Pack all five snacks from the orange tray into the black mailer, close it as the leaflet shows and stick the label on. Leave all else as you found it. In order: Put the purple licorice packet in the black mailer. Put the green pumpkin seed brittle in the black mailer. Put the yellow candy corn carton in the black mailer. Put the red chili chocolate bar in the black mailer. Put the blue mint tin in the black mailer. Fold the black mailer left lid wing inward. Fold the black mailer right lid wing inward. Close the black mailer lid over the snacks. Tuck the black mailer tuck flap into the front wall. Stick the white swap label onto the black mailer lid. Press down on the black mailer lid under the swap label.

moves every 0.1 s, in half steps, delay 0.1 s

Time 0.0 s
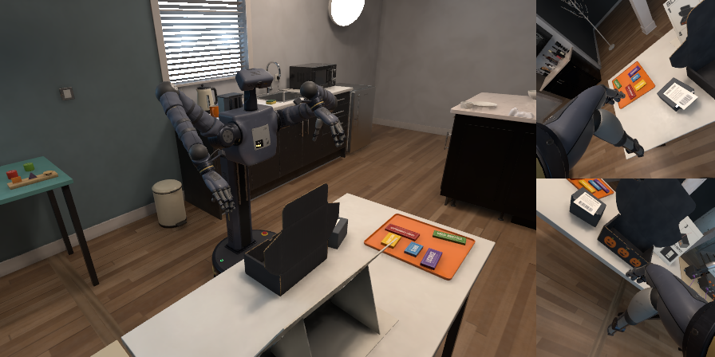C524 R450653539500600500573500432096t515488623i521606624m504606625r487607622l472604602e393553600 L557603576500600500427500568096t515512623i521394624m504394625r487393622l472396602e572581663

hold
L501500524
L504500560
L507498584e544482567
L508498592e541476576
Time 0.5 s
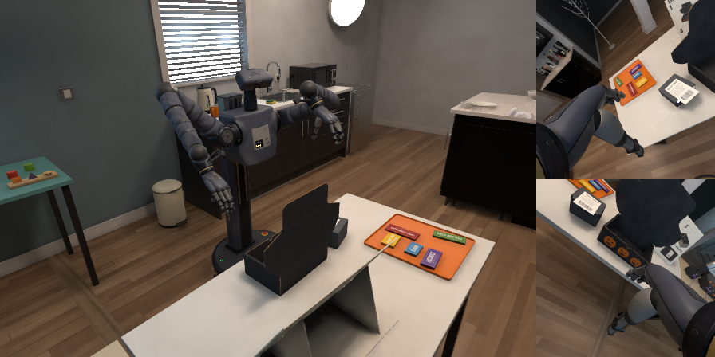C524 R450653539500600500573500432096t515488623i521606624m504606625r487607622l472604602e393553600 L557603585500600500427500568096t515512623i521394624m504394625r487393622l472396602e576581667

L504498568
L500500528
L498502502
hold
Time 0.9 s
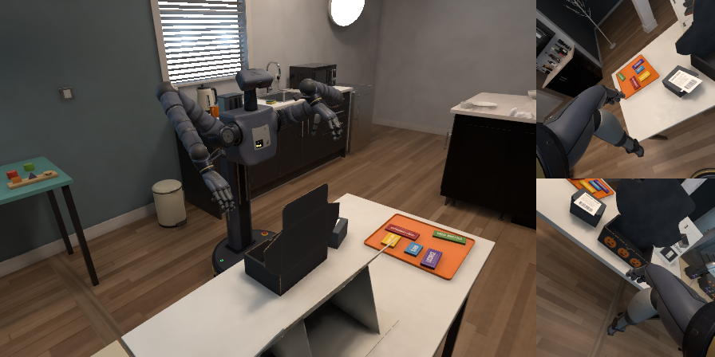C524 R450653539500600500573500432096t515488623i521606624m504606625r487607622l472604602e393553600 L558603596500600499427500568096t515512623i521394624m504394625r487393622l472396602e582578678

hold
R502498502
R510500501500498498500
R524504501498496492500
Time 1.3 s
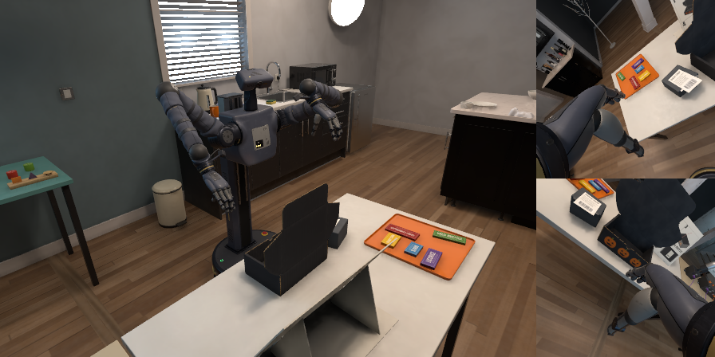C524 R451653539500600500574500432096t515488623i521606624m504606625r487607622l472604602e393553600 L558603596500600500427500568096t515512623i521394624m504394625r487393622l472396602e582578678

R540506500497492488500
R556504499495490484500
R570502500495490480500
R582502503495490476500
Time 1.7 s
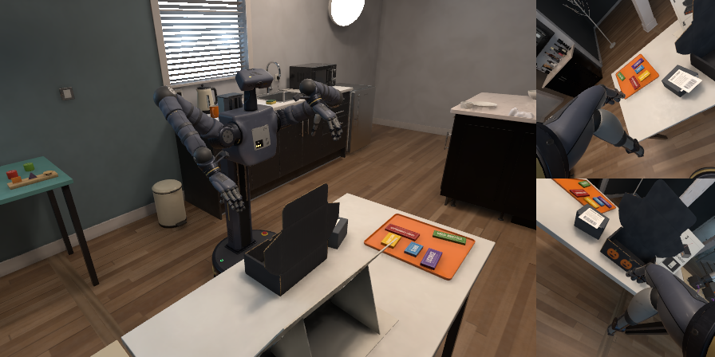C524 R461654539510599498577490437096t515488623i521606624m504606625r487607622l472604602e391557596 L558603596500600500427500568096t515512623i521394624m504394625r487393622l472396602e582578678

R588500505492490472500
R592496504490492469500e487558451
R592490504492496466500e483570449
R588486503492500466500e485580449
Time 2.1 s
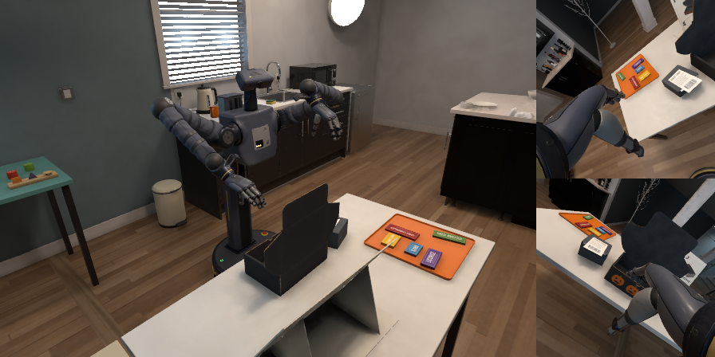C524 R482653540532595493577470443096t515488623i521606624m504606625r487607622l472604602e390566585 L558603596500600500427500568096t515512623i521394624m504394625r487393622l472396602e582578678

R584484501492506466500e487590451
R576482499496512468500e489598455
R564484496498516472500e493604458
R550488493501520476500e494610466
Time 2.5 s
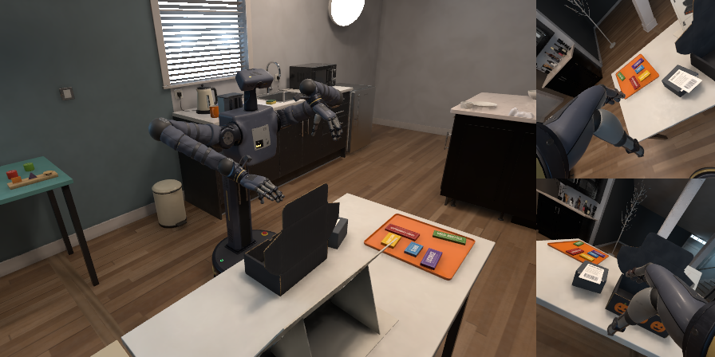C524 R501649539553584487564451441096t515488623i521606624m504606625r487607622l472604602e388585575 L558603596500600500427500568096t515512623i521394624m504394625r487393622l472396602e582578678

R533490488503524484500e495616476
R515490477504528492500e499614486
R494488464500530504500e502604494 Le500500498
R475488459497528516500e506590500
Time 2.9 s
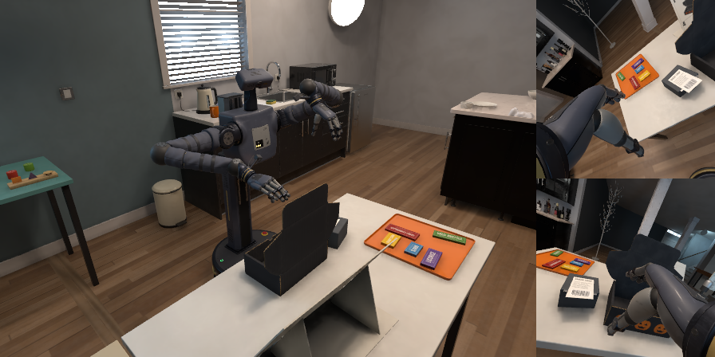C524 R506646535557579478546447429096t515488623i521606624m504606625r487607622l472604602e387609569 L558603596500600500427500568096t515512623i521394624m504394625r487393622l472396602e582578678

R460494462499524524500e504580506
R452496473504518528500e506572508
R445506485508510534500e507564510
R444512499512502533500e509556511
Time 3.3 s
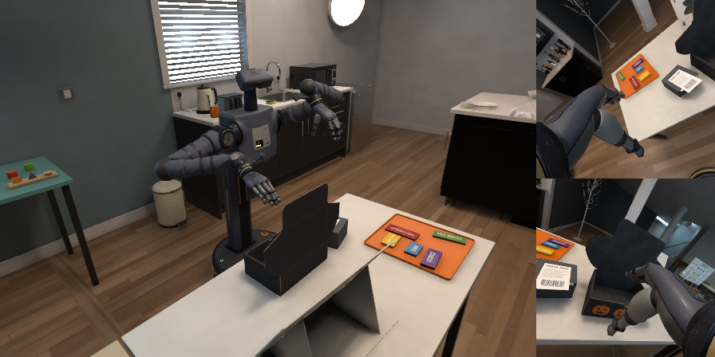C524 R496646527537588472543457421096t515488623i521606624m504606625r487607622l472604602e388627570 L558603596500600500427500568096t515512623i521394624m504394625r487393622l472396602e582579678

R446514509514496533500e511554511
R449516517516490531500e509550513
R451514525518484527500e507544514
R456514529515482523500e507538514
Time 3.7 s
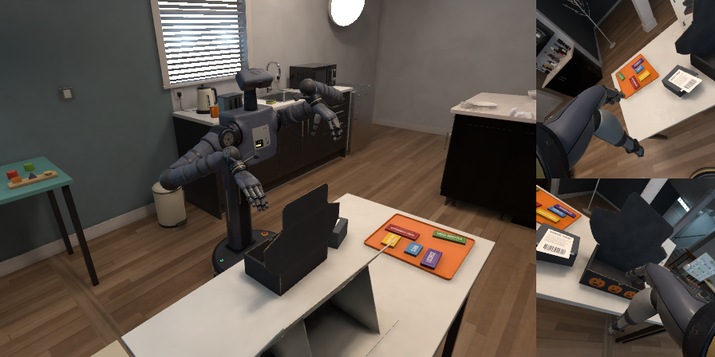C524 R484649530516597484555478419096t515488623i521606624m504606625r487607622l472604602e390640573 L558603596500600500427500568096t515512623i521394624m504394625r487393622l472396602e582578678

R460512528515482519500e507532512
R466508526513480517500e507526510
R471506522511482513500e505524510
R477504517509486509500e504516508
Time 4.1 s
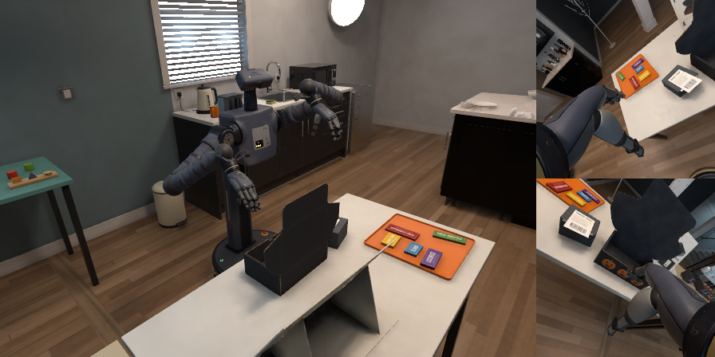C524 R475652537504600496568494427096t515488623i521606624m504606625r487607622l472604602e392648576 L558603596500600500427500568096t515512623i521394624m504394625r487393622l472396602e582579678

R485504515506488506500e502510506
R491502511504492504500e502506502
hold
R500500500
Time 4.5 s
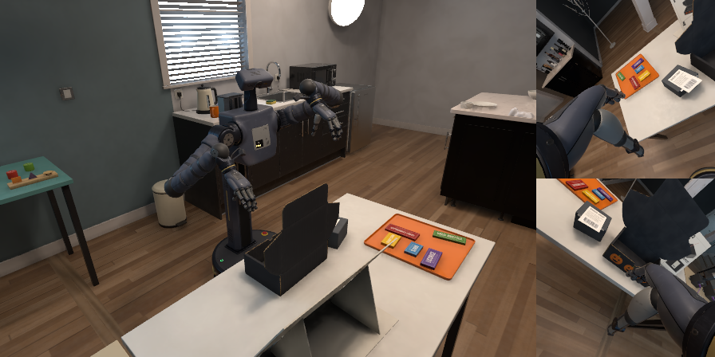C524 R471653540500600500574500432096t515488623i521606624m504606625r487607622l472604602e392652578 L558603596500600500427500568096t515512623i521394624m504394625r487393622l472396602e582579678

hold
hold
B502500499
B510500494
B523500485
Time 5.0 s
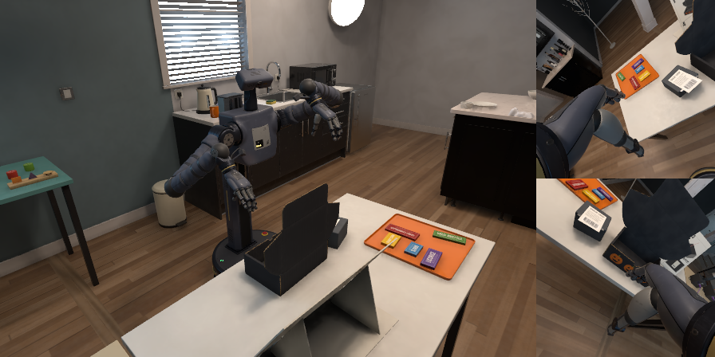C524 R471653539500600500573500432096t515488623i521606624m504606625r487607622l472604602e393652577 L558603595500600500427500568096t515512623i521394624m504394625r487393622l472396602e582579678

B537499477
R504504494 B548499470
L504504492 B555498467
B558498465
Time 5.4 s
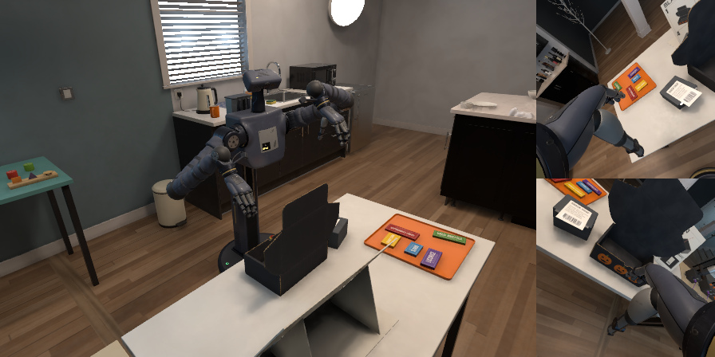C524 R473653527500600500568500427096t515488623i521606624m504606625r487607622l472604602e396652572 L564603576500600500432500573096t515512623i521394624m504394625r487393622l472396602e592579660

R498500500 B556498466
B551499470
B542499475
B529499481
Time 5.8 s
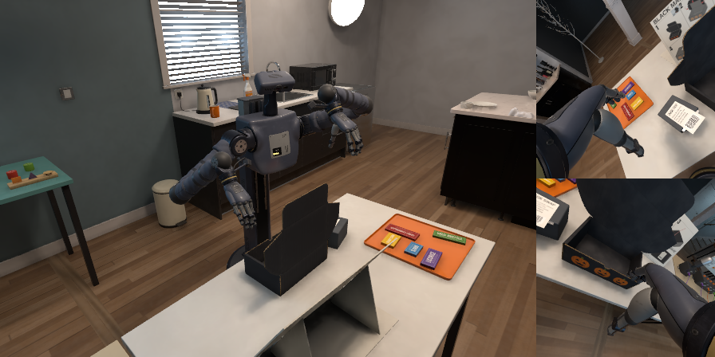C524 R474653509500600500560500420096t515488623i521606624m504606625r487607622l472604602e402652562 L569603549500600500440500580096t515512623i521394624m504394625r487393622l472396602e606579629

R498496504 B515500490
R498496506 L497494510 B505500495
B504500486
B508500471
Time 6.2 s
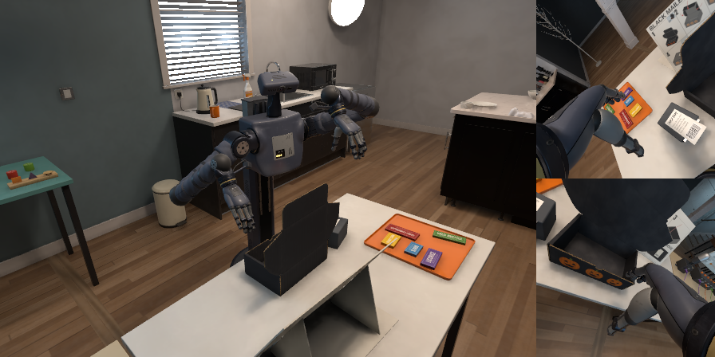C524 R472653506500600500557500418096t515488623i521606624m504606625r487607622l472604602e403651559 L569603542500600500443500582096t515512623i521394624m504394625r487393622l472396602e610579618

R498502496 L498504492 B513499456
B516499445
R496502498 B519499437
B520498432
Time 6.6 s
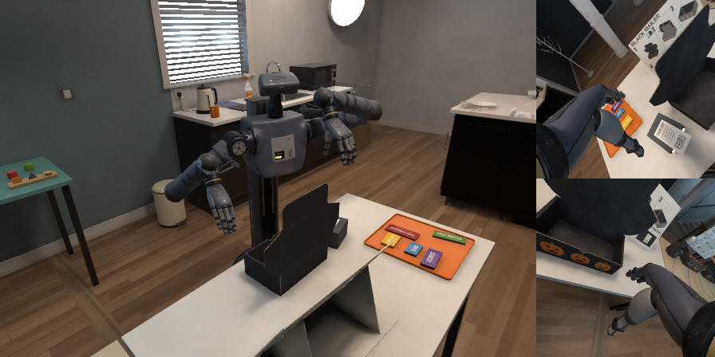C524 R455653505500600500545500411096t515488623i521606624m504606625r487607622l472604602e396652567 L555603527500600500455500589096t515512623i521394624m504394625r487393622l472396602e607579599

L500498502 B521498429
B521498432
B520499436
B517499442
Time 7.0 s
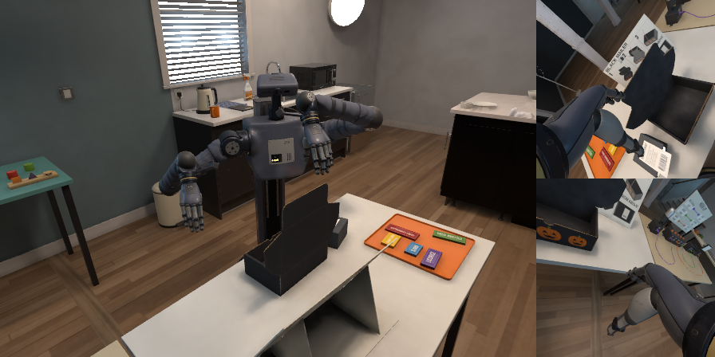C524 R429653510500600500525500403096t515488623i521606624m504606625r487607622l472604602e385652583 L532603509500600500475500597096t515512623i521394624m504394625r487393622l472396602e598579569

B514499451
B511499464
B507499478
R504498500 L504500502
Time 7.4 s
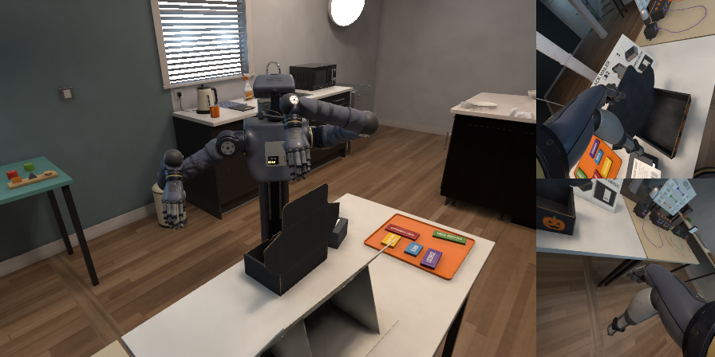C524 R413653515501600500511500401096t515488623i521606624m504606625r487607622l472604602e379652595 L516603501500600500489500599096t515512623i521394624m504394625r487393622l472396602e588579549

R506498500 L506500502
hold
hold
hold
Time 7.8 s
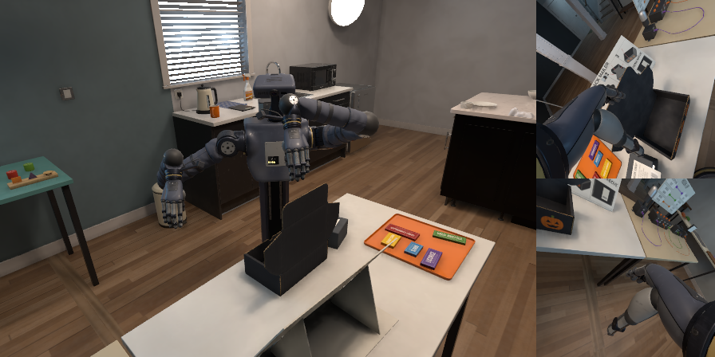C524 R414653516500600500511500401096t515488623i521606624m504606625r487607622l472604602e379651596 L516603501500600500489500599096t515512623i521394624m504394625r487393622l472396602e588579547

L543496487500492500500t500495501i500504501m500505500r500505500l500503502
L587492477500482500500t500489501i500512501m500512500r500512500l500509505
L605502476500480500500t500489501i500512501m500512500r500512500
L605518478500482500500t500487500i500512500m500512500r500512500l501509504
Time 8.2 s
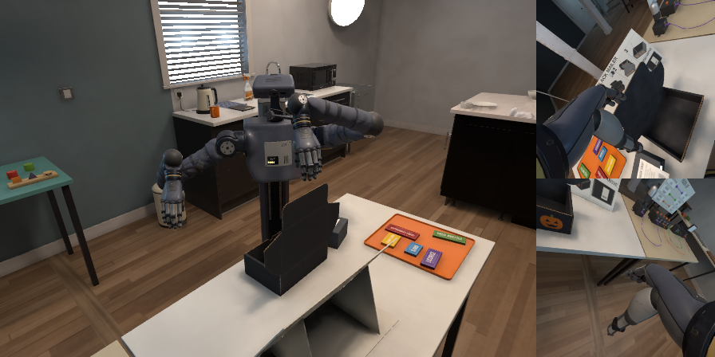C524 R413653516500600500511500401096t515488623i521606624m504606625r487607622l472604602e379651596 L528602498500600500481500598087t515504624i521403626m504402625r488401622l472401605e593580549

L599530482500484500500t500494500i500502500m500502500r500506500l501506502e568524528
L595538486500486500500t500489501i500505501m500503500r500506500l501506502e568526532
L596544490500486500500t500496500i500503500m500503500r500503500l500505501e564532532
L596548492500486498500t500497500m500505500r500504500e560532534
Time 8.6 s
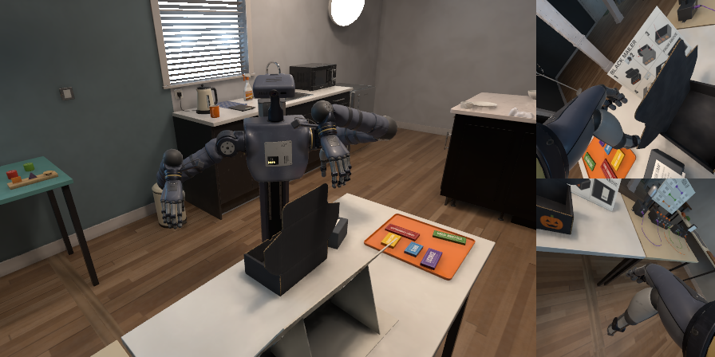C524 R413653516500600500511500401096t515488623i521606624m504606625r487607622l472604602e379652596 L550609494500600500469500595069t515493625i521410626m504408625r488411622l473410609e608585555

L594550490500486498500m500505500
L592550490500488500500t500497500m500501500
L592554492500488500500t501482499i500508500m500504500
L590556495500488500500t499500500i500502500m500502500
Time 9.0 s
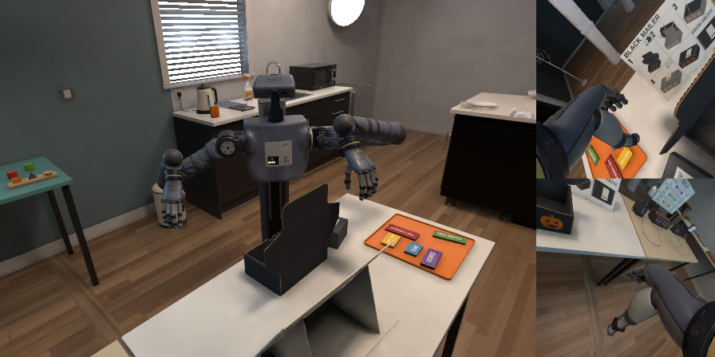C524 R413653516500600500511500401096t515488623i521606624m504606625r487607622l472604602e379652596 L571621492500600500460500592063t515490625i521413626m504413625r488414622l473412609e621593563

L590556495500488500500
L590556495500488500500t499510500
L588556495500488500500e535524544
L588558495500488500500
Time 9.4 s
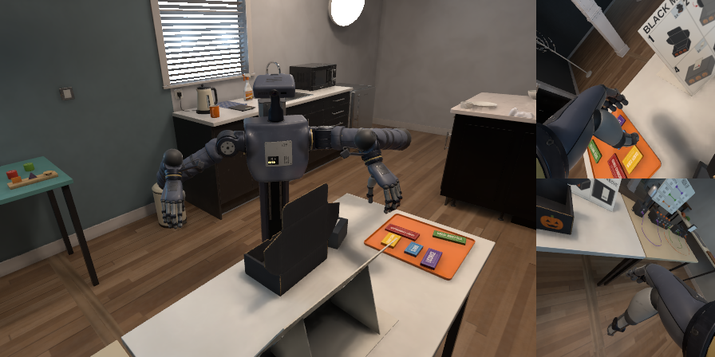C524 R413653516500600500511500401096t515488623i521606624m504606625r487607622l472604602e379652596 L591633491499600500451499587061t515491625i521415626m504415625r488414622l473412609e630602572

L590558495500488498500
L588560497500488498500
L586560495498486500500
L586562495500486500500
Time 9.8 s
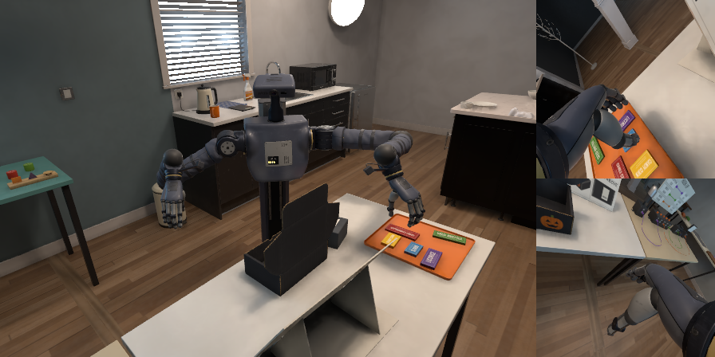C524 R413653516500600500511500401096t515488623i521606624m504606625r487607622l472604602e379651596 L611647490500600500443500582062t515492624i521415626m504415625r488414622l473412609e636607580

L586564497500486500500
L584564497498484500500e511516517
L580568495498482498500e505516512
L574572496500482498500e500518500
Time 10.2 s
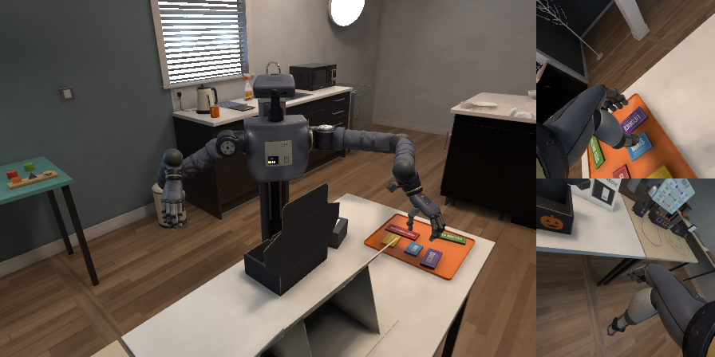C524 R413653516500600500511500401096t515488623i521606624m504606625r487607622l472604602e379651596 L630661489500600500434500575062t515492624i521415626m504415625r488414622l473412609e638612585

L564580498500478500500e498522496
L550580497498474500500e493526488
L528552498500484498500e493514486
Le498502496
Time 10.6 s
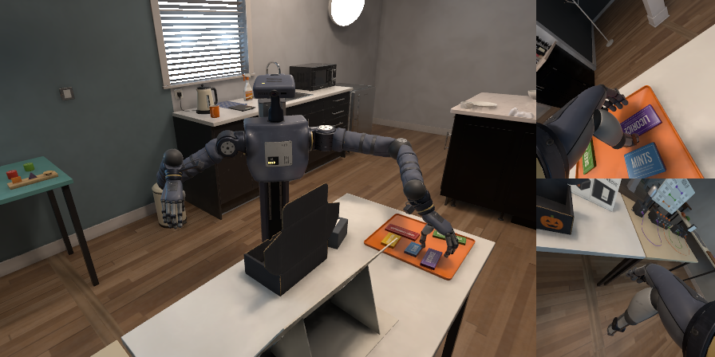C524 R414653515500600500511500401096t515488623i521606624m504606625r487607622l472604602e379652596 L642678488500600500423499563062t515492624i521415626m504415625r488414622l473412609e638617584

hold
L498498502
hold
hold
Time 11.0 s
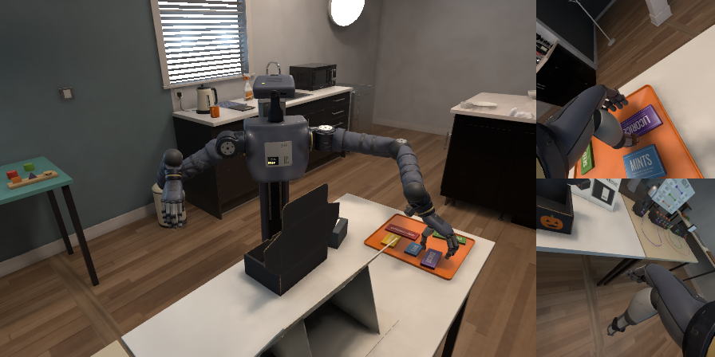C524 R413653516500600500511500401096t515488623i521606624m504606625r487607622l472604602e379652596 L643678488500600500422500563062t515492624i521415626m504415625r488414622l473412609e637617583

L498522502500498500500
L494540504
L496540502500498502500
L498528500
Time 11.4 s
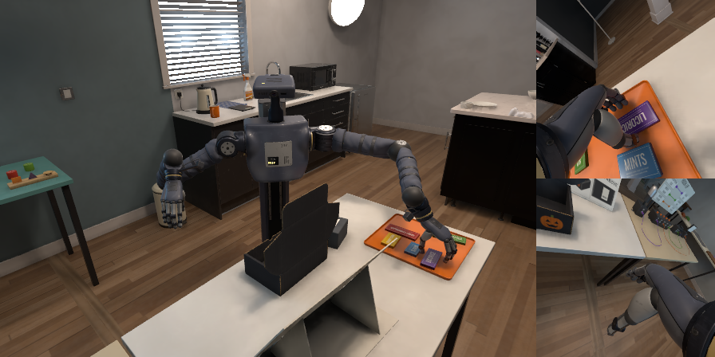C524 R413653516500600500511500401096t515488623i521606624m504606625r487607622l472604602e379652596 L642684489500600500422500562062t515492624i521415626m504415625r488414622l473412609e637619583

L500514500
L500504500
L500504500500500500500m500499500
Lt500496500i500504500m500504500r500504500l500505500
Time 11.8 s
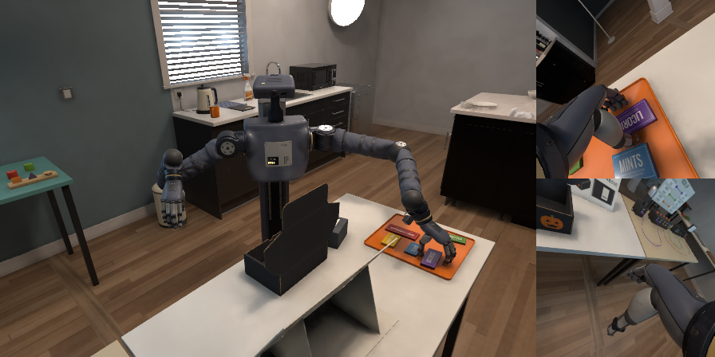C524 R413653516500600500511500401096t515488623i521606624m504606625r487607622l472604602e379652596 L642686489500600500421500562062t515492624i521415626m504415625r488414622l473412609e637620583

Lt500488500i500511500m500512500r500512500l500513500
Lr500512500l500513500
Lt500489500i500511500m500507500r500510500l500505500
Lt500502500i500506500m500499500l500503500
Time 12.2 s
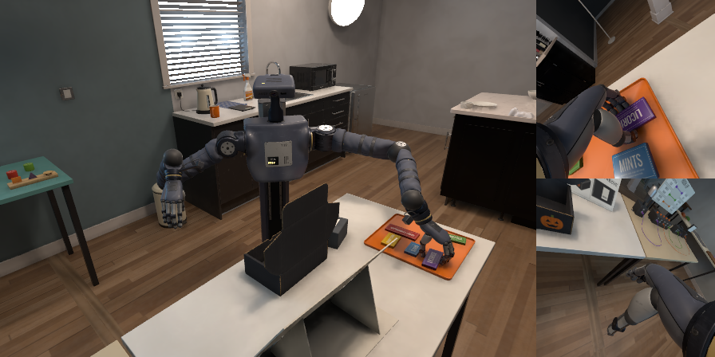C524 R413653516500600500511500401096t515488623i521606624m504606625r487607622l472604602e379652596 L642686489500600500421500562046t515485625i521424626m504424625r488425622l473425609e637620583

Lt501498500i500501500m500501500r500501500l500503500
Lt501493499i500503499m500502499
Lt501487498i500504499m500504499r500501500
Li500505499
Lt500487498i500507499m500504499l500502500
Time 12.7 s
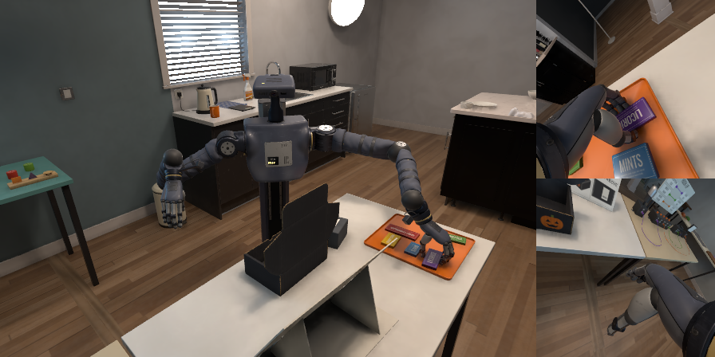C524 R413653516500600500511500401096t515488623i521606624m504606625r487607622l472604602e379652596 L642686489500600500421500562045t515484625i521425625m504425625r488426622l472428609e637620583

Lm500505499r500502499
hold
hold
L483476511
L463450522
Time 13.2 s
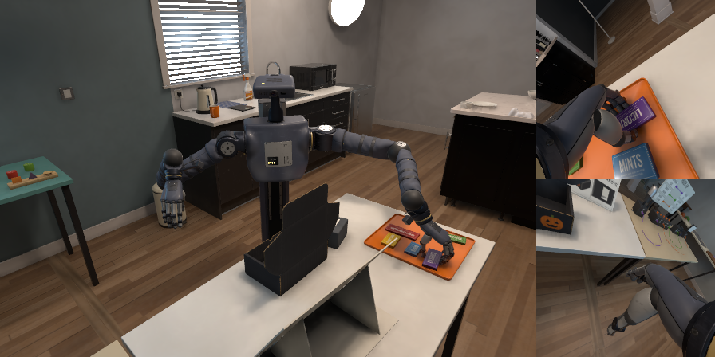C524 R413653516500600500511500401096t515488623i521606624m504606625r487607622l472604602e379652596 L642686489500600500421500562044t515484624i521425625m504425625r487426621l472430609e637620583

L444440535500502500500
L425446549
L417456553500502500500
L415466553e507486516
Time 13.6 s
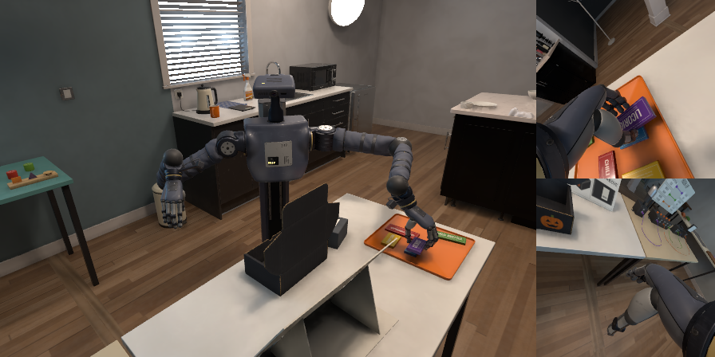C524 R413653516500600500511500401096t515488623i521606624m504606625r487607622l472604602e379652596 L628674498500600499422500563042t514483624i521425625m504427625r487427621l472430609e639617588

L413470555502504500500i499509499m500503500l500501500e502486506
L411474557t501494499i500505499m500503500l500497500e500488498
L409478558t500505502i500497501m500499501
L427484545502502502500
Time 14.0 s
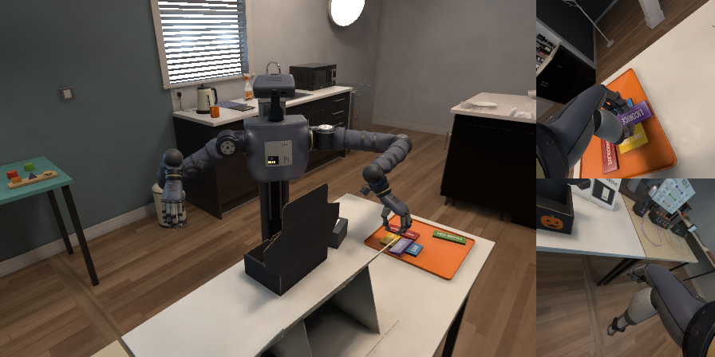C524 R413653516500600500511500401096t515488623i521606624m504606625r487607622l472604602e379651596 L608668510501600499423501564024t515471623i521434624m504431624r487427621l472429609e640614590

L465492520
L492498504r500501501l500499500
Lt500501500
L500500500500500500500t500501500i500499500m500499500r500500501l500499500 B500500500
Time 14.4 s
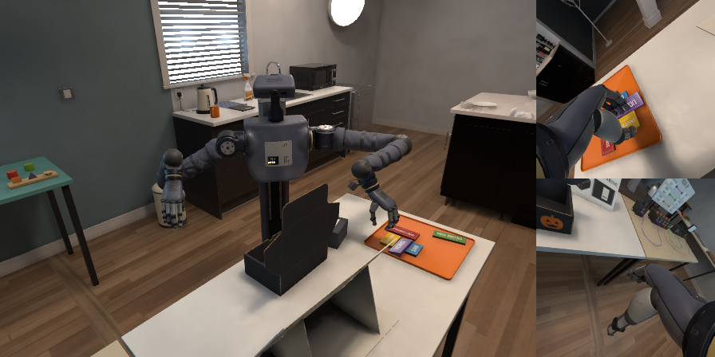C524 R413653516500600500511500401096t515488623i521606624m504606625r487607622l472604602e379651596 L601667514500600500424500565033t515477625i521429625m504429625r488428622l472427609e640614588

L508506494496502496500t500509500i500491500m500491500r500491500l501493500
L517514485494504492500t500513500i500488500m500487500r500488500l500488500
L525518478491504491500
L525520478489504489500
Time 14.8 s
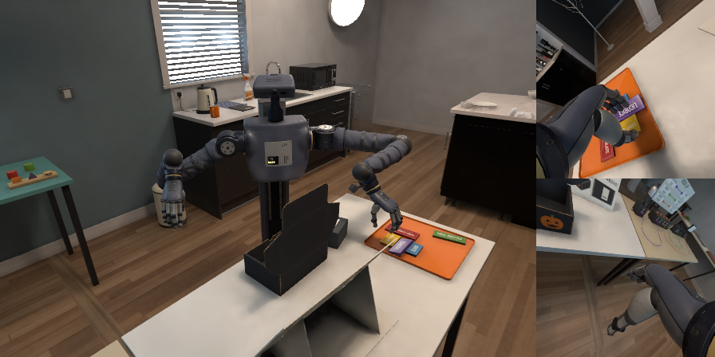C524 R413653516500600500511500401096t515488623i521606624m504606625r487607622l472604602e379652596 L604668512504600497425505566052t515486625i521420626m504419625r487419622l473417609e640615588

L523520479489504489500i500498500l500498500
L523520479489504489500
L523520479489504489500
L525518478489504491500
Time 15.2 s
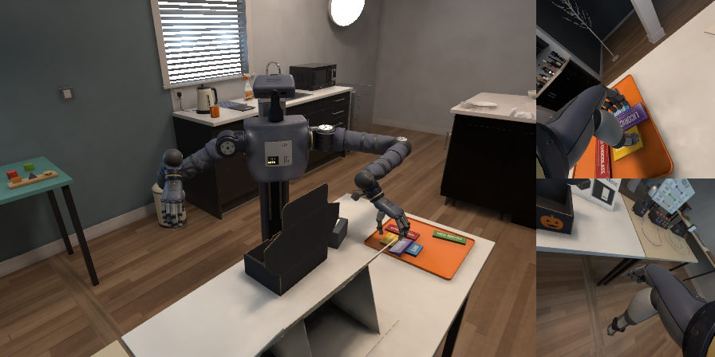C524 R413653516500600500511500401096t515488623i521606624m504606625r487607622l472604602e379652596 L610673507512599489428517568059t515490625i521416626m504416625r487416622l472414609e640617589

L525518478489506491500
L523518479489506489500
L515514485492502492500
L506506494
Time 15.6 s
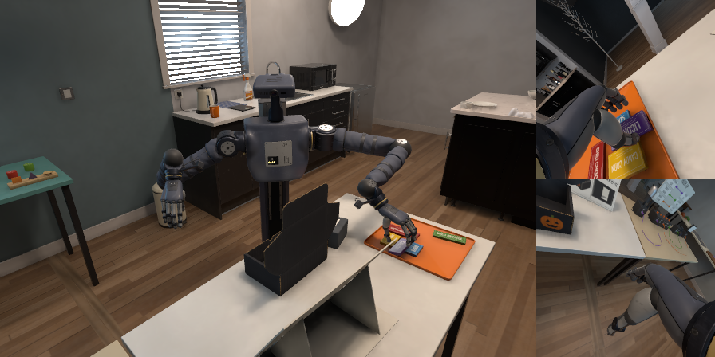C524 R413653516500600500511500401096t515488623i521606624m504606625r487607622l472604602e379652596 L615677502519596481433527569059t515491625i521416626m504416625r487416622l472414609e640619589

hold
hold
L500520502
L500538502
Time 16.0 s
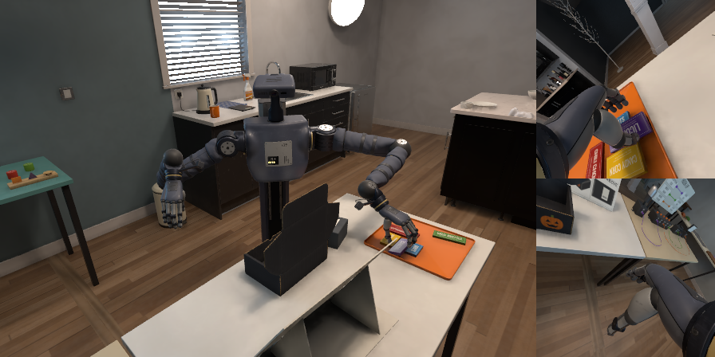C524 R413653516500600500511500401096t515488623i521606624m504606625r487607622l472604602e379652596 L615678501520596480432528568059t515491625i521416626m504416625r487416622l472414609e640620589

L500536500
L500524500
L500512500
hold
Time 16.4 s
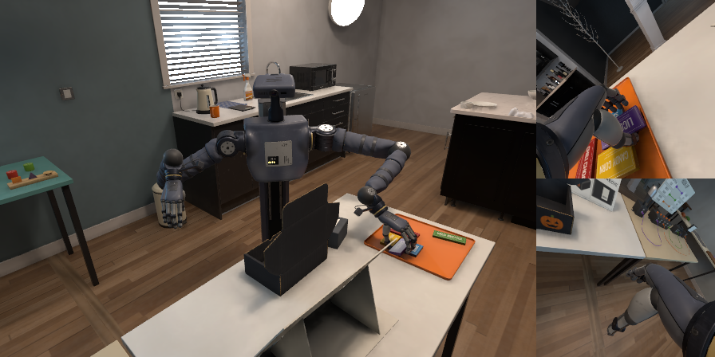C524 R413653516500600500511500401096t515488623i521606624m504606625r487607622l472604602e379651596 L615684501519596480432528568059t515490625i521416626m504416625r487416622l472414609e639622588

hold
Lt501496500i500504500m500504500r500504500l500504500
Lt501488500i500512500m500512500r500512500l500512500
Lm500512500
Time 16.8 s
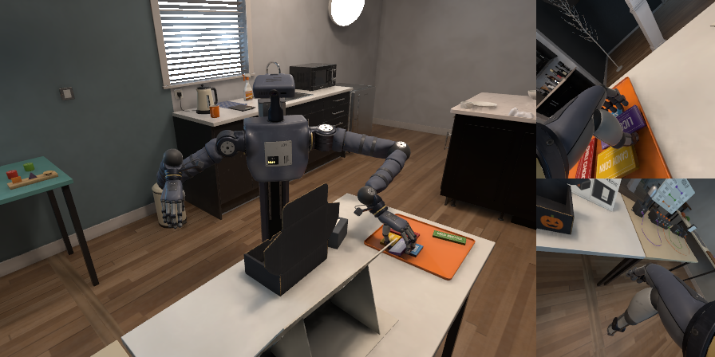C524 R413653516500600500511500401096t515488623i521606624m504606625r487607622l472604602e379652596 L615684501519596480432528568056t515489624i521418626m504418625r488418622l472416609e639622588

Lt500496500i500501500m500501500r500505499l500504500
Lt500493499i500502499m500498499r500502499l500501500
Lt501486498i500505499m500500499
Lt501486498i500507499r500501500
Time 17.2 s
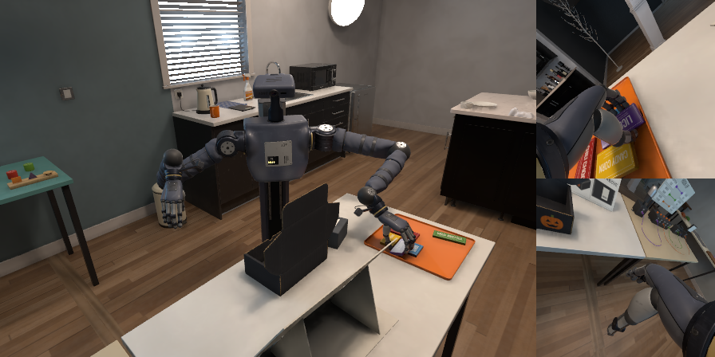C524 R413653516500600500511500401096t515488623i521606624m504606625r487607622l472604602e379652596 L615684501519596480432528568046t515483624i521423625m504423625r487425622l472424609e639622588

Lt501485498i500509499m500504500r500502500l500502500
Li500510499m500504500l500502500
hold
L500504500
L498498502t500486497
L491474509502500502500e502486502
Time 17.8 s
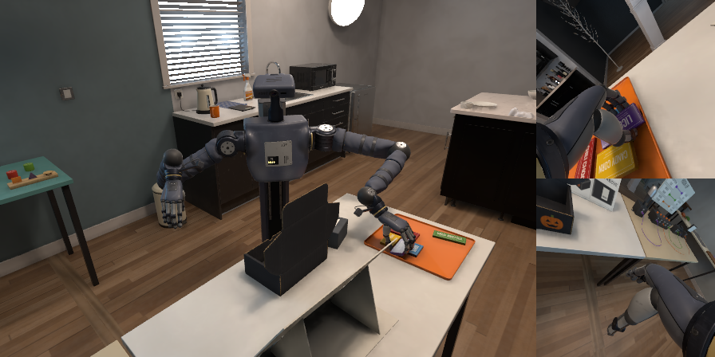C524 R413653516500600500511500401096t515488623i521606624m504606625r487607622l472604602e379652596 L615684501519596480432528568044t516482624i521423626m504424625r487425622l472426609e639622588

L479444519504500504500e504474506
L460432536506500506500e507474510
L445436551511500509500e507478510
L436446560513502511500e502478502
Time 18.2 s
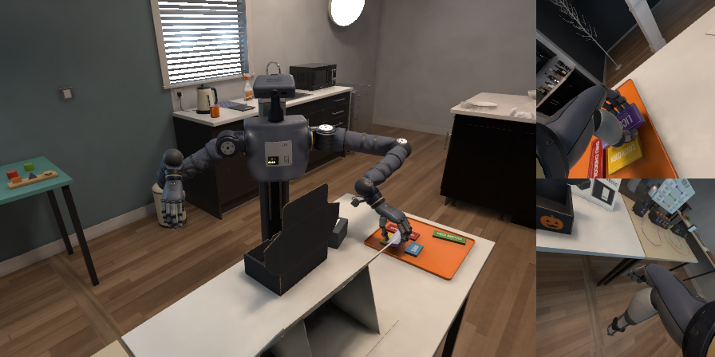C524 R413653516500600500511500401096t515488623i521606624m504606625r487607622l472604602e379652596 L610675506517597483432524569044t515482624i521424626m504424625r487425622l472426609e640618590

L432454562515502511500e500480494
L430460564515500513500
L428464562515500513500
L421468557515500511500
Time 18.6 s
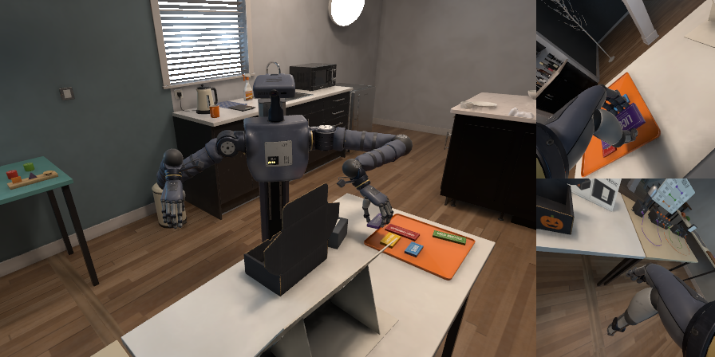C524 R413653516500600500511500401096t515488623i521606624m504606625r487607622l472604602e379651596 L595664520508599492430511571044t515482624i521424626m504424625r487425622l472426609e640614589

L415468547513502511500
Re500500500 L406472534508502508500e459474424
L399476520e442448405
L396480500e422432399
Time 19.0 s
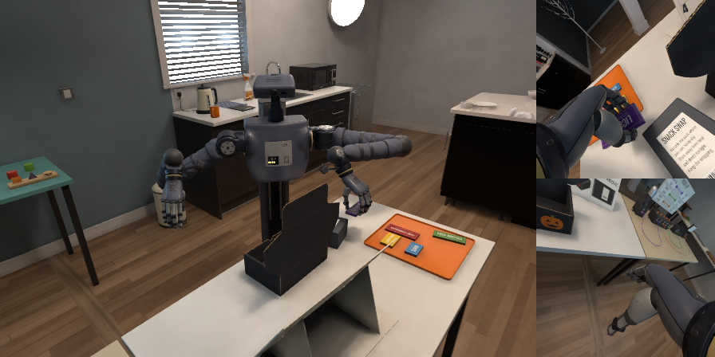C524 R414653516500600500511500401096t515488623i521606624m504606625r487607622l472604602e379651596 L576657531500600499431500572044t515482624i521424626m504424625r487425622l472426609e634611577

L397486484e408428405
L402492468502498500500e403430420
L407496456e404454432
L413500445e410484441
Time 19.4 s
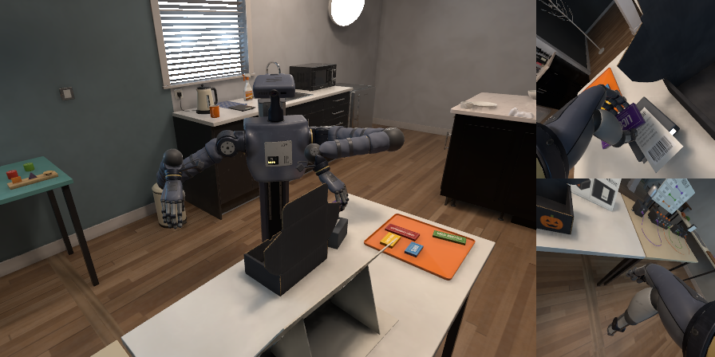C524 R413653516500600500511500401096t515488623i521606624m504606625r487607622l472604602e379651596 L554654527500600500430500572044t515482624i521424626m504424625r487425622l472426609e615596556

L418504437500498502500e419498451
L424508430
L427510426
L429514424498500500500
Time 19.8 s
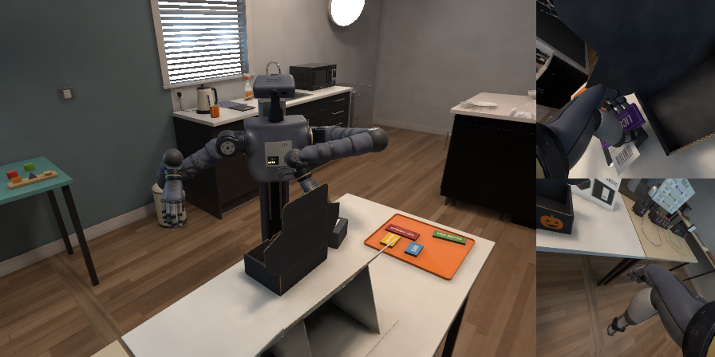C524 R413653516500600500511500401096t515488623i521606624m504606625r487607622l472604602e379651596 L535655514500600501429499571044t515482624i521424626m504424625r487425622l472426609e596594545

L431520424
L435528426498498500500t500486498m500504499
L438538428e419528481
L442552433e423532487
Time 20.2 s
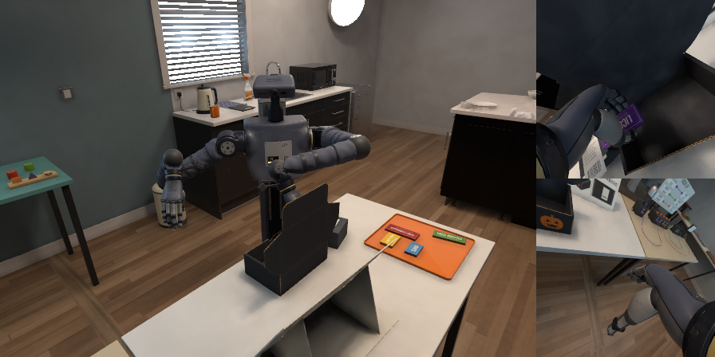C524 R413653516500600500511500401096t515488623i521606624m504606625r487607622l472604602e379651596 L520660497500600501428500570044t515482624i521424626m504424625r487425622l472426609e578599538

L448564441498500502500e433554490
Re500500500 L461576454e449588493
L474584468e466602500
L489574483e478584503
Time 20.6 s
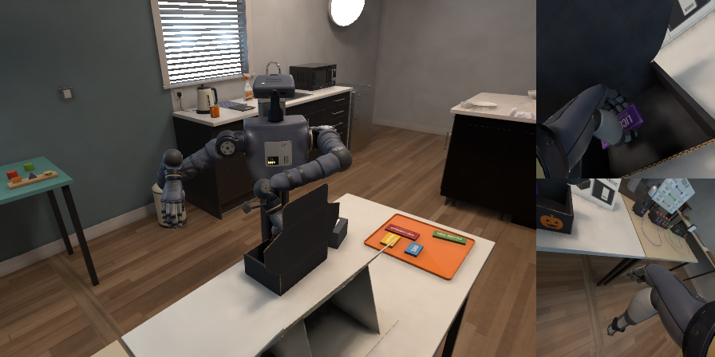C524 R413653516500600500511500401096t515488623i521606624m504606625r487607622l472604602e379651596 L508673484500600501428499569044t515482624i521424626m504424625r487425622l472426609e562611536

L498556494t500489499i499506499m500503499e490558505
L500534498498500500500t500496500i500502500m500501500r500501500e496536504
L502508504t500501500i500499500m500499500r500499500l500499500
L513464519500512500500t500502500i500498500m500497500r500497500l500497500
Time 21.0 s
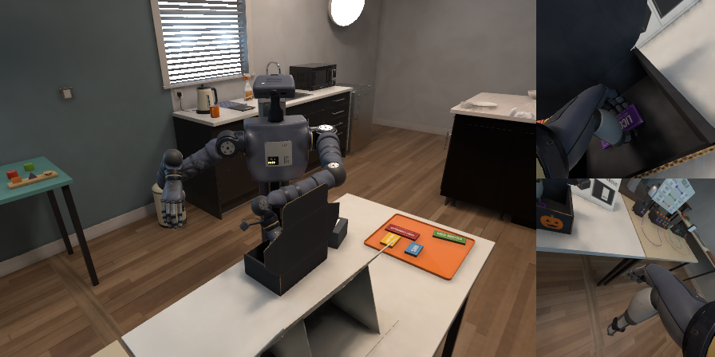C524 R413653516500600500511500401096t515488623i521606624m504606625r487607622l472604602e379652596 L506686482500600501428499569044t515483625i521424626m504424625r487425622l472426609e559625537

L526430538500524500500t500503500i500497500m500496500r500496500l500496500
L540422558500528500500t500504500i500496500m500495500r500495500l500495500
L546432571500528500500t500504500i500496500r500494500l500491500
L549442577500528500500e591464515
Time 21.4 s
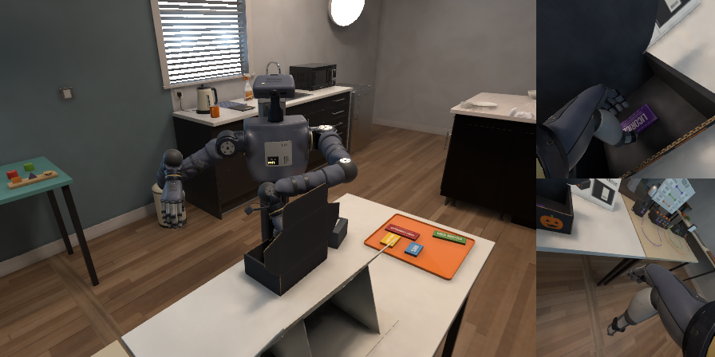C524 R413653516500600500511500401096t515488623i521606624m504606625r487607622l472604602e379652596 L511674489500600500439500579051t515486625i521420626m504420625r487421622l472422609e572619536

L549448579502526500500e587464519
L555452579502526500500e588468527
L563458578502526500500e590474535
L572462572502528498500
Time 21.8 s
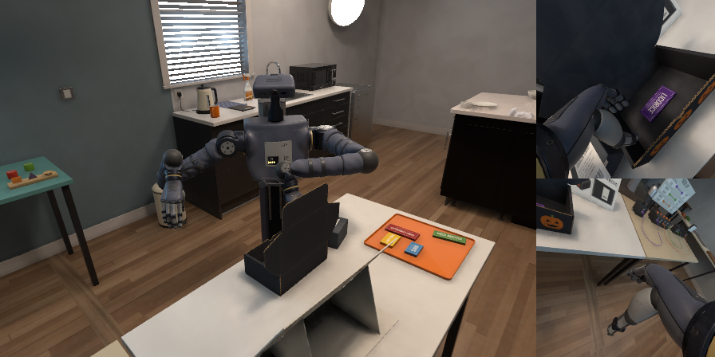C524 R413653516500600500511500401096t515488623i521606624m504606625r487607622l472604602e379652596 L522662507499600499456501590056t515489625i521418626m504418625r487417622l472415609e592611541

L582470563502528498500
L591478553502526500500
L599484544502524500500
L602490536502524500500e611496613
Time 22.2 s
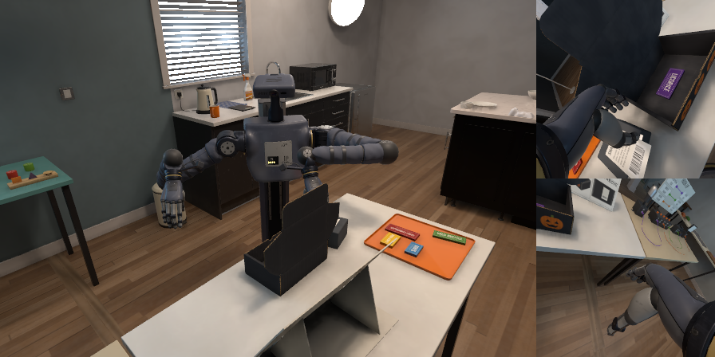C524 R413653516500600500511500401096t515488623i521606624m504606625r487607622l472604602e379652596 L540655521500600499476501597056t515489625i521418626m504418625r487417622l472415609e614608554

L604496528502524500500
L606500522502522500500
L605504516502520500500
L607508510500520500500
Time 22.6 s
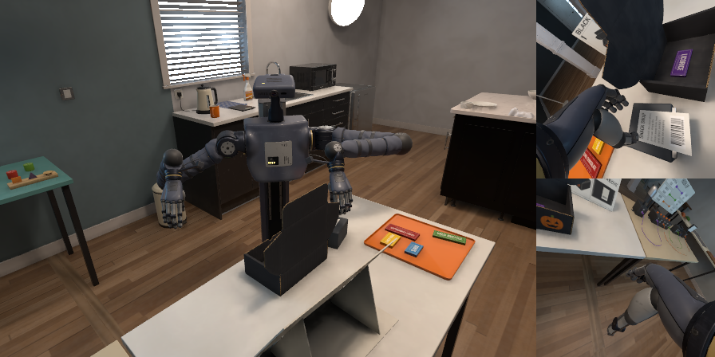C524 R413653516500600500511500401096t515488623i521606624m504606625r487607622l472604602e379652596 L563654527500600500494500600056t515489625i521418626m504418625r487417622l472415609e637609582

L607510506500520500500
L606512502500518500500
L606514498500518500500
L606518496500518498500
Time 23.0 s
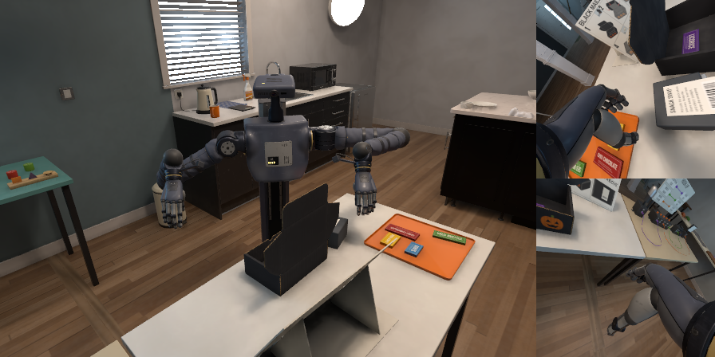C524 R413653516500600500511500401096t515488623i521606624m504606625r487607622l472604602e379652596 L586656529500600500509500600056t515489625i521418626m504418625r487417622l472415609e645612611

L606518494500516498500
L606520492500516500500
L606520490500516500500
L606522490500514500500
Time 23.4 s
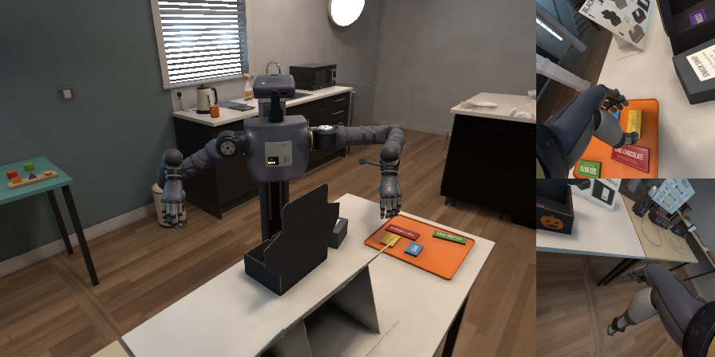C524 R413653516500600500511500401096t515488623i521606624m504606625r487607622l472604602e379652596 L610660528500600501521500598056t515489625i521418626m504418625r487417622l472415609e645612625

L603522488498514498500
L603524488498516498500
L603524488500516498500
L603524488500516498500
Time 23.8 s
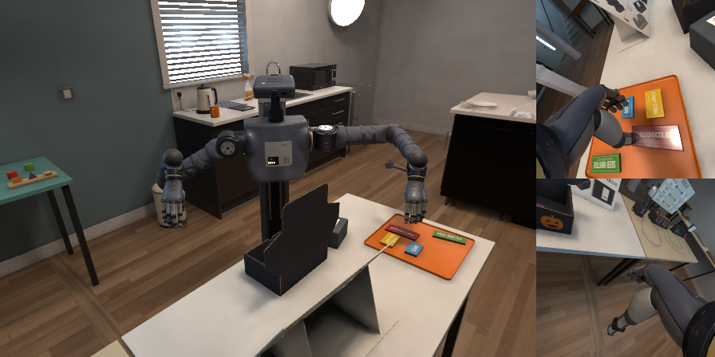C524 R413653516500600500511500401096t515488623i521606624m504606625r487607622l472604602e379652596 L633665525500600500532500595056t515489625i521418626m504418625r487417622l472415609e645612626

L601526488500516500500
L601528488500516500500
L601530488500516498500e500504438
L595536488500514498500e496504428
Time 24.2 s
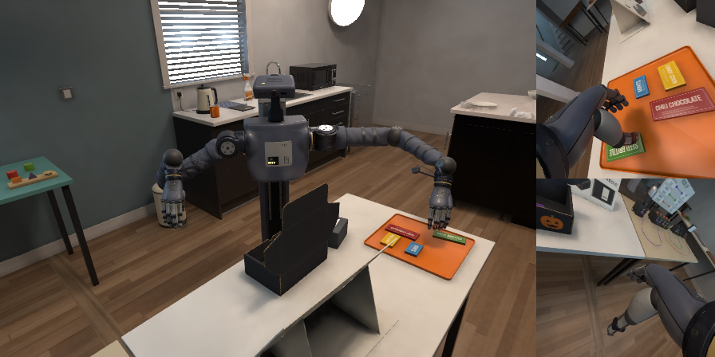C524 R413653516500600500511500401096t515488623i521606624m504606625r487607622l472604602e379652596 L656671523499600500544500590056t515489625i521418626m504418625r487417622l472415609e645614617

L588538491500514498500
L558528494500510498500
hold
L504500502
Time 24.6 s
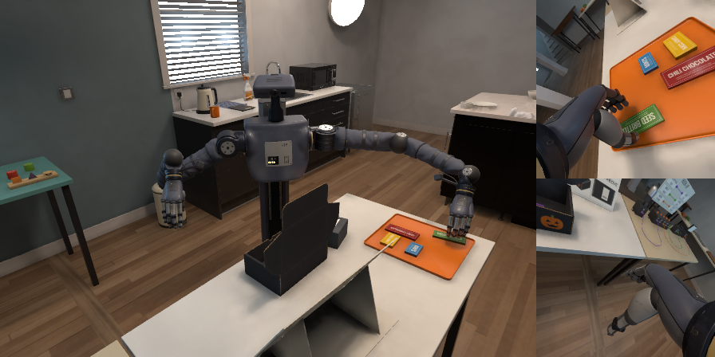C524 R414653515500600500511500401096t515488623i521606624m504606625r487607622l472604602e379652596 L673678521499600500553501585056t515489625i521418626m504418625r487417622l472415609e643616601

hold
hold
L496518502
L492536504
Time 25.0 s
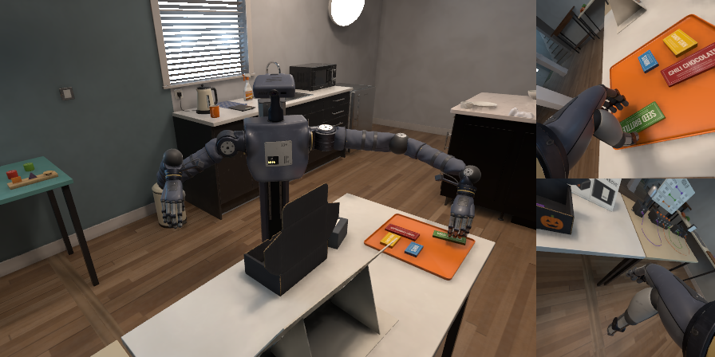C524 R413653516500600500511500401096t515488623i521606624m504606625r487607622l472604602e379652596 L674678521500600500553500585056t515489625i521418626m504418625r487417622l472415609e643617601

L494538504
L498530502
L500516500
L500506500
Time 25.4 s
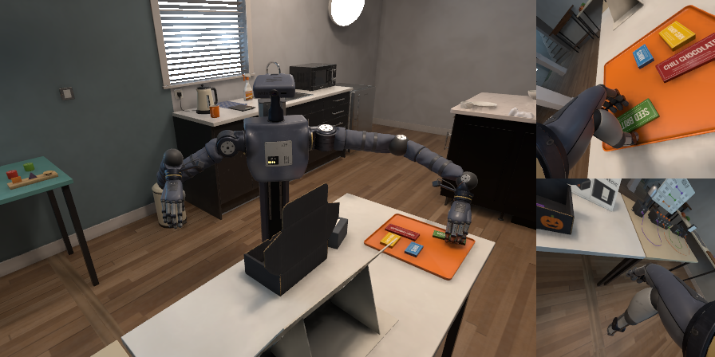C524 R413653516500600500511500401096t515488623i521606624m504606625r487607622l472604602e379652596 L673686522500600500552500585056t515489625i521418626m504418625r487417622l472415609e643619601

hold
Lt500496500i500502500m500502500r500503500l500502500
Lt500488500i500511500m500511500r500511500l500510500
Lt500487500i500512500m500512500r500512500l500511500
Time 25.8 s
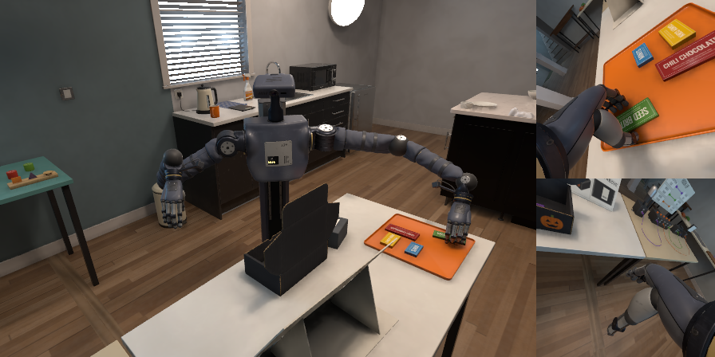C524 R413653516500600500511500401096t515488623i521606624m504606625r487607622l472604602e379652596 L673686522500600500552500585056t515488625i521418626m504418625r487417622l472415609e643619601

L500502500t500489500i500512500m500511500r500511500l500511500
Lt500497499i500501499m500500499r500504500l500505500
Lt501492498i500500499m500499499
Lt501487497i500502499m501500499
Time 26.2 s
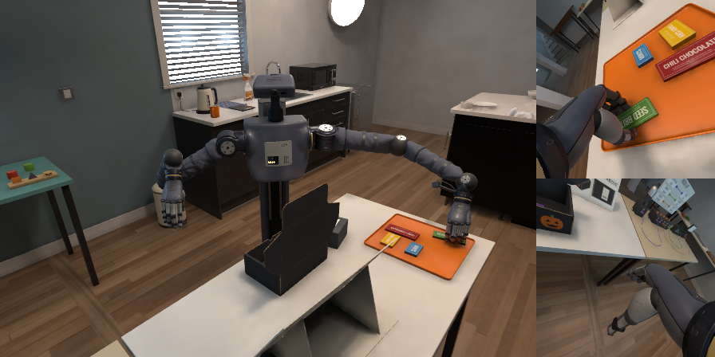C524 R413653516500600500511500401096t515488623i521606624m504606625r487607622l472604602e379652596 L673686521500600500552500585039t515482625i521428626m504428626r487428622l472428609e643619601

Lt501488498r501502499
Lt500489498i500506499m500504499r501503499l501501500
Lt499489498
Lr500502499
L498500500
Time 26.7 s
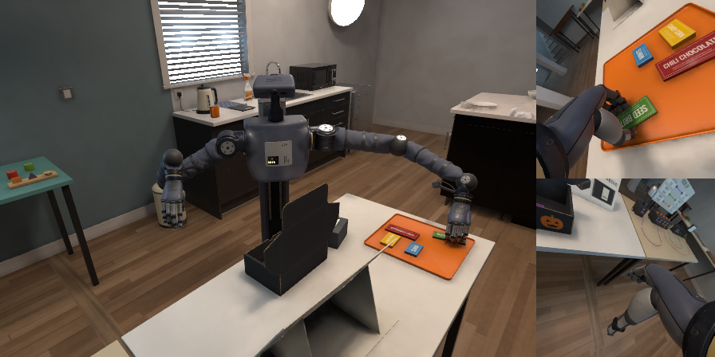C524 R413653516500600500511500401096t515488623i521606624m504606625r487607622l472604602e379652596 L673686521500600500552500585038t516479624i521427625m504427625r488428622l473429609e643619601

L484478503500496500500
L464452504500492500500
L440440508500486498500
L418446509500484500500
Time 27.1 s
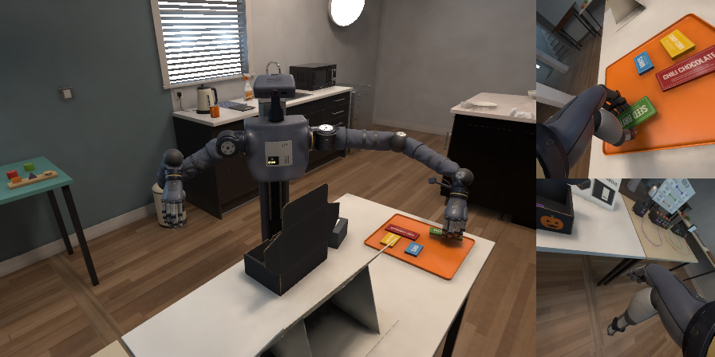C524 R414653516500600500511500401096t515488623i521606624m504606625r487607622l472604602e379652596 L667680522500600501549500587038t516479624i521427625m504427625r487427621l473429609e644616607

L406454510498484502500
L402462510500484502500
L401466512500484500500
L399470512500484500500
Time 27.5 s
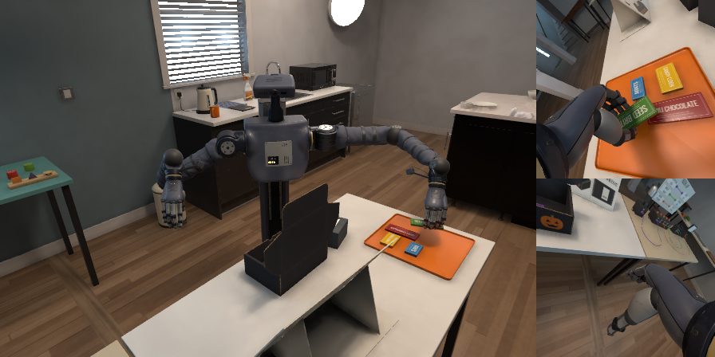C524 R414653516500600500511500401096t515488623i521606624m504606625r487607622l472604602e379651596 L647670524500600500537500593038t516479624i521427625m504427625r487427621l473429609e645613622

L399472512500484502500
L399474512500484502500
L399476512500484502500
L398478510500484502500
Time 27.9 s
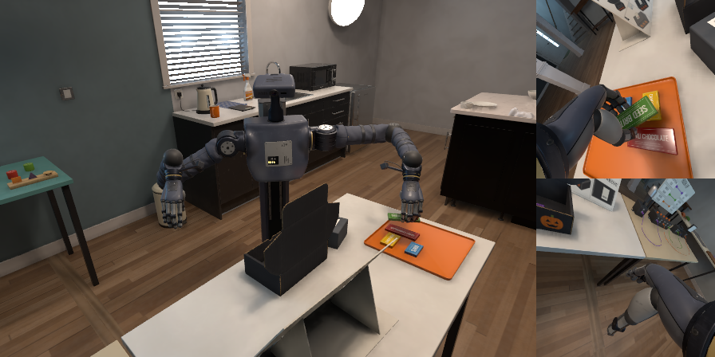C524 R413653516500600500511500401096t515488623i521606624m504606625r487607622l472604602e379651596 L624664527501600500525500597038t516479624i521427625m504427625r487427621l473429609e645612628

L398478508500482502500
L396478508502482502500
L396480506502482502500t498489498r500501500
L398482504500482502500
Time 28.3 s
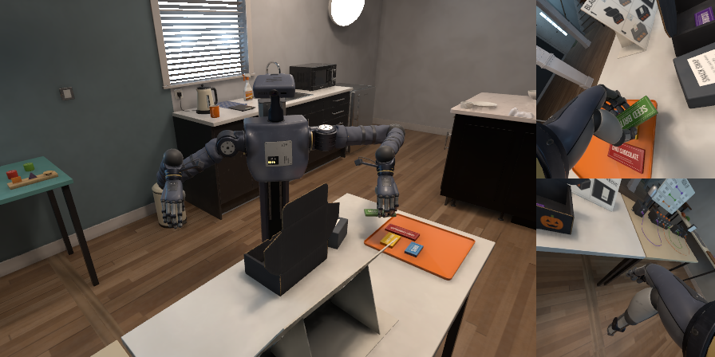C524 R413653516500600500511500401096t515488623i521606624m504606625r487607622l472604602e379651596 L601659529500600500512500599038t516479624i521427625m504427625r487427621l473429609e645612624

Re500500500 L398482502500482502500e497494414
L398482498502482500500
L397484494500480500500
L395488492500478502500
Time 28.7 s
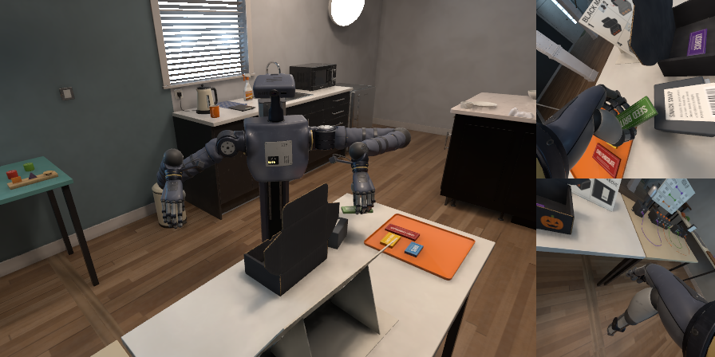C524 R414653516500600500511500401096t515488623i521606624m504606625r487607622l472604602e379651596 L579656529500600500498500600038t514479624i521427625m504427625r487427622l473429609e644611605

L397490486500478500500
L397492482502476500500e421480353
L398494474502474500500
L400498468500474500500
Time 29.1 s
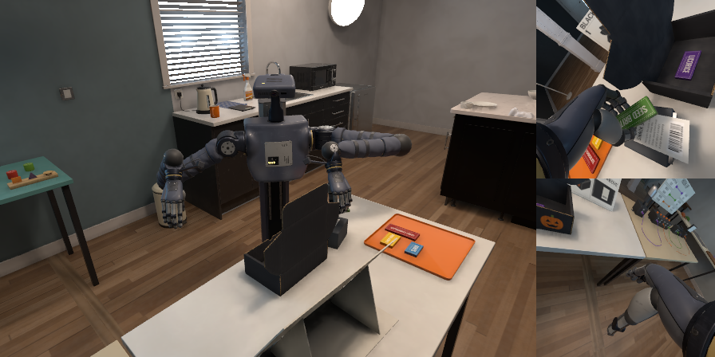C524 R414653516500600500511500401096t515488623i521606624m504606625r487607622l472604602e379652596 L556654525500600500480500598038t514479624i521427625m504427625r487427622l473429609e632609574

L403504460500474500500
L409508453500472500500e384490411
L416514443500472500500e388472431
L424520434498472500500e397464448
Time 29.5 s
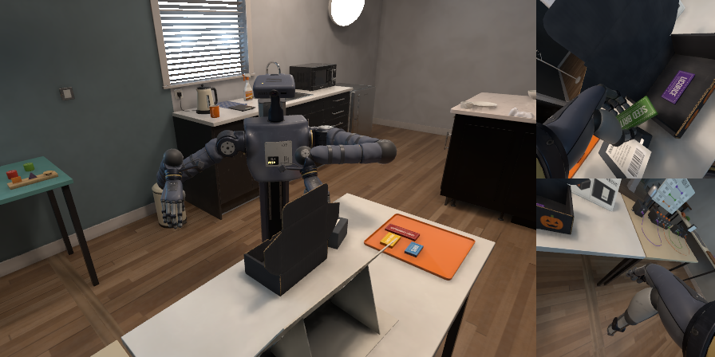C524 R413653516500600500511500401096t515488623i521606624m504606625r487607622l472604602e379651596 L535655515500600501460499592038t514479624i521427625m504427625r487427622l473429609e608607550

L432528428498470500500e399482458
L439534424498470500500e406506466
L445546427500472502500
L450558433500474502500
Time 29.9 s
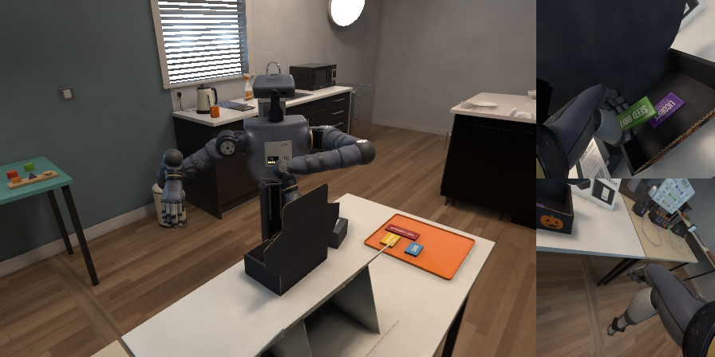C524 R413653516500600500511500401096t515488623i521606624m504606625r487607622l472604602e379651596 L520662499500600501440500580038t514479624i521427625m504427625r487427622l473429609e585603539

L461570444498480500500
L471580458498484500500
L484572475498490502500t501489498r501503499
L493556490498496502500t500491499i500504500r500502499e480528499
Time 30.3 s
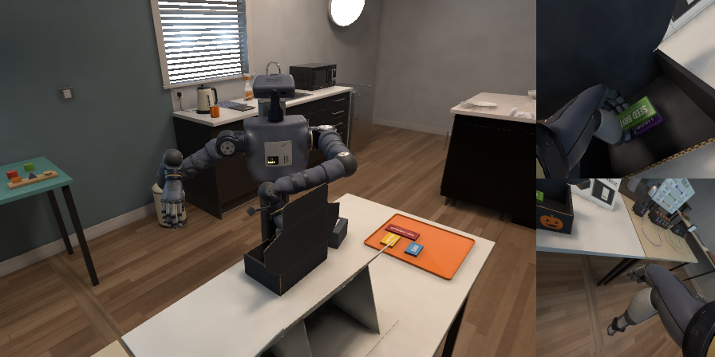C524 R413653516500600500511500401096t515488623i521606624m504606625r487607622l472604602e379651596 L512678488500600501429500570038t514479624i521427625m504427625r487427622l473429609e568614536

L500532498498498500500t500496500i500502500m500501500r500501500
L500512500t499500500i500499500m500499500r500499500
Lt499502500i500498500m500498500r500498500l500498500
Lt500503500i500497500m500497500r500496500l500496500
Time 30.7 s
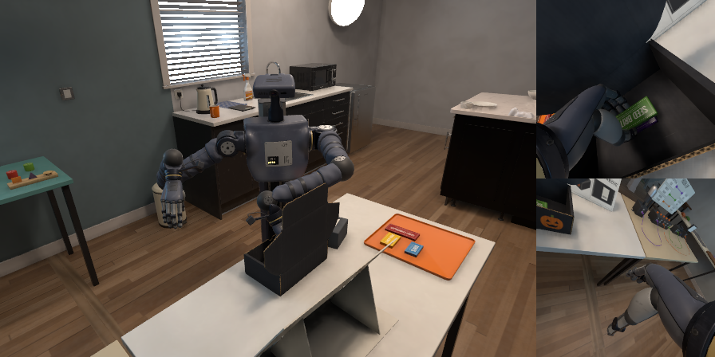C524 R413653516500600500511500401096t515488623i521606624m504606625r487607622l472604602e379652596 L511683487500600500427500569040t515481625i521426625m504426625r487426622l473429609e566618536

Lt500504500i500496500m500496500r500495500l500495500
Lt500505500i500496500m500495500r500494500l500490500
Li500497500
Li500498500
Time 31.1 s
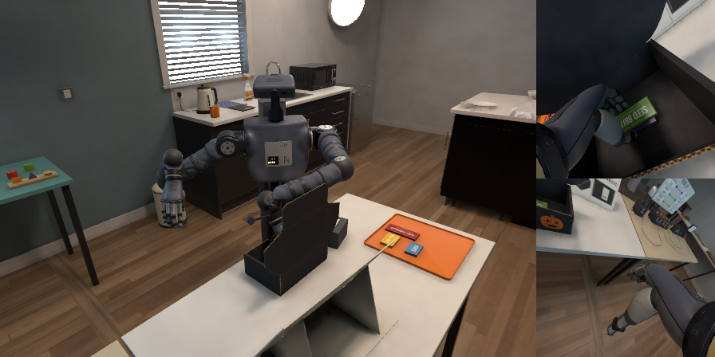C524 R413653516500600500511500401096t515488623i521606624m504606625r487607622l472604602e379652596 L511683487500600500428500569049t514485625i521422625m504421625r487420621l473421610e566618536

Lt501501500
L502496502t501501500i500498500m500499500r500499500l500498500
L506466508t501506500i500493500m500494500r500494500l500493500
L515428517t500506500
L528416536
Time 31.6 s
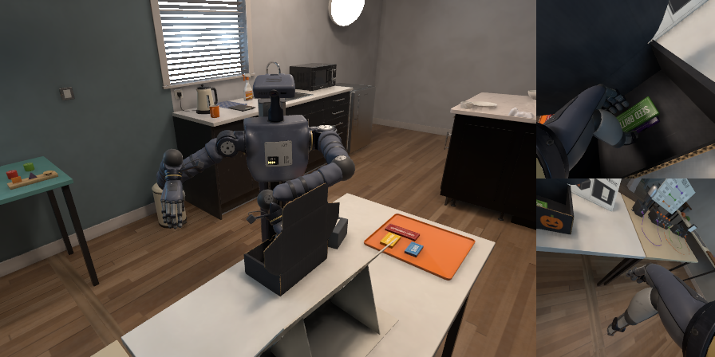C524 R413653516500600500511500401096t515488623i521606624m504606625r487607622l472604602e379652596 L512680488500600500428500569055t515488625i521418625m503418625r487418621l473415610e567616536

L543428553e561452508
L554448565e567442514
L559464573e567436520
L563476576l499498499e562428526
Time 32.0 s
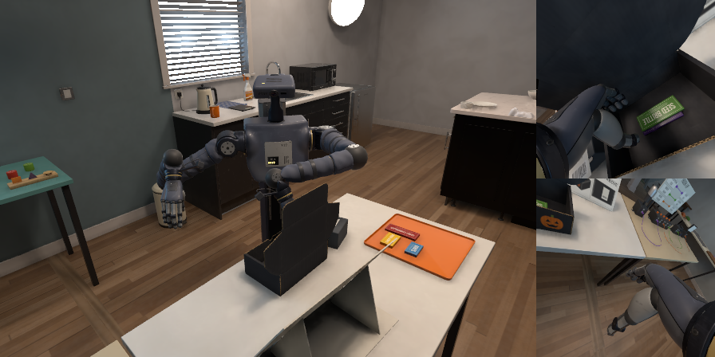C524 R413653516500600500511500401096t515488623i521606624m504606625r487607622l472604602e379652596 L521665498500600499428500569064t515492624i521414625m503414625r487413621l473412610e579605538

L567484578e562432532
L573488574l500499500e570454536
L578492565
L586496557
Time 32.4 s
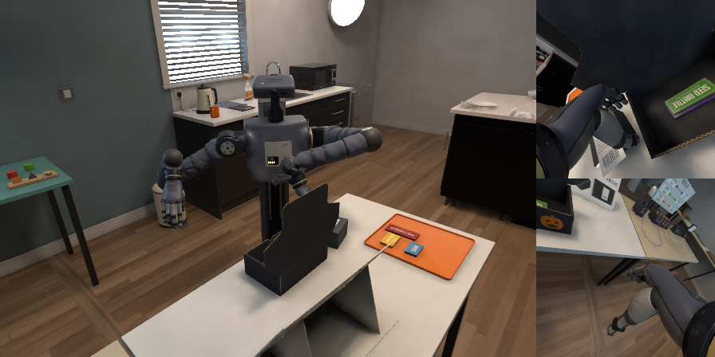C524 R413653516500600500511500401096t515488623i521606624m504606625r487607622l472604602e379652596 L535660515500600499428501569064t515493624i521414625m503414625r487413621l473413610e594592545

L593500546
L596504536e590502563
L598506526e589504573
L599510514502498500500e585514579
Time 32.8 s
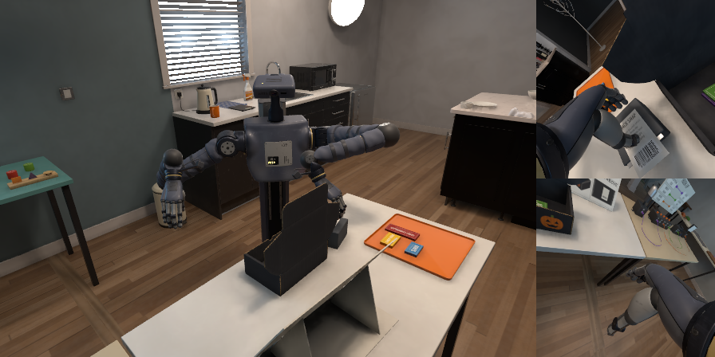C524 R413653516500600500511500401096t515488623i521606624m504606625r487607622l472604602e379652596 L555660526500600499428500569064t515493624i521414625m503414625r487413621l473411609e614592557

L600512504e579520585
L602514494
L599518486500498498500
L599520480
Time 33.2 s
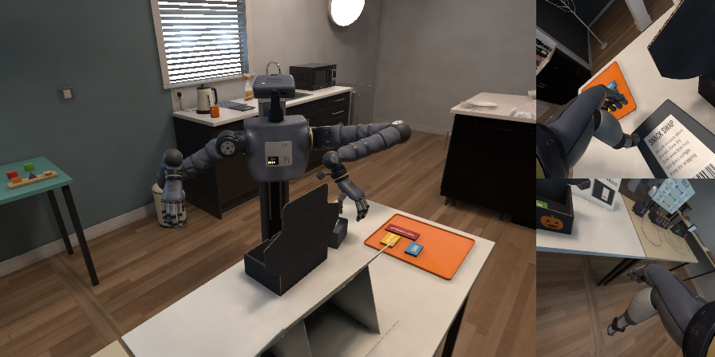C524 R413653516500600500511500401096t515488623i521606624m504606625r487607622l472604602e379652596 L578663527499600500427499569064t515493624i521414625m503414625r487413621l473411609e632596576

L597522478500498500500
L595526476500496500500
L593532476
L583546479
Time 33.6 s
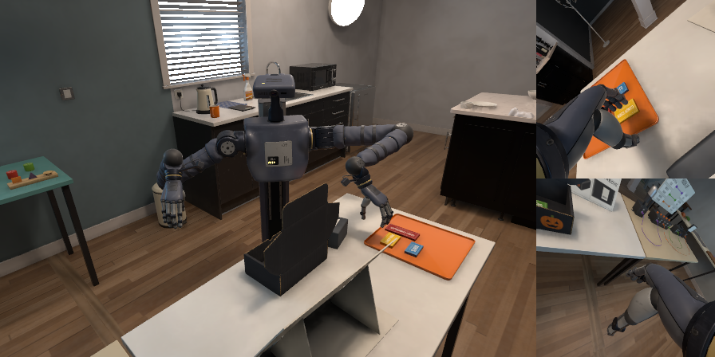C524 R413653516500600500511500401096t515488623i521606624m504606625r487607622l472604602e379652596 L599668523499600501426499567064t515493624i521414625m503414625r487413621l473411609e640603592

L569560484
L543544489498498500500
hold
hold
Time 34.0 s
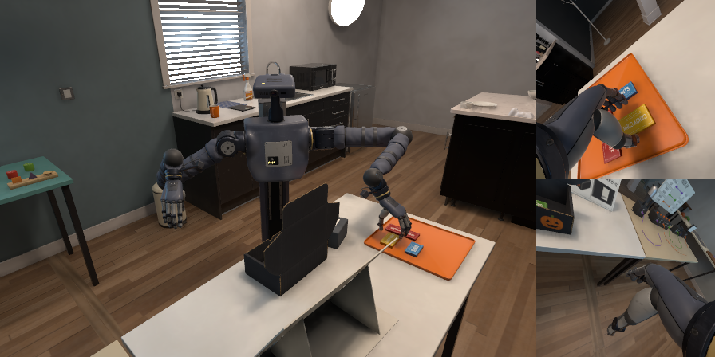C524 R414653516500600500511500401096t515488623i521606624m504606625r487607622l472604602e379652596 L614678519499600501425499566064t515493624i521414625m503414625r487413621l473411609e643608598

L498500500
hold
L502518502
L506536502
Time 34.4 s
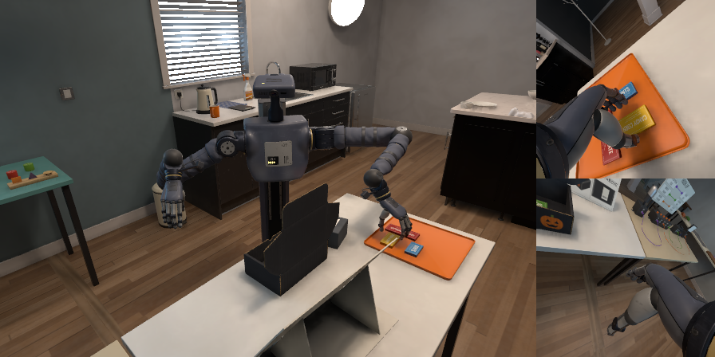C524 R413653516500600500511500401096t515488623i521606624m504606625r487607622l472604602e379652596 L614678519500600500425500566064t515493624i521414625m503414625r487413621l473411609e643608598

L506538502e498504492
L502530500500502500500e497498490
L498516500e500500496
hold
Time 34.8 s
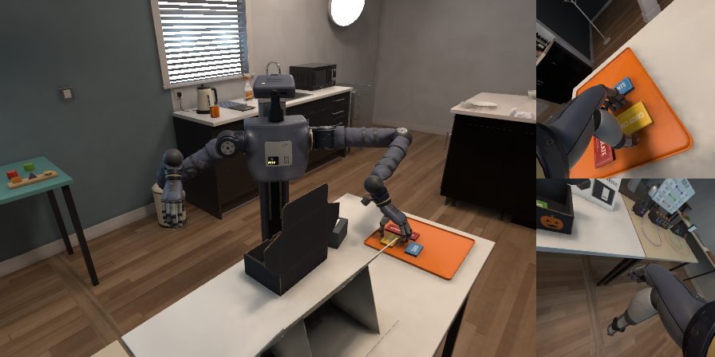C524 R413653516500600500511500401096t515488623i521606624m504606625r487607622l472604602e379651596 L615686519500600500425500567064t515493624i521414625m503414625r487413621l473411609e642609597

hold
Lt500498500i500503500m501502500r500503500l500501500
Lt500489500i500511500m501511500r500511500l500509500
Lt500488500i500512500m500512500r500512500l500511500
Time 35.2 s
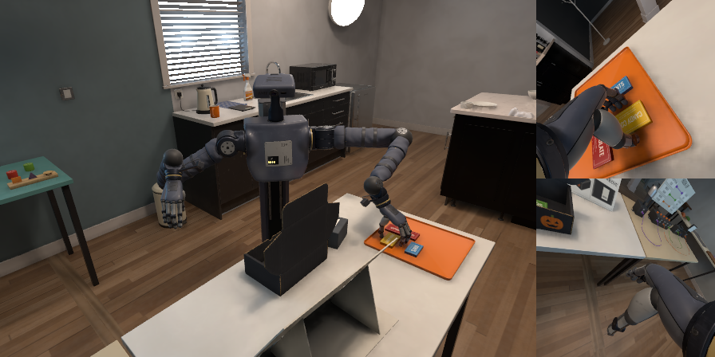C524 R413653516500600500511500401096t515488623i521606624m504606625r487607622l472604602e379651596 L615686519500600500426500567062t515492624i521415625m504415625r487415621l473412609e642609597

Lt500489500i500511500m500511500r500510500l500510499
Lt500498500i500501500m500499500r500504500
Lt500493499i500501500m500499500r500501500
Lt500488498i500503499
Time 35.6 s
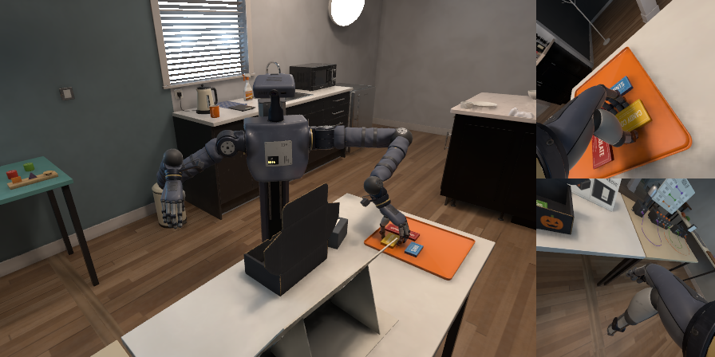C524 R413653516500600500511500401096t515488623i521606624m504606625r487607622l472604602e379651596 L615686519500600500426500567048t515486625i521423626m504423625r487424622l473424609e642609597

Lm500501499
Lt500488498i500507499m500505499l500502500
Li500508499
hold
L500500500m500504500
L490476505
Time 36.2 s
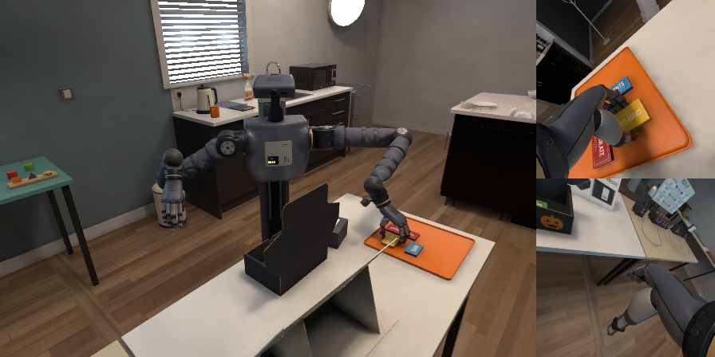C524 R413653516500600500511500401096t515488623i521606624m504606625r487607622l472604602e379651596 L615686519500600500426500567046t516483624i521423625m504423625r487423622l473426609e642609597

L479444509
L455430517
L431432524500502500500
L418442529e488474469
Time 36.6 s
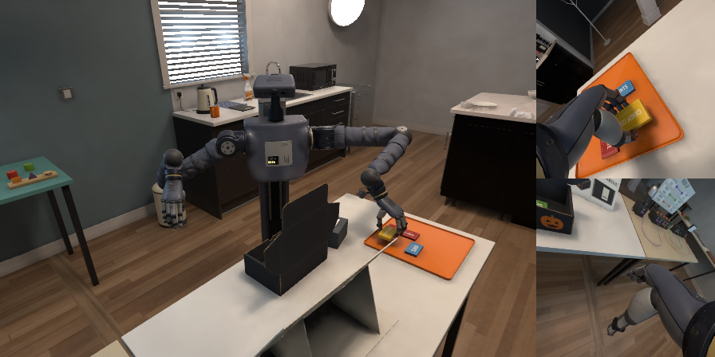C524 R414653516500600500511500401096t515488623i521606624m504606625r487607622l472604602e379651596 L610677521500600500425500567046t515484624i521423625m504423626r487423622l473426609e643607598

L410454532e481470451
L406462532e474472437
L404466530e463468426
L399470522t499488498r501502499e451464413
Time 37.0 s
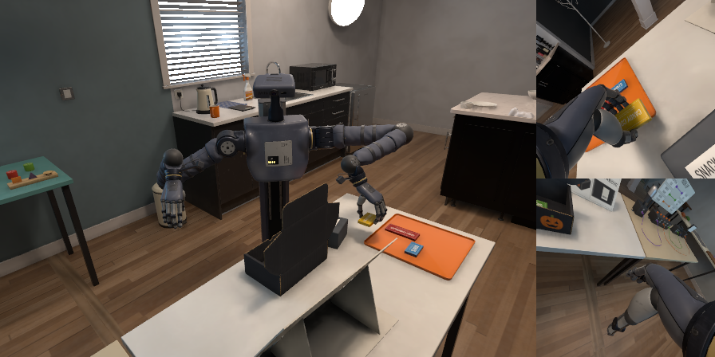C524 R413653516500600500511500401096t515488623i521606624m504606625r487607622l472604602e379651596 L591666528500600500426500567046t515484624i521423625m504423626r487423622l473426609e639602588

L397472512e436464404
L396478498502502500500e422470401
L397482486e416474407
L398488474e405470416
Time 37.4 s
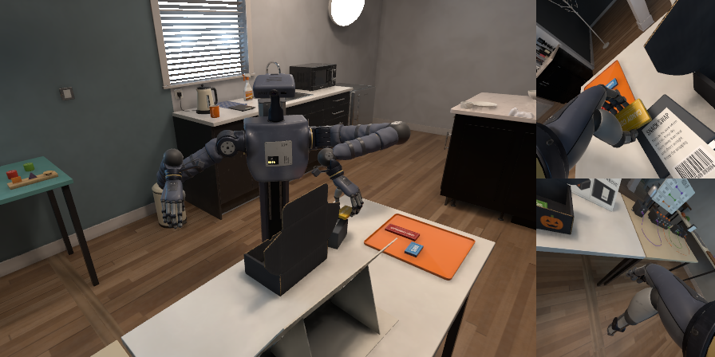C524 R413653516500600500511500401096t515488623i521606624m504606625r487607622l472604602e379651596 L568660531500600500426500568046t515484624i521423625m504423625r488423621l473426609e626594568

L402492464e397464428
L407496452e404472442
L412500441
L418506433
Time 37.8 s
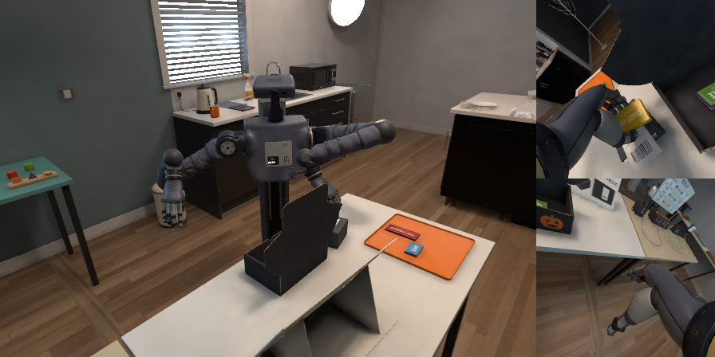C524 R413653516500600500511500401096t515488623i521606624m504606625r487607622l472604602e379652596 L546658523500600500426500568046t515484624i521423625m504423625r488423621l473426609e604587551

L424510428
L427514426
L431520424e424520473
L433530424498502500500
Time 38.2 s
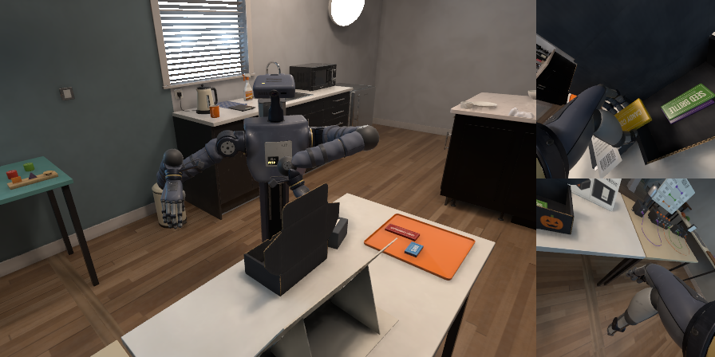C524 R413653516500600500511500401096t515488623i521606624m504606625r487607622l472604602e379652596 L529660507500600501426499568046t515484624i521423625m504423625r488423621l473426609e586591542

L438540428
L448556437
L459570448498502502500
L476568467e471564492
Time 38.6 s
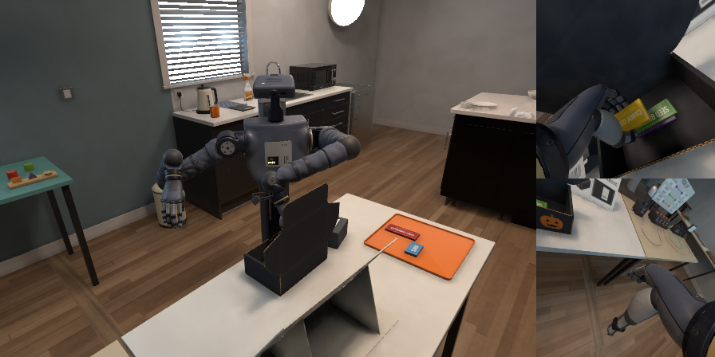C524 R413653516500600500511500401096t515488623i521606624m504606625r487607622l472604602e379652596 L515669491500600501427500568046t515484624i521423625m504423625r488423621l473426609e569599537

L491554487t500490499i500505500r500501500e490558495
L500532496t500496500i500502500m500501500e502540498
Lt500501500i500499500m500499500r500499500e504516500
Lt500502500i500498500m500498500r500498500l500498500
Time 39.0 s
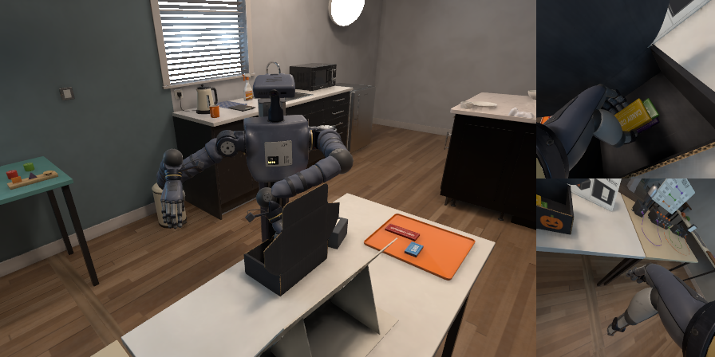C524 R413653516500600500511500401096t515488623i521606624m504606625r487607622l472604602e379651596 L511680487500600501427499569046t515484624i521423626m504423626r488423621l473426609e564611536

Lt500503500i500497500m500497500r500496500l500496500
Lt500504500i500496500m500496500r500496500l500495500
Lt500505500i500495500m500494500r500494500l501491500
Ll500493500
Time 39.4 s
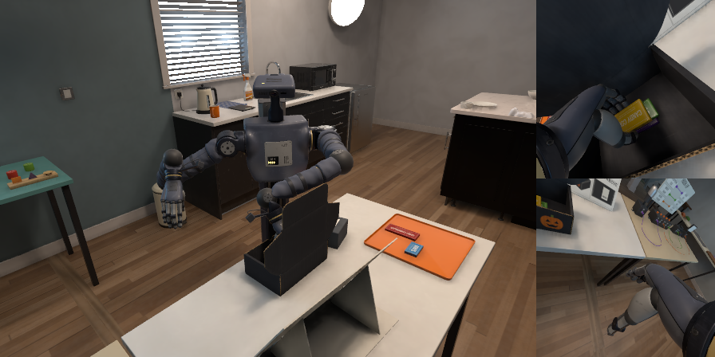C524 R413653516500600500511500401096t515488623i521606624m504606625r487607622l472604602e379652596 L511681487500600500427499569053t515487624i521420625m504420626r488420621l473423609e564611536

Lt500502500
Ll500498500
L500498502t500502500i500498500m500499500r500498500l500496500
L511468513500510500500t500503500i500496500m500497500r500497500l500495500
L524432531500522500500i500497500
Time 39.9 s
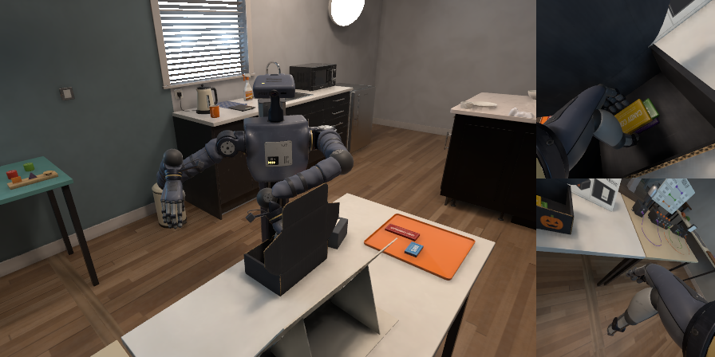C524 R413653516500600500511500401096t515488623i521606624m504606625r487607622l472604602e379652596 L511680487500600500427499569061t515491624i521416625m504415626r487415621l473414609e565611536

L537416546500528500500
L542422558500530500500e581436521
L546428563500530500500
L548432565502530500500
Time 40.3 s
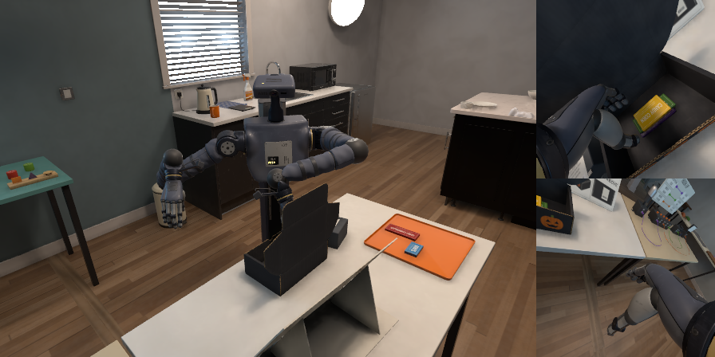C524 R414653516500600500511500401096t515488623i521606624m504606625r487607622l472604602e379652596 L518664496500600500442500582066t515494624i521413625m504412626r487413621l473410609e580599539

L550436567502532500500
L554440569502532500500
L560446568502532500500
L566450566502532500500
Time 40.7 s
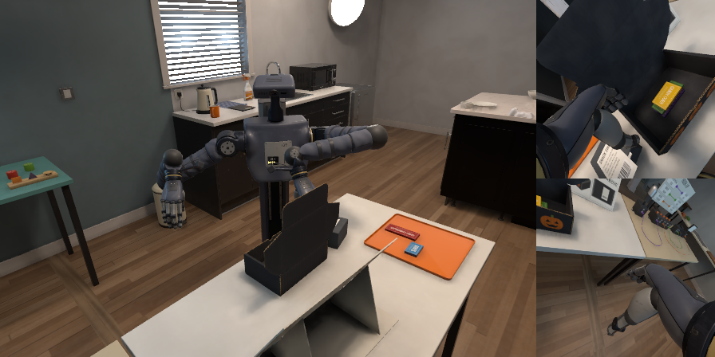C524 R413653516500600500511500401096t515488623i521606624m504606625r487607622l472604602e379652596 L529650511500600499463500593066t515494624i521413625m504412626r487413621l473410609e600590548

L576460562502534500500e605492586
L585472555502536498500e610506602
L591484549502536500500e609528618
L597496542502534500500e604546632
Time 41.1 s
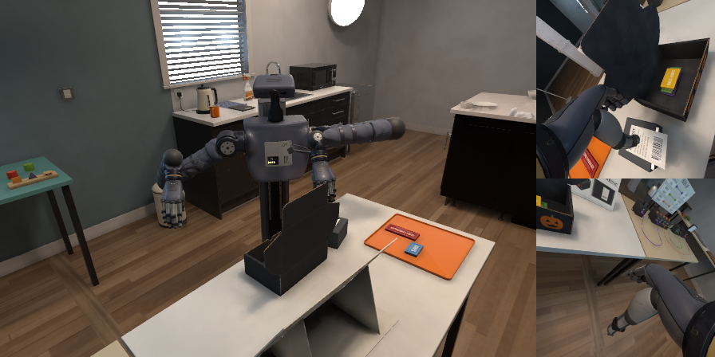C524 R413653516500600500511500401096t515488623i521606624m504606625r487607622l472604602e379652596 L546641525500600500489500599066t515494624i521413625m504412626r487413621l473410609e623589567

L600508534500532500500e585558639
L600518526500532500500
L599528520502530500500
L599536514500528500500
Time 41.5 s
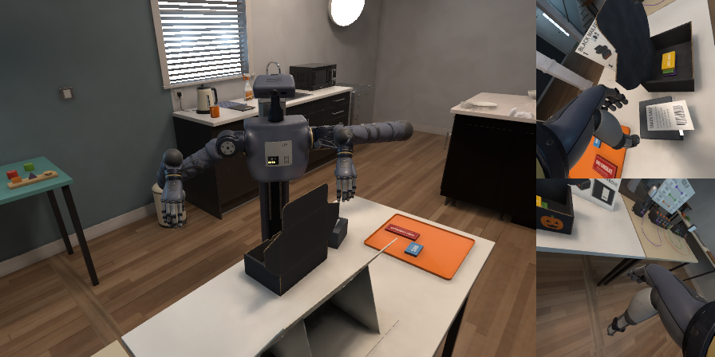C524 R413653516500600500511500401096t515488623i521606624m504606625r487607622l472604602e379652596 L567642533500600500514500599066t515494624i521413625m504412626r487413621l473410609e642601597

L597542508500528498500
L596546504500526498500
L594548498500524500500
L592552496500522500500
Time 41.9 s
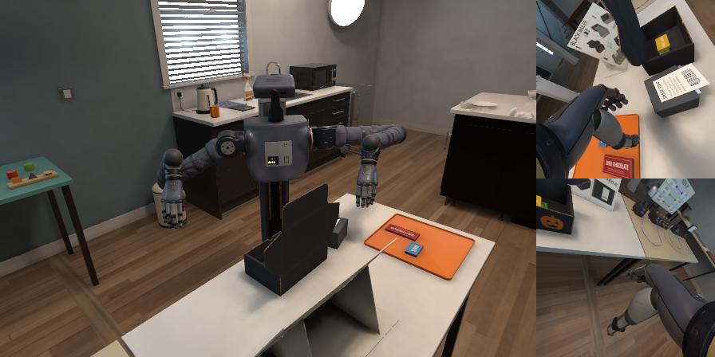C524 R413653516500600500511500401096t515488623i521606624m504606625r487607622l472604602e379652596 L589651535500600500535500594066t515494624i521413625m504412626r487413621l473410609e645612622

L590554497500522498500
L590554497500524498500
L590556497500524500500
L590556497500524500500
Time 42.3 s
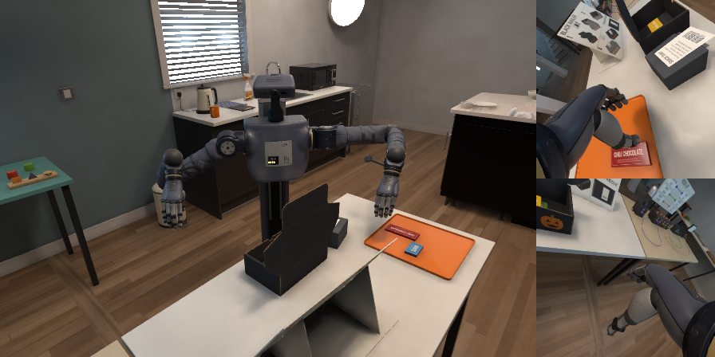C524 R413653516500600500511500401096t515488623i521606624m504606625r487607622l472604602e379652596 L609663535500600501550500586066t515494624i521413625m504412626r487413621l473410609e644614631

L586560497500524498500
L580562495498526498500
L552542497498518498500
L520516499
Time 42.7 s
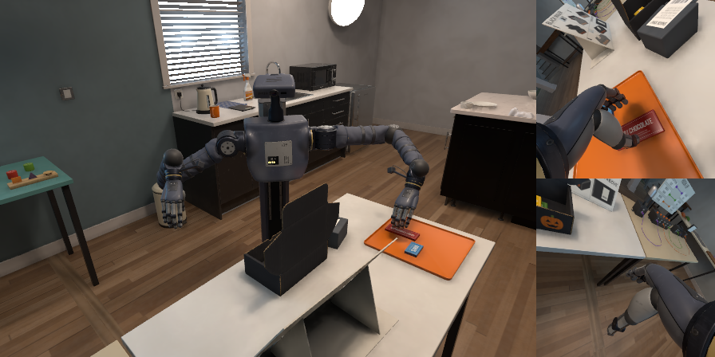C524 R413653516500600500511500401096t515488623i521606624m504606625r487607622l472604602e379652596 L628676534499600500565500576066t515494624i521413625m504412626r487413621l473410609e645614627

hold
hold
hold
hold
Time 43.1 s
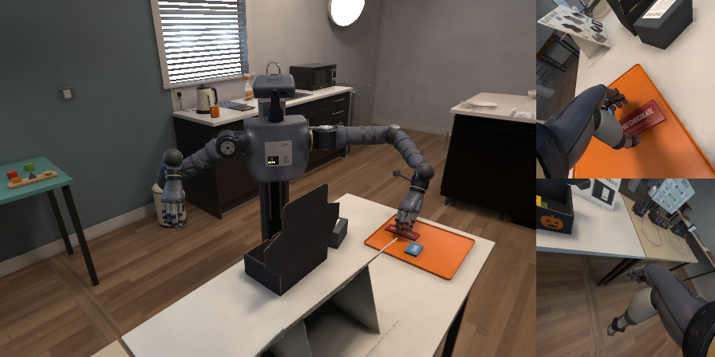C524 R413653516500600500511500401096t515488623i521606624m504606625r487607622l472604602e379652596 L631678534500600500568500574066t515494624i521413625m504412626r487413621l473410609e645614626

L500522500
L500540500
L500538500
L500526500500498500500
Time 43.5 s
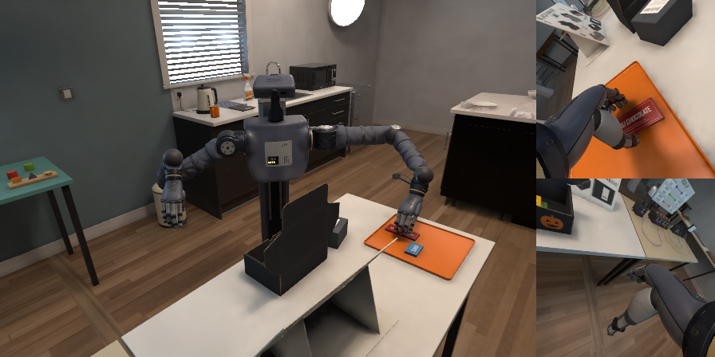C524 R413653516500600500511500401096t515488623i521606624m504606625r487607622l472604602e379652596 L631683534500600500567500574066t515494624i521413625m504412626r487413621l473410609e645614625

L500514500
hold
hold
Lt500495500i500504500m500504500r500505500l500505500
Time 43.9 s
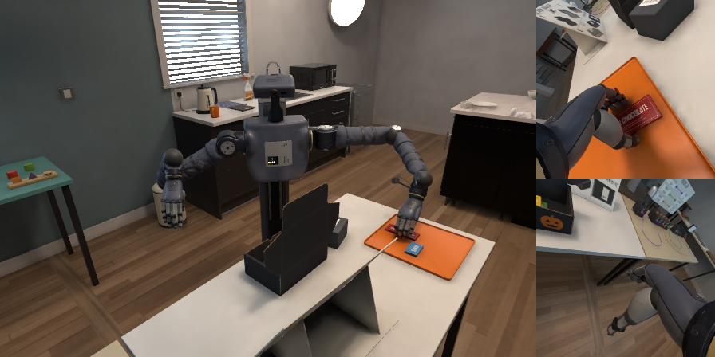C524 R413653516500600500511500401096t515488623i521606624m504606625r487607622l472604602e379652596 L631686534500600500567500574066t515494624i521413625m504413625r487413621l473410609e645614624

Lt500488500i500512500m500512500r500512500l500513500
Lt500488500r500512500l500512500
Lt500499500i500502500m500504500r500505500l500503500
Lt500496500i500501500l500501500
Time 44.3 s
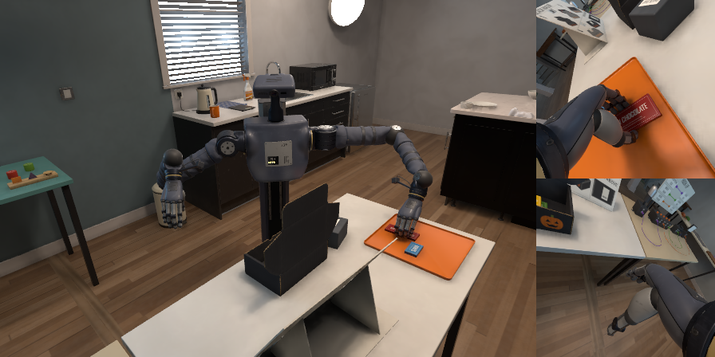C524 R413653516500600500511500401096t515488623i521606624m504606625r487607622l472604602e379652596 L631686534500600500567500574049t515486625i521422626m504422625r487423621l473423609e645614624

Lt501491499i500503500
Lt501488498i500505499m500501499r500501500
hold
Lt500489499i499508499m500505499r500502500l500502500
hold
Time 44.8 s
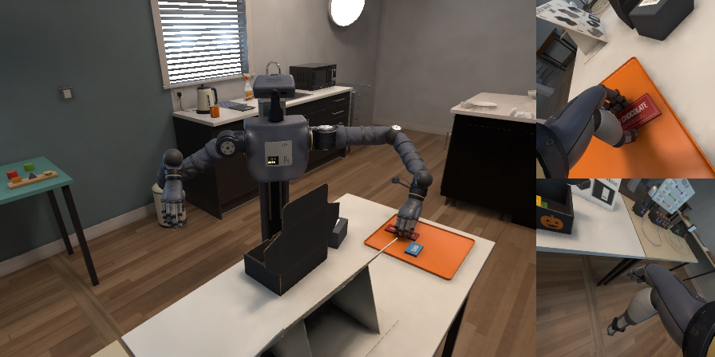C524 R413653516500600500511500401096t515488623i521606624m504606625r487607622l472604602e379652596 L631686534500600500567500574048t515484624i521421625m504421625r487422622l473424609e645614624

hold
L482472499500492500500r500502500
L462442498500484500500
L438432498500478500500
L416436499500474500500
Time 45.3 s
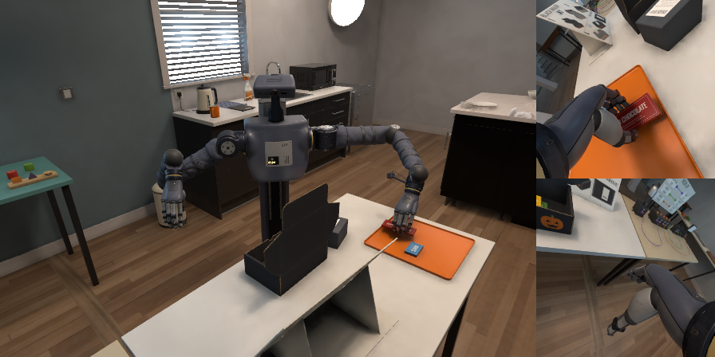C524 R414653516500600500511500401096t515488623i521606624m504606625r487607622l472604602e379652596 L625679534500600500560500580048t515485625i521422625m504422625r487422622l473424609e645614627

L406446498500474500500
L404454496500472500500
L400458496500472502500
L400462496500472502500t499488498i500507499m500502500r501502500
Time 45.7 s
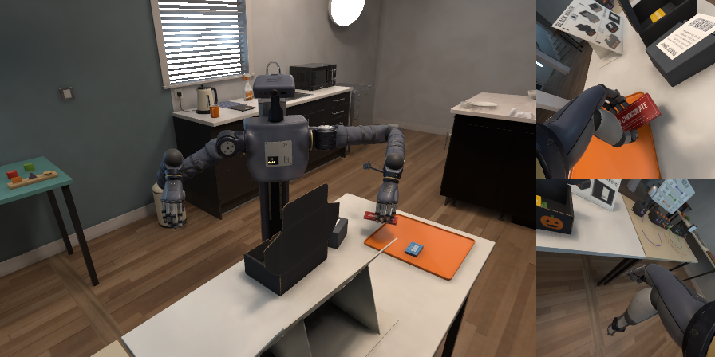C524 R413653516500600500511500401096t515488623i521606624m504606625r487607622l472604602e379652596 L604667533501600500543500590048t515485625i521422625m504422625r487422622l473424609e645613629

L398464496500472502500
L397466494500472502500
L397468492502472500500e492482394
L397470488502472500500e480472371
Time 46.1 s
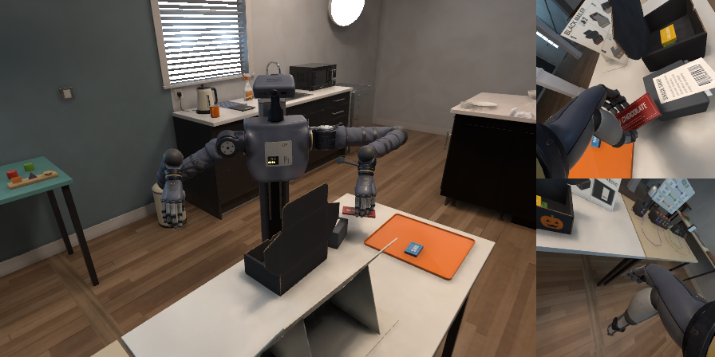C524 R413653516500600500511500401096t515488623i521606624m504606625r487607622l472604602e379652596 L582659532500600500523500597048t515484624i521422625m504421625r488422622l473424609e645612615

L397474484500470500500e465470358
L395478482500468502500e445470349
L396480476500468502500e423466348
L398484470500466500500e405470353
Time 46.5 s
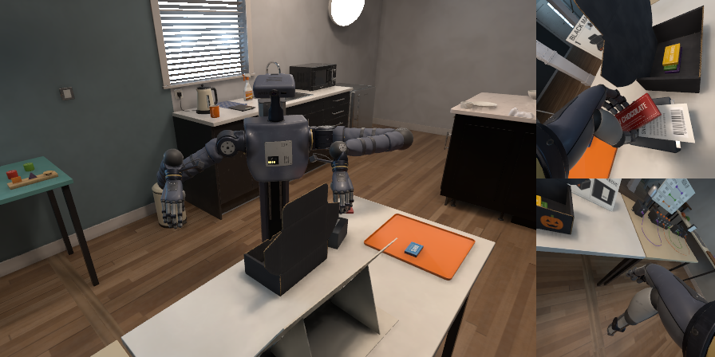C524 R414653516500600500511500401096t515488623i521606624m504606625r487607622l472604602e379651596 L559654528500600500500500600048t514484624i521422625m504421625r488422622l473424609e638606584

L398492464500466500500e388474367
L399498458500466500500e379480385
L407506448500464500500e378492405
L414516439500464500500e379506423
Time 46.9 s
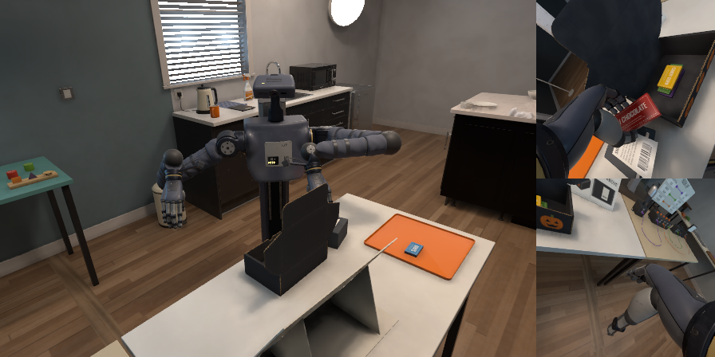C524 R413653516500600500511500401096t515488623i521606624m504606625r487607622l472604602e379652596 L537652519500600500474500596048t514484624i521422625m504421625r488422622l473424609e614600555

L426526430500464500500e390516441
L437534424498466500500e403524456
L445544421498466500500e406526466
L451552423498468502500
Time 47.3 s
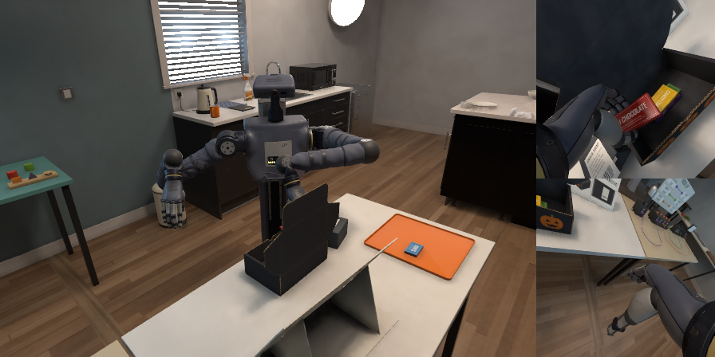C524 R413653516500600500511500401096t515488623i521606624m504606625r487607622l472604602e379652596 L521659503500600501448500586048t514484624i521422625m504421625r488422622l473424609e589603541

L458560430498470502500
L466568442500472500500
L480562461498480500500
L491548481498488500500t501491499i500505500r499502499
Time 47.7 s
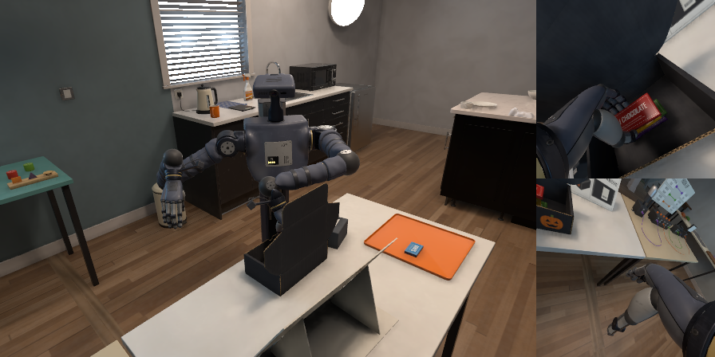C524 R413653516500600500511500401096t515488623i521606624m504606625r487607622l472604602e379652596 L512673489500600501430499572048t514484624i521422625m504421625r488422622l473424609e570612536

L500526494t500497500i500502500m500501500r500501500
Lt500501500i500499500m500499500r500499500l500499500
Lt499502500i500498500m500498500r501497500l500497500
L500500500t500503500i500497500m500496500r500496500l500496500
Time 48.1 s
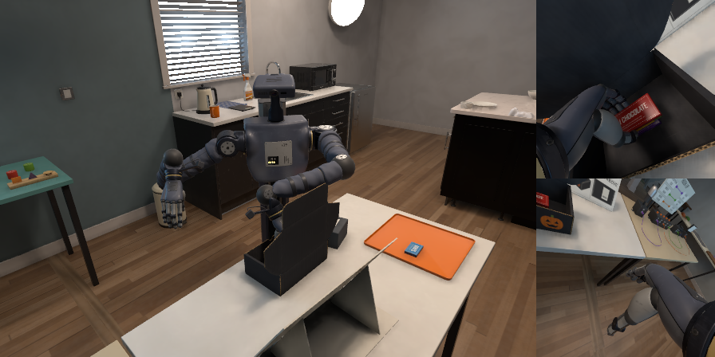C524 R413653516500600500511500401096t515488623i521606624m504606625r487607622l472604602e379652596 L511677487500600500428500569050t515486624i521421626m504421625r488422622l473424609e566616536

Lt500504500i500496500m500495500r500495500l500495500
Lt500505500i500495500m500495500r500494500l500490500
hold
Ll500495500
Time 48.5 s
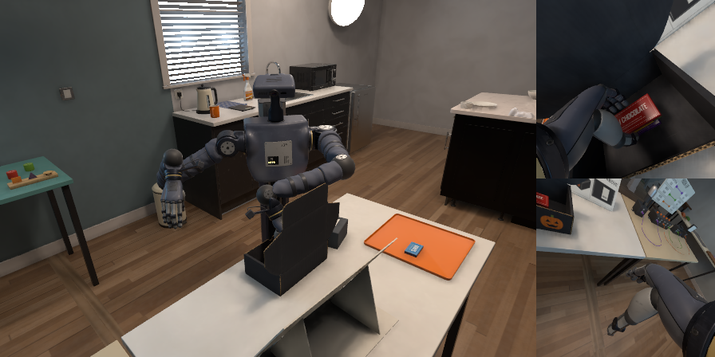C524 R413653516500600500511500401096t515488623i521606624m504606625r487607622l472604602e379652596 L511677487500600500428500569060t514490624i521416626m503415625r488415622l472415609e566616536

hold
L502494504t501498500m501500500r500501500l500502500
Re500500500 L517464519t501493500i500502500m501502500e524474501
L532436538t501499500i500499500m501500500l500501500e546458503
L548436557t500496500i500503500m500502500e565460508
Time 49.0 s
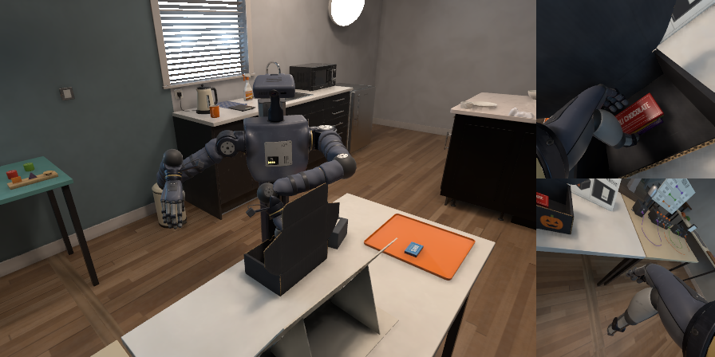C524 R413653515500600500511500401096t515488623i521606624m504606625r487607622l472604602e379652596 L513674489500600500428500569060t515490624i521415626m504415625r488415622l473414609e569614536

L558452571t500503500i500501500e569448514
L563468576i500501500e567438520
L565474578e564424528
L569480578e566436532
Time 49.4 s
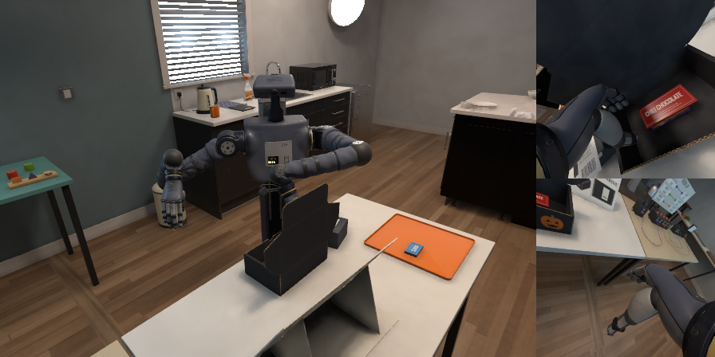C524 R413653516500600500511500401096t515488623i521606624m504606625r487607622l472604602e379652596 L524663503500600499428500569058t515489625i521417626m504416625r488415622l473414609e583602539

L575484576e574474534
L584488565502498500500e585494539
L589492553e591494549
L595496542
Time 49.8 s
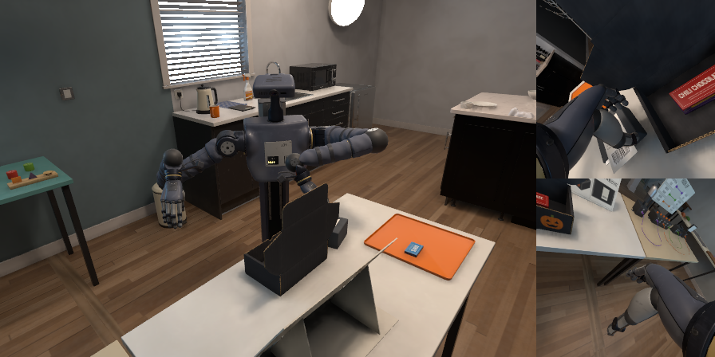C524 R413653516500600500511500401096t515488623i521606624m504606625r487607622l472604602e379652596 L541659519500600499428500569059t515490624i521417626m504417625r488415622l473414609e600594547

L600500532
L603504516
L602510504
L602512494500498500500e573516586
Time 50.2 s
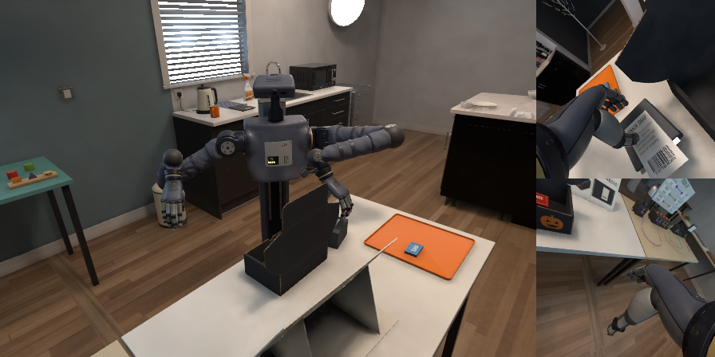C524 R413653516500600500511500401096t515488623i521606624m504606625r487607622l472604602e379652596 L562659526499600500428500569059t515490624i521417626m504417625r488415622l473414609e621595562

L601514486e563518586
L601516476500498498500e549518577
L598518470
L596518464500498500500
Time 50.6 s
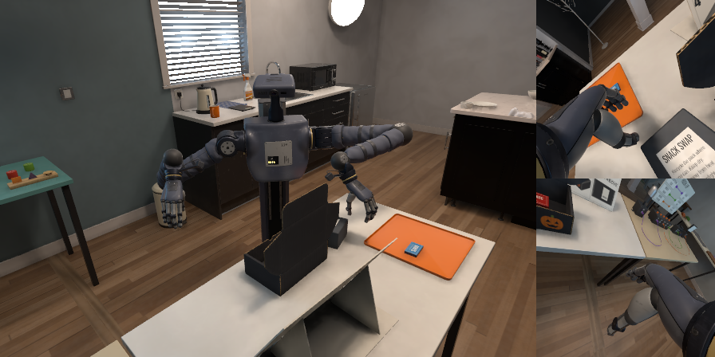C524 R413653516500600500511500401096t515488623i521606624m504606625r487607622l472604602e379652596 L585663523500600500427500568059t515490624i521417626m504417625r488415622l473414609e635600581

L594522462500498500500
L592524460
L592524458498498498500
L592526458e507506520
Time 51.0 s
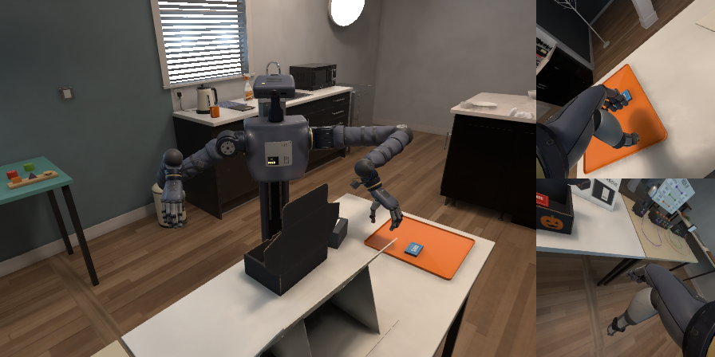C524 R413653516500600500511500401096t515488623i521606624m504606625r487607622l472604602e379652596 L606667515499600501426499568059t515490624i521417626m504417625r488415622l473414609e641605592

L590530458500498500500
L584538461
L572546468498498500500
L543532479
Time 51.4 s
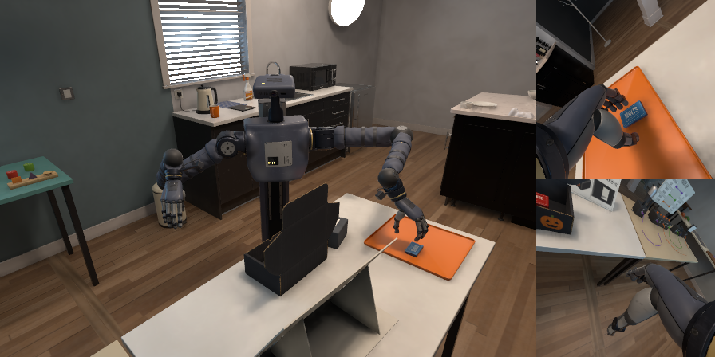C524 R413653516500600500511500401096t515488623i521606624m504606625r487607622l472604602e379652596 L626674507499600501425499567059t515490624i521417626m504417625r488415622l473414609e642607594

L512510493498498498500
hold
L496498500
hold
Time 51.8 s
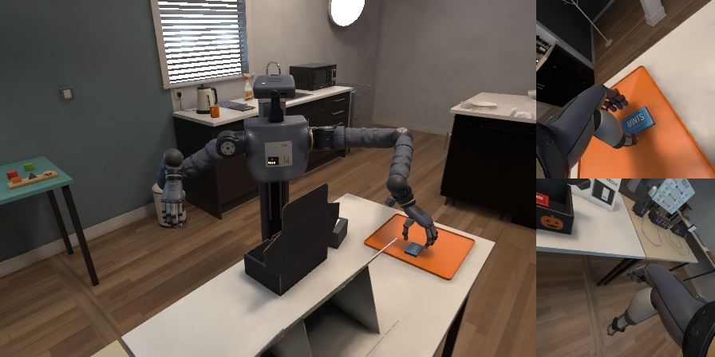C524 R413653516500600500511500401096t515488623i521606624m504606625r487607622l472604602e379652596 L632678504500600500425500566059t515490624i521417626m504417625r488415622l473414609e641608594

hold
L500522498
L498542498
L498540500
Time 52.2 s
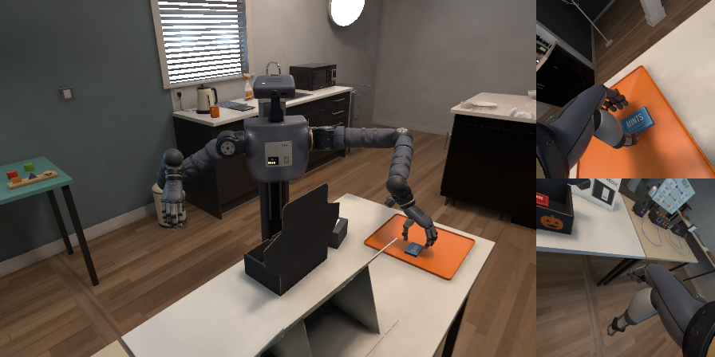C524 R413653516500600500511500401096t515488623i521606624m504606625r487607622l472604602e379652596 L632680504500600500425500566059t515490624i521417626m504417625r488415622l473414609e641609593

L500526500
L500512500
hold
Lm500499500
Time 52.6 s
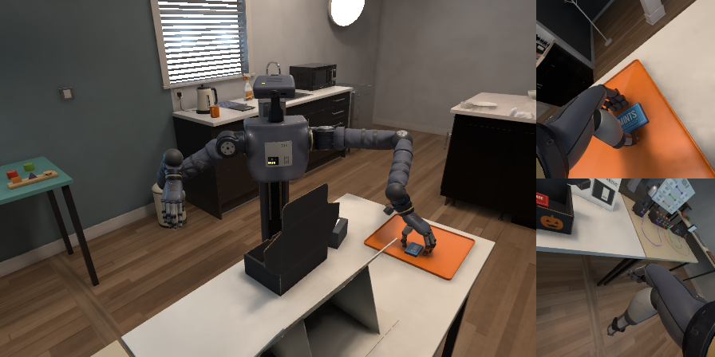C524 R413653516500600500511500401096t515488623i521606624m504606625r487607622l472604602e379652596 L632686504500600500425500566059t515490624i521417626m504417625r488415622l473414609e641610591

Lt500496500i500504500m500504500r500504500l500504500
Lt500488500i500512500m500512500r500512500l500512500
hold
Lt500489500i500507500m500507500r500510500l500509500
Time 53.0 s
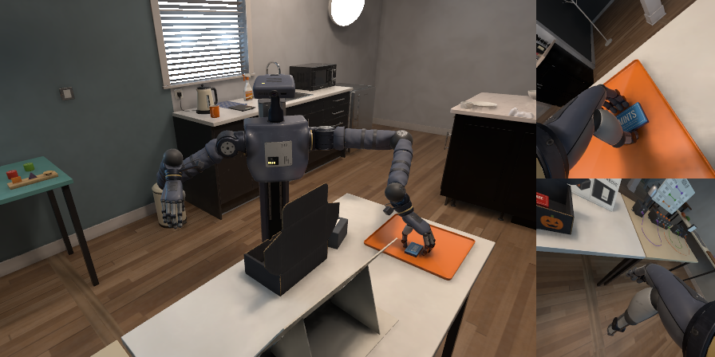C524 R413653516500600500511500401096t515488623i521606624m504606625r487607622l472604602e379652596 L631686504500600500425500566046t515484625i521423626m504424625r488422622l472422609e641610591

Lt500497499i500501499m500500499
Lt500493498i500502499m500500499r500501500
Lt500489498i500505499m500502499r500502499
hold
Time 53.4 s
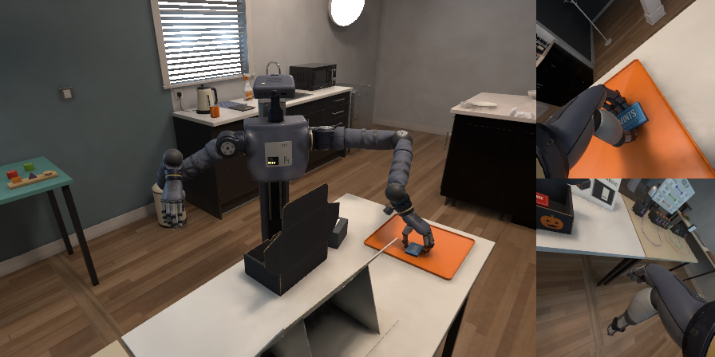C524 R413653516500600500511500401096t515488623i521606624m504606625r487607622l472604602e379652596 L632686504500600500425500566042t516482624i521425625m504425625r488426622l472428609e641610592

Lt500489498i500506499m500504499l500501500
Lr500501500
hold
R502496498498498502500t500504501i500496501m500496500r500496500l500497502 L498496500m500503500l500501500
R517482489492488506500t500512501i500488501m500488500r500488500l500491505 L486472507
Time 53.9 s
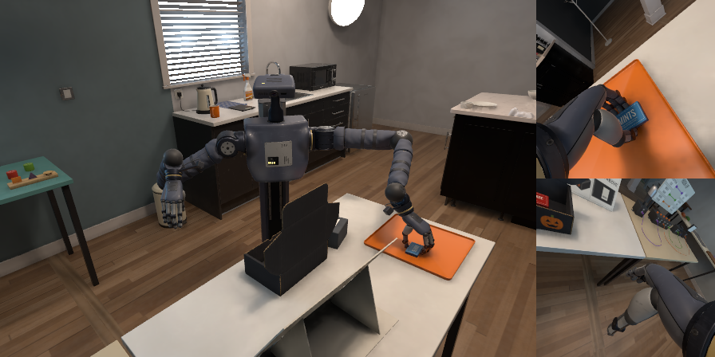C524 R413653516500600500511500401096t515488623i521606624m504606625r487607622l472604602e379652596 L632686504500600500425500566041t516482624i521426625m504426625r488426622l472428609e641610592

R533468478487478511500t500511501i500488501m500488500r500488500 L469444514e503478512
R539462476485476513500t500506500i500495500m500495500r500495500l500496502 L445436523500502500500
R537462476483474513500t500501500r500496500l501497501 L424444533
R536464474483474513500t500507501i500497500m500498500 L414454539
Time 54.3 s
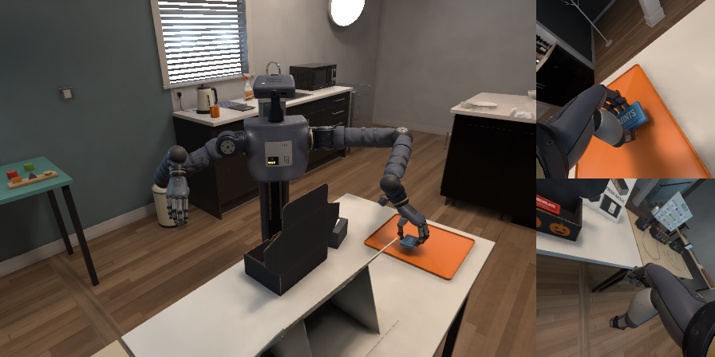C524 R419647511493599492524493403080t515499624i521594626m504595625r488595622l472596607e376645591 L625677507500600500425500566041t516481624i521426625m504426625r488426622l472429609e641607594

R538464474483474515500t500502500i500498500l500499500 L410460540
R537464476483474513500t500508500i500497500m500498500l500499500 L408464540
R537464476483474513500t500498500i500500499m500498500 L406468540502502502500t499489498m500504499e484478465
R536464474483474513500t500498500i500500499 L406472538e479472457
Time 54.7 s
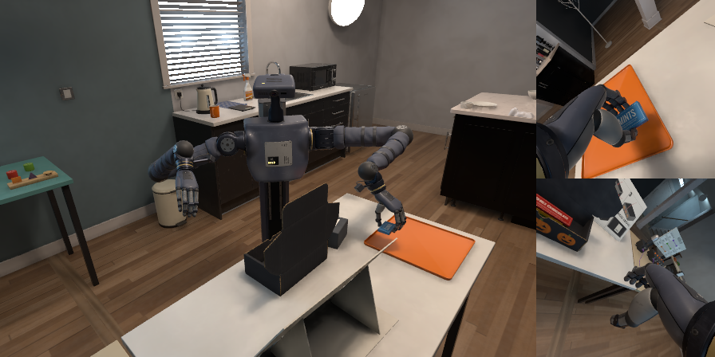C524 R427639505485596477544485412075t515503625i521592626m504594625r488593622l472594607e374636586 L605668515500600499425501566041t516481624i521426625m504426625r488426622l472429609e640605591

R536464474483474513500i500501500m500499500 L404474536
R536464474483474513500l500501500 L402476532
R536464474483474513500 L399478526
R537466476483474513500 L397480518e439470416
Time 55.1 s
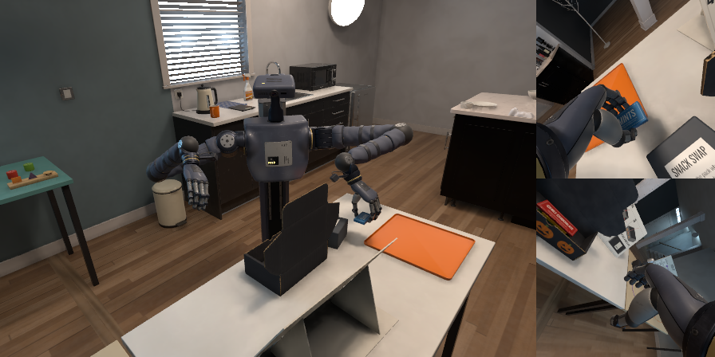C524 R435630499481590461563481425076t515501625i521593625m504592625r488593622l472594607e376633578 L584661523500600500426500567041t515481624i521426625m504426625r488426622l472429609e635599580

R537468476483474513500 L394482510500502500500
R537468476481474513500l500499501 L394486498e413474413
R537470476481476515500 L395492486e403462422
R537470476481476515500l500499500 L398496474e400466432
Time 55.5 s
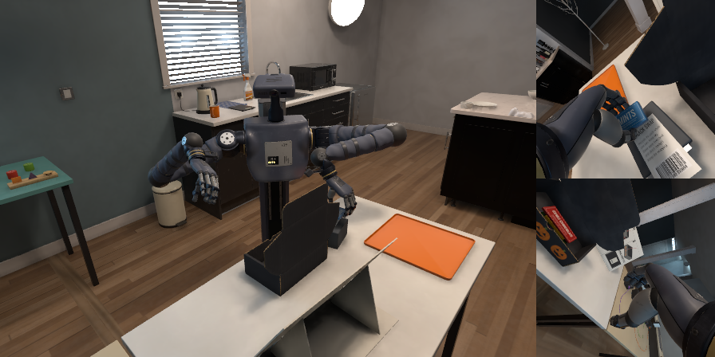C524 R443623493481582446578479442076t515501625i521593625m504592625r488593622l472595607e381635568 L561658526500600499426501567041t515481624i521426625m504426625r488426622l472429609e619593560

R535472476481476513500 L402500464e404490440
R535474476481476513500 L409504449500502502500e411506449
R537474476479476513500 L418510439e417510459
R537476476479476513500 L426516430e420516465
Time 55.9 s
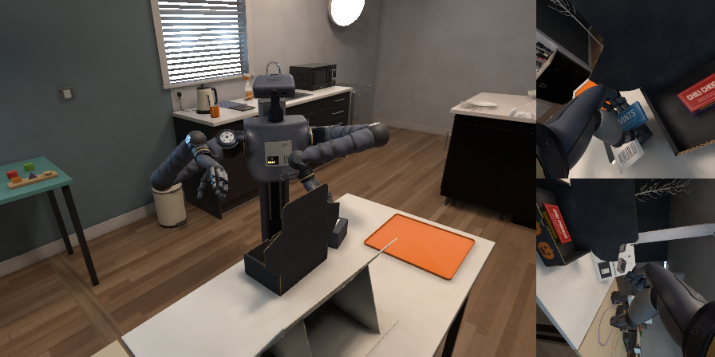C524 R451616487484571431590482460076t515501625i521593625m504592625r488593622l473590609e386635560 L539658517500600500426500568041t515481624i521426625m504426625r488426622l472429609e597590547

R535478478479478515500 L429520426500502500500e424520471
R533478478479478513500 L433524424e424524475
R533478478479476513500 L435528424e427528478
R535478478479476513500 L441540427e435546482
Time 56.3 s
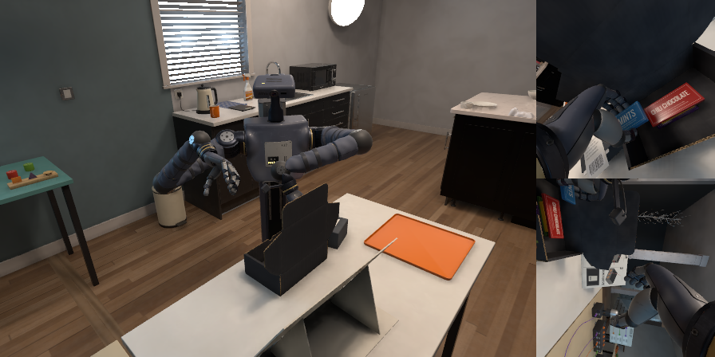C524 R460610481490557419597487479076t515501625i521593625m504592625r488593622l473590609e390636555 L523662501500600501427500568041t515481624i521426625m504426625r488426622l472429609e579594539

R535480476479478513500 L450550437498502502500
R537478476479478513500 L469550458
R533478478479480513500 L487540479t499492499i500504499m500503499
R519486489487488509500 L498524492t500497500i500502500m500501500r500501500
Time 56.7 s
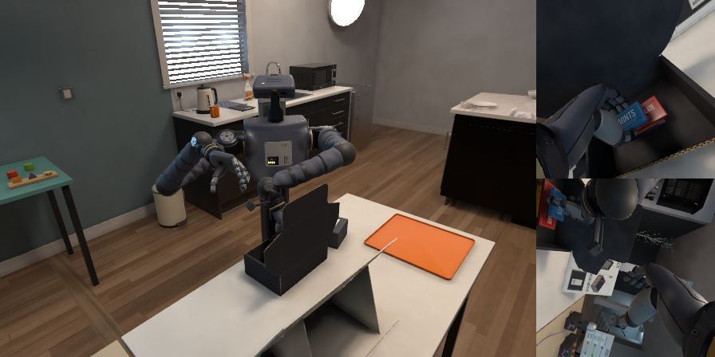C524 R468605475500543410600496498076t515501625i521593625m504592625r488593622l473590609e395636550 L512672488500600501427499569041t515481624i521426625m504426625r488426622l472429609e565604536

Lt500501500i500499500m500499500r500499500l500499500
R500500500500498500500 Lt500502500i500498500m500498500r500497500l500497500
Lt500503500i500496500m500496500r500496500l500496500
Lt500504500i500495500m500495500r500495500l500495500
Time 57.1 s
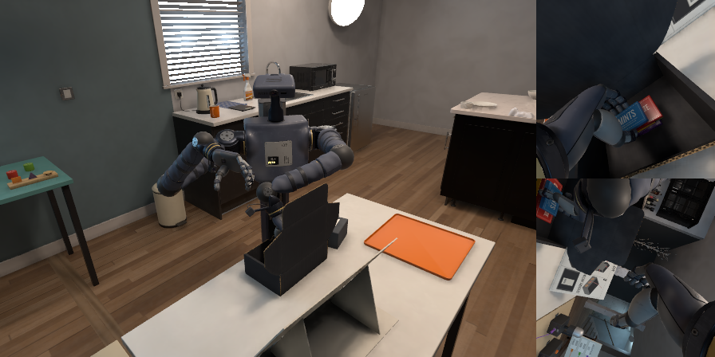C524 R470603474503537407600500504076t515501625i521593625m504592625r488593622l473590609e396635548 L511675487500600500427499569044t515483624i521424625m504425625r488425622l472428609e565606536

Lt500504500i500495500m500494500r500494500l500489500
Lm500496500
hold
hold
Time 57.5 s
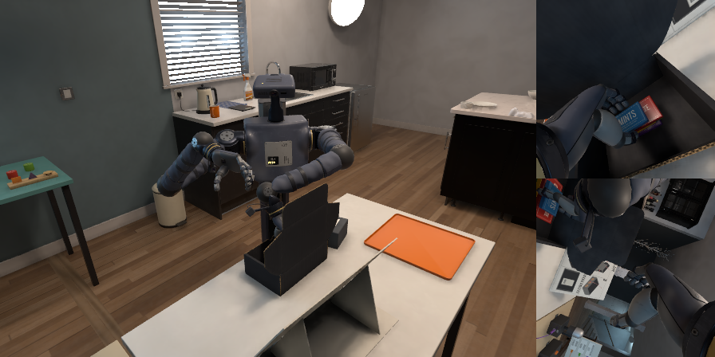C524 R470603474504537407600500504076t515501625i521593625m504592625r488593622l473590609e396635548 L511675487500600500427499569054t515487624i521419625m504419625r488418622l472417610e565606536

L500494500
L500464502500502500500
L500434508500504500500
L501426522500512500500
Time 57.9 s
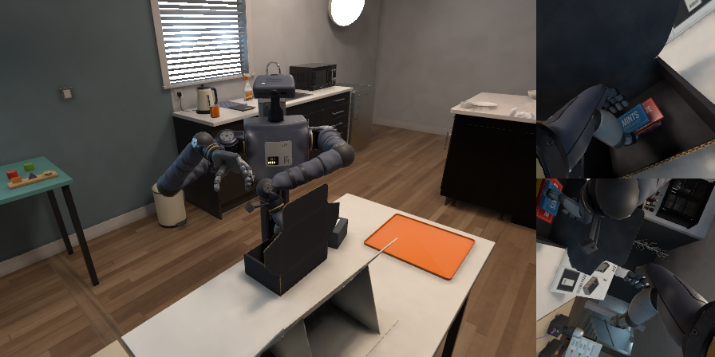C524 R470603473504537407600500504076t515501625i521593625m504592625r488593622l473590609e396635548 L511669487500600500428500570054t515488624i521419625m504418625r488418622l472416610e565604536

L502432538500520500500e531450510
L503440546500524500500
L501450546500524500500
L500472530500516500500
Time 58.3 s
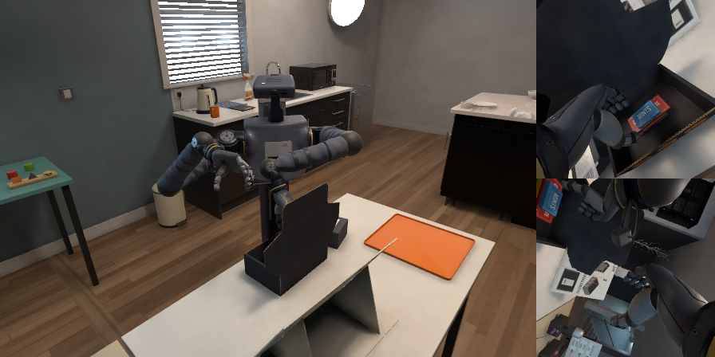C524 R470603474504537407600500504076t515501625i521593625m504592625r488593622l473590609e396635548 L512655496500600500439500580055t515488624i521419625m504418625r488418622l472416610e572594538

L501492510
hold
hold
L500498500
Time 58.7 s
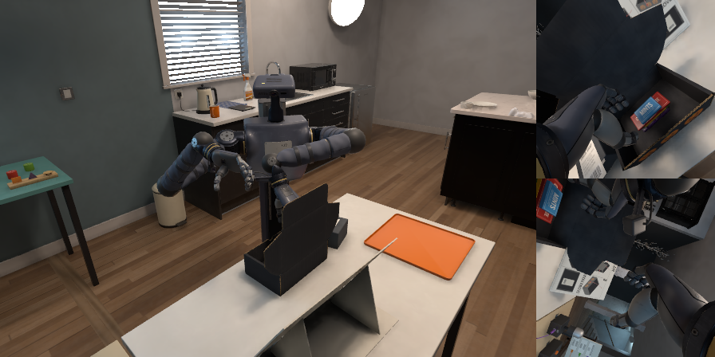C524 R470603473504537407600500504076t515501625i521593625m504592625r488593622l473590609e396635548 L512653498500600500443500582055t515488624i521419625m504418625r488418622l472416610e575591539

R502490502e500490500 L500490500e498486500
R502474502e500476500 L500476500e498472500
R500466502e500466500 L500466502e498466500
R500470502e500470502 L500470502e500470500
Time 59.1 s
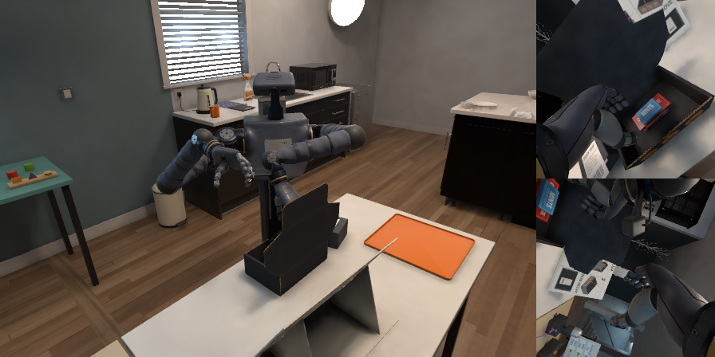C524 R470599474504537407600500504076t515501625i521593625m504592625r488593622l473590609e397633548 L512649498500600500443500582055t515488624i521419625m504418625r488418622l472416610e575588539

R500484500e498482502 L500484500
Re500496500
hold
hold
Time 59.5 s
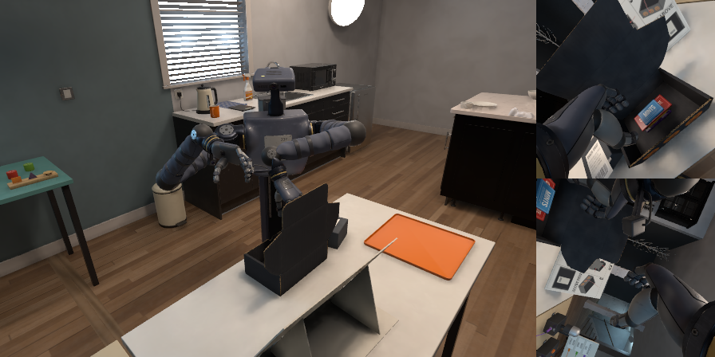C524 R470597474504537407600500504076t515501625i521593625m504592625r488593622l473590609e396629548 L512646498500600500443500582055t515488624i521419625m504418625r488418622l472416610e575584539

hold
hold
B500500497
B500500491
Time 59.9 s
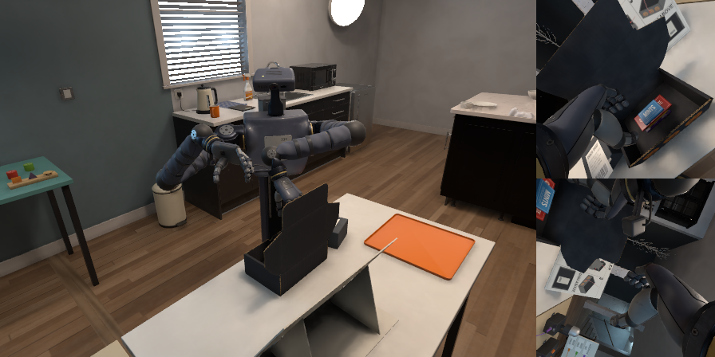C524 R470596474504537407600500504076t515501625i521593625m504592625r488593622l473590609e397629548 L512646498500600500443500582055t515488624i521419625m504418625r488418622l472416610e575584539

B500500483
B500500474
R496498502 B500500466
B500500459
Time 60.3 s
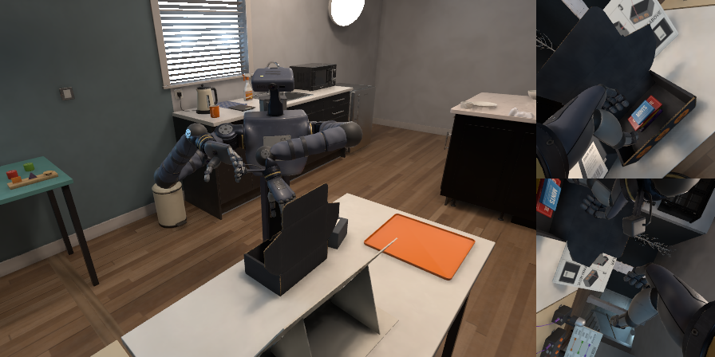C524 R461596476498537407600500498076t515501625i521593625m504592625r488593622l473590609e393629554 L504646498499600500448500586055t515488624i521419625m504418625r488418622l472416610e570584536

L498500500 B500500453
R498500500 B500500446
L498498502500502498500 B500500440
R498500502 L498498502 B500500435
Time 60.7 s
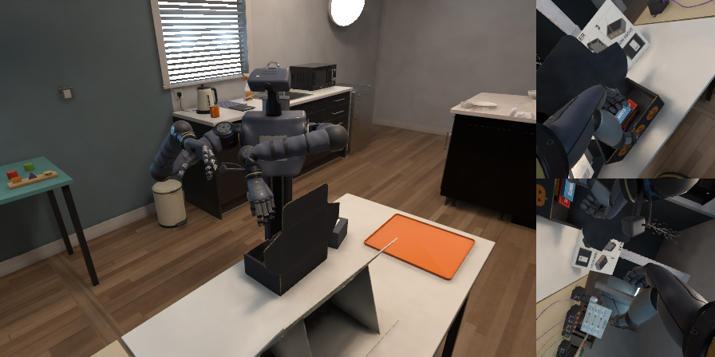C524 R437596485484537409598500482076t515501625i521593625m504592625r488593622l473590609e383629571 L483646500500600500462500593055t515488624i521419625m504418625r488418622l472416610e556584528

L498500502500500500500 B500500431
B500500427
R500500502500502500500 B500500424
L500498500 B500500421
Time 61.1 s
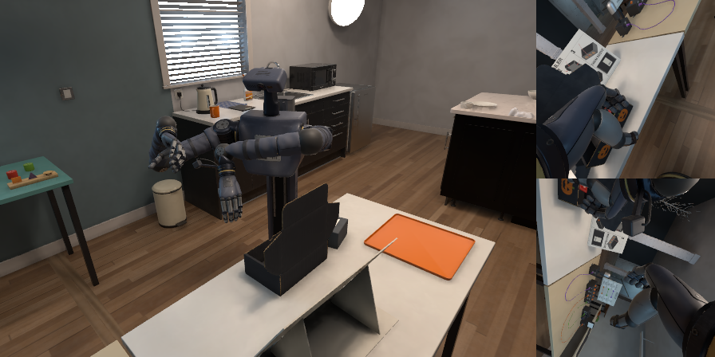C524 R407596503464537414592500461076t515501625i521593625m504592625r488593622l473590609e373629598 L455646508500600500484500599055t515488624i521419625m504418625r488418622l472416610e533584519

B500500420
B500500419
B500500419
B500500420
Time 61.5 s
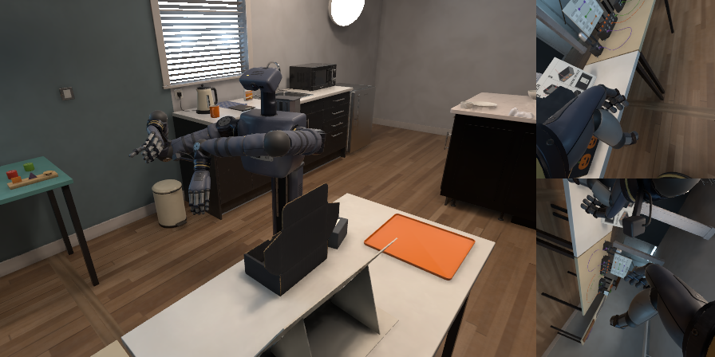C524 R379597531444537426579500439076t515501625i521593625m504592625r488593622l473590609e369629631 L426646524500600500509500600055t515488624i521419625m504418625r488418622l472416610e505584516

B500500422
B500500424
B500500428
B500500432
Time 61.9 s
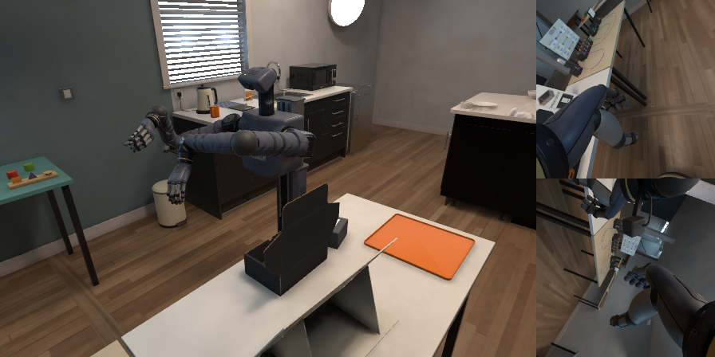C524 R359597564428537442563500422076t515501625i521593625m504592625r488593622l473590609e374629664 L403646545500600500532500595055t515488624i521419625m504418625r488418622l472416610e477584519

R502498498 B500500437
B500500443
B500500449
L502500498 B500500455
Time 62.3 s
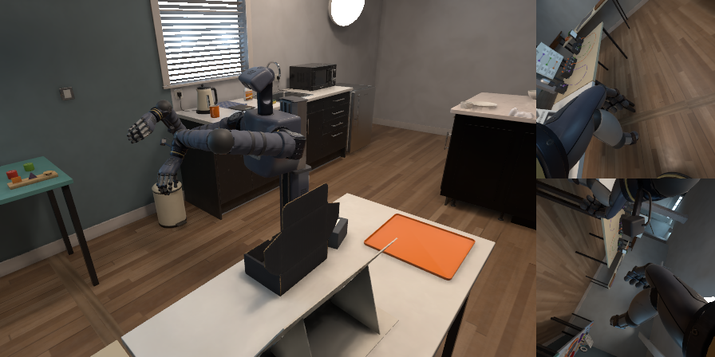C524 R349596592418537457547500412076t515501625i521593625m504592625r488593622l473590609e383629689 L389646566500600500549500587055t515488624i521419625m504418625r488418622l472416610e456584527

B500500462
B500500470
R500500496 B500500478
B500500485
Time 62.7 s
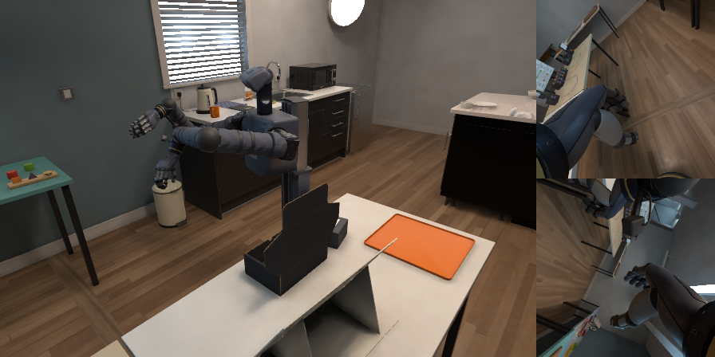C524 R346596610414537466537500407076t515501625i521593625m504592625r488593622l473590609e391629703 L383646579500600500559500581055t515488624i521419625m504418625r488418622l472416610e444584533

R502500496500498500500 L502500496
B504500499
B512500501
B522500500
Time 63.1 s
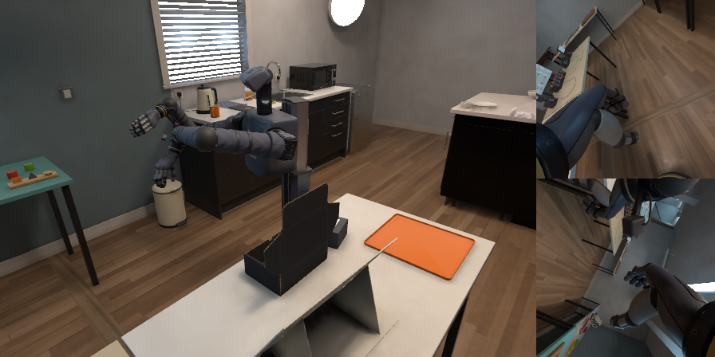C524 R346596612413537467536500407076t515501625i521593625m504592625r488593622l473590609e392629706 L382646581500600500560500580055t515488624i521419625m504418625r488418622l472416610e441584534

B532500500
B540500501
B548500501
B554500500
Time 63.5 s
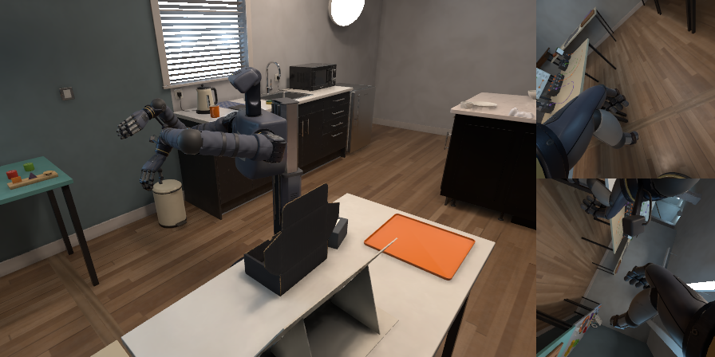C524 R331596605413537467536500407076t515501625i521593625m504592625r488593622l473590609e380629700 L368646574500600500560500580055t515488624i521419625m504418625r488418622l472416610e429584529

B560500500
B564500500
B566500500
B566500500
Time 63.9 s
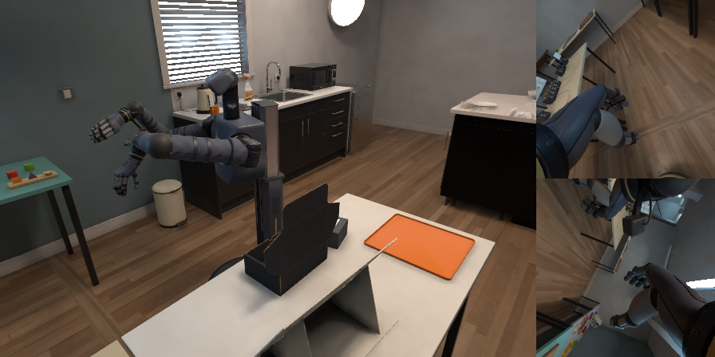C524 R306596594413537467536500407076t515501625i521593625m504592625r488593622l473590609e357629689 L343646562500600500560500580055t515488624i521419625m504418625r488418622l472416610e406584518

B565500500
B563500500
B560500500
B555500500
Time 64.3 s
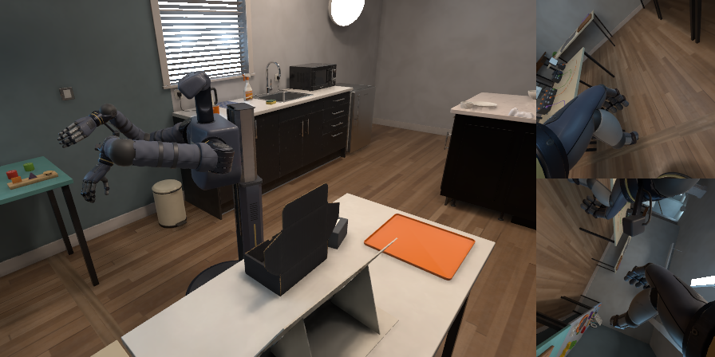C524 R280597582413537467536500407076t515501625i521593625m504592625r488593622l473590609e330629677 L317646550500600500560500580055t515488624i521419625m504418625r488418622l472416610e379584505

B548500500
B540500500
B531500500
B521500500
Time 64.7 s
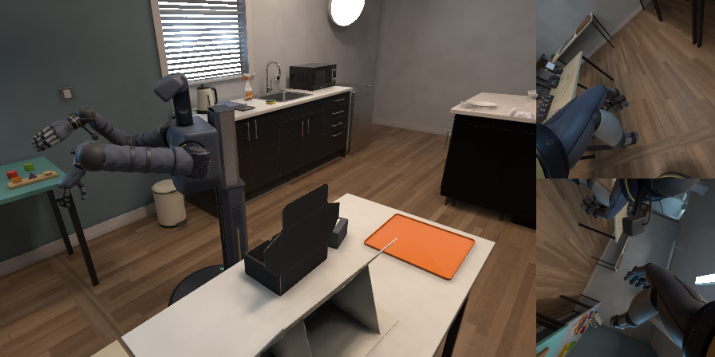C524 R262597573414538467536500407076t515501625i521593625m504592625r488593622l473590609e311629668 L298646542500600500560500580055t515488624i521419625m504418625r488418622l472416610e360584496

B512500500
hold
B500500504
B499500510
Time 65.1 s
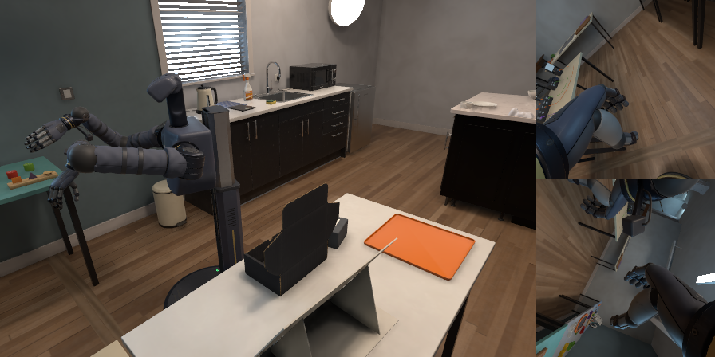C524 R258597571414537467536500407076t515501625i521593625m504592625r488593622l473590609e305629665 L294646540500600500560500580055t515488624i521419625m504418625r488418622l472416610e354584493

B499500517
B500500522
R500500496 B500500527
B500500533
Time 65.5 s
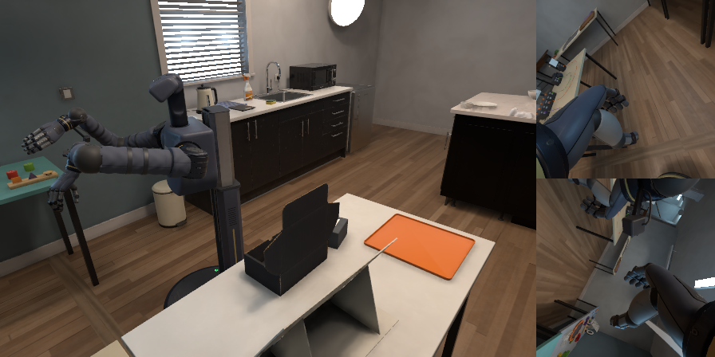C524 R259596562415537462541500409076t515501625i521593625m504592625r488593622l473590609e302629660 L298646533500600500556500583055t515488624i521419625m504418625r488418622l472416610e359584491

B500500538
L502500498 B500500542
B500500547
B500500552
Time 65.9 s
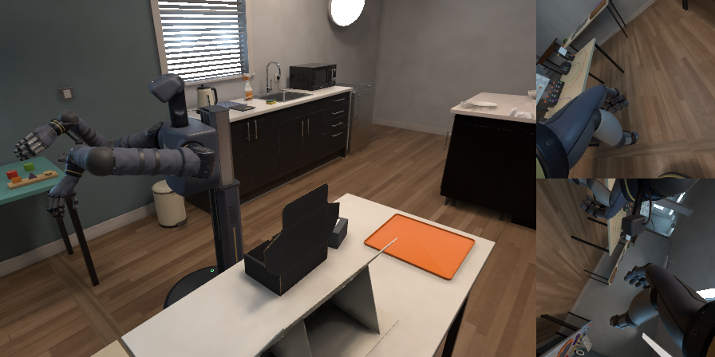C524 R264596543421537452552500415076t515501625i521593625m504592625r488593622l473590609e294629646 L305646519500600500545500589055t515488624i521419625m504418625r488418622l472416610e370584485

R502500498 L502498498500498500500 B500500556
B500500560
B500500564
B500500568
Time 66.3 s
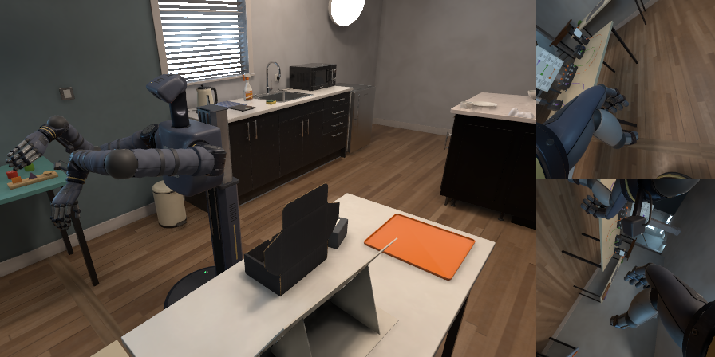C524 R275597516431537438566500425076t515501625i521593625m504592625r488593622l473590609e286629624 L320646500500600500528500596055t515488624i521419625m504418625r488418622l472416610e389584478

B500500571
B500500574
R502498500 B500500576
B500500578
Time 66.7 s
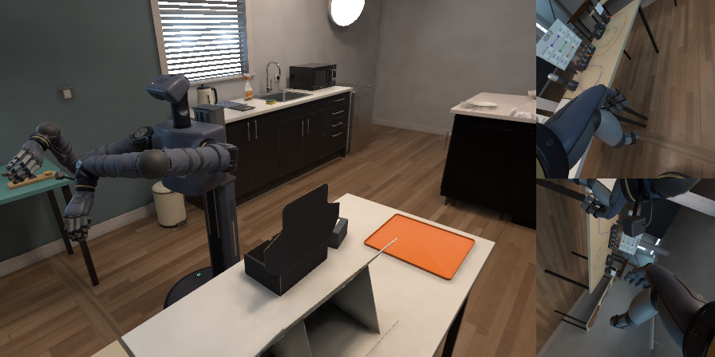C524 R294597487446537425581500442076t515501625i521593625m504592625r488593622l473590609e282629595 L342646481500600500505500600055t515488624i521419625m504418625r488418622l472416610e414584475

B500500580
R502500500 B500500582
L502500500 B500500583
B500500584
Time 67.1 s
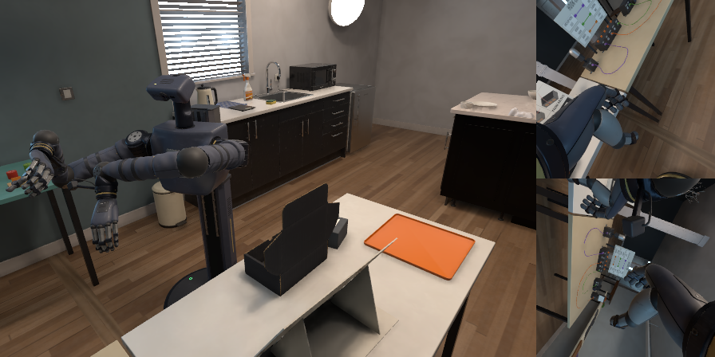C524 R324596459466537414593500464076t515501625i521593625m504592625r488593622l473590609e285629561 L371646465500600500481500598055t515488624i521419625m504418625r488418622l472416610e442584477

B500500584
B500500584
B500500584
B500500583
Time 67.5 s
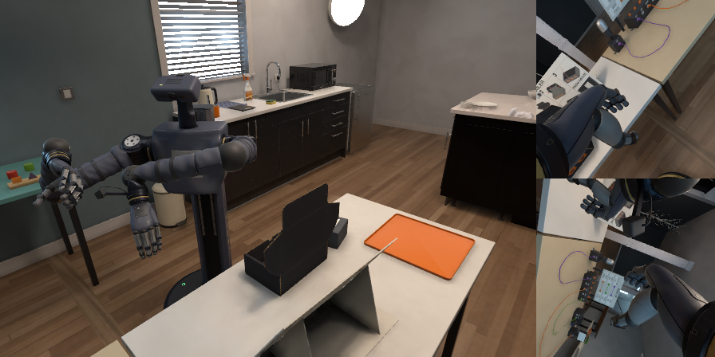C524 R360597439490537408599500489076t515501625i521593625m504592625r488593622l473590609e296629528 L405646458500600500456500590055t515488624i521419625m504418625r488418622l472416610e470584487

B500500582
B500500581
B500500579
B500500576
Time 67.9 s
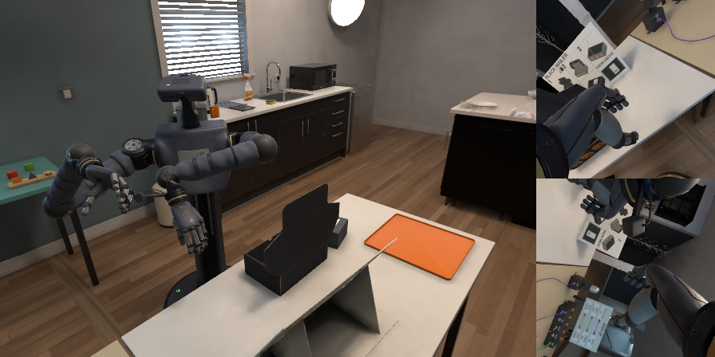C524 R400596430513537408599500514076t515501625i521593625m504592625r488593622l473590609e315629499 L438646459500600500435500576055t515488624i521419625m504418625r488418622l472416610e494584504

B500500573
B500500570
B500500567
L498500500 B500500564
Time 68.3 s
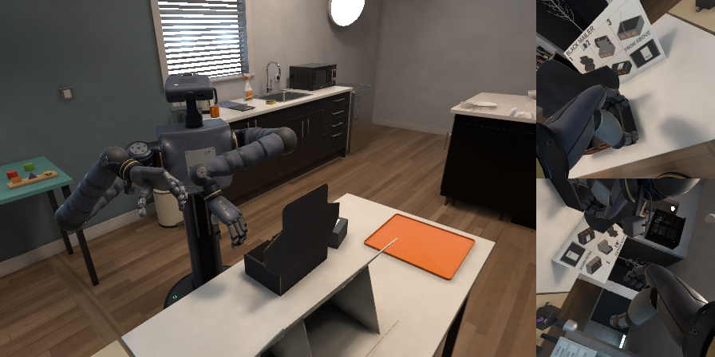C524 R435596430533537413593500536076t515501625i521593625m504592625r488593622l473590609e338629479 L467646467500600500420500559055t515488624i521419625m504418625r488418622l472416610e511584524

R498500500 B500500560
B500500555
B500500551
R498498500 B500500546
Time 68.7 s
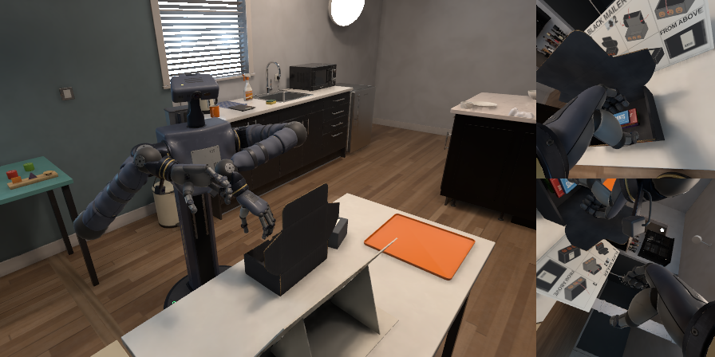C524 R464597436548537421585500552076t515501625i521593625m504592625r488593622l473590609e360629466 L488646478500600500410500544055t515488624i521419625m504418625r488418622l472416610e521584542

B500500541
B500500536
R498500500 B500500532
L498500500 B500500526
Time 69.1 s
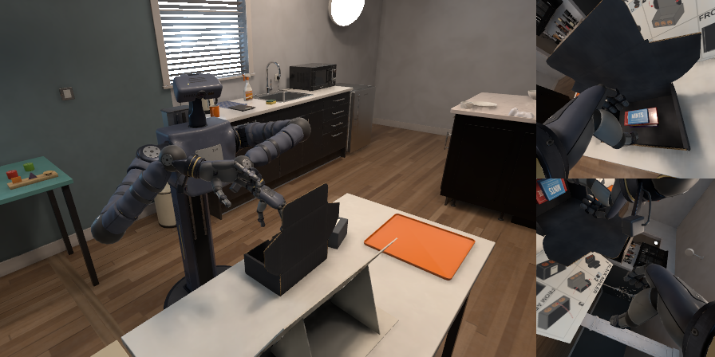C524 R482596443558537427578500562076t515501625i521593625m504592625r488593622l473590609e377629460 L501646487500600500405500532055t515488624i521419625m504418625r488418622l472416610e527584556

B500500521
B500500515
R498500500 L498498498500502500500 B500500509
B500500504
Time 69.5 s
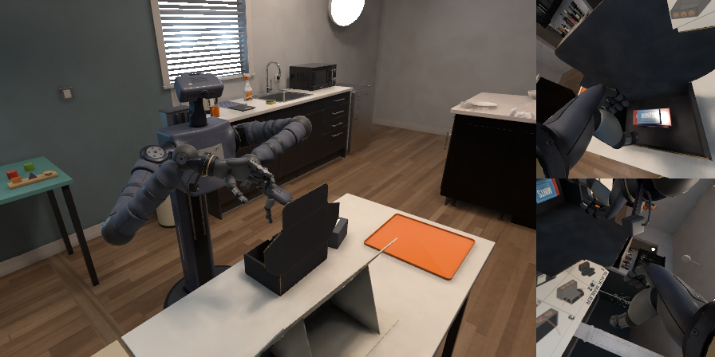C524 R490596447562537431574500567076t515501625i521593625m504592625r488593622l473590609e385629457 L507646492500600500404500527055t515488624i521419625m504418625r488418622l472416610e528584564

hold
hold
R541514512 L515500515498514494500t500495500i500503500m500503500r500503500l500502500
R584526525 L528500530497528486500t500494500i500505500m500505500r500505500l500504500
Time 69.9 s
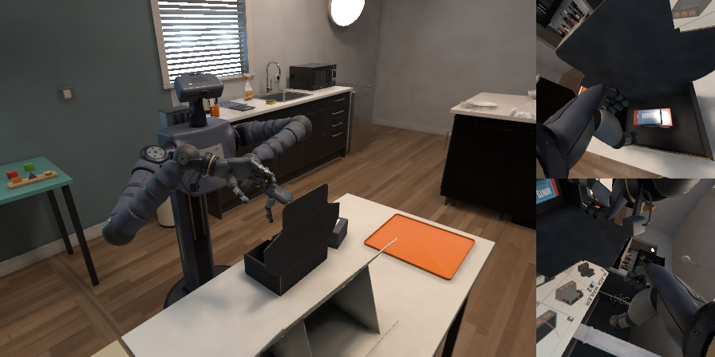C524 R492597447562537431574500567076t515501625i521593625m504592625r488593622l473590609e386629457 L507646493501600500404501529054t515488624i521419625m504418625r488418622l472416610e529584564

R602530532 L534500538497532484500t500494500m500505500r500505500
R594532530 L534500538495532486500t500496500i500505500m500505500r500505500l500503500
R555540523498500498500 L530500534495532486500t500497500i500501500m500501500l500504500
R513544517494500494500 L526500532497532484500t500499500i500502500m500502500l500502500e530490558
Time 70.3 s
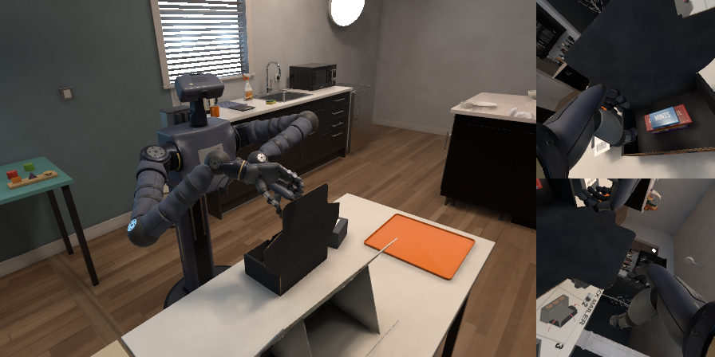C524 R512604454562538431574500567076t515501625i521593625m504592625r488593622l473590609e403632459 L515646500511599495415512551042t515481624i521425625m504424625r488424622l472420610e536583575

R481532523487500489500 L526500534497532484500t500498500l500502500e528490562
R466516532483500483500 L528500534495532484500t500500501e528496566
R462516538479500481500 L532500536495532484500t500497500i500501500m500501500
R462520538477500481500i502499500 L532500534497532486500t500501500
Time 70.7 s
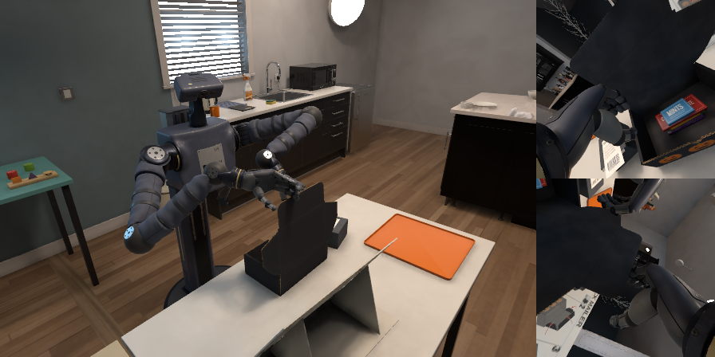C524 R508609459565524428574499567076t515501625i519593625m504592625r488593622l473590609e398640461 L521646508522597488433524570040t515480625i521426625m504425625r488425622l472423610e542581589

R464526534475500479500 L530500530497532486500
R468532530473500480500 L530502528497532484500
R475544524473500482500 L530502526497532484500
R485558515477502485500i506500501 L530502524495532486500i500499500e509510578
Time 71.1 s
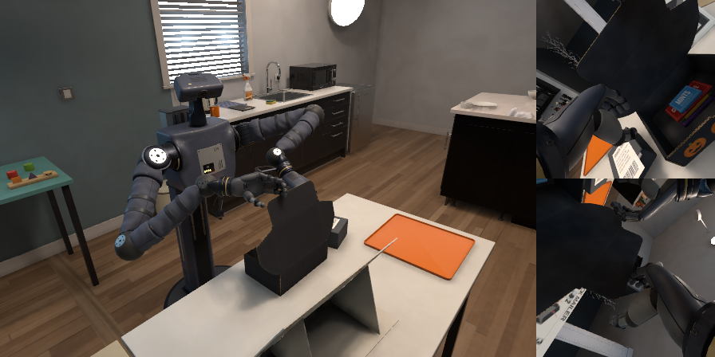C524 R500611467568498426574498568076t515501625i516592625m504592625r488593622l473590609e386650467 L528646515529593479455533583040t515481624i521426625m504426625r488425622l472423610e547583606

R496572502484502493500i508500501 L529502518495532486500
R508578492490502501500i510500501 L529502514497532486500
R513566491 L527502510497532486500
R516560495i505499500 L523500509495532486500
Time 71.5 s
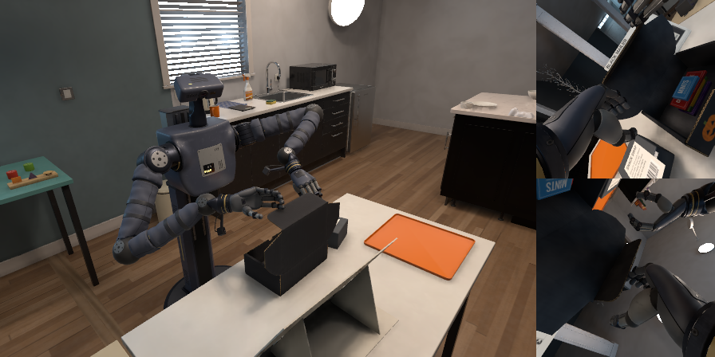C524 R499624469567487427573499568076t515501625i522592626m504592625r488593622l473590609e378661476 L534646518533589469481539590040t515481624i521425625m504426625r488425622l472423610e549586622

R514556495i503500500 L518498507495532484500
R510548495500502502500 L518500505497532484500
R496530504511502511500i501503500 L518500501497532486500
R483510515521502521500t500503500i499498500m500496500r500496500l499497500 L516500499495532486500
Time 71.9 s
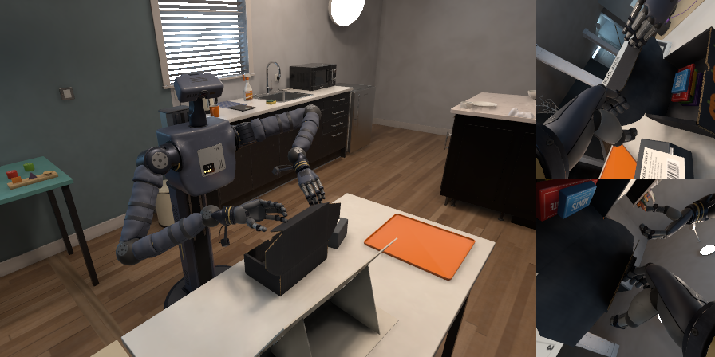C524 R501634468567488427574499567075t515501625i524589626m504592625r488593622l473590609e377666482 L538645519535584458509542590040t515481624i521425625m504426625r488425622l472423610e548589633

R475500520526500524500t500511500i498490500m500488500r500488500l499489500 L516500501495532486500
R475500514526498524500m500488500r500488500 L516500501497532486500
R478506497524498527500t500510500i499490500m500488500r500488500l500493499e494458464 L514500499495534484500
R481512481524498527500t500509500i500491500m500495500r500495500e490452463 L514500499495532484500
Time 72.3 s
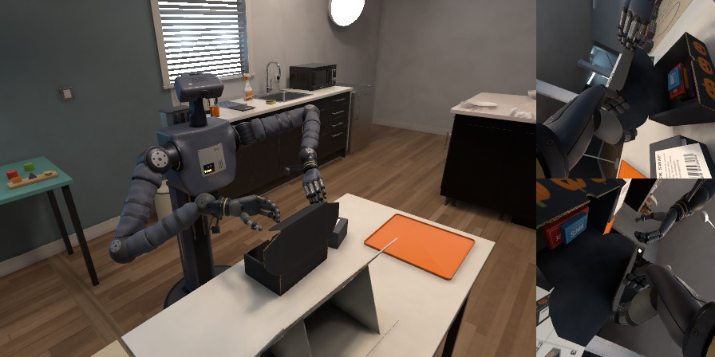C524 R495635472567513427573500568056t515511625i521582626m504581625r488581622l472579609e375660476 L541645519532578447536542583040t515481624i521425625m504426625r488425622l472423610e547589638

R482514473526496524500t500508500i500495500m500495500r500495500l500498500e486446463 L516500501497532486500
R484514473526496524500t500503500i500496500m500497500 L516500501497532486500
R482514473526496524500i500498500m500499500 L514500499495532484500
R484514473526494524500t500505499i500495499m500497500 L516500499497532484500
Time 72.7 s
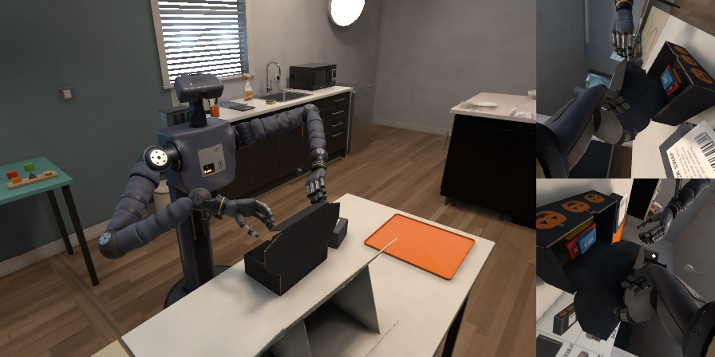C524 R491639467564539434571501570043t515518625i521576626m504577625r488576622l472577609e373649468 L544645519526573437560538570040t515481624i521425625m504426625r488425622l472423610e547589639

R484514469521488523500t500502500i500499500 L516498499497532486500
R484512467517482519500t500501500 L516500499497532486500
R488508465511474511500i500502500r500499500 L516500499497532486500
R492502468504468506500 L516498499495532484500
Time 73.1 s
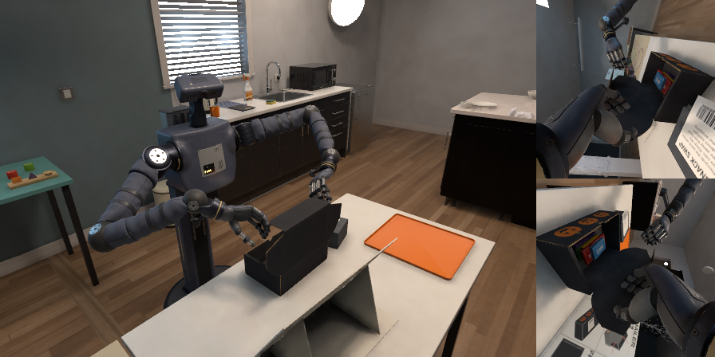C524 R488643461563558448563501578039t515520625i521574626m504574625r488575622l472577609e370639463 L548644519518569430580532551040t515481624i521425625m504426625r488425622l472423610e547590636

R492498470502466502500 L516500499495532484500
R494498470502464502500 L516500499497532486500
R494500470500464502500 L516500499497532486500
R494502470500466500500 L516498497497532484500
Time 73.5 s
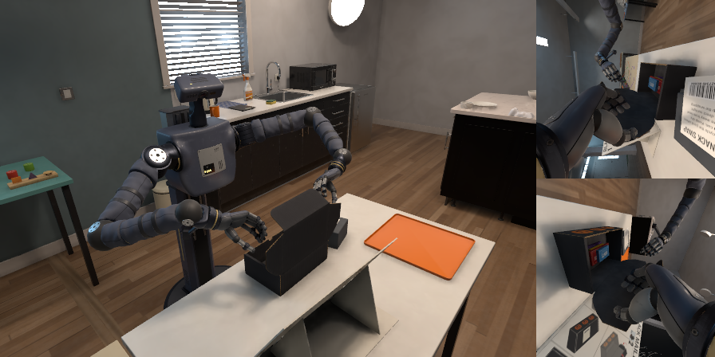C524 R486643455573560468540501592040t515519625i521574625m504574625r487575622l472577609e370637462 L551644519507565424593523528040t515481624i521425625m504426625r488425622l472423610e549591631

R496500470500466500500 L518498499497532484500
R494498470500466502500 L518498499497532484500
R494500472500466502500 L518500499495532484500
R496502470500466502500 L518500497495532486500
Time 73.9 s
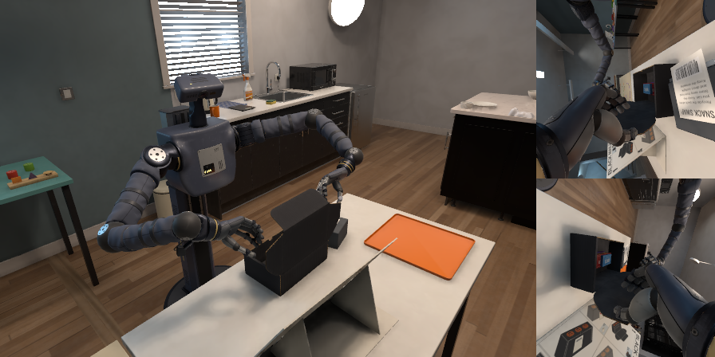C524 R485643449579560488515500599040t515519625i521574625m504574625r487575622l472577609e379638461 L554643518495562422599511503040t515481624i521425625m504426625r488425622l472423610e550591623

R496502470500466502500 L518498497497532486500
R496500470500466502500 L518498497497530486500
R496500470500466502500 L512498499497518490500
R496500472500468502500 L504500500500506496500
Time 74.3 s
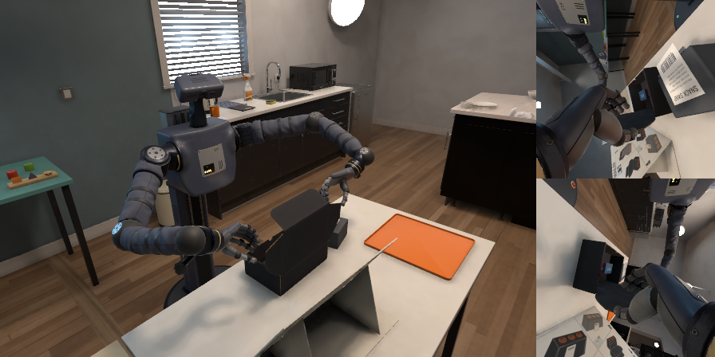C524 R484643443579561510488500599040t515519625i521574625m504574625r487575622l472577609e391635459 L558643518484561423598501480040t515481624i521425625m504426625r488425622l472423610e550592613

R499500484498480502500
R500500496
L498498500
hold
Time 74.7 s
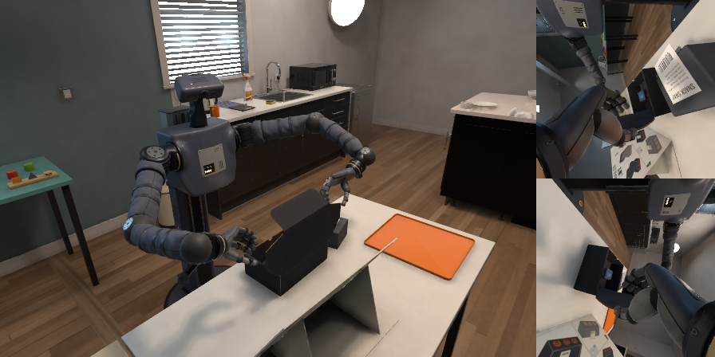C524 R484643441577561520475500597040t515519625i521574625m504574625r487575622l472577609e401630458 L558643518483561423598500479040t515481624i521425625m504426625r488425622l472423610e550593611

R504502500t500501500r500498500l500498500 L500500496t500498500i500502500m500502500r500502500l500502500
R526508502502500502500t500506499i500498500m500499500 L499508476502500502500t500495500i500501500m500501500
R549512507t500502500m500498500 L495514452t500498500i500502500m500501500
R557516507502500504500t500505499i500497500 L494518440502500502500t500496499m500501500
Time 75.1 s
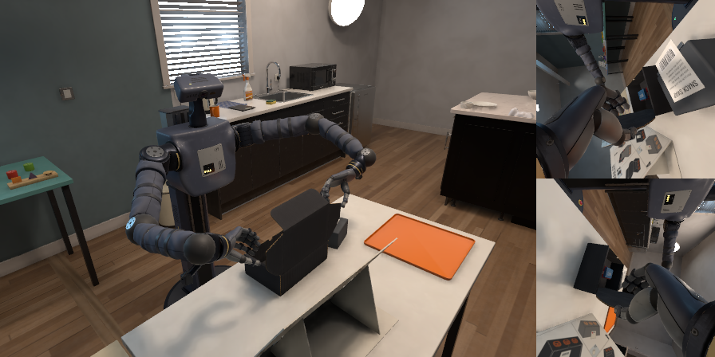C524 R488644441576562520475499597036t515522624i521574625m504574625r487573622l472575609e403630458 L557644514483562423598501479037t515478624i521427625m504427625r488426622l472424610e550593609

R553516507t500498500i500499500 L495516444502500502500t500501500
R532508506 L494508468502500502500
R510500503500502500500
L498498502
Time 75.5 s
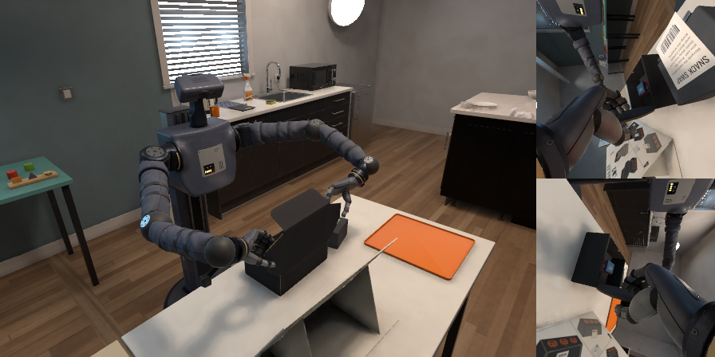C524 R497647442575563521475498597035t515522624i521572625m504572625r487573622l472575609e413629460 L557647505482563425598503479035t515478624i521427625m504428625r488427622l472425610e548597597

R498500500500500500500t500503500i500496500m500496500r500496500l500496500 Lt500496500i500503500m500504500r500505500l500503500
Rt500504500i500495500m500495500r500495500l500495500 Lt500495500i500504500m500505500l500504500
Rt500504500i500495500m500495500r500495500l500495500 Lm500505500r500506500l500504500
Rt500504500i500495500m500495500r500495500l500495500 Lt500496500i500504500m500505500r500506500l500505500
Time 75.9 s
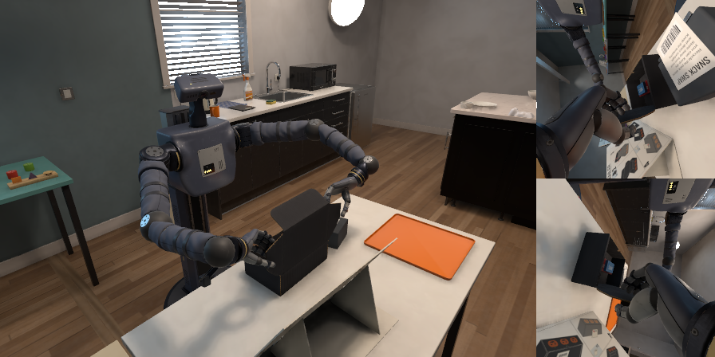C524 R497647442575563520476497597029t515524624i521568625m504568625r487569622l472571609e413629460 L556647505482563424598503479029t515475624i521430625m504432625r488431622l472428610e548597597

Rt500503500i500495500m500495500r500495500l500495500 Lt500496500i500504500m500505500r500506500l500505500
Rt500503500i500495500m500495500r500495500l500495500 Lt500496500i500504500m500505500r500506500l500506500
Rt500504500i500495500m500495500r500495500l500495500 Lt500496500i500504500m500505500r500506500l501506500
Ri500495500m500495500r500495500l500495500 Lt500496500i500504500m500505500r500506500l501506500
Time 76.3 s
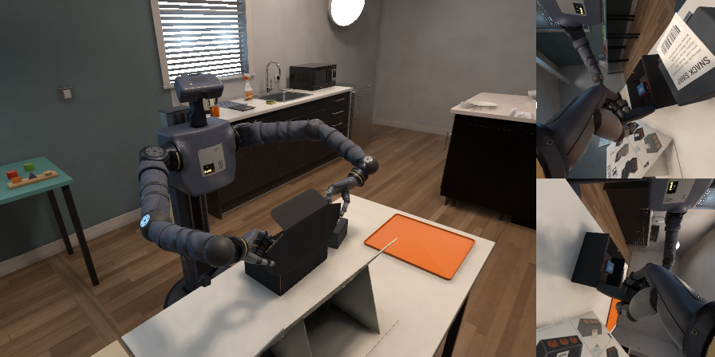C524 R497647442575563520476498597020t515528624i521562625m504562625r487563622l472565609e413629460 L556647505482563424598503479019t515470624i521435625m504438625r488438622l472434610e548597597

Rt500504500i500495500m500495500r500495500l501495500 Lt500496500i500504500m500505500r500500499l500506500
Rt500504500i500494500m500495500r500495500l501495500 Lt500501500i500504500m500505500l500506500
Rt500504500i500494500m500495500r500497500l500495500 Li500504500m500505500l500506500
Rt500499500i500494500m500494500r500500499l500495500 Li500504500m500505500l500506500
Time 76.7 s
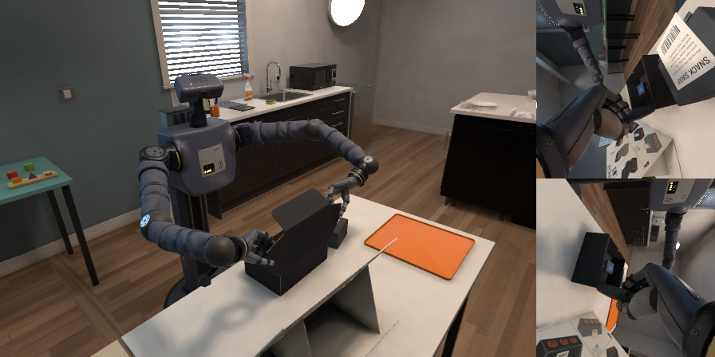C524 R496647443575563520476498597010t515531624i521556626m504556626r487559622l473559609e413629460 L556647505482563424598503479012t515468625i521440625m504443626r488439621l472441610e548597597

Rt500502499i500498499m500499499r500498499l500493500 Li500504500m500501500
Rt500507498i500498498m501498498 Li500504500l500503499
Rt501514497i500496498m501498498l500497500 Lt500499500i500505500l501501499
Rt501515496i500495498m500497499r501499500l501498499 Li500505500r500499500
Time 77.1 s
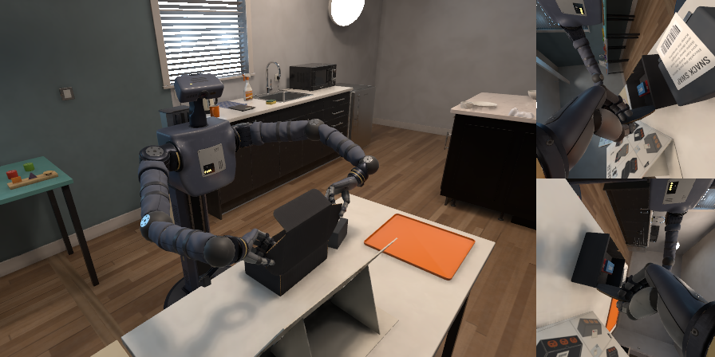C524 R497647443575563521475498597006t515532624i521551624m504554625r487557621l472553610e413629460 L556647505482563424598503479011t515470625i521445625m504445626r488438621l472446609e548597597

Rr501498500l501497499 L500500500t500497500i500502500m500501500
Rt501512496i499495498m500494498 Lt500492498i500501499m500503499
Lt501487496i500503498m500504498
Lt501485496i499504498m500504498r500501500
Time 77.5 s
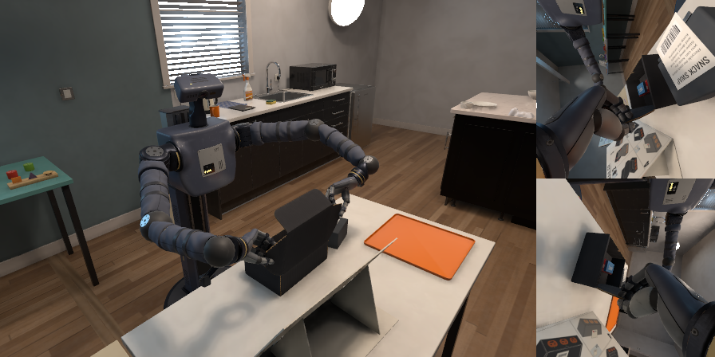C524 R496647443575563521475498597002t515536624i521550624m504554625r488556622l472553610e413629460 L557647505482563424598503479005t515467624i521448625m504446626r488438621l473446609e548597597

R500500502500502500500 L498500500500498500500t501488496m501505497
R496500504500510500500e474510496 L494500504500490500500t501490497i500504498m501507497
R492500508500518500500e454520495 L490500507500482500500t501490497i500505498
R489500517500524500500e442528496 L485498511500476500500r500501500
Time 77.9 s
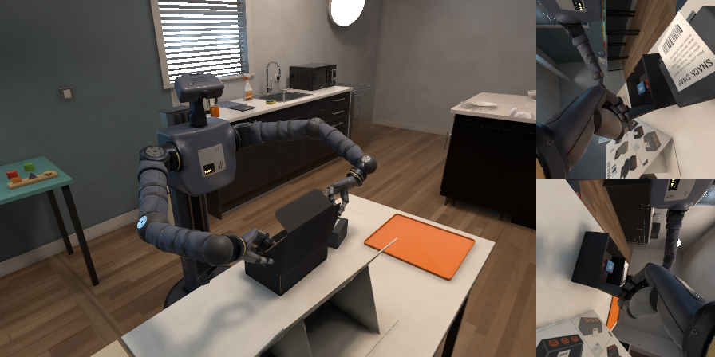C524 R496647443576563517480498598001t515535624i520550624m504554625r488556622l472552610e411629460 L556647505486563424599503484001t515464623i521450624m504446625r488439621l473446609e549596599

R487500521500528502500 L481498511500474498500
R487500523500530502500 L477500511502470498500
R489500525500534500500 L473500512502466500500
R492500529502534500500i500497499r500498499 L470498508500466500500
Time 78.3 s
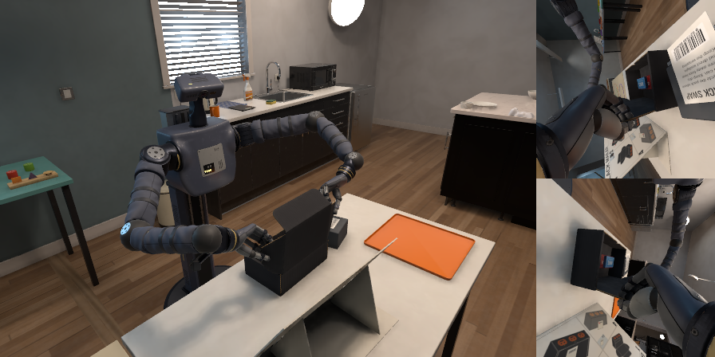C524 R494646447577564500501499600001t515535624i520549624m504553625r488556622l472553610e397635459 L552646507503564423600502505001t515465624i521451624m504446625r488439621l473446609e550591612

R494500530502534500500 L470498506500466500500
R498500530500534500500 L470498502500466500500
R500500530500534500500r500499500 L468498498500466500500
R504500530502534500500l500498499 L468498494500466500500t502488496i500503499r500501500
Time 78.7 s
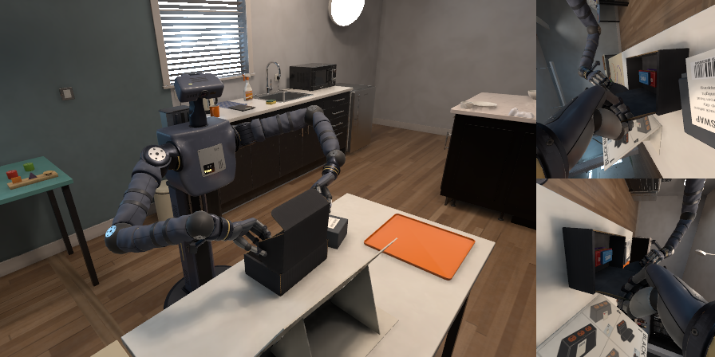C524 R493646453574564479527500596000t515535624i520549624m504552625r488555621l472552610e384639461 L546646508523564426595501531000t515465624i521451624m504448625r488439621l473446609e549587622

R506500530502534500500e472494502 L469498492502468500500
R510500529500534500500e480486497 L471498488502468500500
R512500527500532500500r500499500l500499500e492492498 L473498486500466500500t501489497
R514500525500530500500i500496498 L475500483500468498500t501490497i499505498
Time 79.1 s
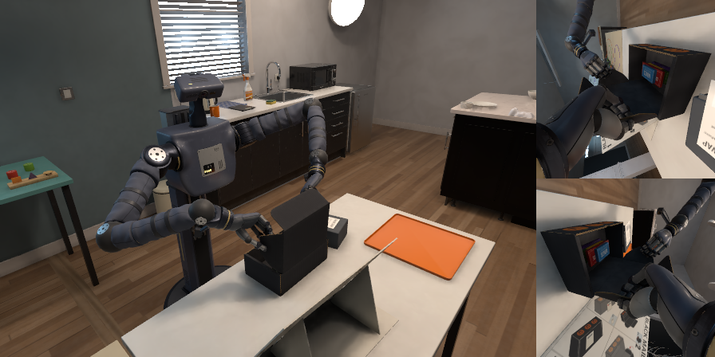C524 R494646458566564460551500586000t515536623i520549624m504552625r488554621l472552609e377637461 L540646507541564435584501554000t516464623i521450624m505448625r488440621l473446609e547578620

R515500523500528500500t501512497i500495498 L479500483500472498500m500504498r500501500
R515500519500526500500i500494498m500497498 L483498485500476500500
R515500515500522500500r500499500l501499500 L485498485500478500500
R513500511500518500500 L487500485500482498500e484478463
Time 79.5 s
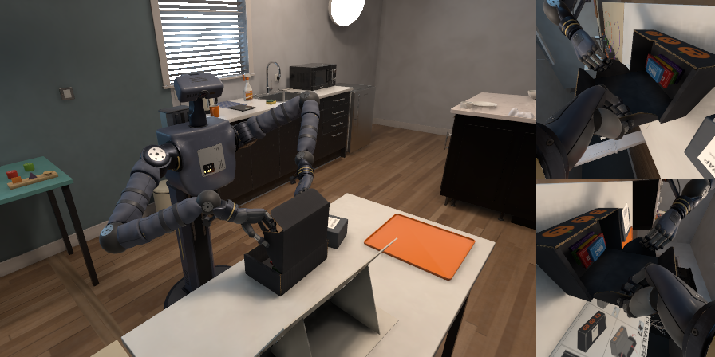C524 R496646462556564448568500573000t516537624i521550625m504551624r488553621l472551609e380638461 L537646504554564445571501571000t516463623i520450624m504449625r488441621l473446609e542569612

R511500509500516500500i499493497 L489500489502486498500e488488471
L496498492502492500500
L498498496500498500500
hold
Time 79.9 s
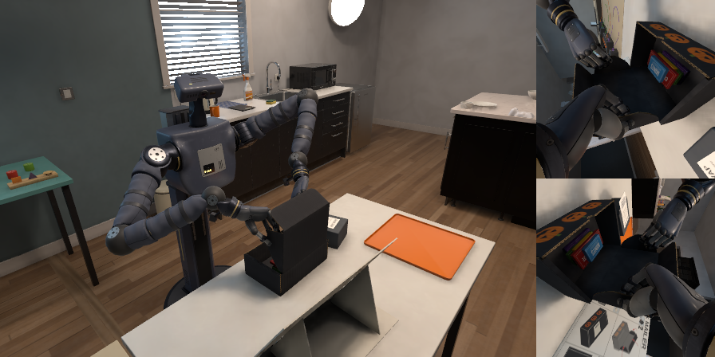C524 R498646464552564443574500567000t516537624i521550625m504551624r488552621l473551609e384641462 L535646503559564451564500577000t516463623i520450624m504449624r488441621l473446609e540565606

hold
R494502498498500498500 L500502504498500498500t500490497i500507497m500503499
R488506499496500494500 L499504510494500494500
R482514507489502489500 L491512517489500489500e525544523
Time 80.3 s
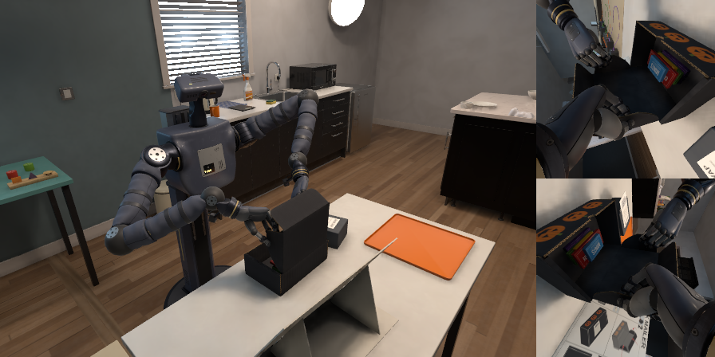C524 R497646464552562442574500567000t516537624i521550625m504551624r488552621l473551609e383641462 L535646503560563450564500577000t516463623i521450624m504449625r488441621l473446609e540566606

R481520517483502485500 L483522519485498483500e535570522
R479528521479502483500 L477528521483498477500e535586516
R479534521477502479500 L477534519480498475500e533594514
R479538521475504477500 L479538519480496475500e527602508
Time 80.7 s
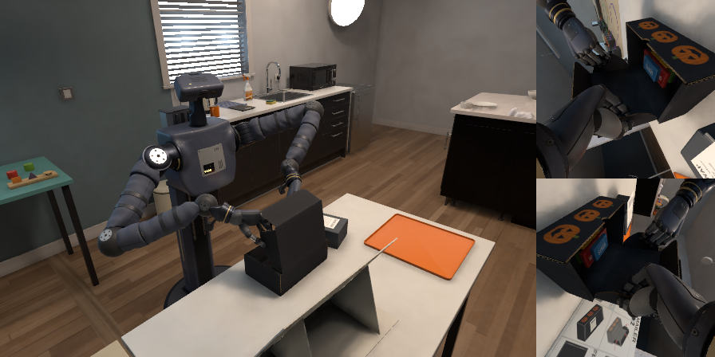C524 R493650467558547434575500566000t515537624i521550625m504551624r488552621l473551609e375645465 L532650507568547444563500577000t515464624i521450624m504449625r488441621l473446609e547579610

R483542519475504477500 L481542517480496473500e518604499
R485544517475504479500t500511496i499493497m501498500r500499500l500499499 L483546515478498473500e510606495
R487546515475504479500 L485548513478498475500
R491544511477502479500 L489546511480498475500e498600504
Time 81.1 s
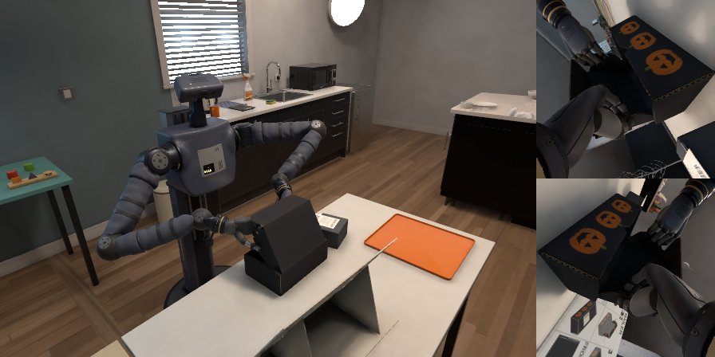C524 R489658471562523425577500564000t515537624i521550625m504551624r488552621l473550609e365657477 L528658511577523440561500579000t515464624i521450624m504450625r488441621l473446609e551602611

R492540506479502483500t501509497i500494497m500499499 L492542506485498477500e492594506
R494528502485502491500t500503499i500498499m500500499 L496528504491498487500
Rt500499500i500501500m500501500r500501500l500501500 L498514500
R498504496t500498500i500502500m500502500r500503500l500503500 L500506498
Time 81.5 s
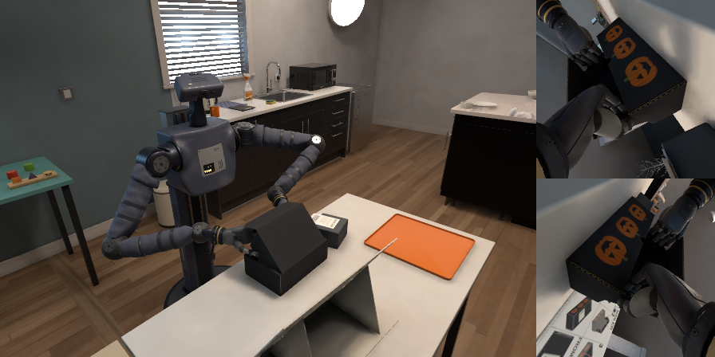C524 R487664472563507423577500563000t515536624i521550624m504551624r488552621l473550608e360668491 L526663513580507440560500580000t515464624i521450624m504450625r488441621l473446609e550618612

R496502496t500497500i500504500m500504500r500505500l500504500 L500504498500500500500
R494500500t501496500i500505500m500505500r500505500l500505500
R489498511t501494500i500513500m500510501r500509500l499514501
R472498528t500497500i500510501m500509501r500509500
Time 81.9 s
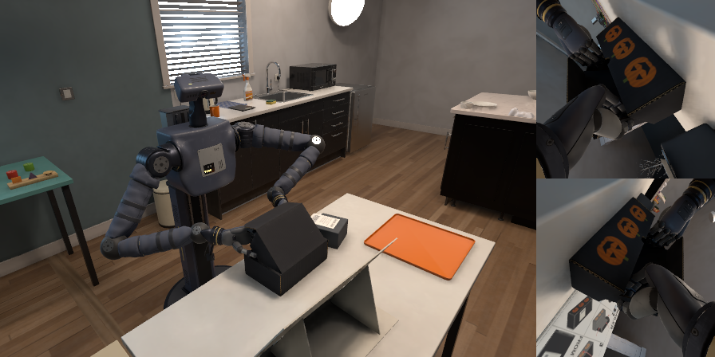C524 R486664472563507423577500563009t515532624i521555624m504556624r488557621l473555608e359668492 L526663513580506440560500580000t515464624i521450624m504450624r488441621l473446609e550619611

R455496543l500508500 Lm500502500
R453496545l500503500
R456496531t500496500i500504500m500505500r500504500l500505500
R445498487500502500500t500488500i500512500m500513500r500512500l500513500
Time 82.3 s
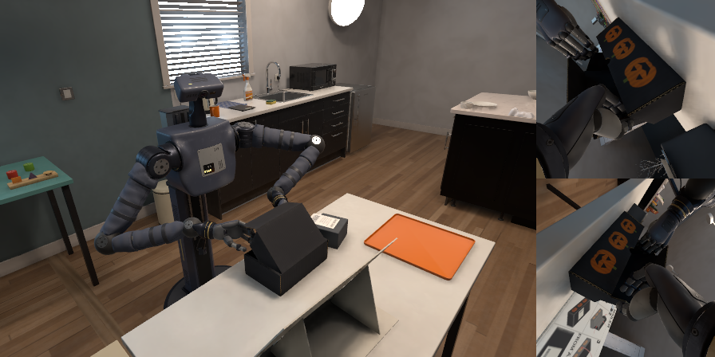C524 R477663481563507423577500563019t515529624i521564625m504564625r488565621l472566609e350667498 L526663513580506440560500580000t514464624i521450624m504450625r488441621l473446609e550619611

R438496444502504500500t500480500i500520500m500516500r500518501l500520500
R463478418512510501500t500475500i500525500m500521501r500524500l499520499
R492460406522518503500t500476500i500523500m500524500r500518501l500518497
R508454401528522502500r500516499l501511497
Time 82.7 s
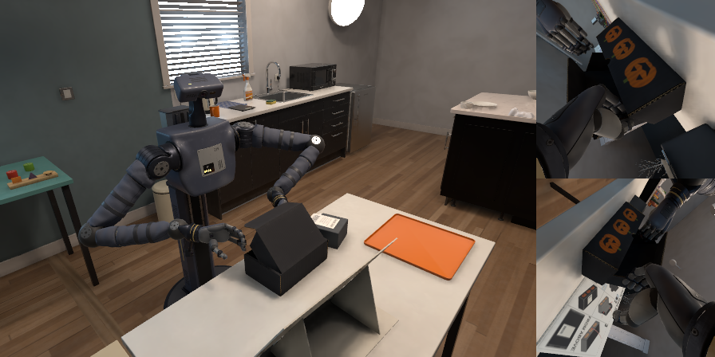C524 R467660468559513420581497559064t515507624i521587626m504584626r488587622l472588609e340658497 L526664512580506440560500580000t514464624i521450624m504450625r488441621l473446609e550619611

R512452407528524502500
R515452425528524502500l500504498
R517454445528524502500r500502500
R523458477528524502500
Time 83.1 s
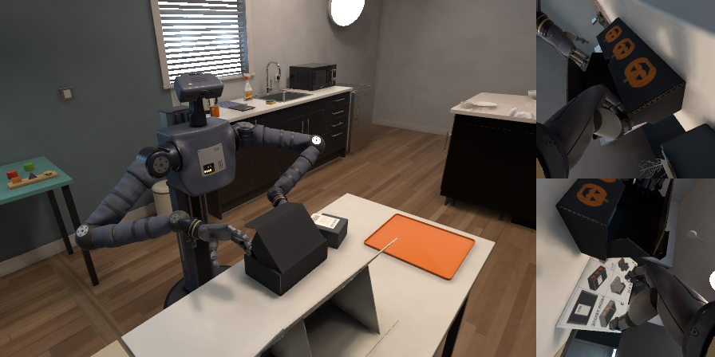C524 R469650449544532416590487542088t515495624i521598626m504598625r488598621l473596606e347649481 L526664512580507440560500580000t514464624i521450624m504450625r488441621l473446609e550619611

R528462506528524504500 Lt503489497i499507497
R531464522528522504500
R532464528528522502500
R532466528528524502500
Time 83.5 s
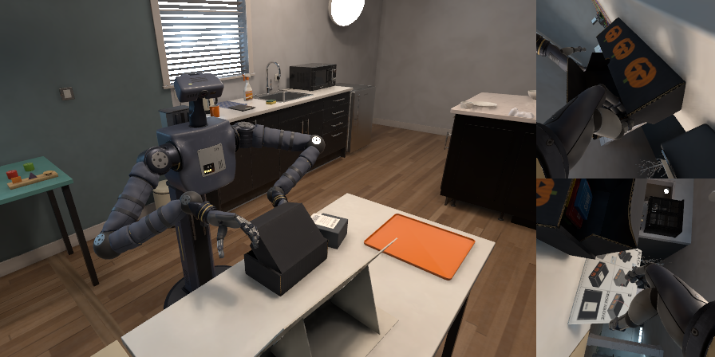C524 R475642451528551419596483522088t515495624i521598626m504598625r488599621l473595607e365654474 L526664512580507440560500580000t514464624i520450624m504450625r488441621l473446609e550619611

R532466528528524502500
R530468528528522504500
R530468526528522504500
R530466526528524502500
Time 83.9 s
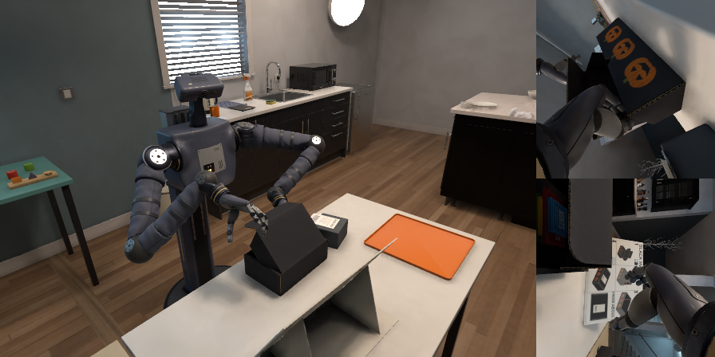C524 R481635458513568428598482501088t515495624i521598626m504598625r488599621l473595607e391656471 L526664512580507440560500580000t514464624i520450624m504450625r488441621l473446609e550619611

R530466526528524502500
R530466526528524504500
R532468526528522504500e593458506
R534468528528522502500e557424479
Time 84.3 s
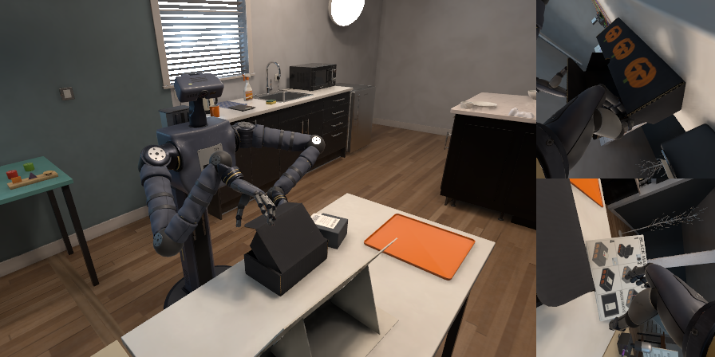C524 R487628464499583444597487479088t515495624i521598626m504598625r488599621l473595607e415651471 L526664513580507440560500580000t514464624i520450624m504450625r488441621l473446609e550619611

R532470528528522502500e521386451
R530478528528524502500e511384455
R530492532530524502500e515408475
R534508538530524502500e524438495
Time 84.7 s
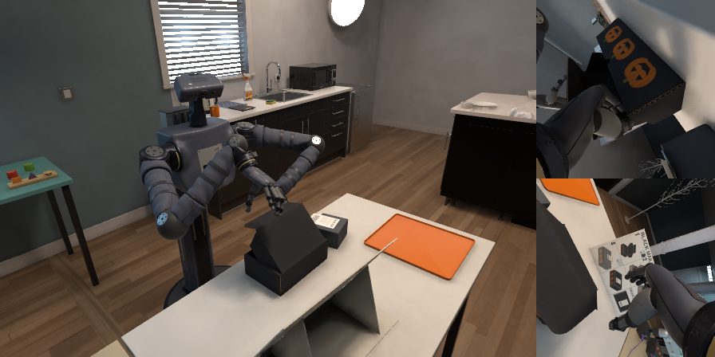C524 R494623472489593464592496460088t515495624i521598626m504598625r488599621l473595607e424630464 L526664512580507440560500580000t514464624i520450624m504450625r488441621l473446609e550619611

R537522546530524502500e530464506
R537532550530522502500e533488514
R537538550528522502500e535502520
R537540552528522502500e531500518
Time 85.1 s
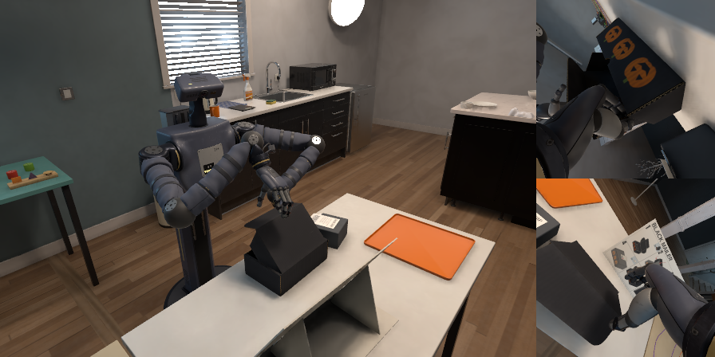C524 R502629483482598488583509445088t515495624i521598626m504598625r488599621l473595607e430620465 L526664513580507440560500580000t515464624i520450624m504450625r488441621l473446609e550619611

R537542552528524502500e527492514
R537542550528524500500e523490513
R535538548528522500500e521492513
R520522529518512501500e512494507
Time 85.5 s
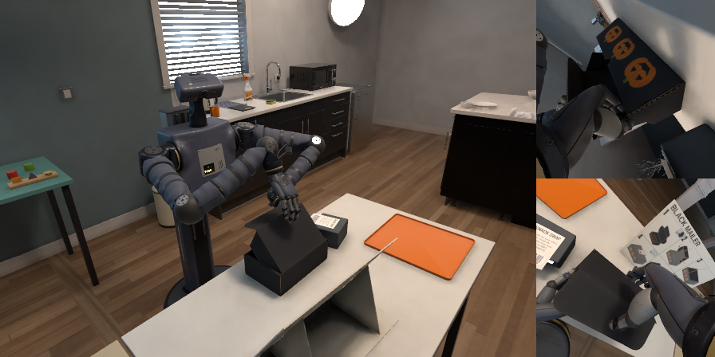C524 R510638496480597513572524435088t515495624i521598626m504598625r488599621l473595607e437619469 L526664513580507440560500580000t515464624i520450624m504450625r488441621l473446609e550619611

R506508508
hold
hold
hold
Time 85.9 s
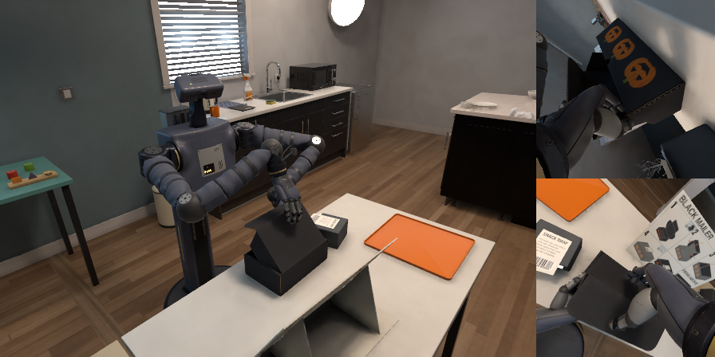C524 R511640499480596519570527434088t515495624i521598626m504598625r488599621l473595607e439618470 L526664512580507440560500580000t515464624i520450624m504450625r488441621l473446609e550619611

R498508502498500498500t500501500m500499500r500499500l499503499 L502502502t503492498i500506498m500501499
R496514502e492500494 L504502502t501497499i500502499
R496518502e487494491 L504502504t500501500i500499500m500499500r500499500l500499500
R496516502498500498500e487494491 L504502504t500502500i500497500m500498500r500497500l500497500
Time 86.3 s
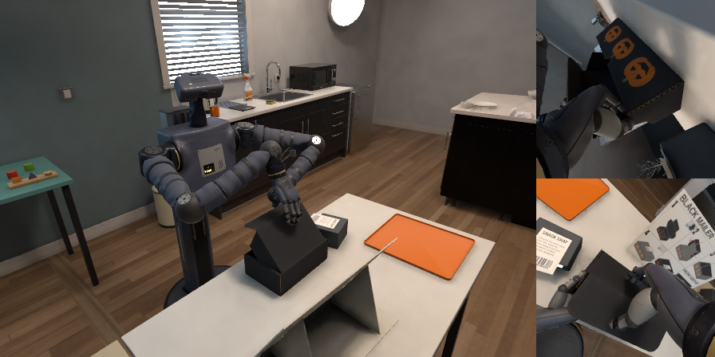C524 R511642499481597518570526433087t515496624i521598626m504598625r488598621l472598606e438619470 L527664513580507440560500580000t514465624i520450624m504449625r488441621l473446609e550619612

R496516504e492492492 L498500506t500503500i500497500m500497500r500496500l500496500
R496516504498500498500e494494494 L491500513t500504500i500496500m500496500r500495500l500495500
Re492498494 L472496530t500506500i500490501m500488500r500494500l500493500
L455494545t501503500i500490501m500490500r500497500l500492500e497522522
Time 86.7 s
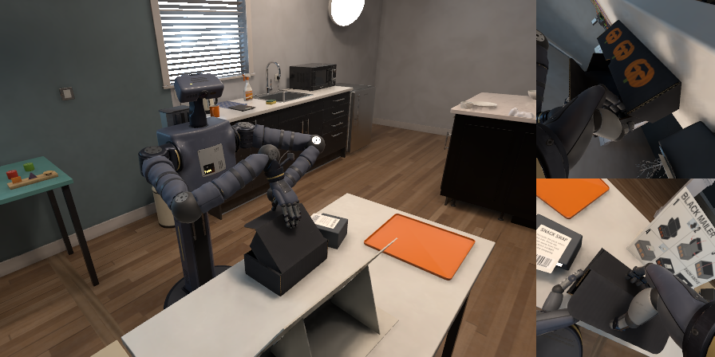C524 R510645500483597516570524433087t515496624i521598625m504598625r488598621l472598606e436617468 L525664515580507440560500580008t514468624i520446624m504445625r488437621l473441609e550619613

L453496545r500500501l499493500e494536528
Rm499500501 L467496544t501501500i501495500m500496500r500500501l499495500
L509496556t500510500i501489500m500490500r500491500l500489500e494504572
Ri501498500m499499501 L554496563502498504500t500511500i501488500m500489500r500490500l500489500e491482621
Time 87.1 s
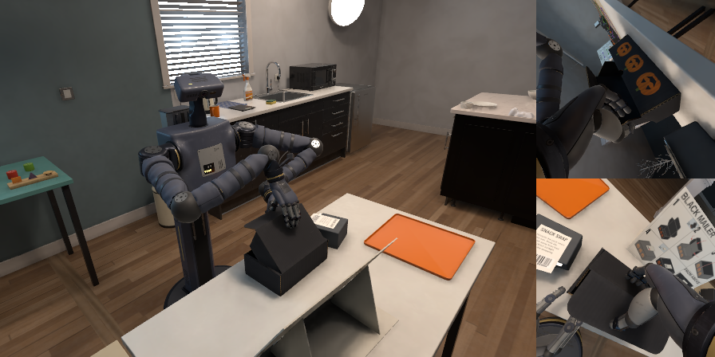C524 R510645500483597516570524433087t515496624i521598625m504598625r488598621l472598606e435617468 L517663526580507440560500580021t515471624i521436625m504435625r488434622l472433609e549624619

R500504502500500500500 L575484540507492514500i500491500r500491500
R500504502498500498500t500501500m500497500r500499500l500499500e494490494 L577470507511486523500
R498504500498500498500i500498500 L573464488514482529500
R498504498498500496500t501502500i500498500m501497500 L573464486514480531500
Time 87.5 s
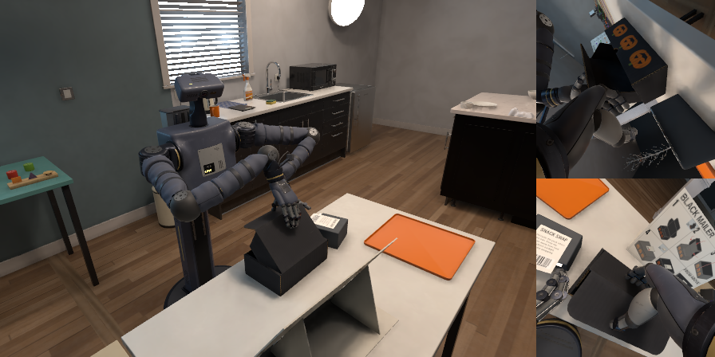C524 R510645500484598515570522433087t515496624i521597625m503598626r488598621l472597606e435616467 L533659533582521447553502584041t515481624i521425625m504425625r488424622l473423609e548617638

R498504500498500496500t500502501 L573464488514482531500
R498504502498500498500t500503501i500498500m501497500r500499500l500500501 L574464490514482529500
R498504500498500498500e500500500 L569466488514482531500e500446498
R498504500496500496500i499497500m500499500r500496500l500496502 L563472484512484533500e499446488
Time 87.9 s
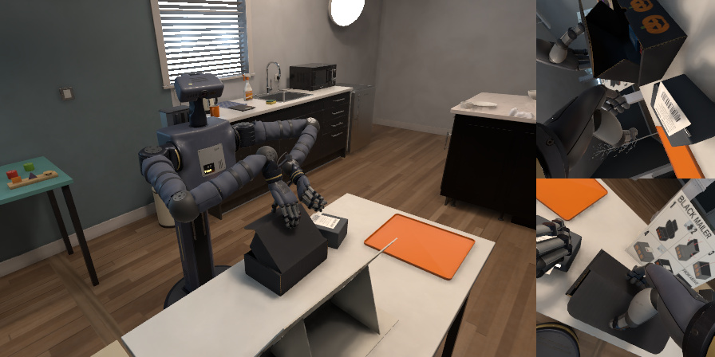C524 R510646500486598513571519432085t515497625i521596625m504597625r488597621l472597606e434616467 L549652530581545462540504591042t515481624i521425625m504425625r488424622l473423609e548606641

R498502500496500496500t500507501i499496501m500499500r500494500l500495502 L555478481512484533500
R498502500498500498500t500508501i499495501m500499500 L549482477510486533500
R500504500498500498500i500495501m500498500 L538488474508488534500
R500504500498500496500 L528498470508490536500
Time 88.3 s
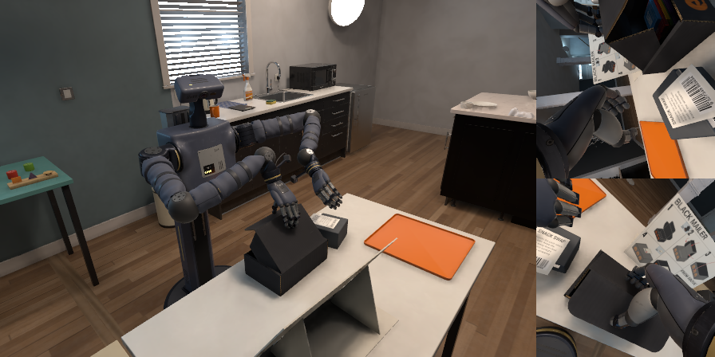C524 R510647500489599511571515432080t515501625i521595625m504596625r488591621l472593608e434616466 L561648526570567475529505596042t515481624i521425625m504425625r488424622l473423609e548595638

R498504500496500496500i500495500m500498500r500499500 L516504467506492538500
R498504500496500496500l500499501 L508510463502492538500
R500504502 L500518462500492536500
R500504502498500498500t499504500i500495501m500498500r500499500 L492522460500494536500
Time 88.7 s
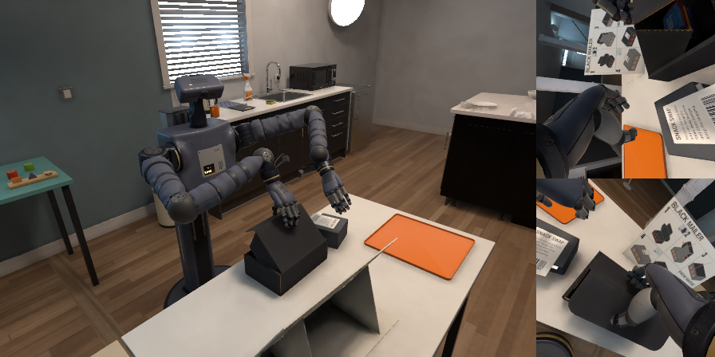C524 R510647500492599508572511431077t515502625i521593625m504595625r488590621l472592608e433617466 L564650519550585482521509597042t515481624i521425625m504425625r488424622l473423609e549589629

R498504502498500496500l500499501 L485524459498496538500
R498504500498500496500t500504500r500498500 L483526459496496538500e503504458
R500504500496500498500 L483528459496496536500e505518456
R500504500496500498500 L483530457498496536500
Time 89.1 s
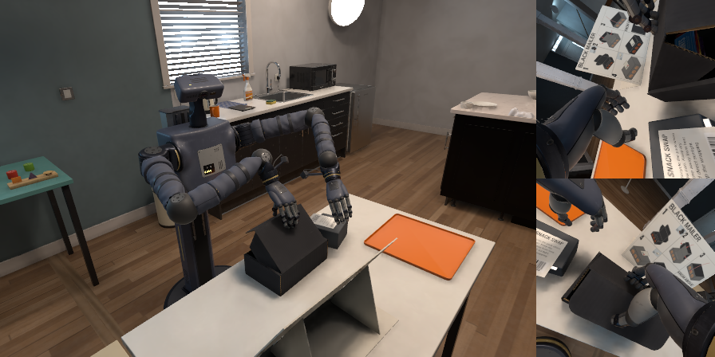C524 R510648500494600506572508431075t515503625i521592626m504594625r488589621l473590609e433617466 L560656510525595482514515598042t515481624i521425625m504425625r488424622l473423609e549588619

R500504502498500496500l500501500 L481536457498496536500
R498504500498500496500i500496500m500499500 L477542457498496532500
R498504500498500496500 L472550464499498520500
R500504500498500498500t500503500i500496500 L468554476498500508500e498524464
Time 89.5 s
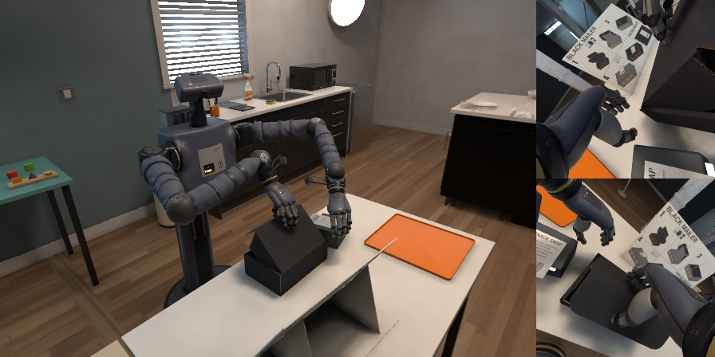C524 R510648500497600503572504431073t515504625i521591626m504593625r488588621l473590609e432617466 L554665500501598481507519598042t515481624i521425625m504425625r488424622l473423609e551598609

R500504500496500498500t500504500i500496500m500499500r500499500l500499500 L469544492
R498504500494500494500 L472530506
R496510502487500487500t500505500i500496500m500498500r500498500 L485514509
R496518504479500477500i500495500l500499500
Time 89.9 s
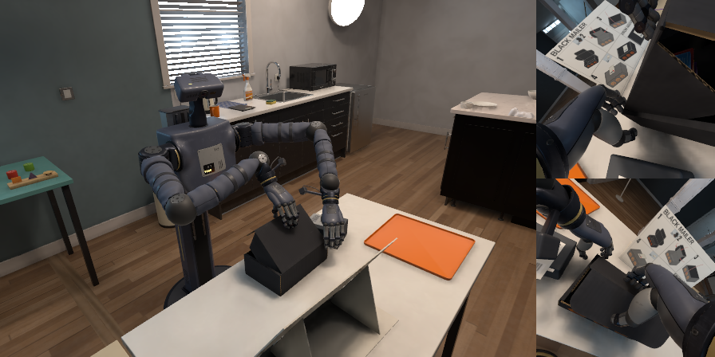C524 R510649500501600499572498431071t515505625i521590625m504592625r488588621l473589609e432618466 L548674499499598481507519598042t515481624i521425625m504425625r488424622l473423609e550601605

R496522504474500474500t500505500m500498500r499498500l500498500
R496522504474500474500t501505500i500496500m500497500r499497500l500497500
R494522504474500474500t501506500i500497500m500497500r500497500
R494522504476500475500i500497500m500497500r500497500l499497500
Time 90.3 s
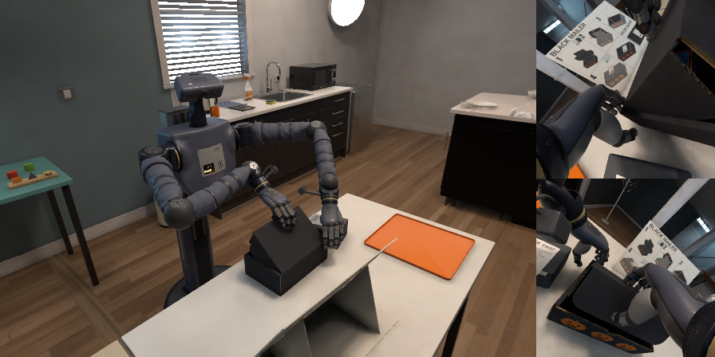C524 R510653500520596481569472433064t515508625i521586625m504589625r487585621l473586609e430621465 L548674499499598481507519598042t515481624i521424625m504425625r488424622l473423609e550601605

R496522502481500481500t500505500i500496500m500497500r500497500l499497500
R496520502487500487500t500505500i500495500m500497500r500496500l500497500e500512504
R496520504491500491500t500505500i500495500m500497500l500497500e500508502
R494520504494500492500t500506500i500495500m500497500r500497500
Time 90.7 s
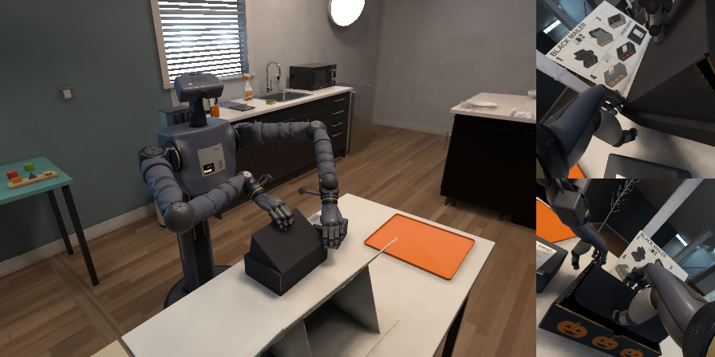C524 R509657501532590469565455438058t515511625i521583625m504586625r487581621l473583609e429625466 L548674499499598481507519598042t515481624i521424625m504425625r488424622l473423609e550601605

R494520506496500494500r500499500l500498500 Li500501500
R494520506t500506499i500495500m500498500 L502494500
R494514504509500509500l500499500 L516460505
R494508504519500521500t500504500i500496500 L531422512498498498500t500496500m500504500r500505500l500505500
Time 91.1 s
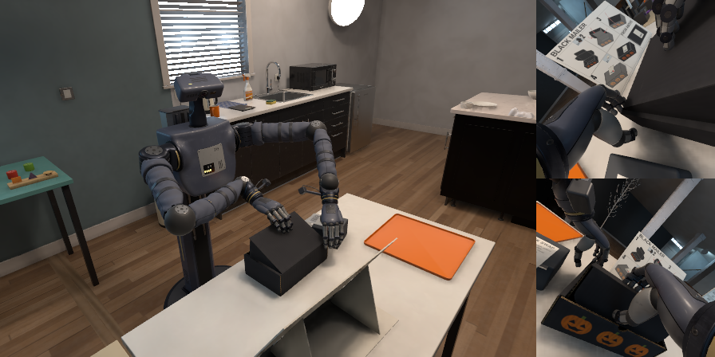C524 R508660502534588467564453439056t515512625i521583625m504584625r487581621l473580609e429627466 L548672499499598481507519598042t515482624i521425625m504425625r488424622l473423609e550601605

R494506504526500526500t500501500i500499500m500499500 L528414524493494490500i500499500m500505500l500506500e499450544
R494508506526500528500t500499501m500499500e500492496 L516426533487490483500t500496500m500505500r500506500e493430549
R496510504521500523500t500496500i500501500m500501500r500501500l500501500e500492498 L504444534485490483500t500497500m500504500l500503500e491438547
R496512502519500519500t500497500 L496462530487492485500t500497500e497480546
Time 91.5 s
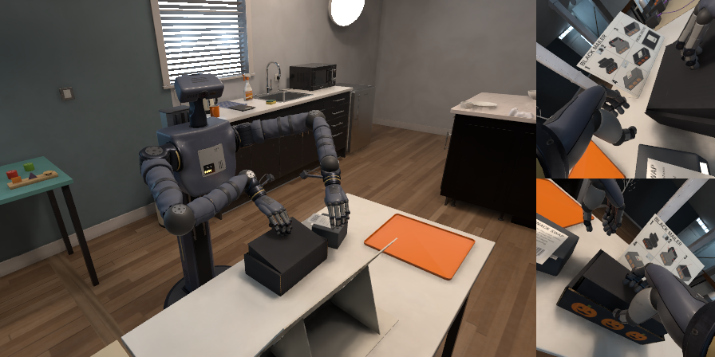C524 R506662503516597484570477433057t515513625i522583625m504586625r487580621l473580609e429627466 L554655505509596474503526597036t515478624i521424625m504430625r488430622l473428609e550591614

R498516502517500517500t500499500i500499500m500498500 L494470528487490483500i500502500m500501500e503524554
R500520500517500517500 L496466532483488481500i500503500m500501500
R502522500517500517500m500496500 L496456536481486477500i500505500
R500516500511500511500m500495500 L494458538478484475500i500505500
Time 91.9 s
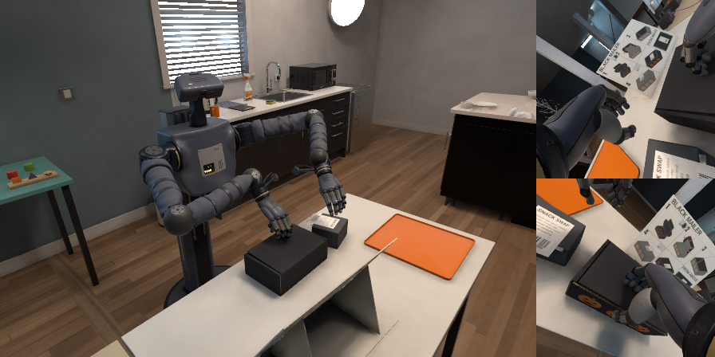C524 R506666504503600497572496431059t515511625i522583625m504587625r487581621l473581609e428627466 L553647511524590464500537593032t515475624i521426625m504432625r488431622l473429609e550593627

R498500500t500503500i499496500m500495500r500499500l500501500 L492466539479482477500i500505500
R498462500m500495500 L490478541479480479500t500497500i500501500m500501500
R502426498m500495500 L486488541477480481500t500491498i500502499m500502499
R502442500t500504499i500498500m500499500 L480500539475478485500t500499500i500501500m500500499
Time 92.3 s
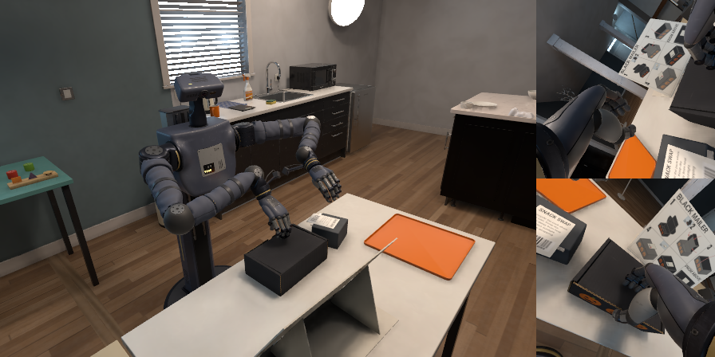C524 R505661504500600500572500431052t515514625i521580625m504582625r487581621l473582609e429626466 L552639520545578455494552585028t515474624i521431625m504432625r488431622l473429609e548603639

R500480500t500501500i501500500m500498500 L476512540475476489500t500502500m500499500
L474526538476476493500
R500500498m500499500 L472538534476474495500t500503501e500544492
Rt500499500 L468550532476474499500
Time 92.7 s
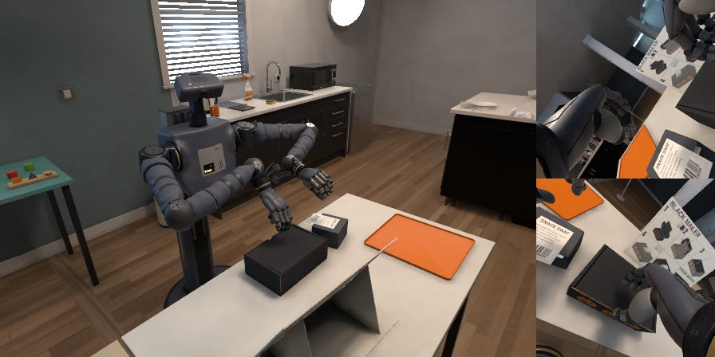C524 R505656504500600500572500431049t515515625i521579625m504579625r487580621l473582609e430623466 L547642529558565451484568571027t515474624i521432625m504432625r488431622l473429609e546613644

L466556532476474503500
L466562532478474503500
L466566530478474503500
L464566530476474505500e487574457
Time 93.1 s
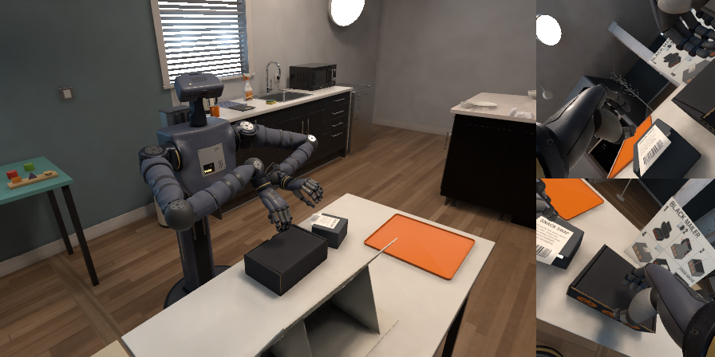C524 R505656504500600500572500431050t515514625i522579625m504579625r487580621l473582609e430623466 L540654536567557452470580552028t515475625i521432625m504432625r488431622l473429609e546626639

L464566530478474505500e479576457
L464566528478474503500e466590470
L466564528480476503500e453594487
L479540517488486503500e466558496
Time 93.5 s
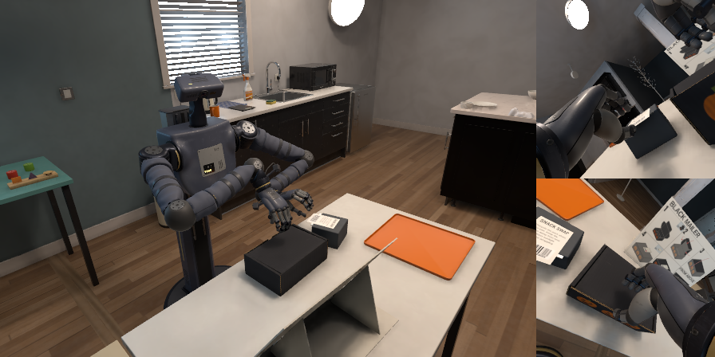C524 R505656504500600500572500431050t515514625i522579625m504579625r487580621l473582609e430623466 L532668543573551455459586530028t515475625i521432625m504432625r488431622l473429609e541644631

L492514504
hold
hold
R495498480500484500500t500504500i499496500m500496500r500496500l500495500 L517500491e498500506
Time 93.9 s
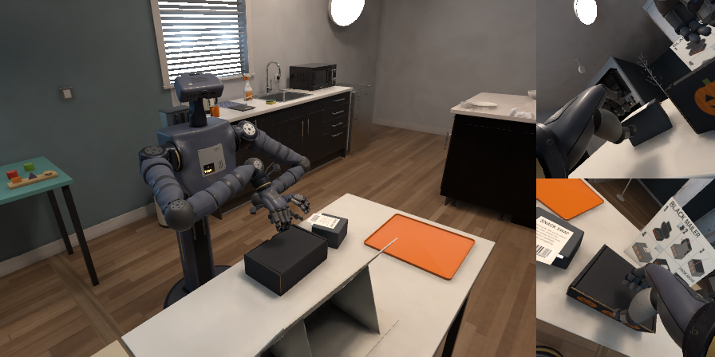C524 R505656504500600500572500431050t515514625i522579625m504579625r487580621l473582609e430623466 L531671545575550456457587525028t515475625i521432625m504432625r488431622l473429609e536651631

R492496460500468500500t500512500i499488500m500488500r500488500l500488500e442488469 L533500482e497500512
R487496453500464500500t500512500i500488500m500488500r500488500l500488500e432486468 L537500478500500500500e500496508
R487496455500462500500t500512500i500488500m500488500r500488500l500489500 L535500480t500495500i500504500m500504500r500505500l500504500
R489496457500462500500t500503499i500497500m500499500 L523500489t500494500m500505500r500506500l500505500
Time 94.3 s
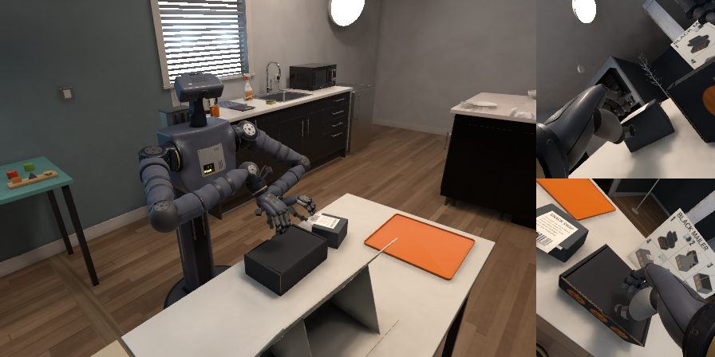C524 R503656496499600500586500449029t515525625i521568626m504568625r487569622l473570609e421621461 L538671541575550457457587525028t515475625i521432625m504432625r488431622l473429609e536651633

R489496457502464500500t501508498i500495499m500498499 Lt500494500i500505500m500505500r500506500l500505500
R489498457502464498500t500501500i500498500m500499500 Lt500495500i500505500m500505500r500506500l500505500
R489498457500464498500t500506499i500496499m500497500 Lt500495500i500505500m500505500r500506500l500505500
R489496457500464500500t501509498i500495499m500496500 Lt500495500i500505500m500505500r500506500l500505500
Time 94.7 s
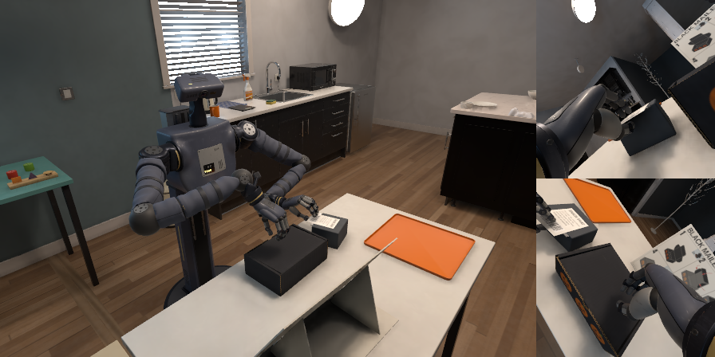C524 R501655487500600500597500475019t515530624i521563625m504565625r487564622l473566609e408620457 L539671540575550456457587525015t515468625i521438625m504438625r488439622l473436609e537650633

R489496459500462500500t500501500i500499500m500499500 Lt500495500i500505500m500505500r500506500l500505500
R489496459500462500500t500497501i500502501 Lt500495500i500505500m500505500r500506500l500505500
R489496457500464500500 Lt500495500i500505500m500505500r500506500l500505500
R489498457500464500500 Lt500495500i500505500m500505500l500505500
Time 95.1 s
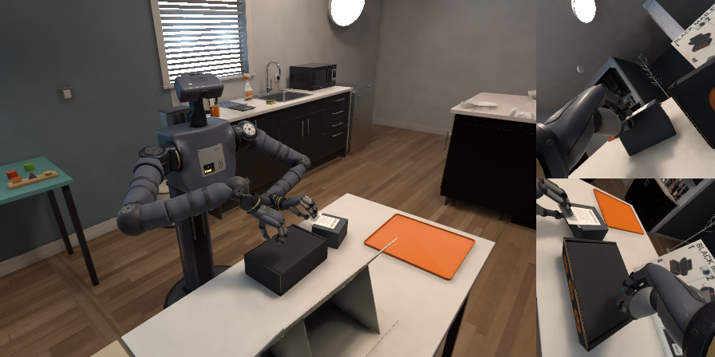C524 R499654477500600500600500504015t515532624i521562625m504563625r487564622l473566609e399619455 L539671540575550456457587525003t515462625i521444626m504444625r488446622l473442609e537650633

R491498456500462500500 Lt500498499i500502500m500501500r500504499l500506500
R491496456500462500500 Lt501493497i500503498m500501498r500503499
R489498457500462500500 L500498500t501487495i500505497m500502498
R489498455500462500500 L498484502t501485494i499506497m501504498r501503499
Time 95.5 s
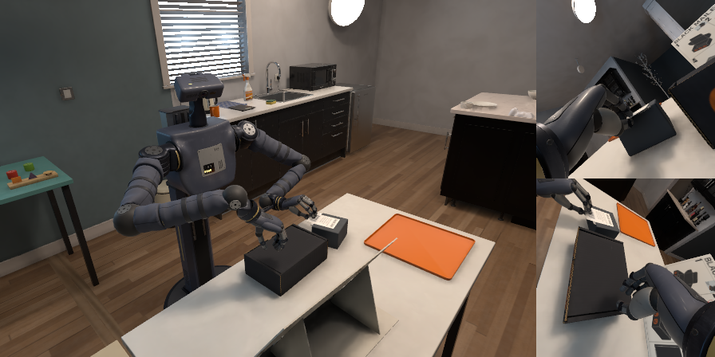C524 R497653467500600500595500532017t515531624i521563626m504564625r487564622l473566609e397619455 L540671540575550456457587525000t515460624i521446625m504445625r487448622l472448609e537650633

R489496459500466500500 L494468502t501487495r501504498
R493496476500480500500 L492452504496500494500i499507498
R498498494498492500500 L492440504493500488500t501490496m500504498r500502499
L496432504491500485500i500508497e510484495
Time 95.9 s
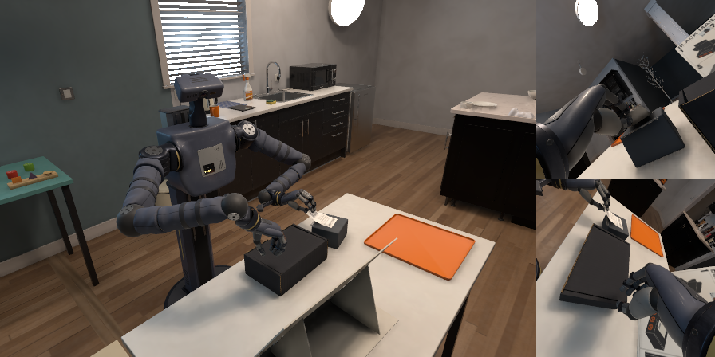C524 R495653460500600500587500550017t515531624i521563626m504564625r487564622l473566609e399620455 L538663541576547456460588524000t515457623i520446625m505446625r488452621l473449609e537649633

R500500500 L498430502489500481500e512482493
L498456500491500487500
L498486500
hold
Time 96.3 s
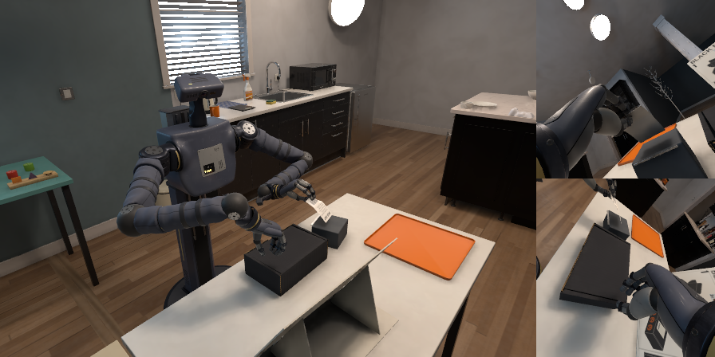C524 R495653460500600500586500551017t515531624i521563626m504564625r487564622l473566609e400620455 L538651541581536453469593518000t515458623i521447625m504447625r488452621l473449609e539646633

hold
L477490459500498500500e483540459
L453480421500496498500e459580416
L444476405e442586403
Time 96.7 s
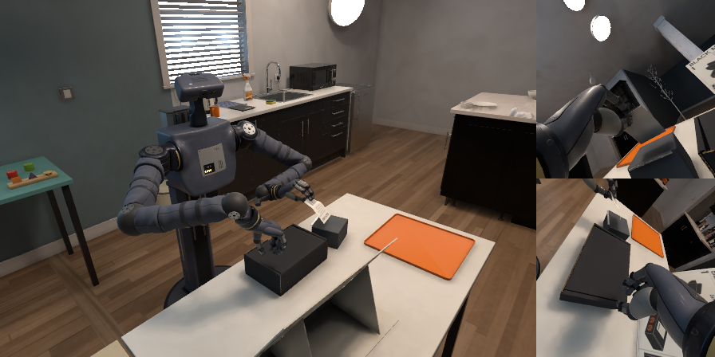C524 R496653461500600499586500551017t515531624i521563626m504564625r487564622l473566609e400620455 L535649535581536454469593517000t515458623i521447625m504446625r488452621l473449609e538649629

L444476407500498500500
L445478411500500502500
L447478411500504502500e446534405
L446484409502510504500
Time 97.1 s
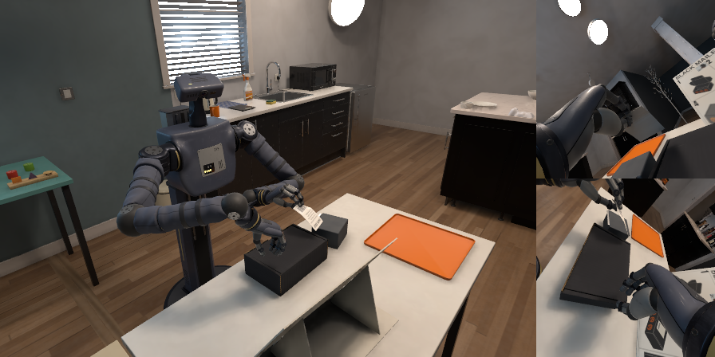C524 R495653460500600500586500551017t515531624i521563626m504564625r487564622l473566609e399620455 L523644514582536455468593517000t515458623i521447625m504446625r488452621l473449609e526664606

L446490409504514508500
L453496417507522510500
L458506428511530513500
L467522446509528513500e499492482
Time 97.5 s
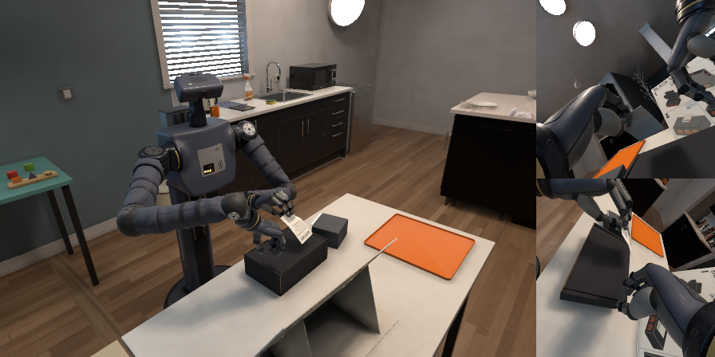C524 R495653460500600500586500551017t515531624i521563626m504564625r487564622l473566609e400620455 L511643494573543447465590526000t515458623i521447625m504446625r488452621l473449609e517667589

L474534464507522510500
L477544487
R502502502 L479548511
R509510515500494500500e508500502 L479548521500502500500
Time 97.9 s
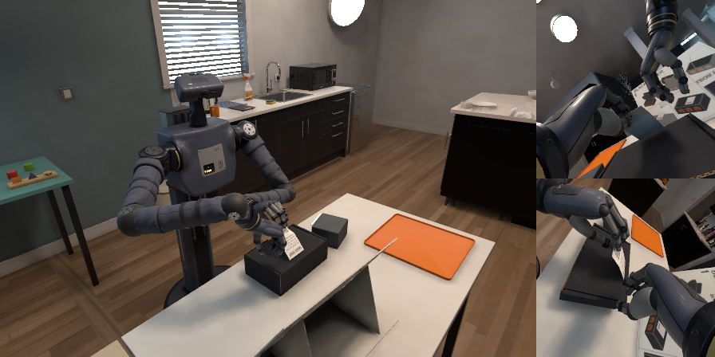C524 R495653460500600500586500551017t515531624i521563626m504564625r487564622l473566609e400620455 L505651488563550441464587534000t515458623i521447625m504446625r488452621l473449609e515667587

R516518531500488500500e516504503 L481550521
R520522539500488500500e524510505 L485552517
R520522537500488500500e522510505 L489552513t501491497
R511512521500492500500 L492532506
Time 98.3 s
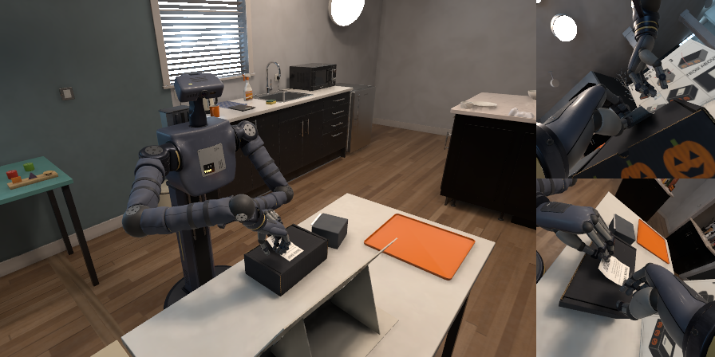C524 R499657467500600500582500557017t515531624i521563626m504564625r487564622l473566609e403621456 L501662492563550440464587534000t515458623i521447625m504446625r488452621l473449609e513671592

hold
R500498500 L500500500500500502500
L500500500
R504500504
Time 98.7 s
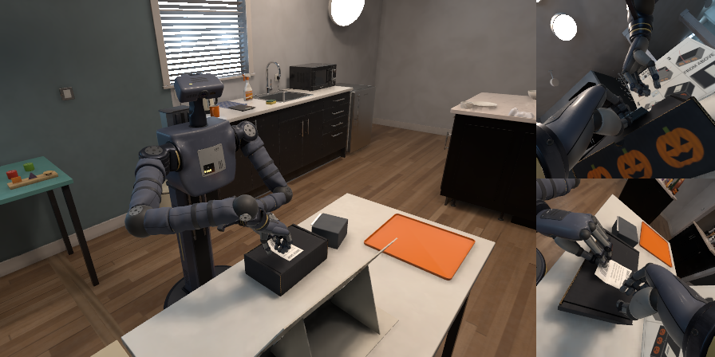C524 R500658469500600500581500559017t515531624i521563626m504564625r487564622l473566609e405621456 L501665493563550440464587534000t515458623i521447625m504447625r488451621l473449609e512672594

R528506524 L494500502500502500500
R551512547 L490500503
R560516560
R556518557
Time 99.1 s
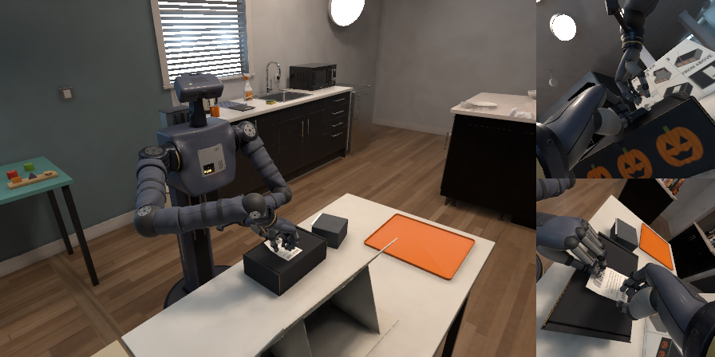C524 R507660476500600500581500559018t515531624i521563626m504564625r487564622l473566609e410622458 L499665493562550440464587535000t515458624i521447625m504447625r488451621l473449609e511673594

R536524538
R515530517
R504532504
R500528500 Lt501492498i500505498m500503499
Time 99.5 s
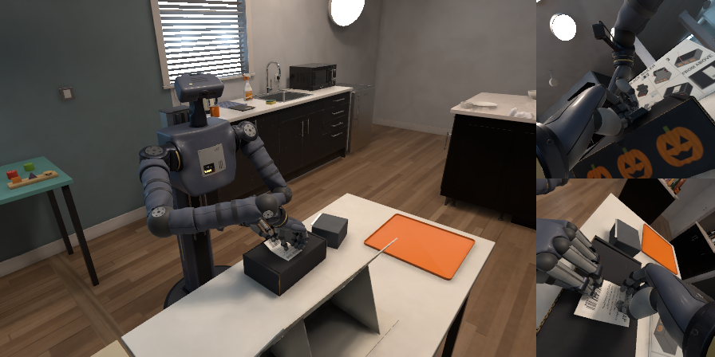C524 R514665483500600500581501559018t515531624i521563626m504564625r487564622l473566609e418625461 L499665493562550440464587535000t515458624i521447625m504447625r488451621l473449609e511673594

R498520500 L500496500506502508500t500497499i500502499m500501499
R498520500t499500500 L502492498515502515500t500501500i500499500m500499500r500499500l500499500
Ri500501500 L506492494519500519500t500502500i500498500m500498500r500497500l500497500e501494484
L506490494521498523500t500503500i500496500m500496500r500496500l500496500e499492478
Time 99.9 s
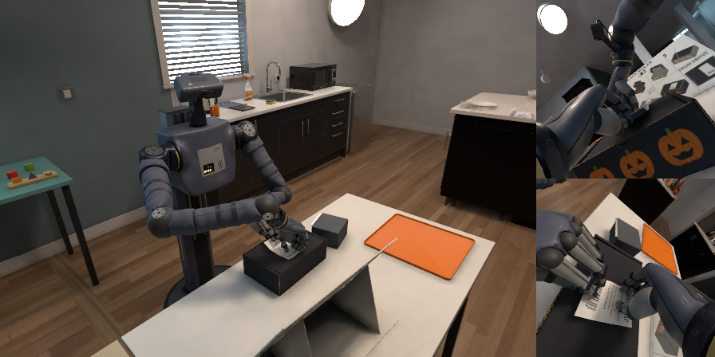C524 R514666483500600500581500559018t515530624i521562625m504563625r487564622l473566609e418626461 L499664493558559443458581541000t515459624i521446625m504446625r488451621l473448609e511672593

L506492494521500523500t500504500i500495500m500495500r500495500l500495500
L506494496521500523500t500509499i500493500m500493500r500489500l500490500
L504498498521500521500t500510500i500494501r500489501
Rt499500501 L502500496521500521500t499509500m500496501r500491501l500492500
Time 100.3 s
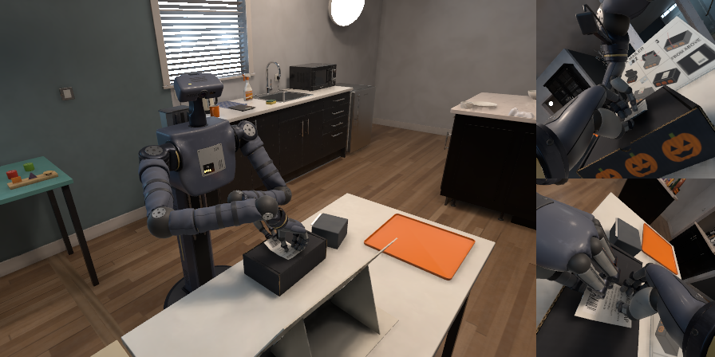C524 R514666483500600500581500559018t515530624i521563625m504564625r487564622l473566609e418626461 L500664492546576454445565553011t516465624i521440625m504440625r488443621l473440609e511671589

L502498498521500521500t499508500
Ri501502501 L500498500519500521500
Ri500501500 L498500500519500521500t499506501e495492476
L500500500519500519500t499502501
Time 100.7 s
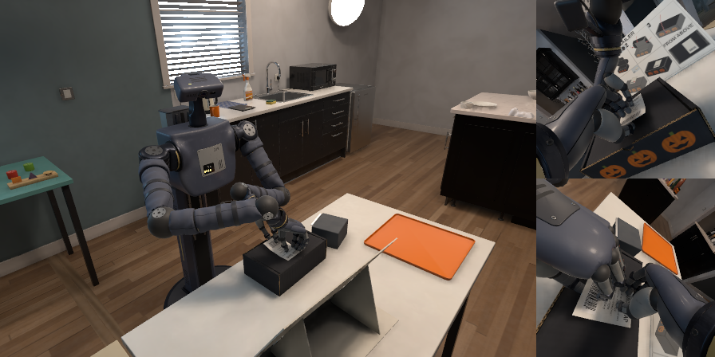C524 R514666483500600499581500559018t515531625i521563625m504564625r487564622l473566609e419626461 L500664492533588467436547561021t515473624i521437626m504437626r488436622l473435609e508670585

L504500498513500511500t500497501
Lt500495500
hold
Rt500499500
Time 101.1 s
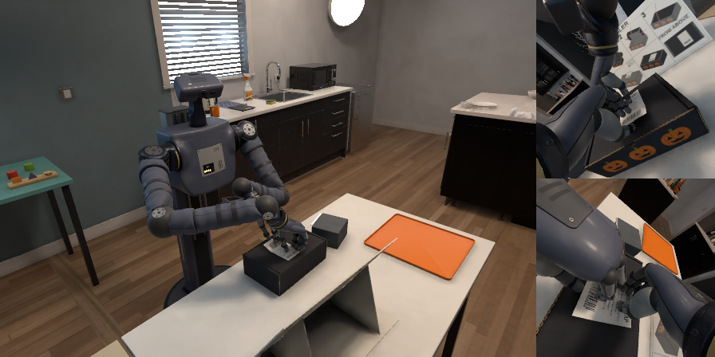C524 R514666483500600499581500559018t515531625i521564625m504564625r487564622l473566609e419626461 L499664493527593473434538565019t515471625i521437626m504437626r488436622l473434609e508669581

Ri500499500
hold
Rt500499500 L504504498
hold
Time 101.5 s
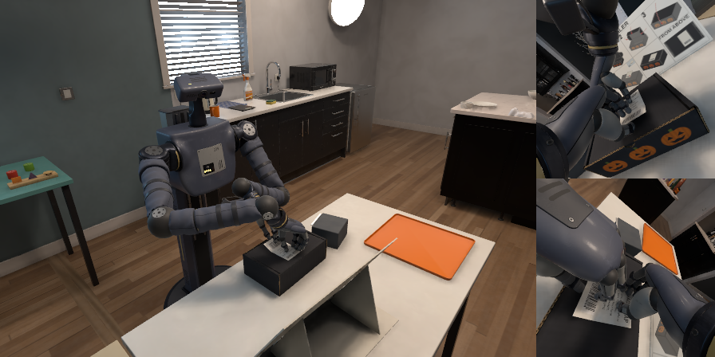C524 R514666483500600499581500559018t515530624i521563625m504563625r487564622l473566609e419626461 L499664493527593473434538565018t515470624i521437626m504437626r488436622l473434609e508669581

hold
Rm500500501
Ri500500501
hold
Ri501501501 L502498506
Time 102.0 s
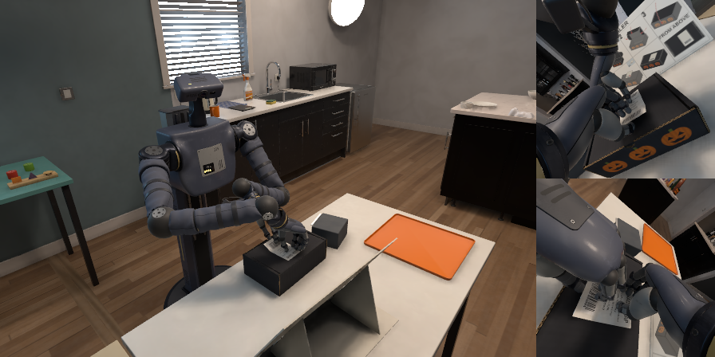C524 R515666483500600500581500559018t515530624i521563625m504563625r487564622l473566609e419626461 L500665493527593473434538564018t515470624i521437626m504437626r488436622l473434609e508669581

Ri501502500 L501494520
Rt500501500m499502501 L516492535498500498500
L547494545496500496500
Ri500502500 L567496552496498494500e546498567
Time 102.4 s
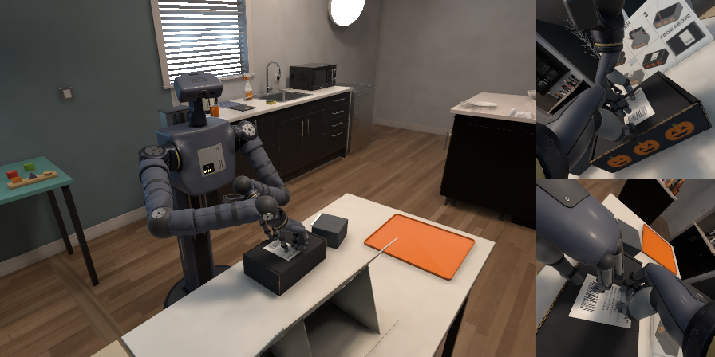C524 R514666483501600500581499559018t515530624i521563625m504563625r487564622l473566609e418626461 L501663497528592473434539564018t515470624i521437626m504437626r488436622l473434609e509670585

Rm500502501 L573500554496498494500e549494575
R498516496t501499501i500504501m500505501r500502500l500502500 L559510543496500496500
R498510496t501498501 L531526522
R503508484m500505501 L512528505
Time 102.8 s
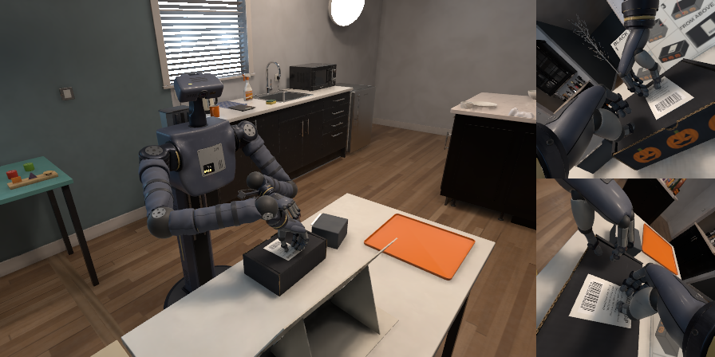C524 R514666483500600500581500559018t515530624i522564625m504563625r487564622l473566609e418626461 L515663509531590469435544562018t515470624i521437626m504437626r488436622l473434609e519670601

R510508461i499504500m500504501e508494502 L504516500
R499508458t500497500e498494498 Lt500503501
R475510477e471498490
R454510505t499499500i500499500 Lt499505502
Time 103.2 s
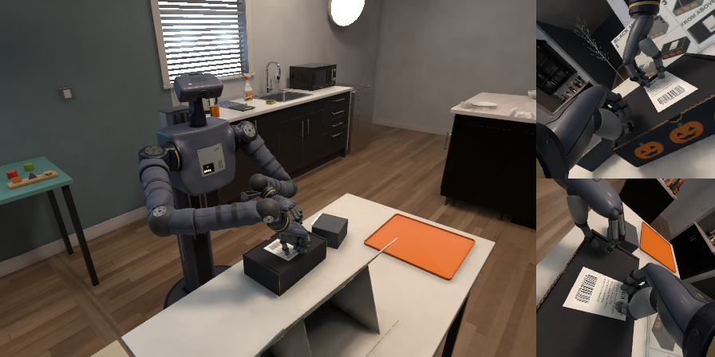C524 R515666478500600500581500559024t516529625i521568626m504568626r487566622l473568609e419625461 L516666510531590469435544562014t516466623i521437626m504437626r488436622l473434609e519670604

R446510527t499499500i500498500m501499500 Lt499506502
R448508539i500497500m501499500 Lt499507502
R451508545m501499500 Lt499508502
R465506548m500499500
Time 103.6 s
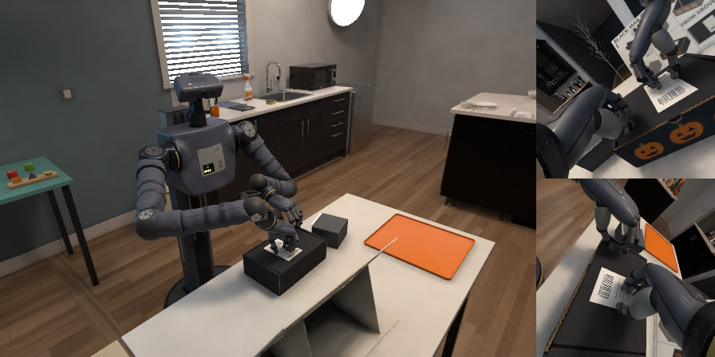C524 R505666482501600499581500559024t514528625i521566626m504567625r487566622l473568609e409626458 L516666510531590469435544562014t515466624i521437626m504437626r488436622l473434609e519670604

R487506549 Lt499509502
R514504531t501501500m500499501 Lt499510502
R538504498m500499500
R550504469i501501500 Lt499511502
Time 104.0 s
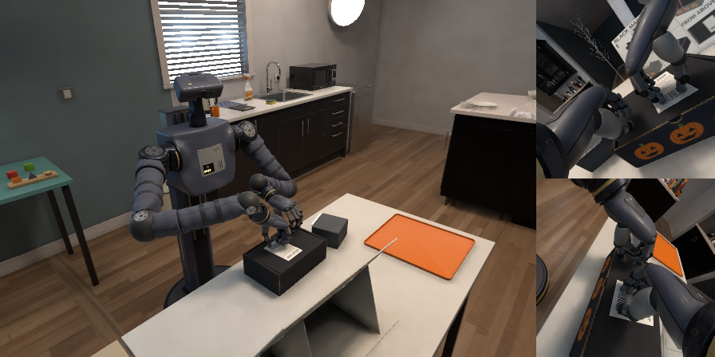C524 R501667492500600499581500559024t514527625i521565625m504566625r487566622l473568609e407627458 L516665510531590469435544562014t515466624i521437626m504437626r488436622l473434609e519670604

R549504457t500502499 Lt499511501
R536490462t499501499 Lt498512501
R517464477m499501500e512474497 Lt498512501
R491444477500504498500t499491500i500508500m499509500r500508500l500508500 L502498500t498512502
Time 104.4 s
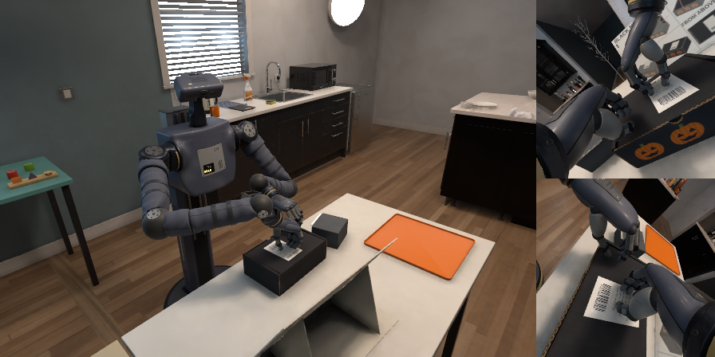C524 R511666485499600500581500559021t516529624i522565625m504565625r487566622l473568609e415626460 L516665510531590469435544562015t516468624i521437626m504437626r488436622l473434609e519670604

R461444458500510500500t500483500i500517500m500516500r500515500l500517500 L502474502t498512502
R444448443500514500500t500477501i499522500m500518501r500522500l500519500 L511454509t498520501i500491500m500491500r500491500l500491500
R436452438500514500500m500517500 L528444524t500515499i500482500m500482500r500483500l500485500
R436454438500514500500t500490500m500510500 L542444538t501516499i500476500m500476500r500476500l498476500e537472520
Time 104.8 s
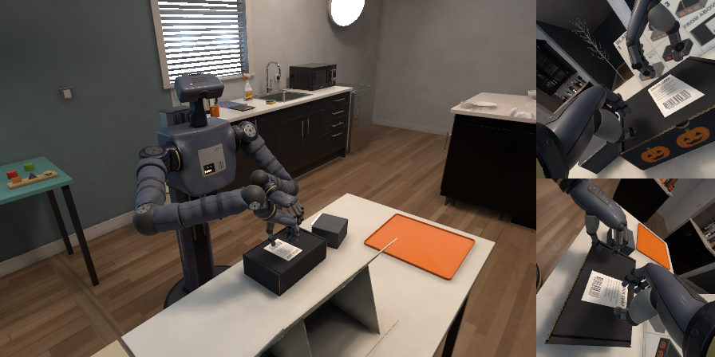C524 R504654476500600500584500554051t515514624i521581626m504579625r487580622l473583610e408620457 L518660511531590469435544562030t514481625i521436626m504435626r488435622l473433609e520669602

R438454438500514500500 L553448545i500482499l500482499e540468532
R453466453500512502500l500502500 L542462538m500490499
R477486479500506502500 L519482517t501501500
Rl500502499 Lr500499500
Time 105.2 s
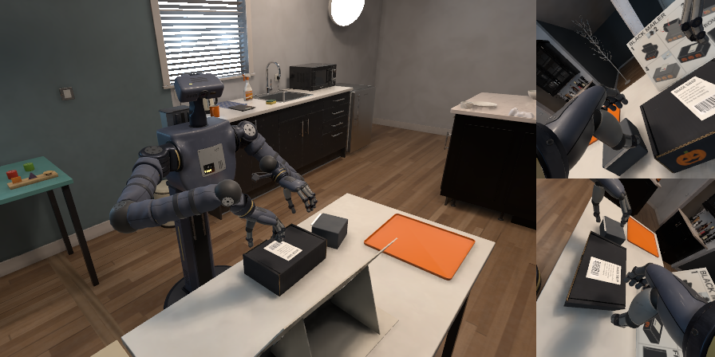C524 R491644463500600500590500545069t515505624i521589625m504589625r487589622l473589609e395616454 L527649519531590469435544562069t514496624i521412625m504412626r488411622l473410609e527663608

R502500500l500502500
R502500500
Rl500500501
hold
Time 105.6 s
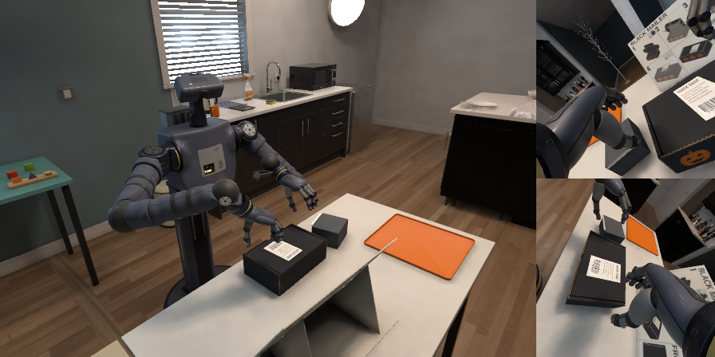C524 R491644463500600500590500544069t515504624i521589625m504589625r487589622l473591608e394616454 L528649519531590469435544562070t515496624i521411625m504411625r488411622l473411609e528663608

Rl499500500 L498500502
Rl500501500 L498498502
hold
hold
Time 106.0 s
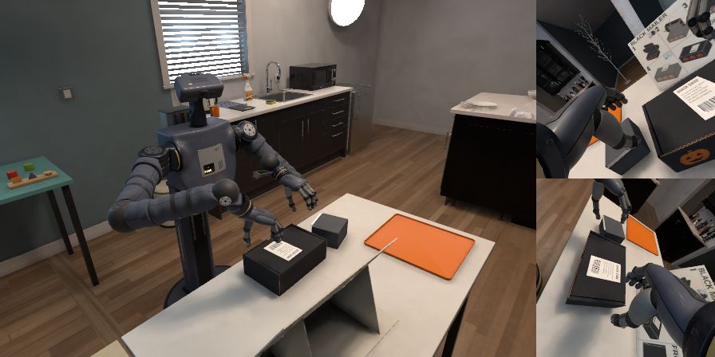C524 R491644463500600500590500544069t515504624i521589625m504589625r487589622l473590609e394616454 L527649520531590470435544562070t515496624i521411625m504411625r488411622l473411609e528663608

hold
hold
hold
hold
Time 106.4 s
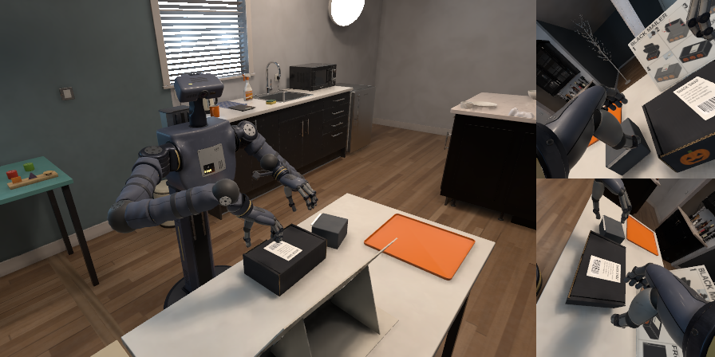C524 R491644463500600500590500544069t515504624i521589625m504589625r487589622l473591608e394616454 L527649520531590470435544562070t515496624i521411625m504411625r488411622l473411609e528663608

hold
hold
hold
hold
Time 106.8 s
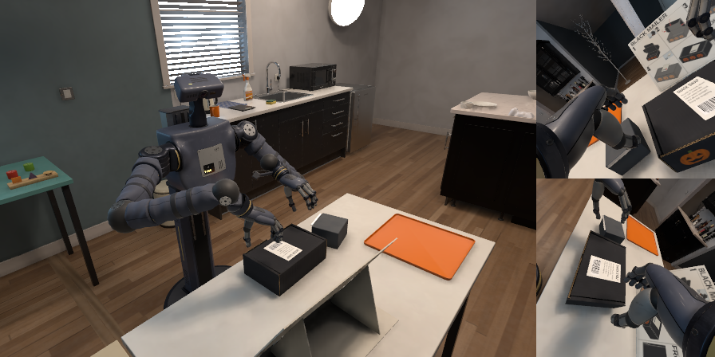C524 R491644463500600500590500544069t515504624i521589625m504589625r487589622l473592608e394616454 L527649520531590469435544562070t515496624i521411625m504411625r488411622l473411609e528663608

done
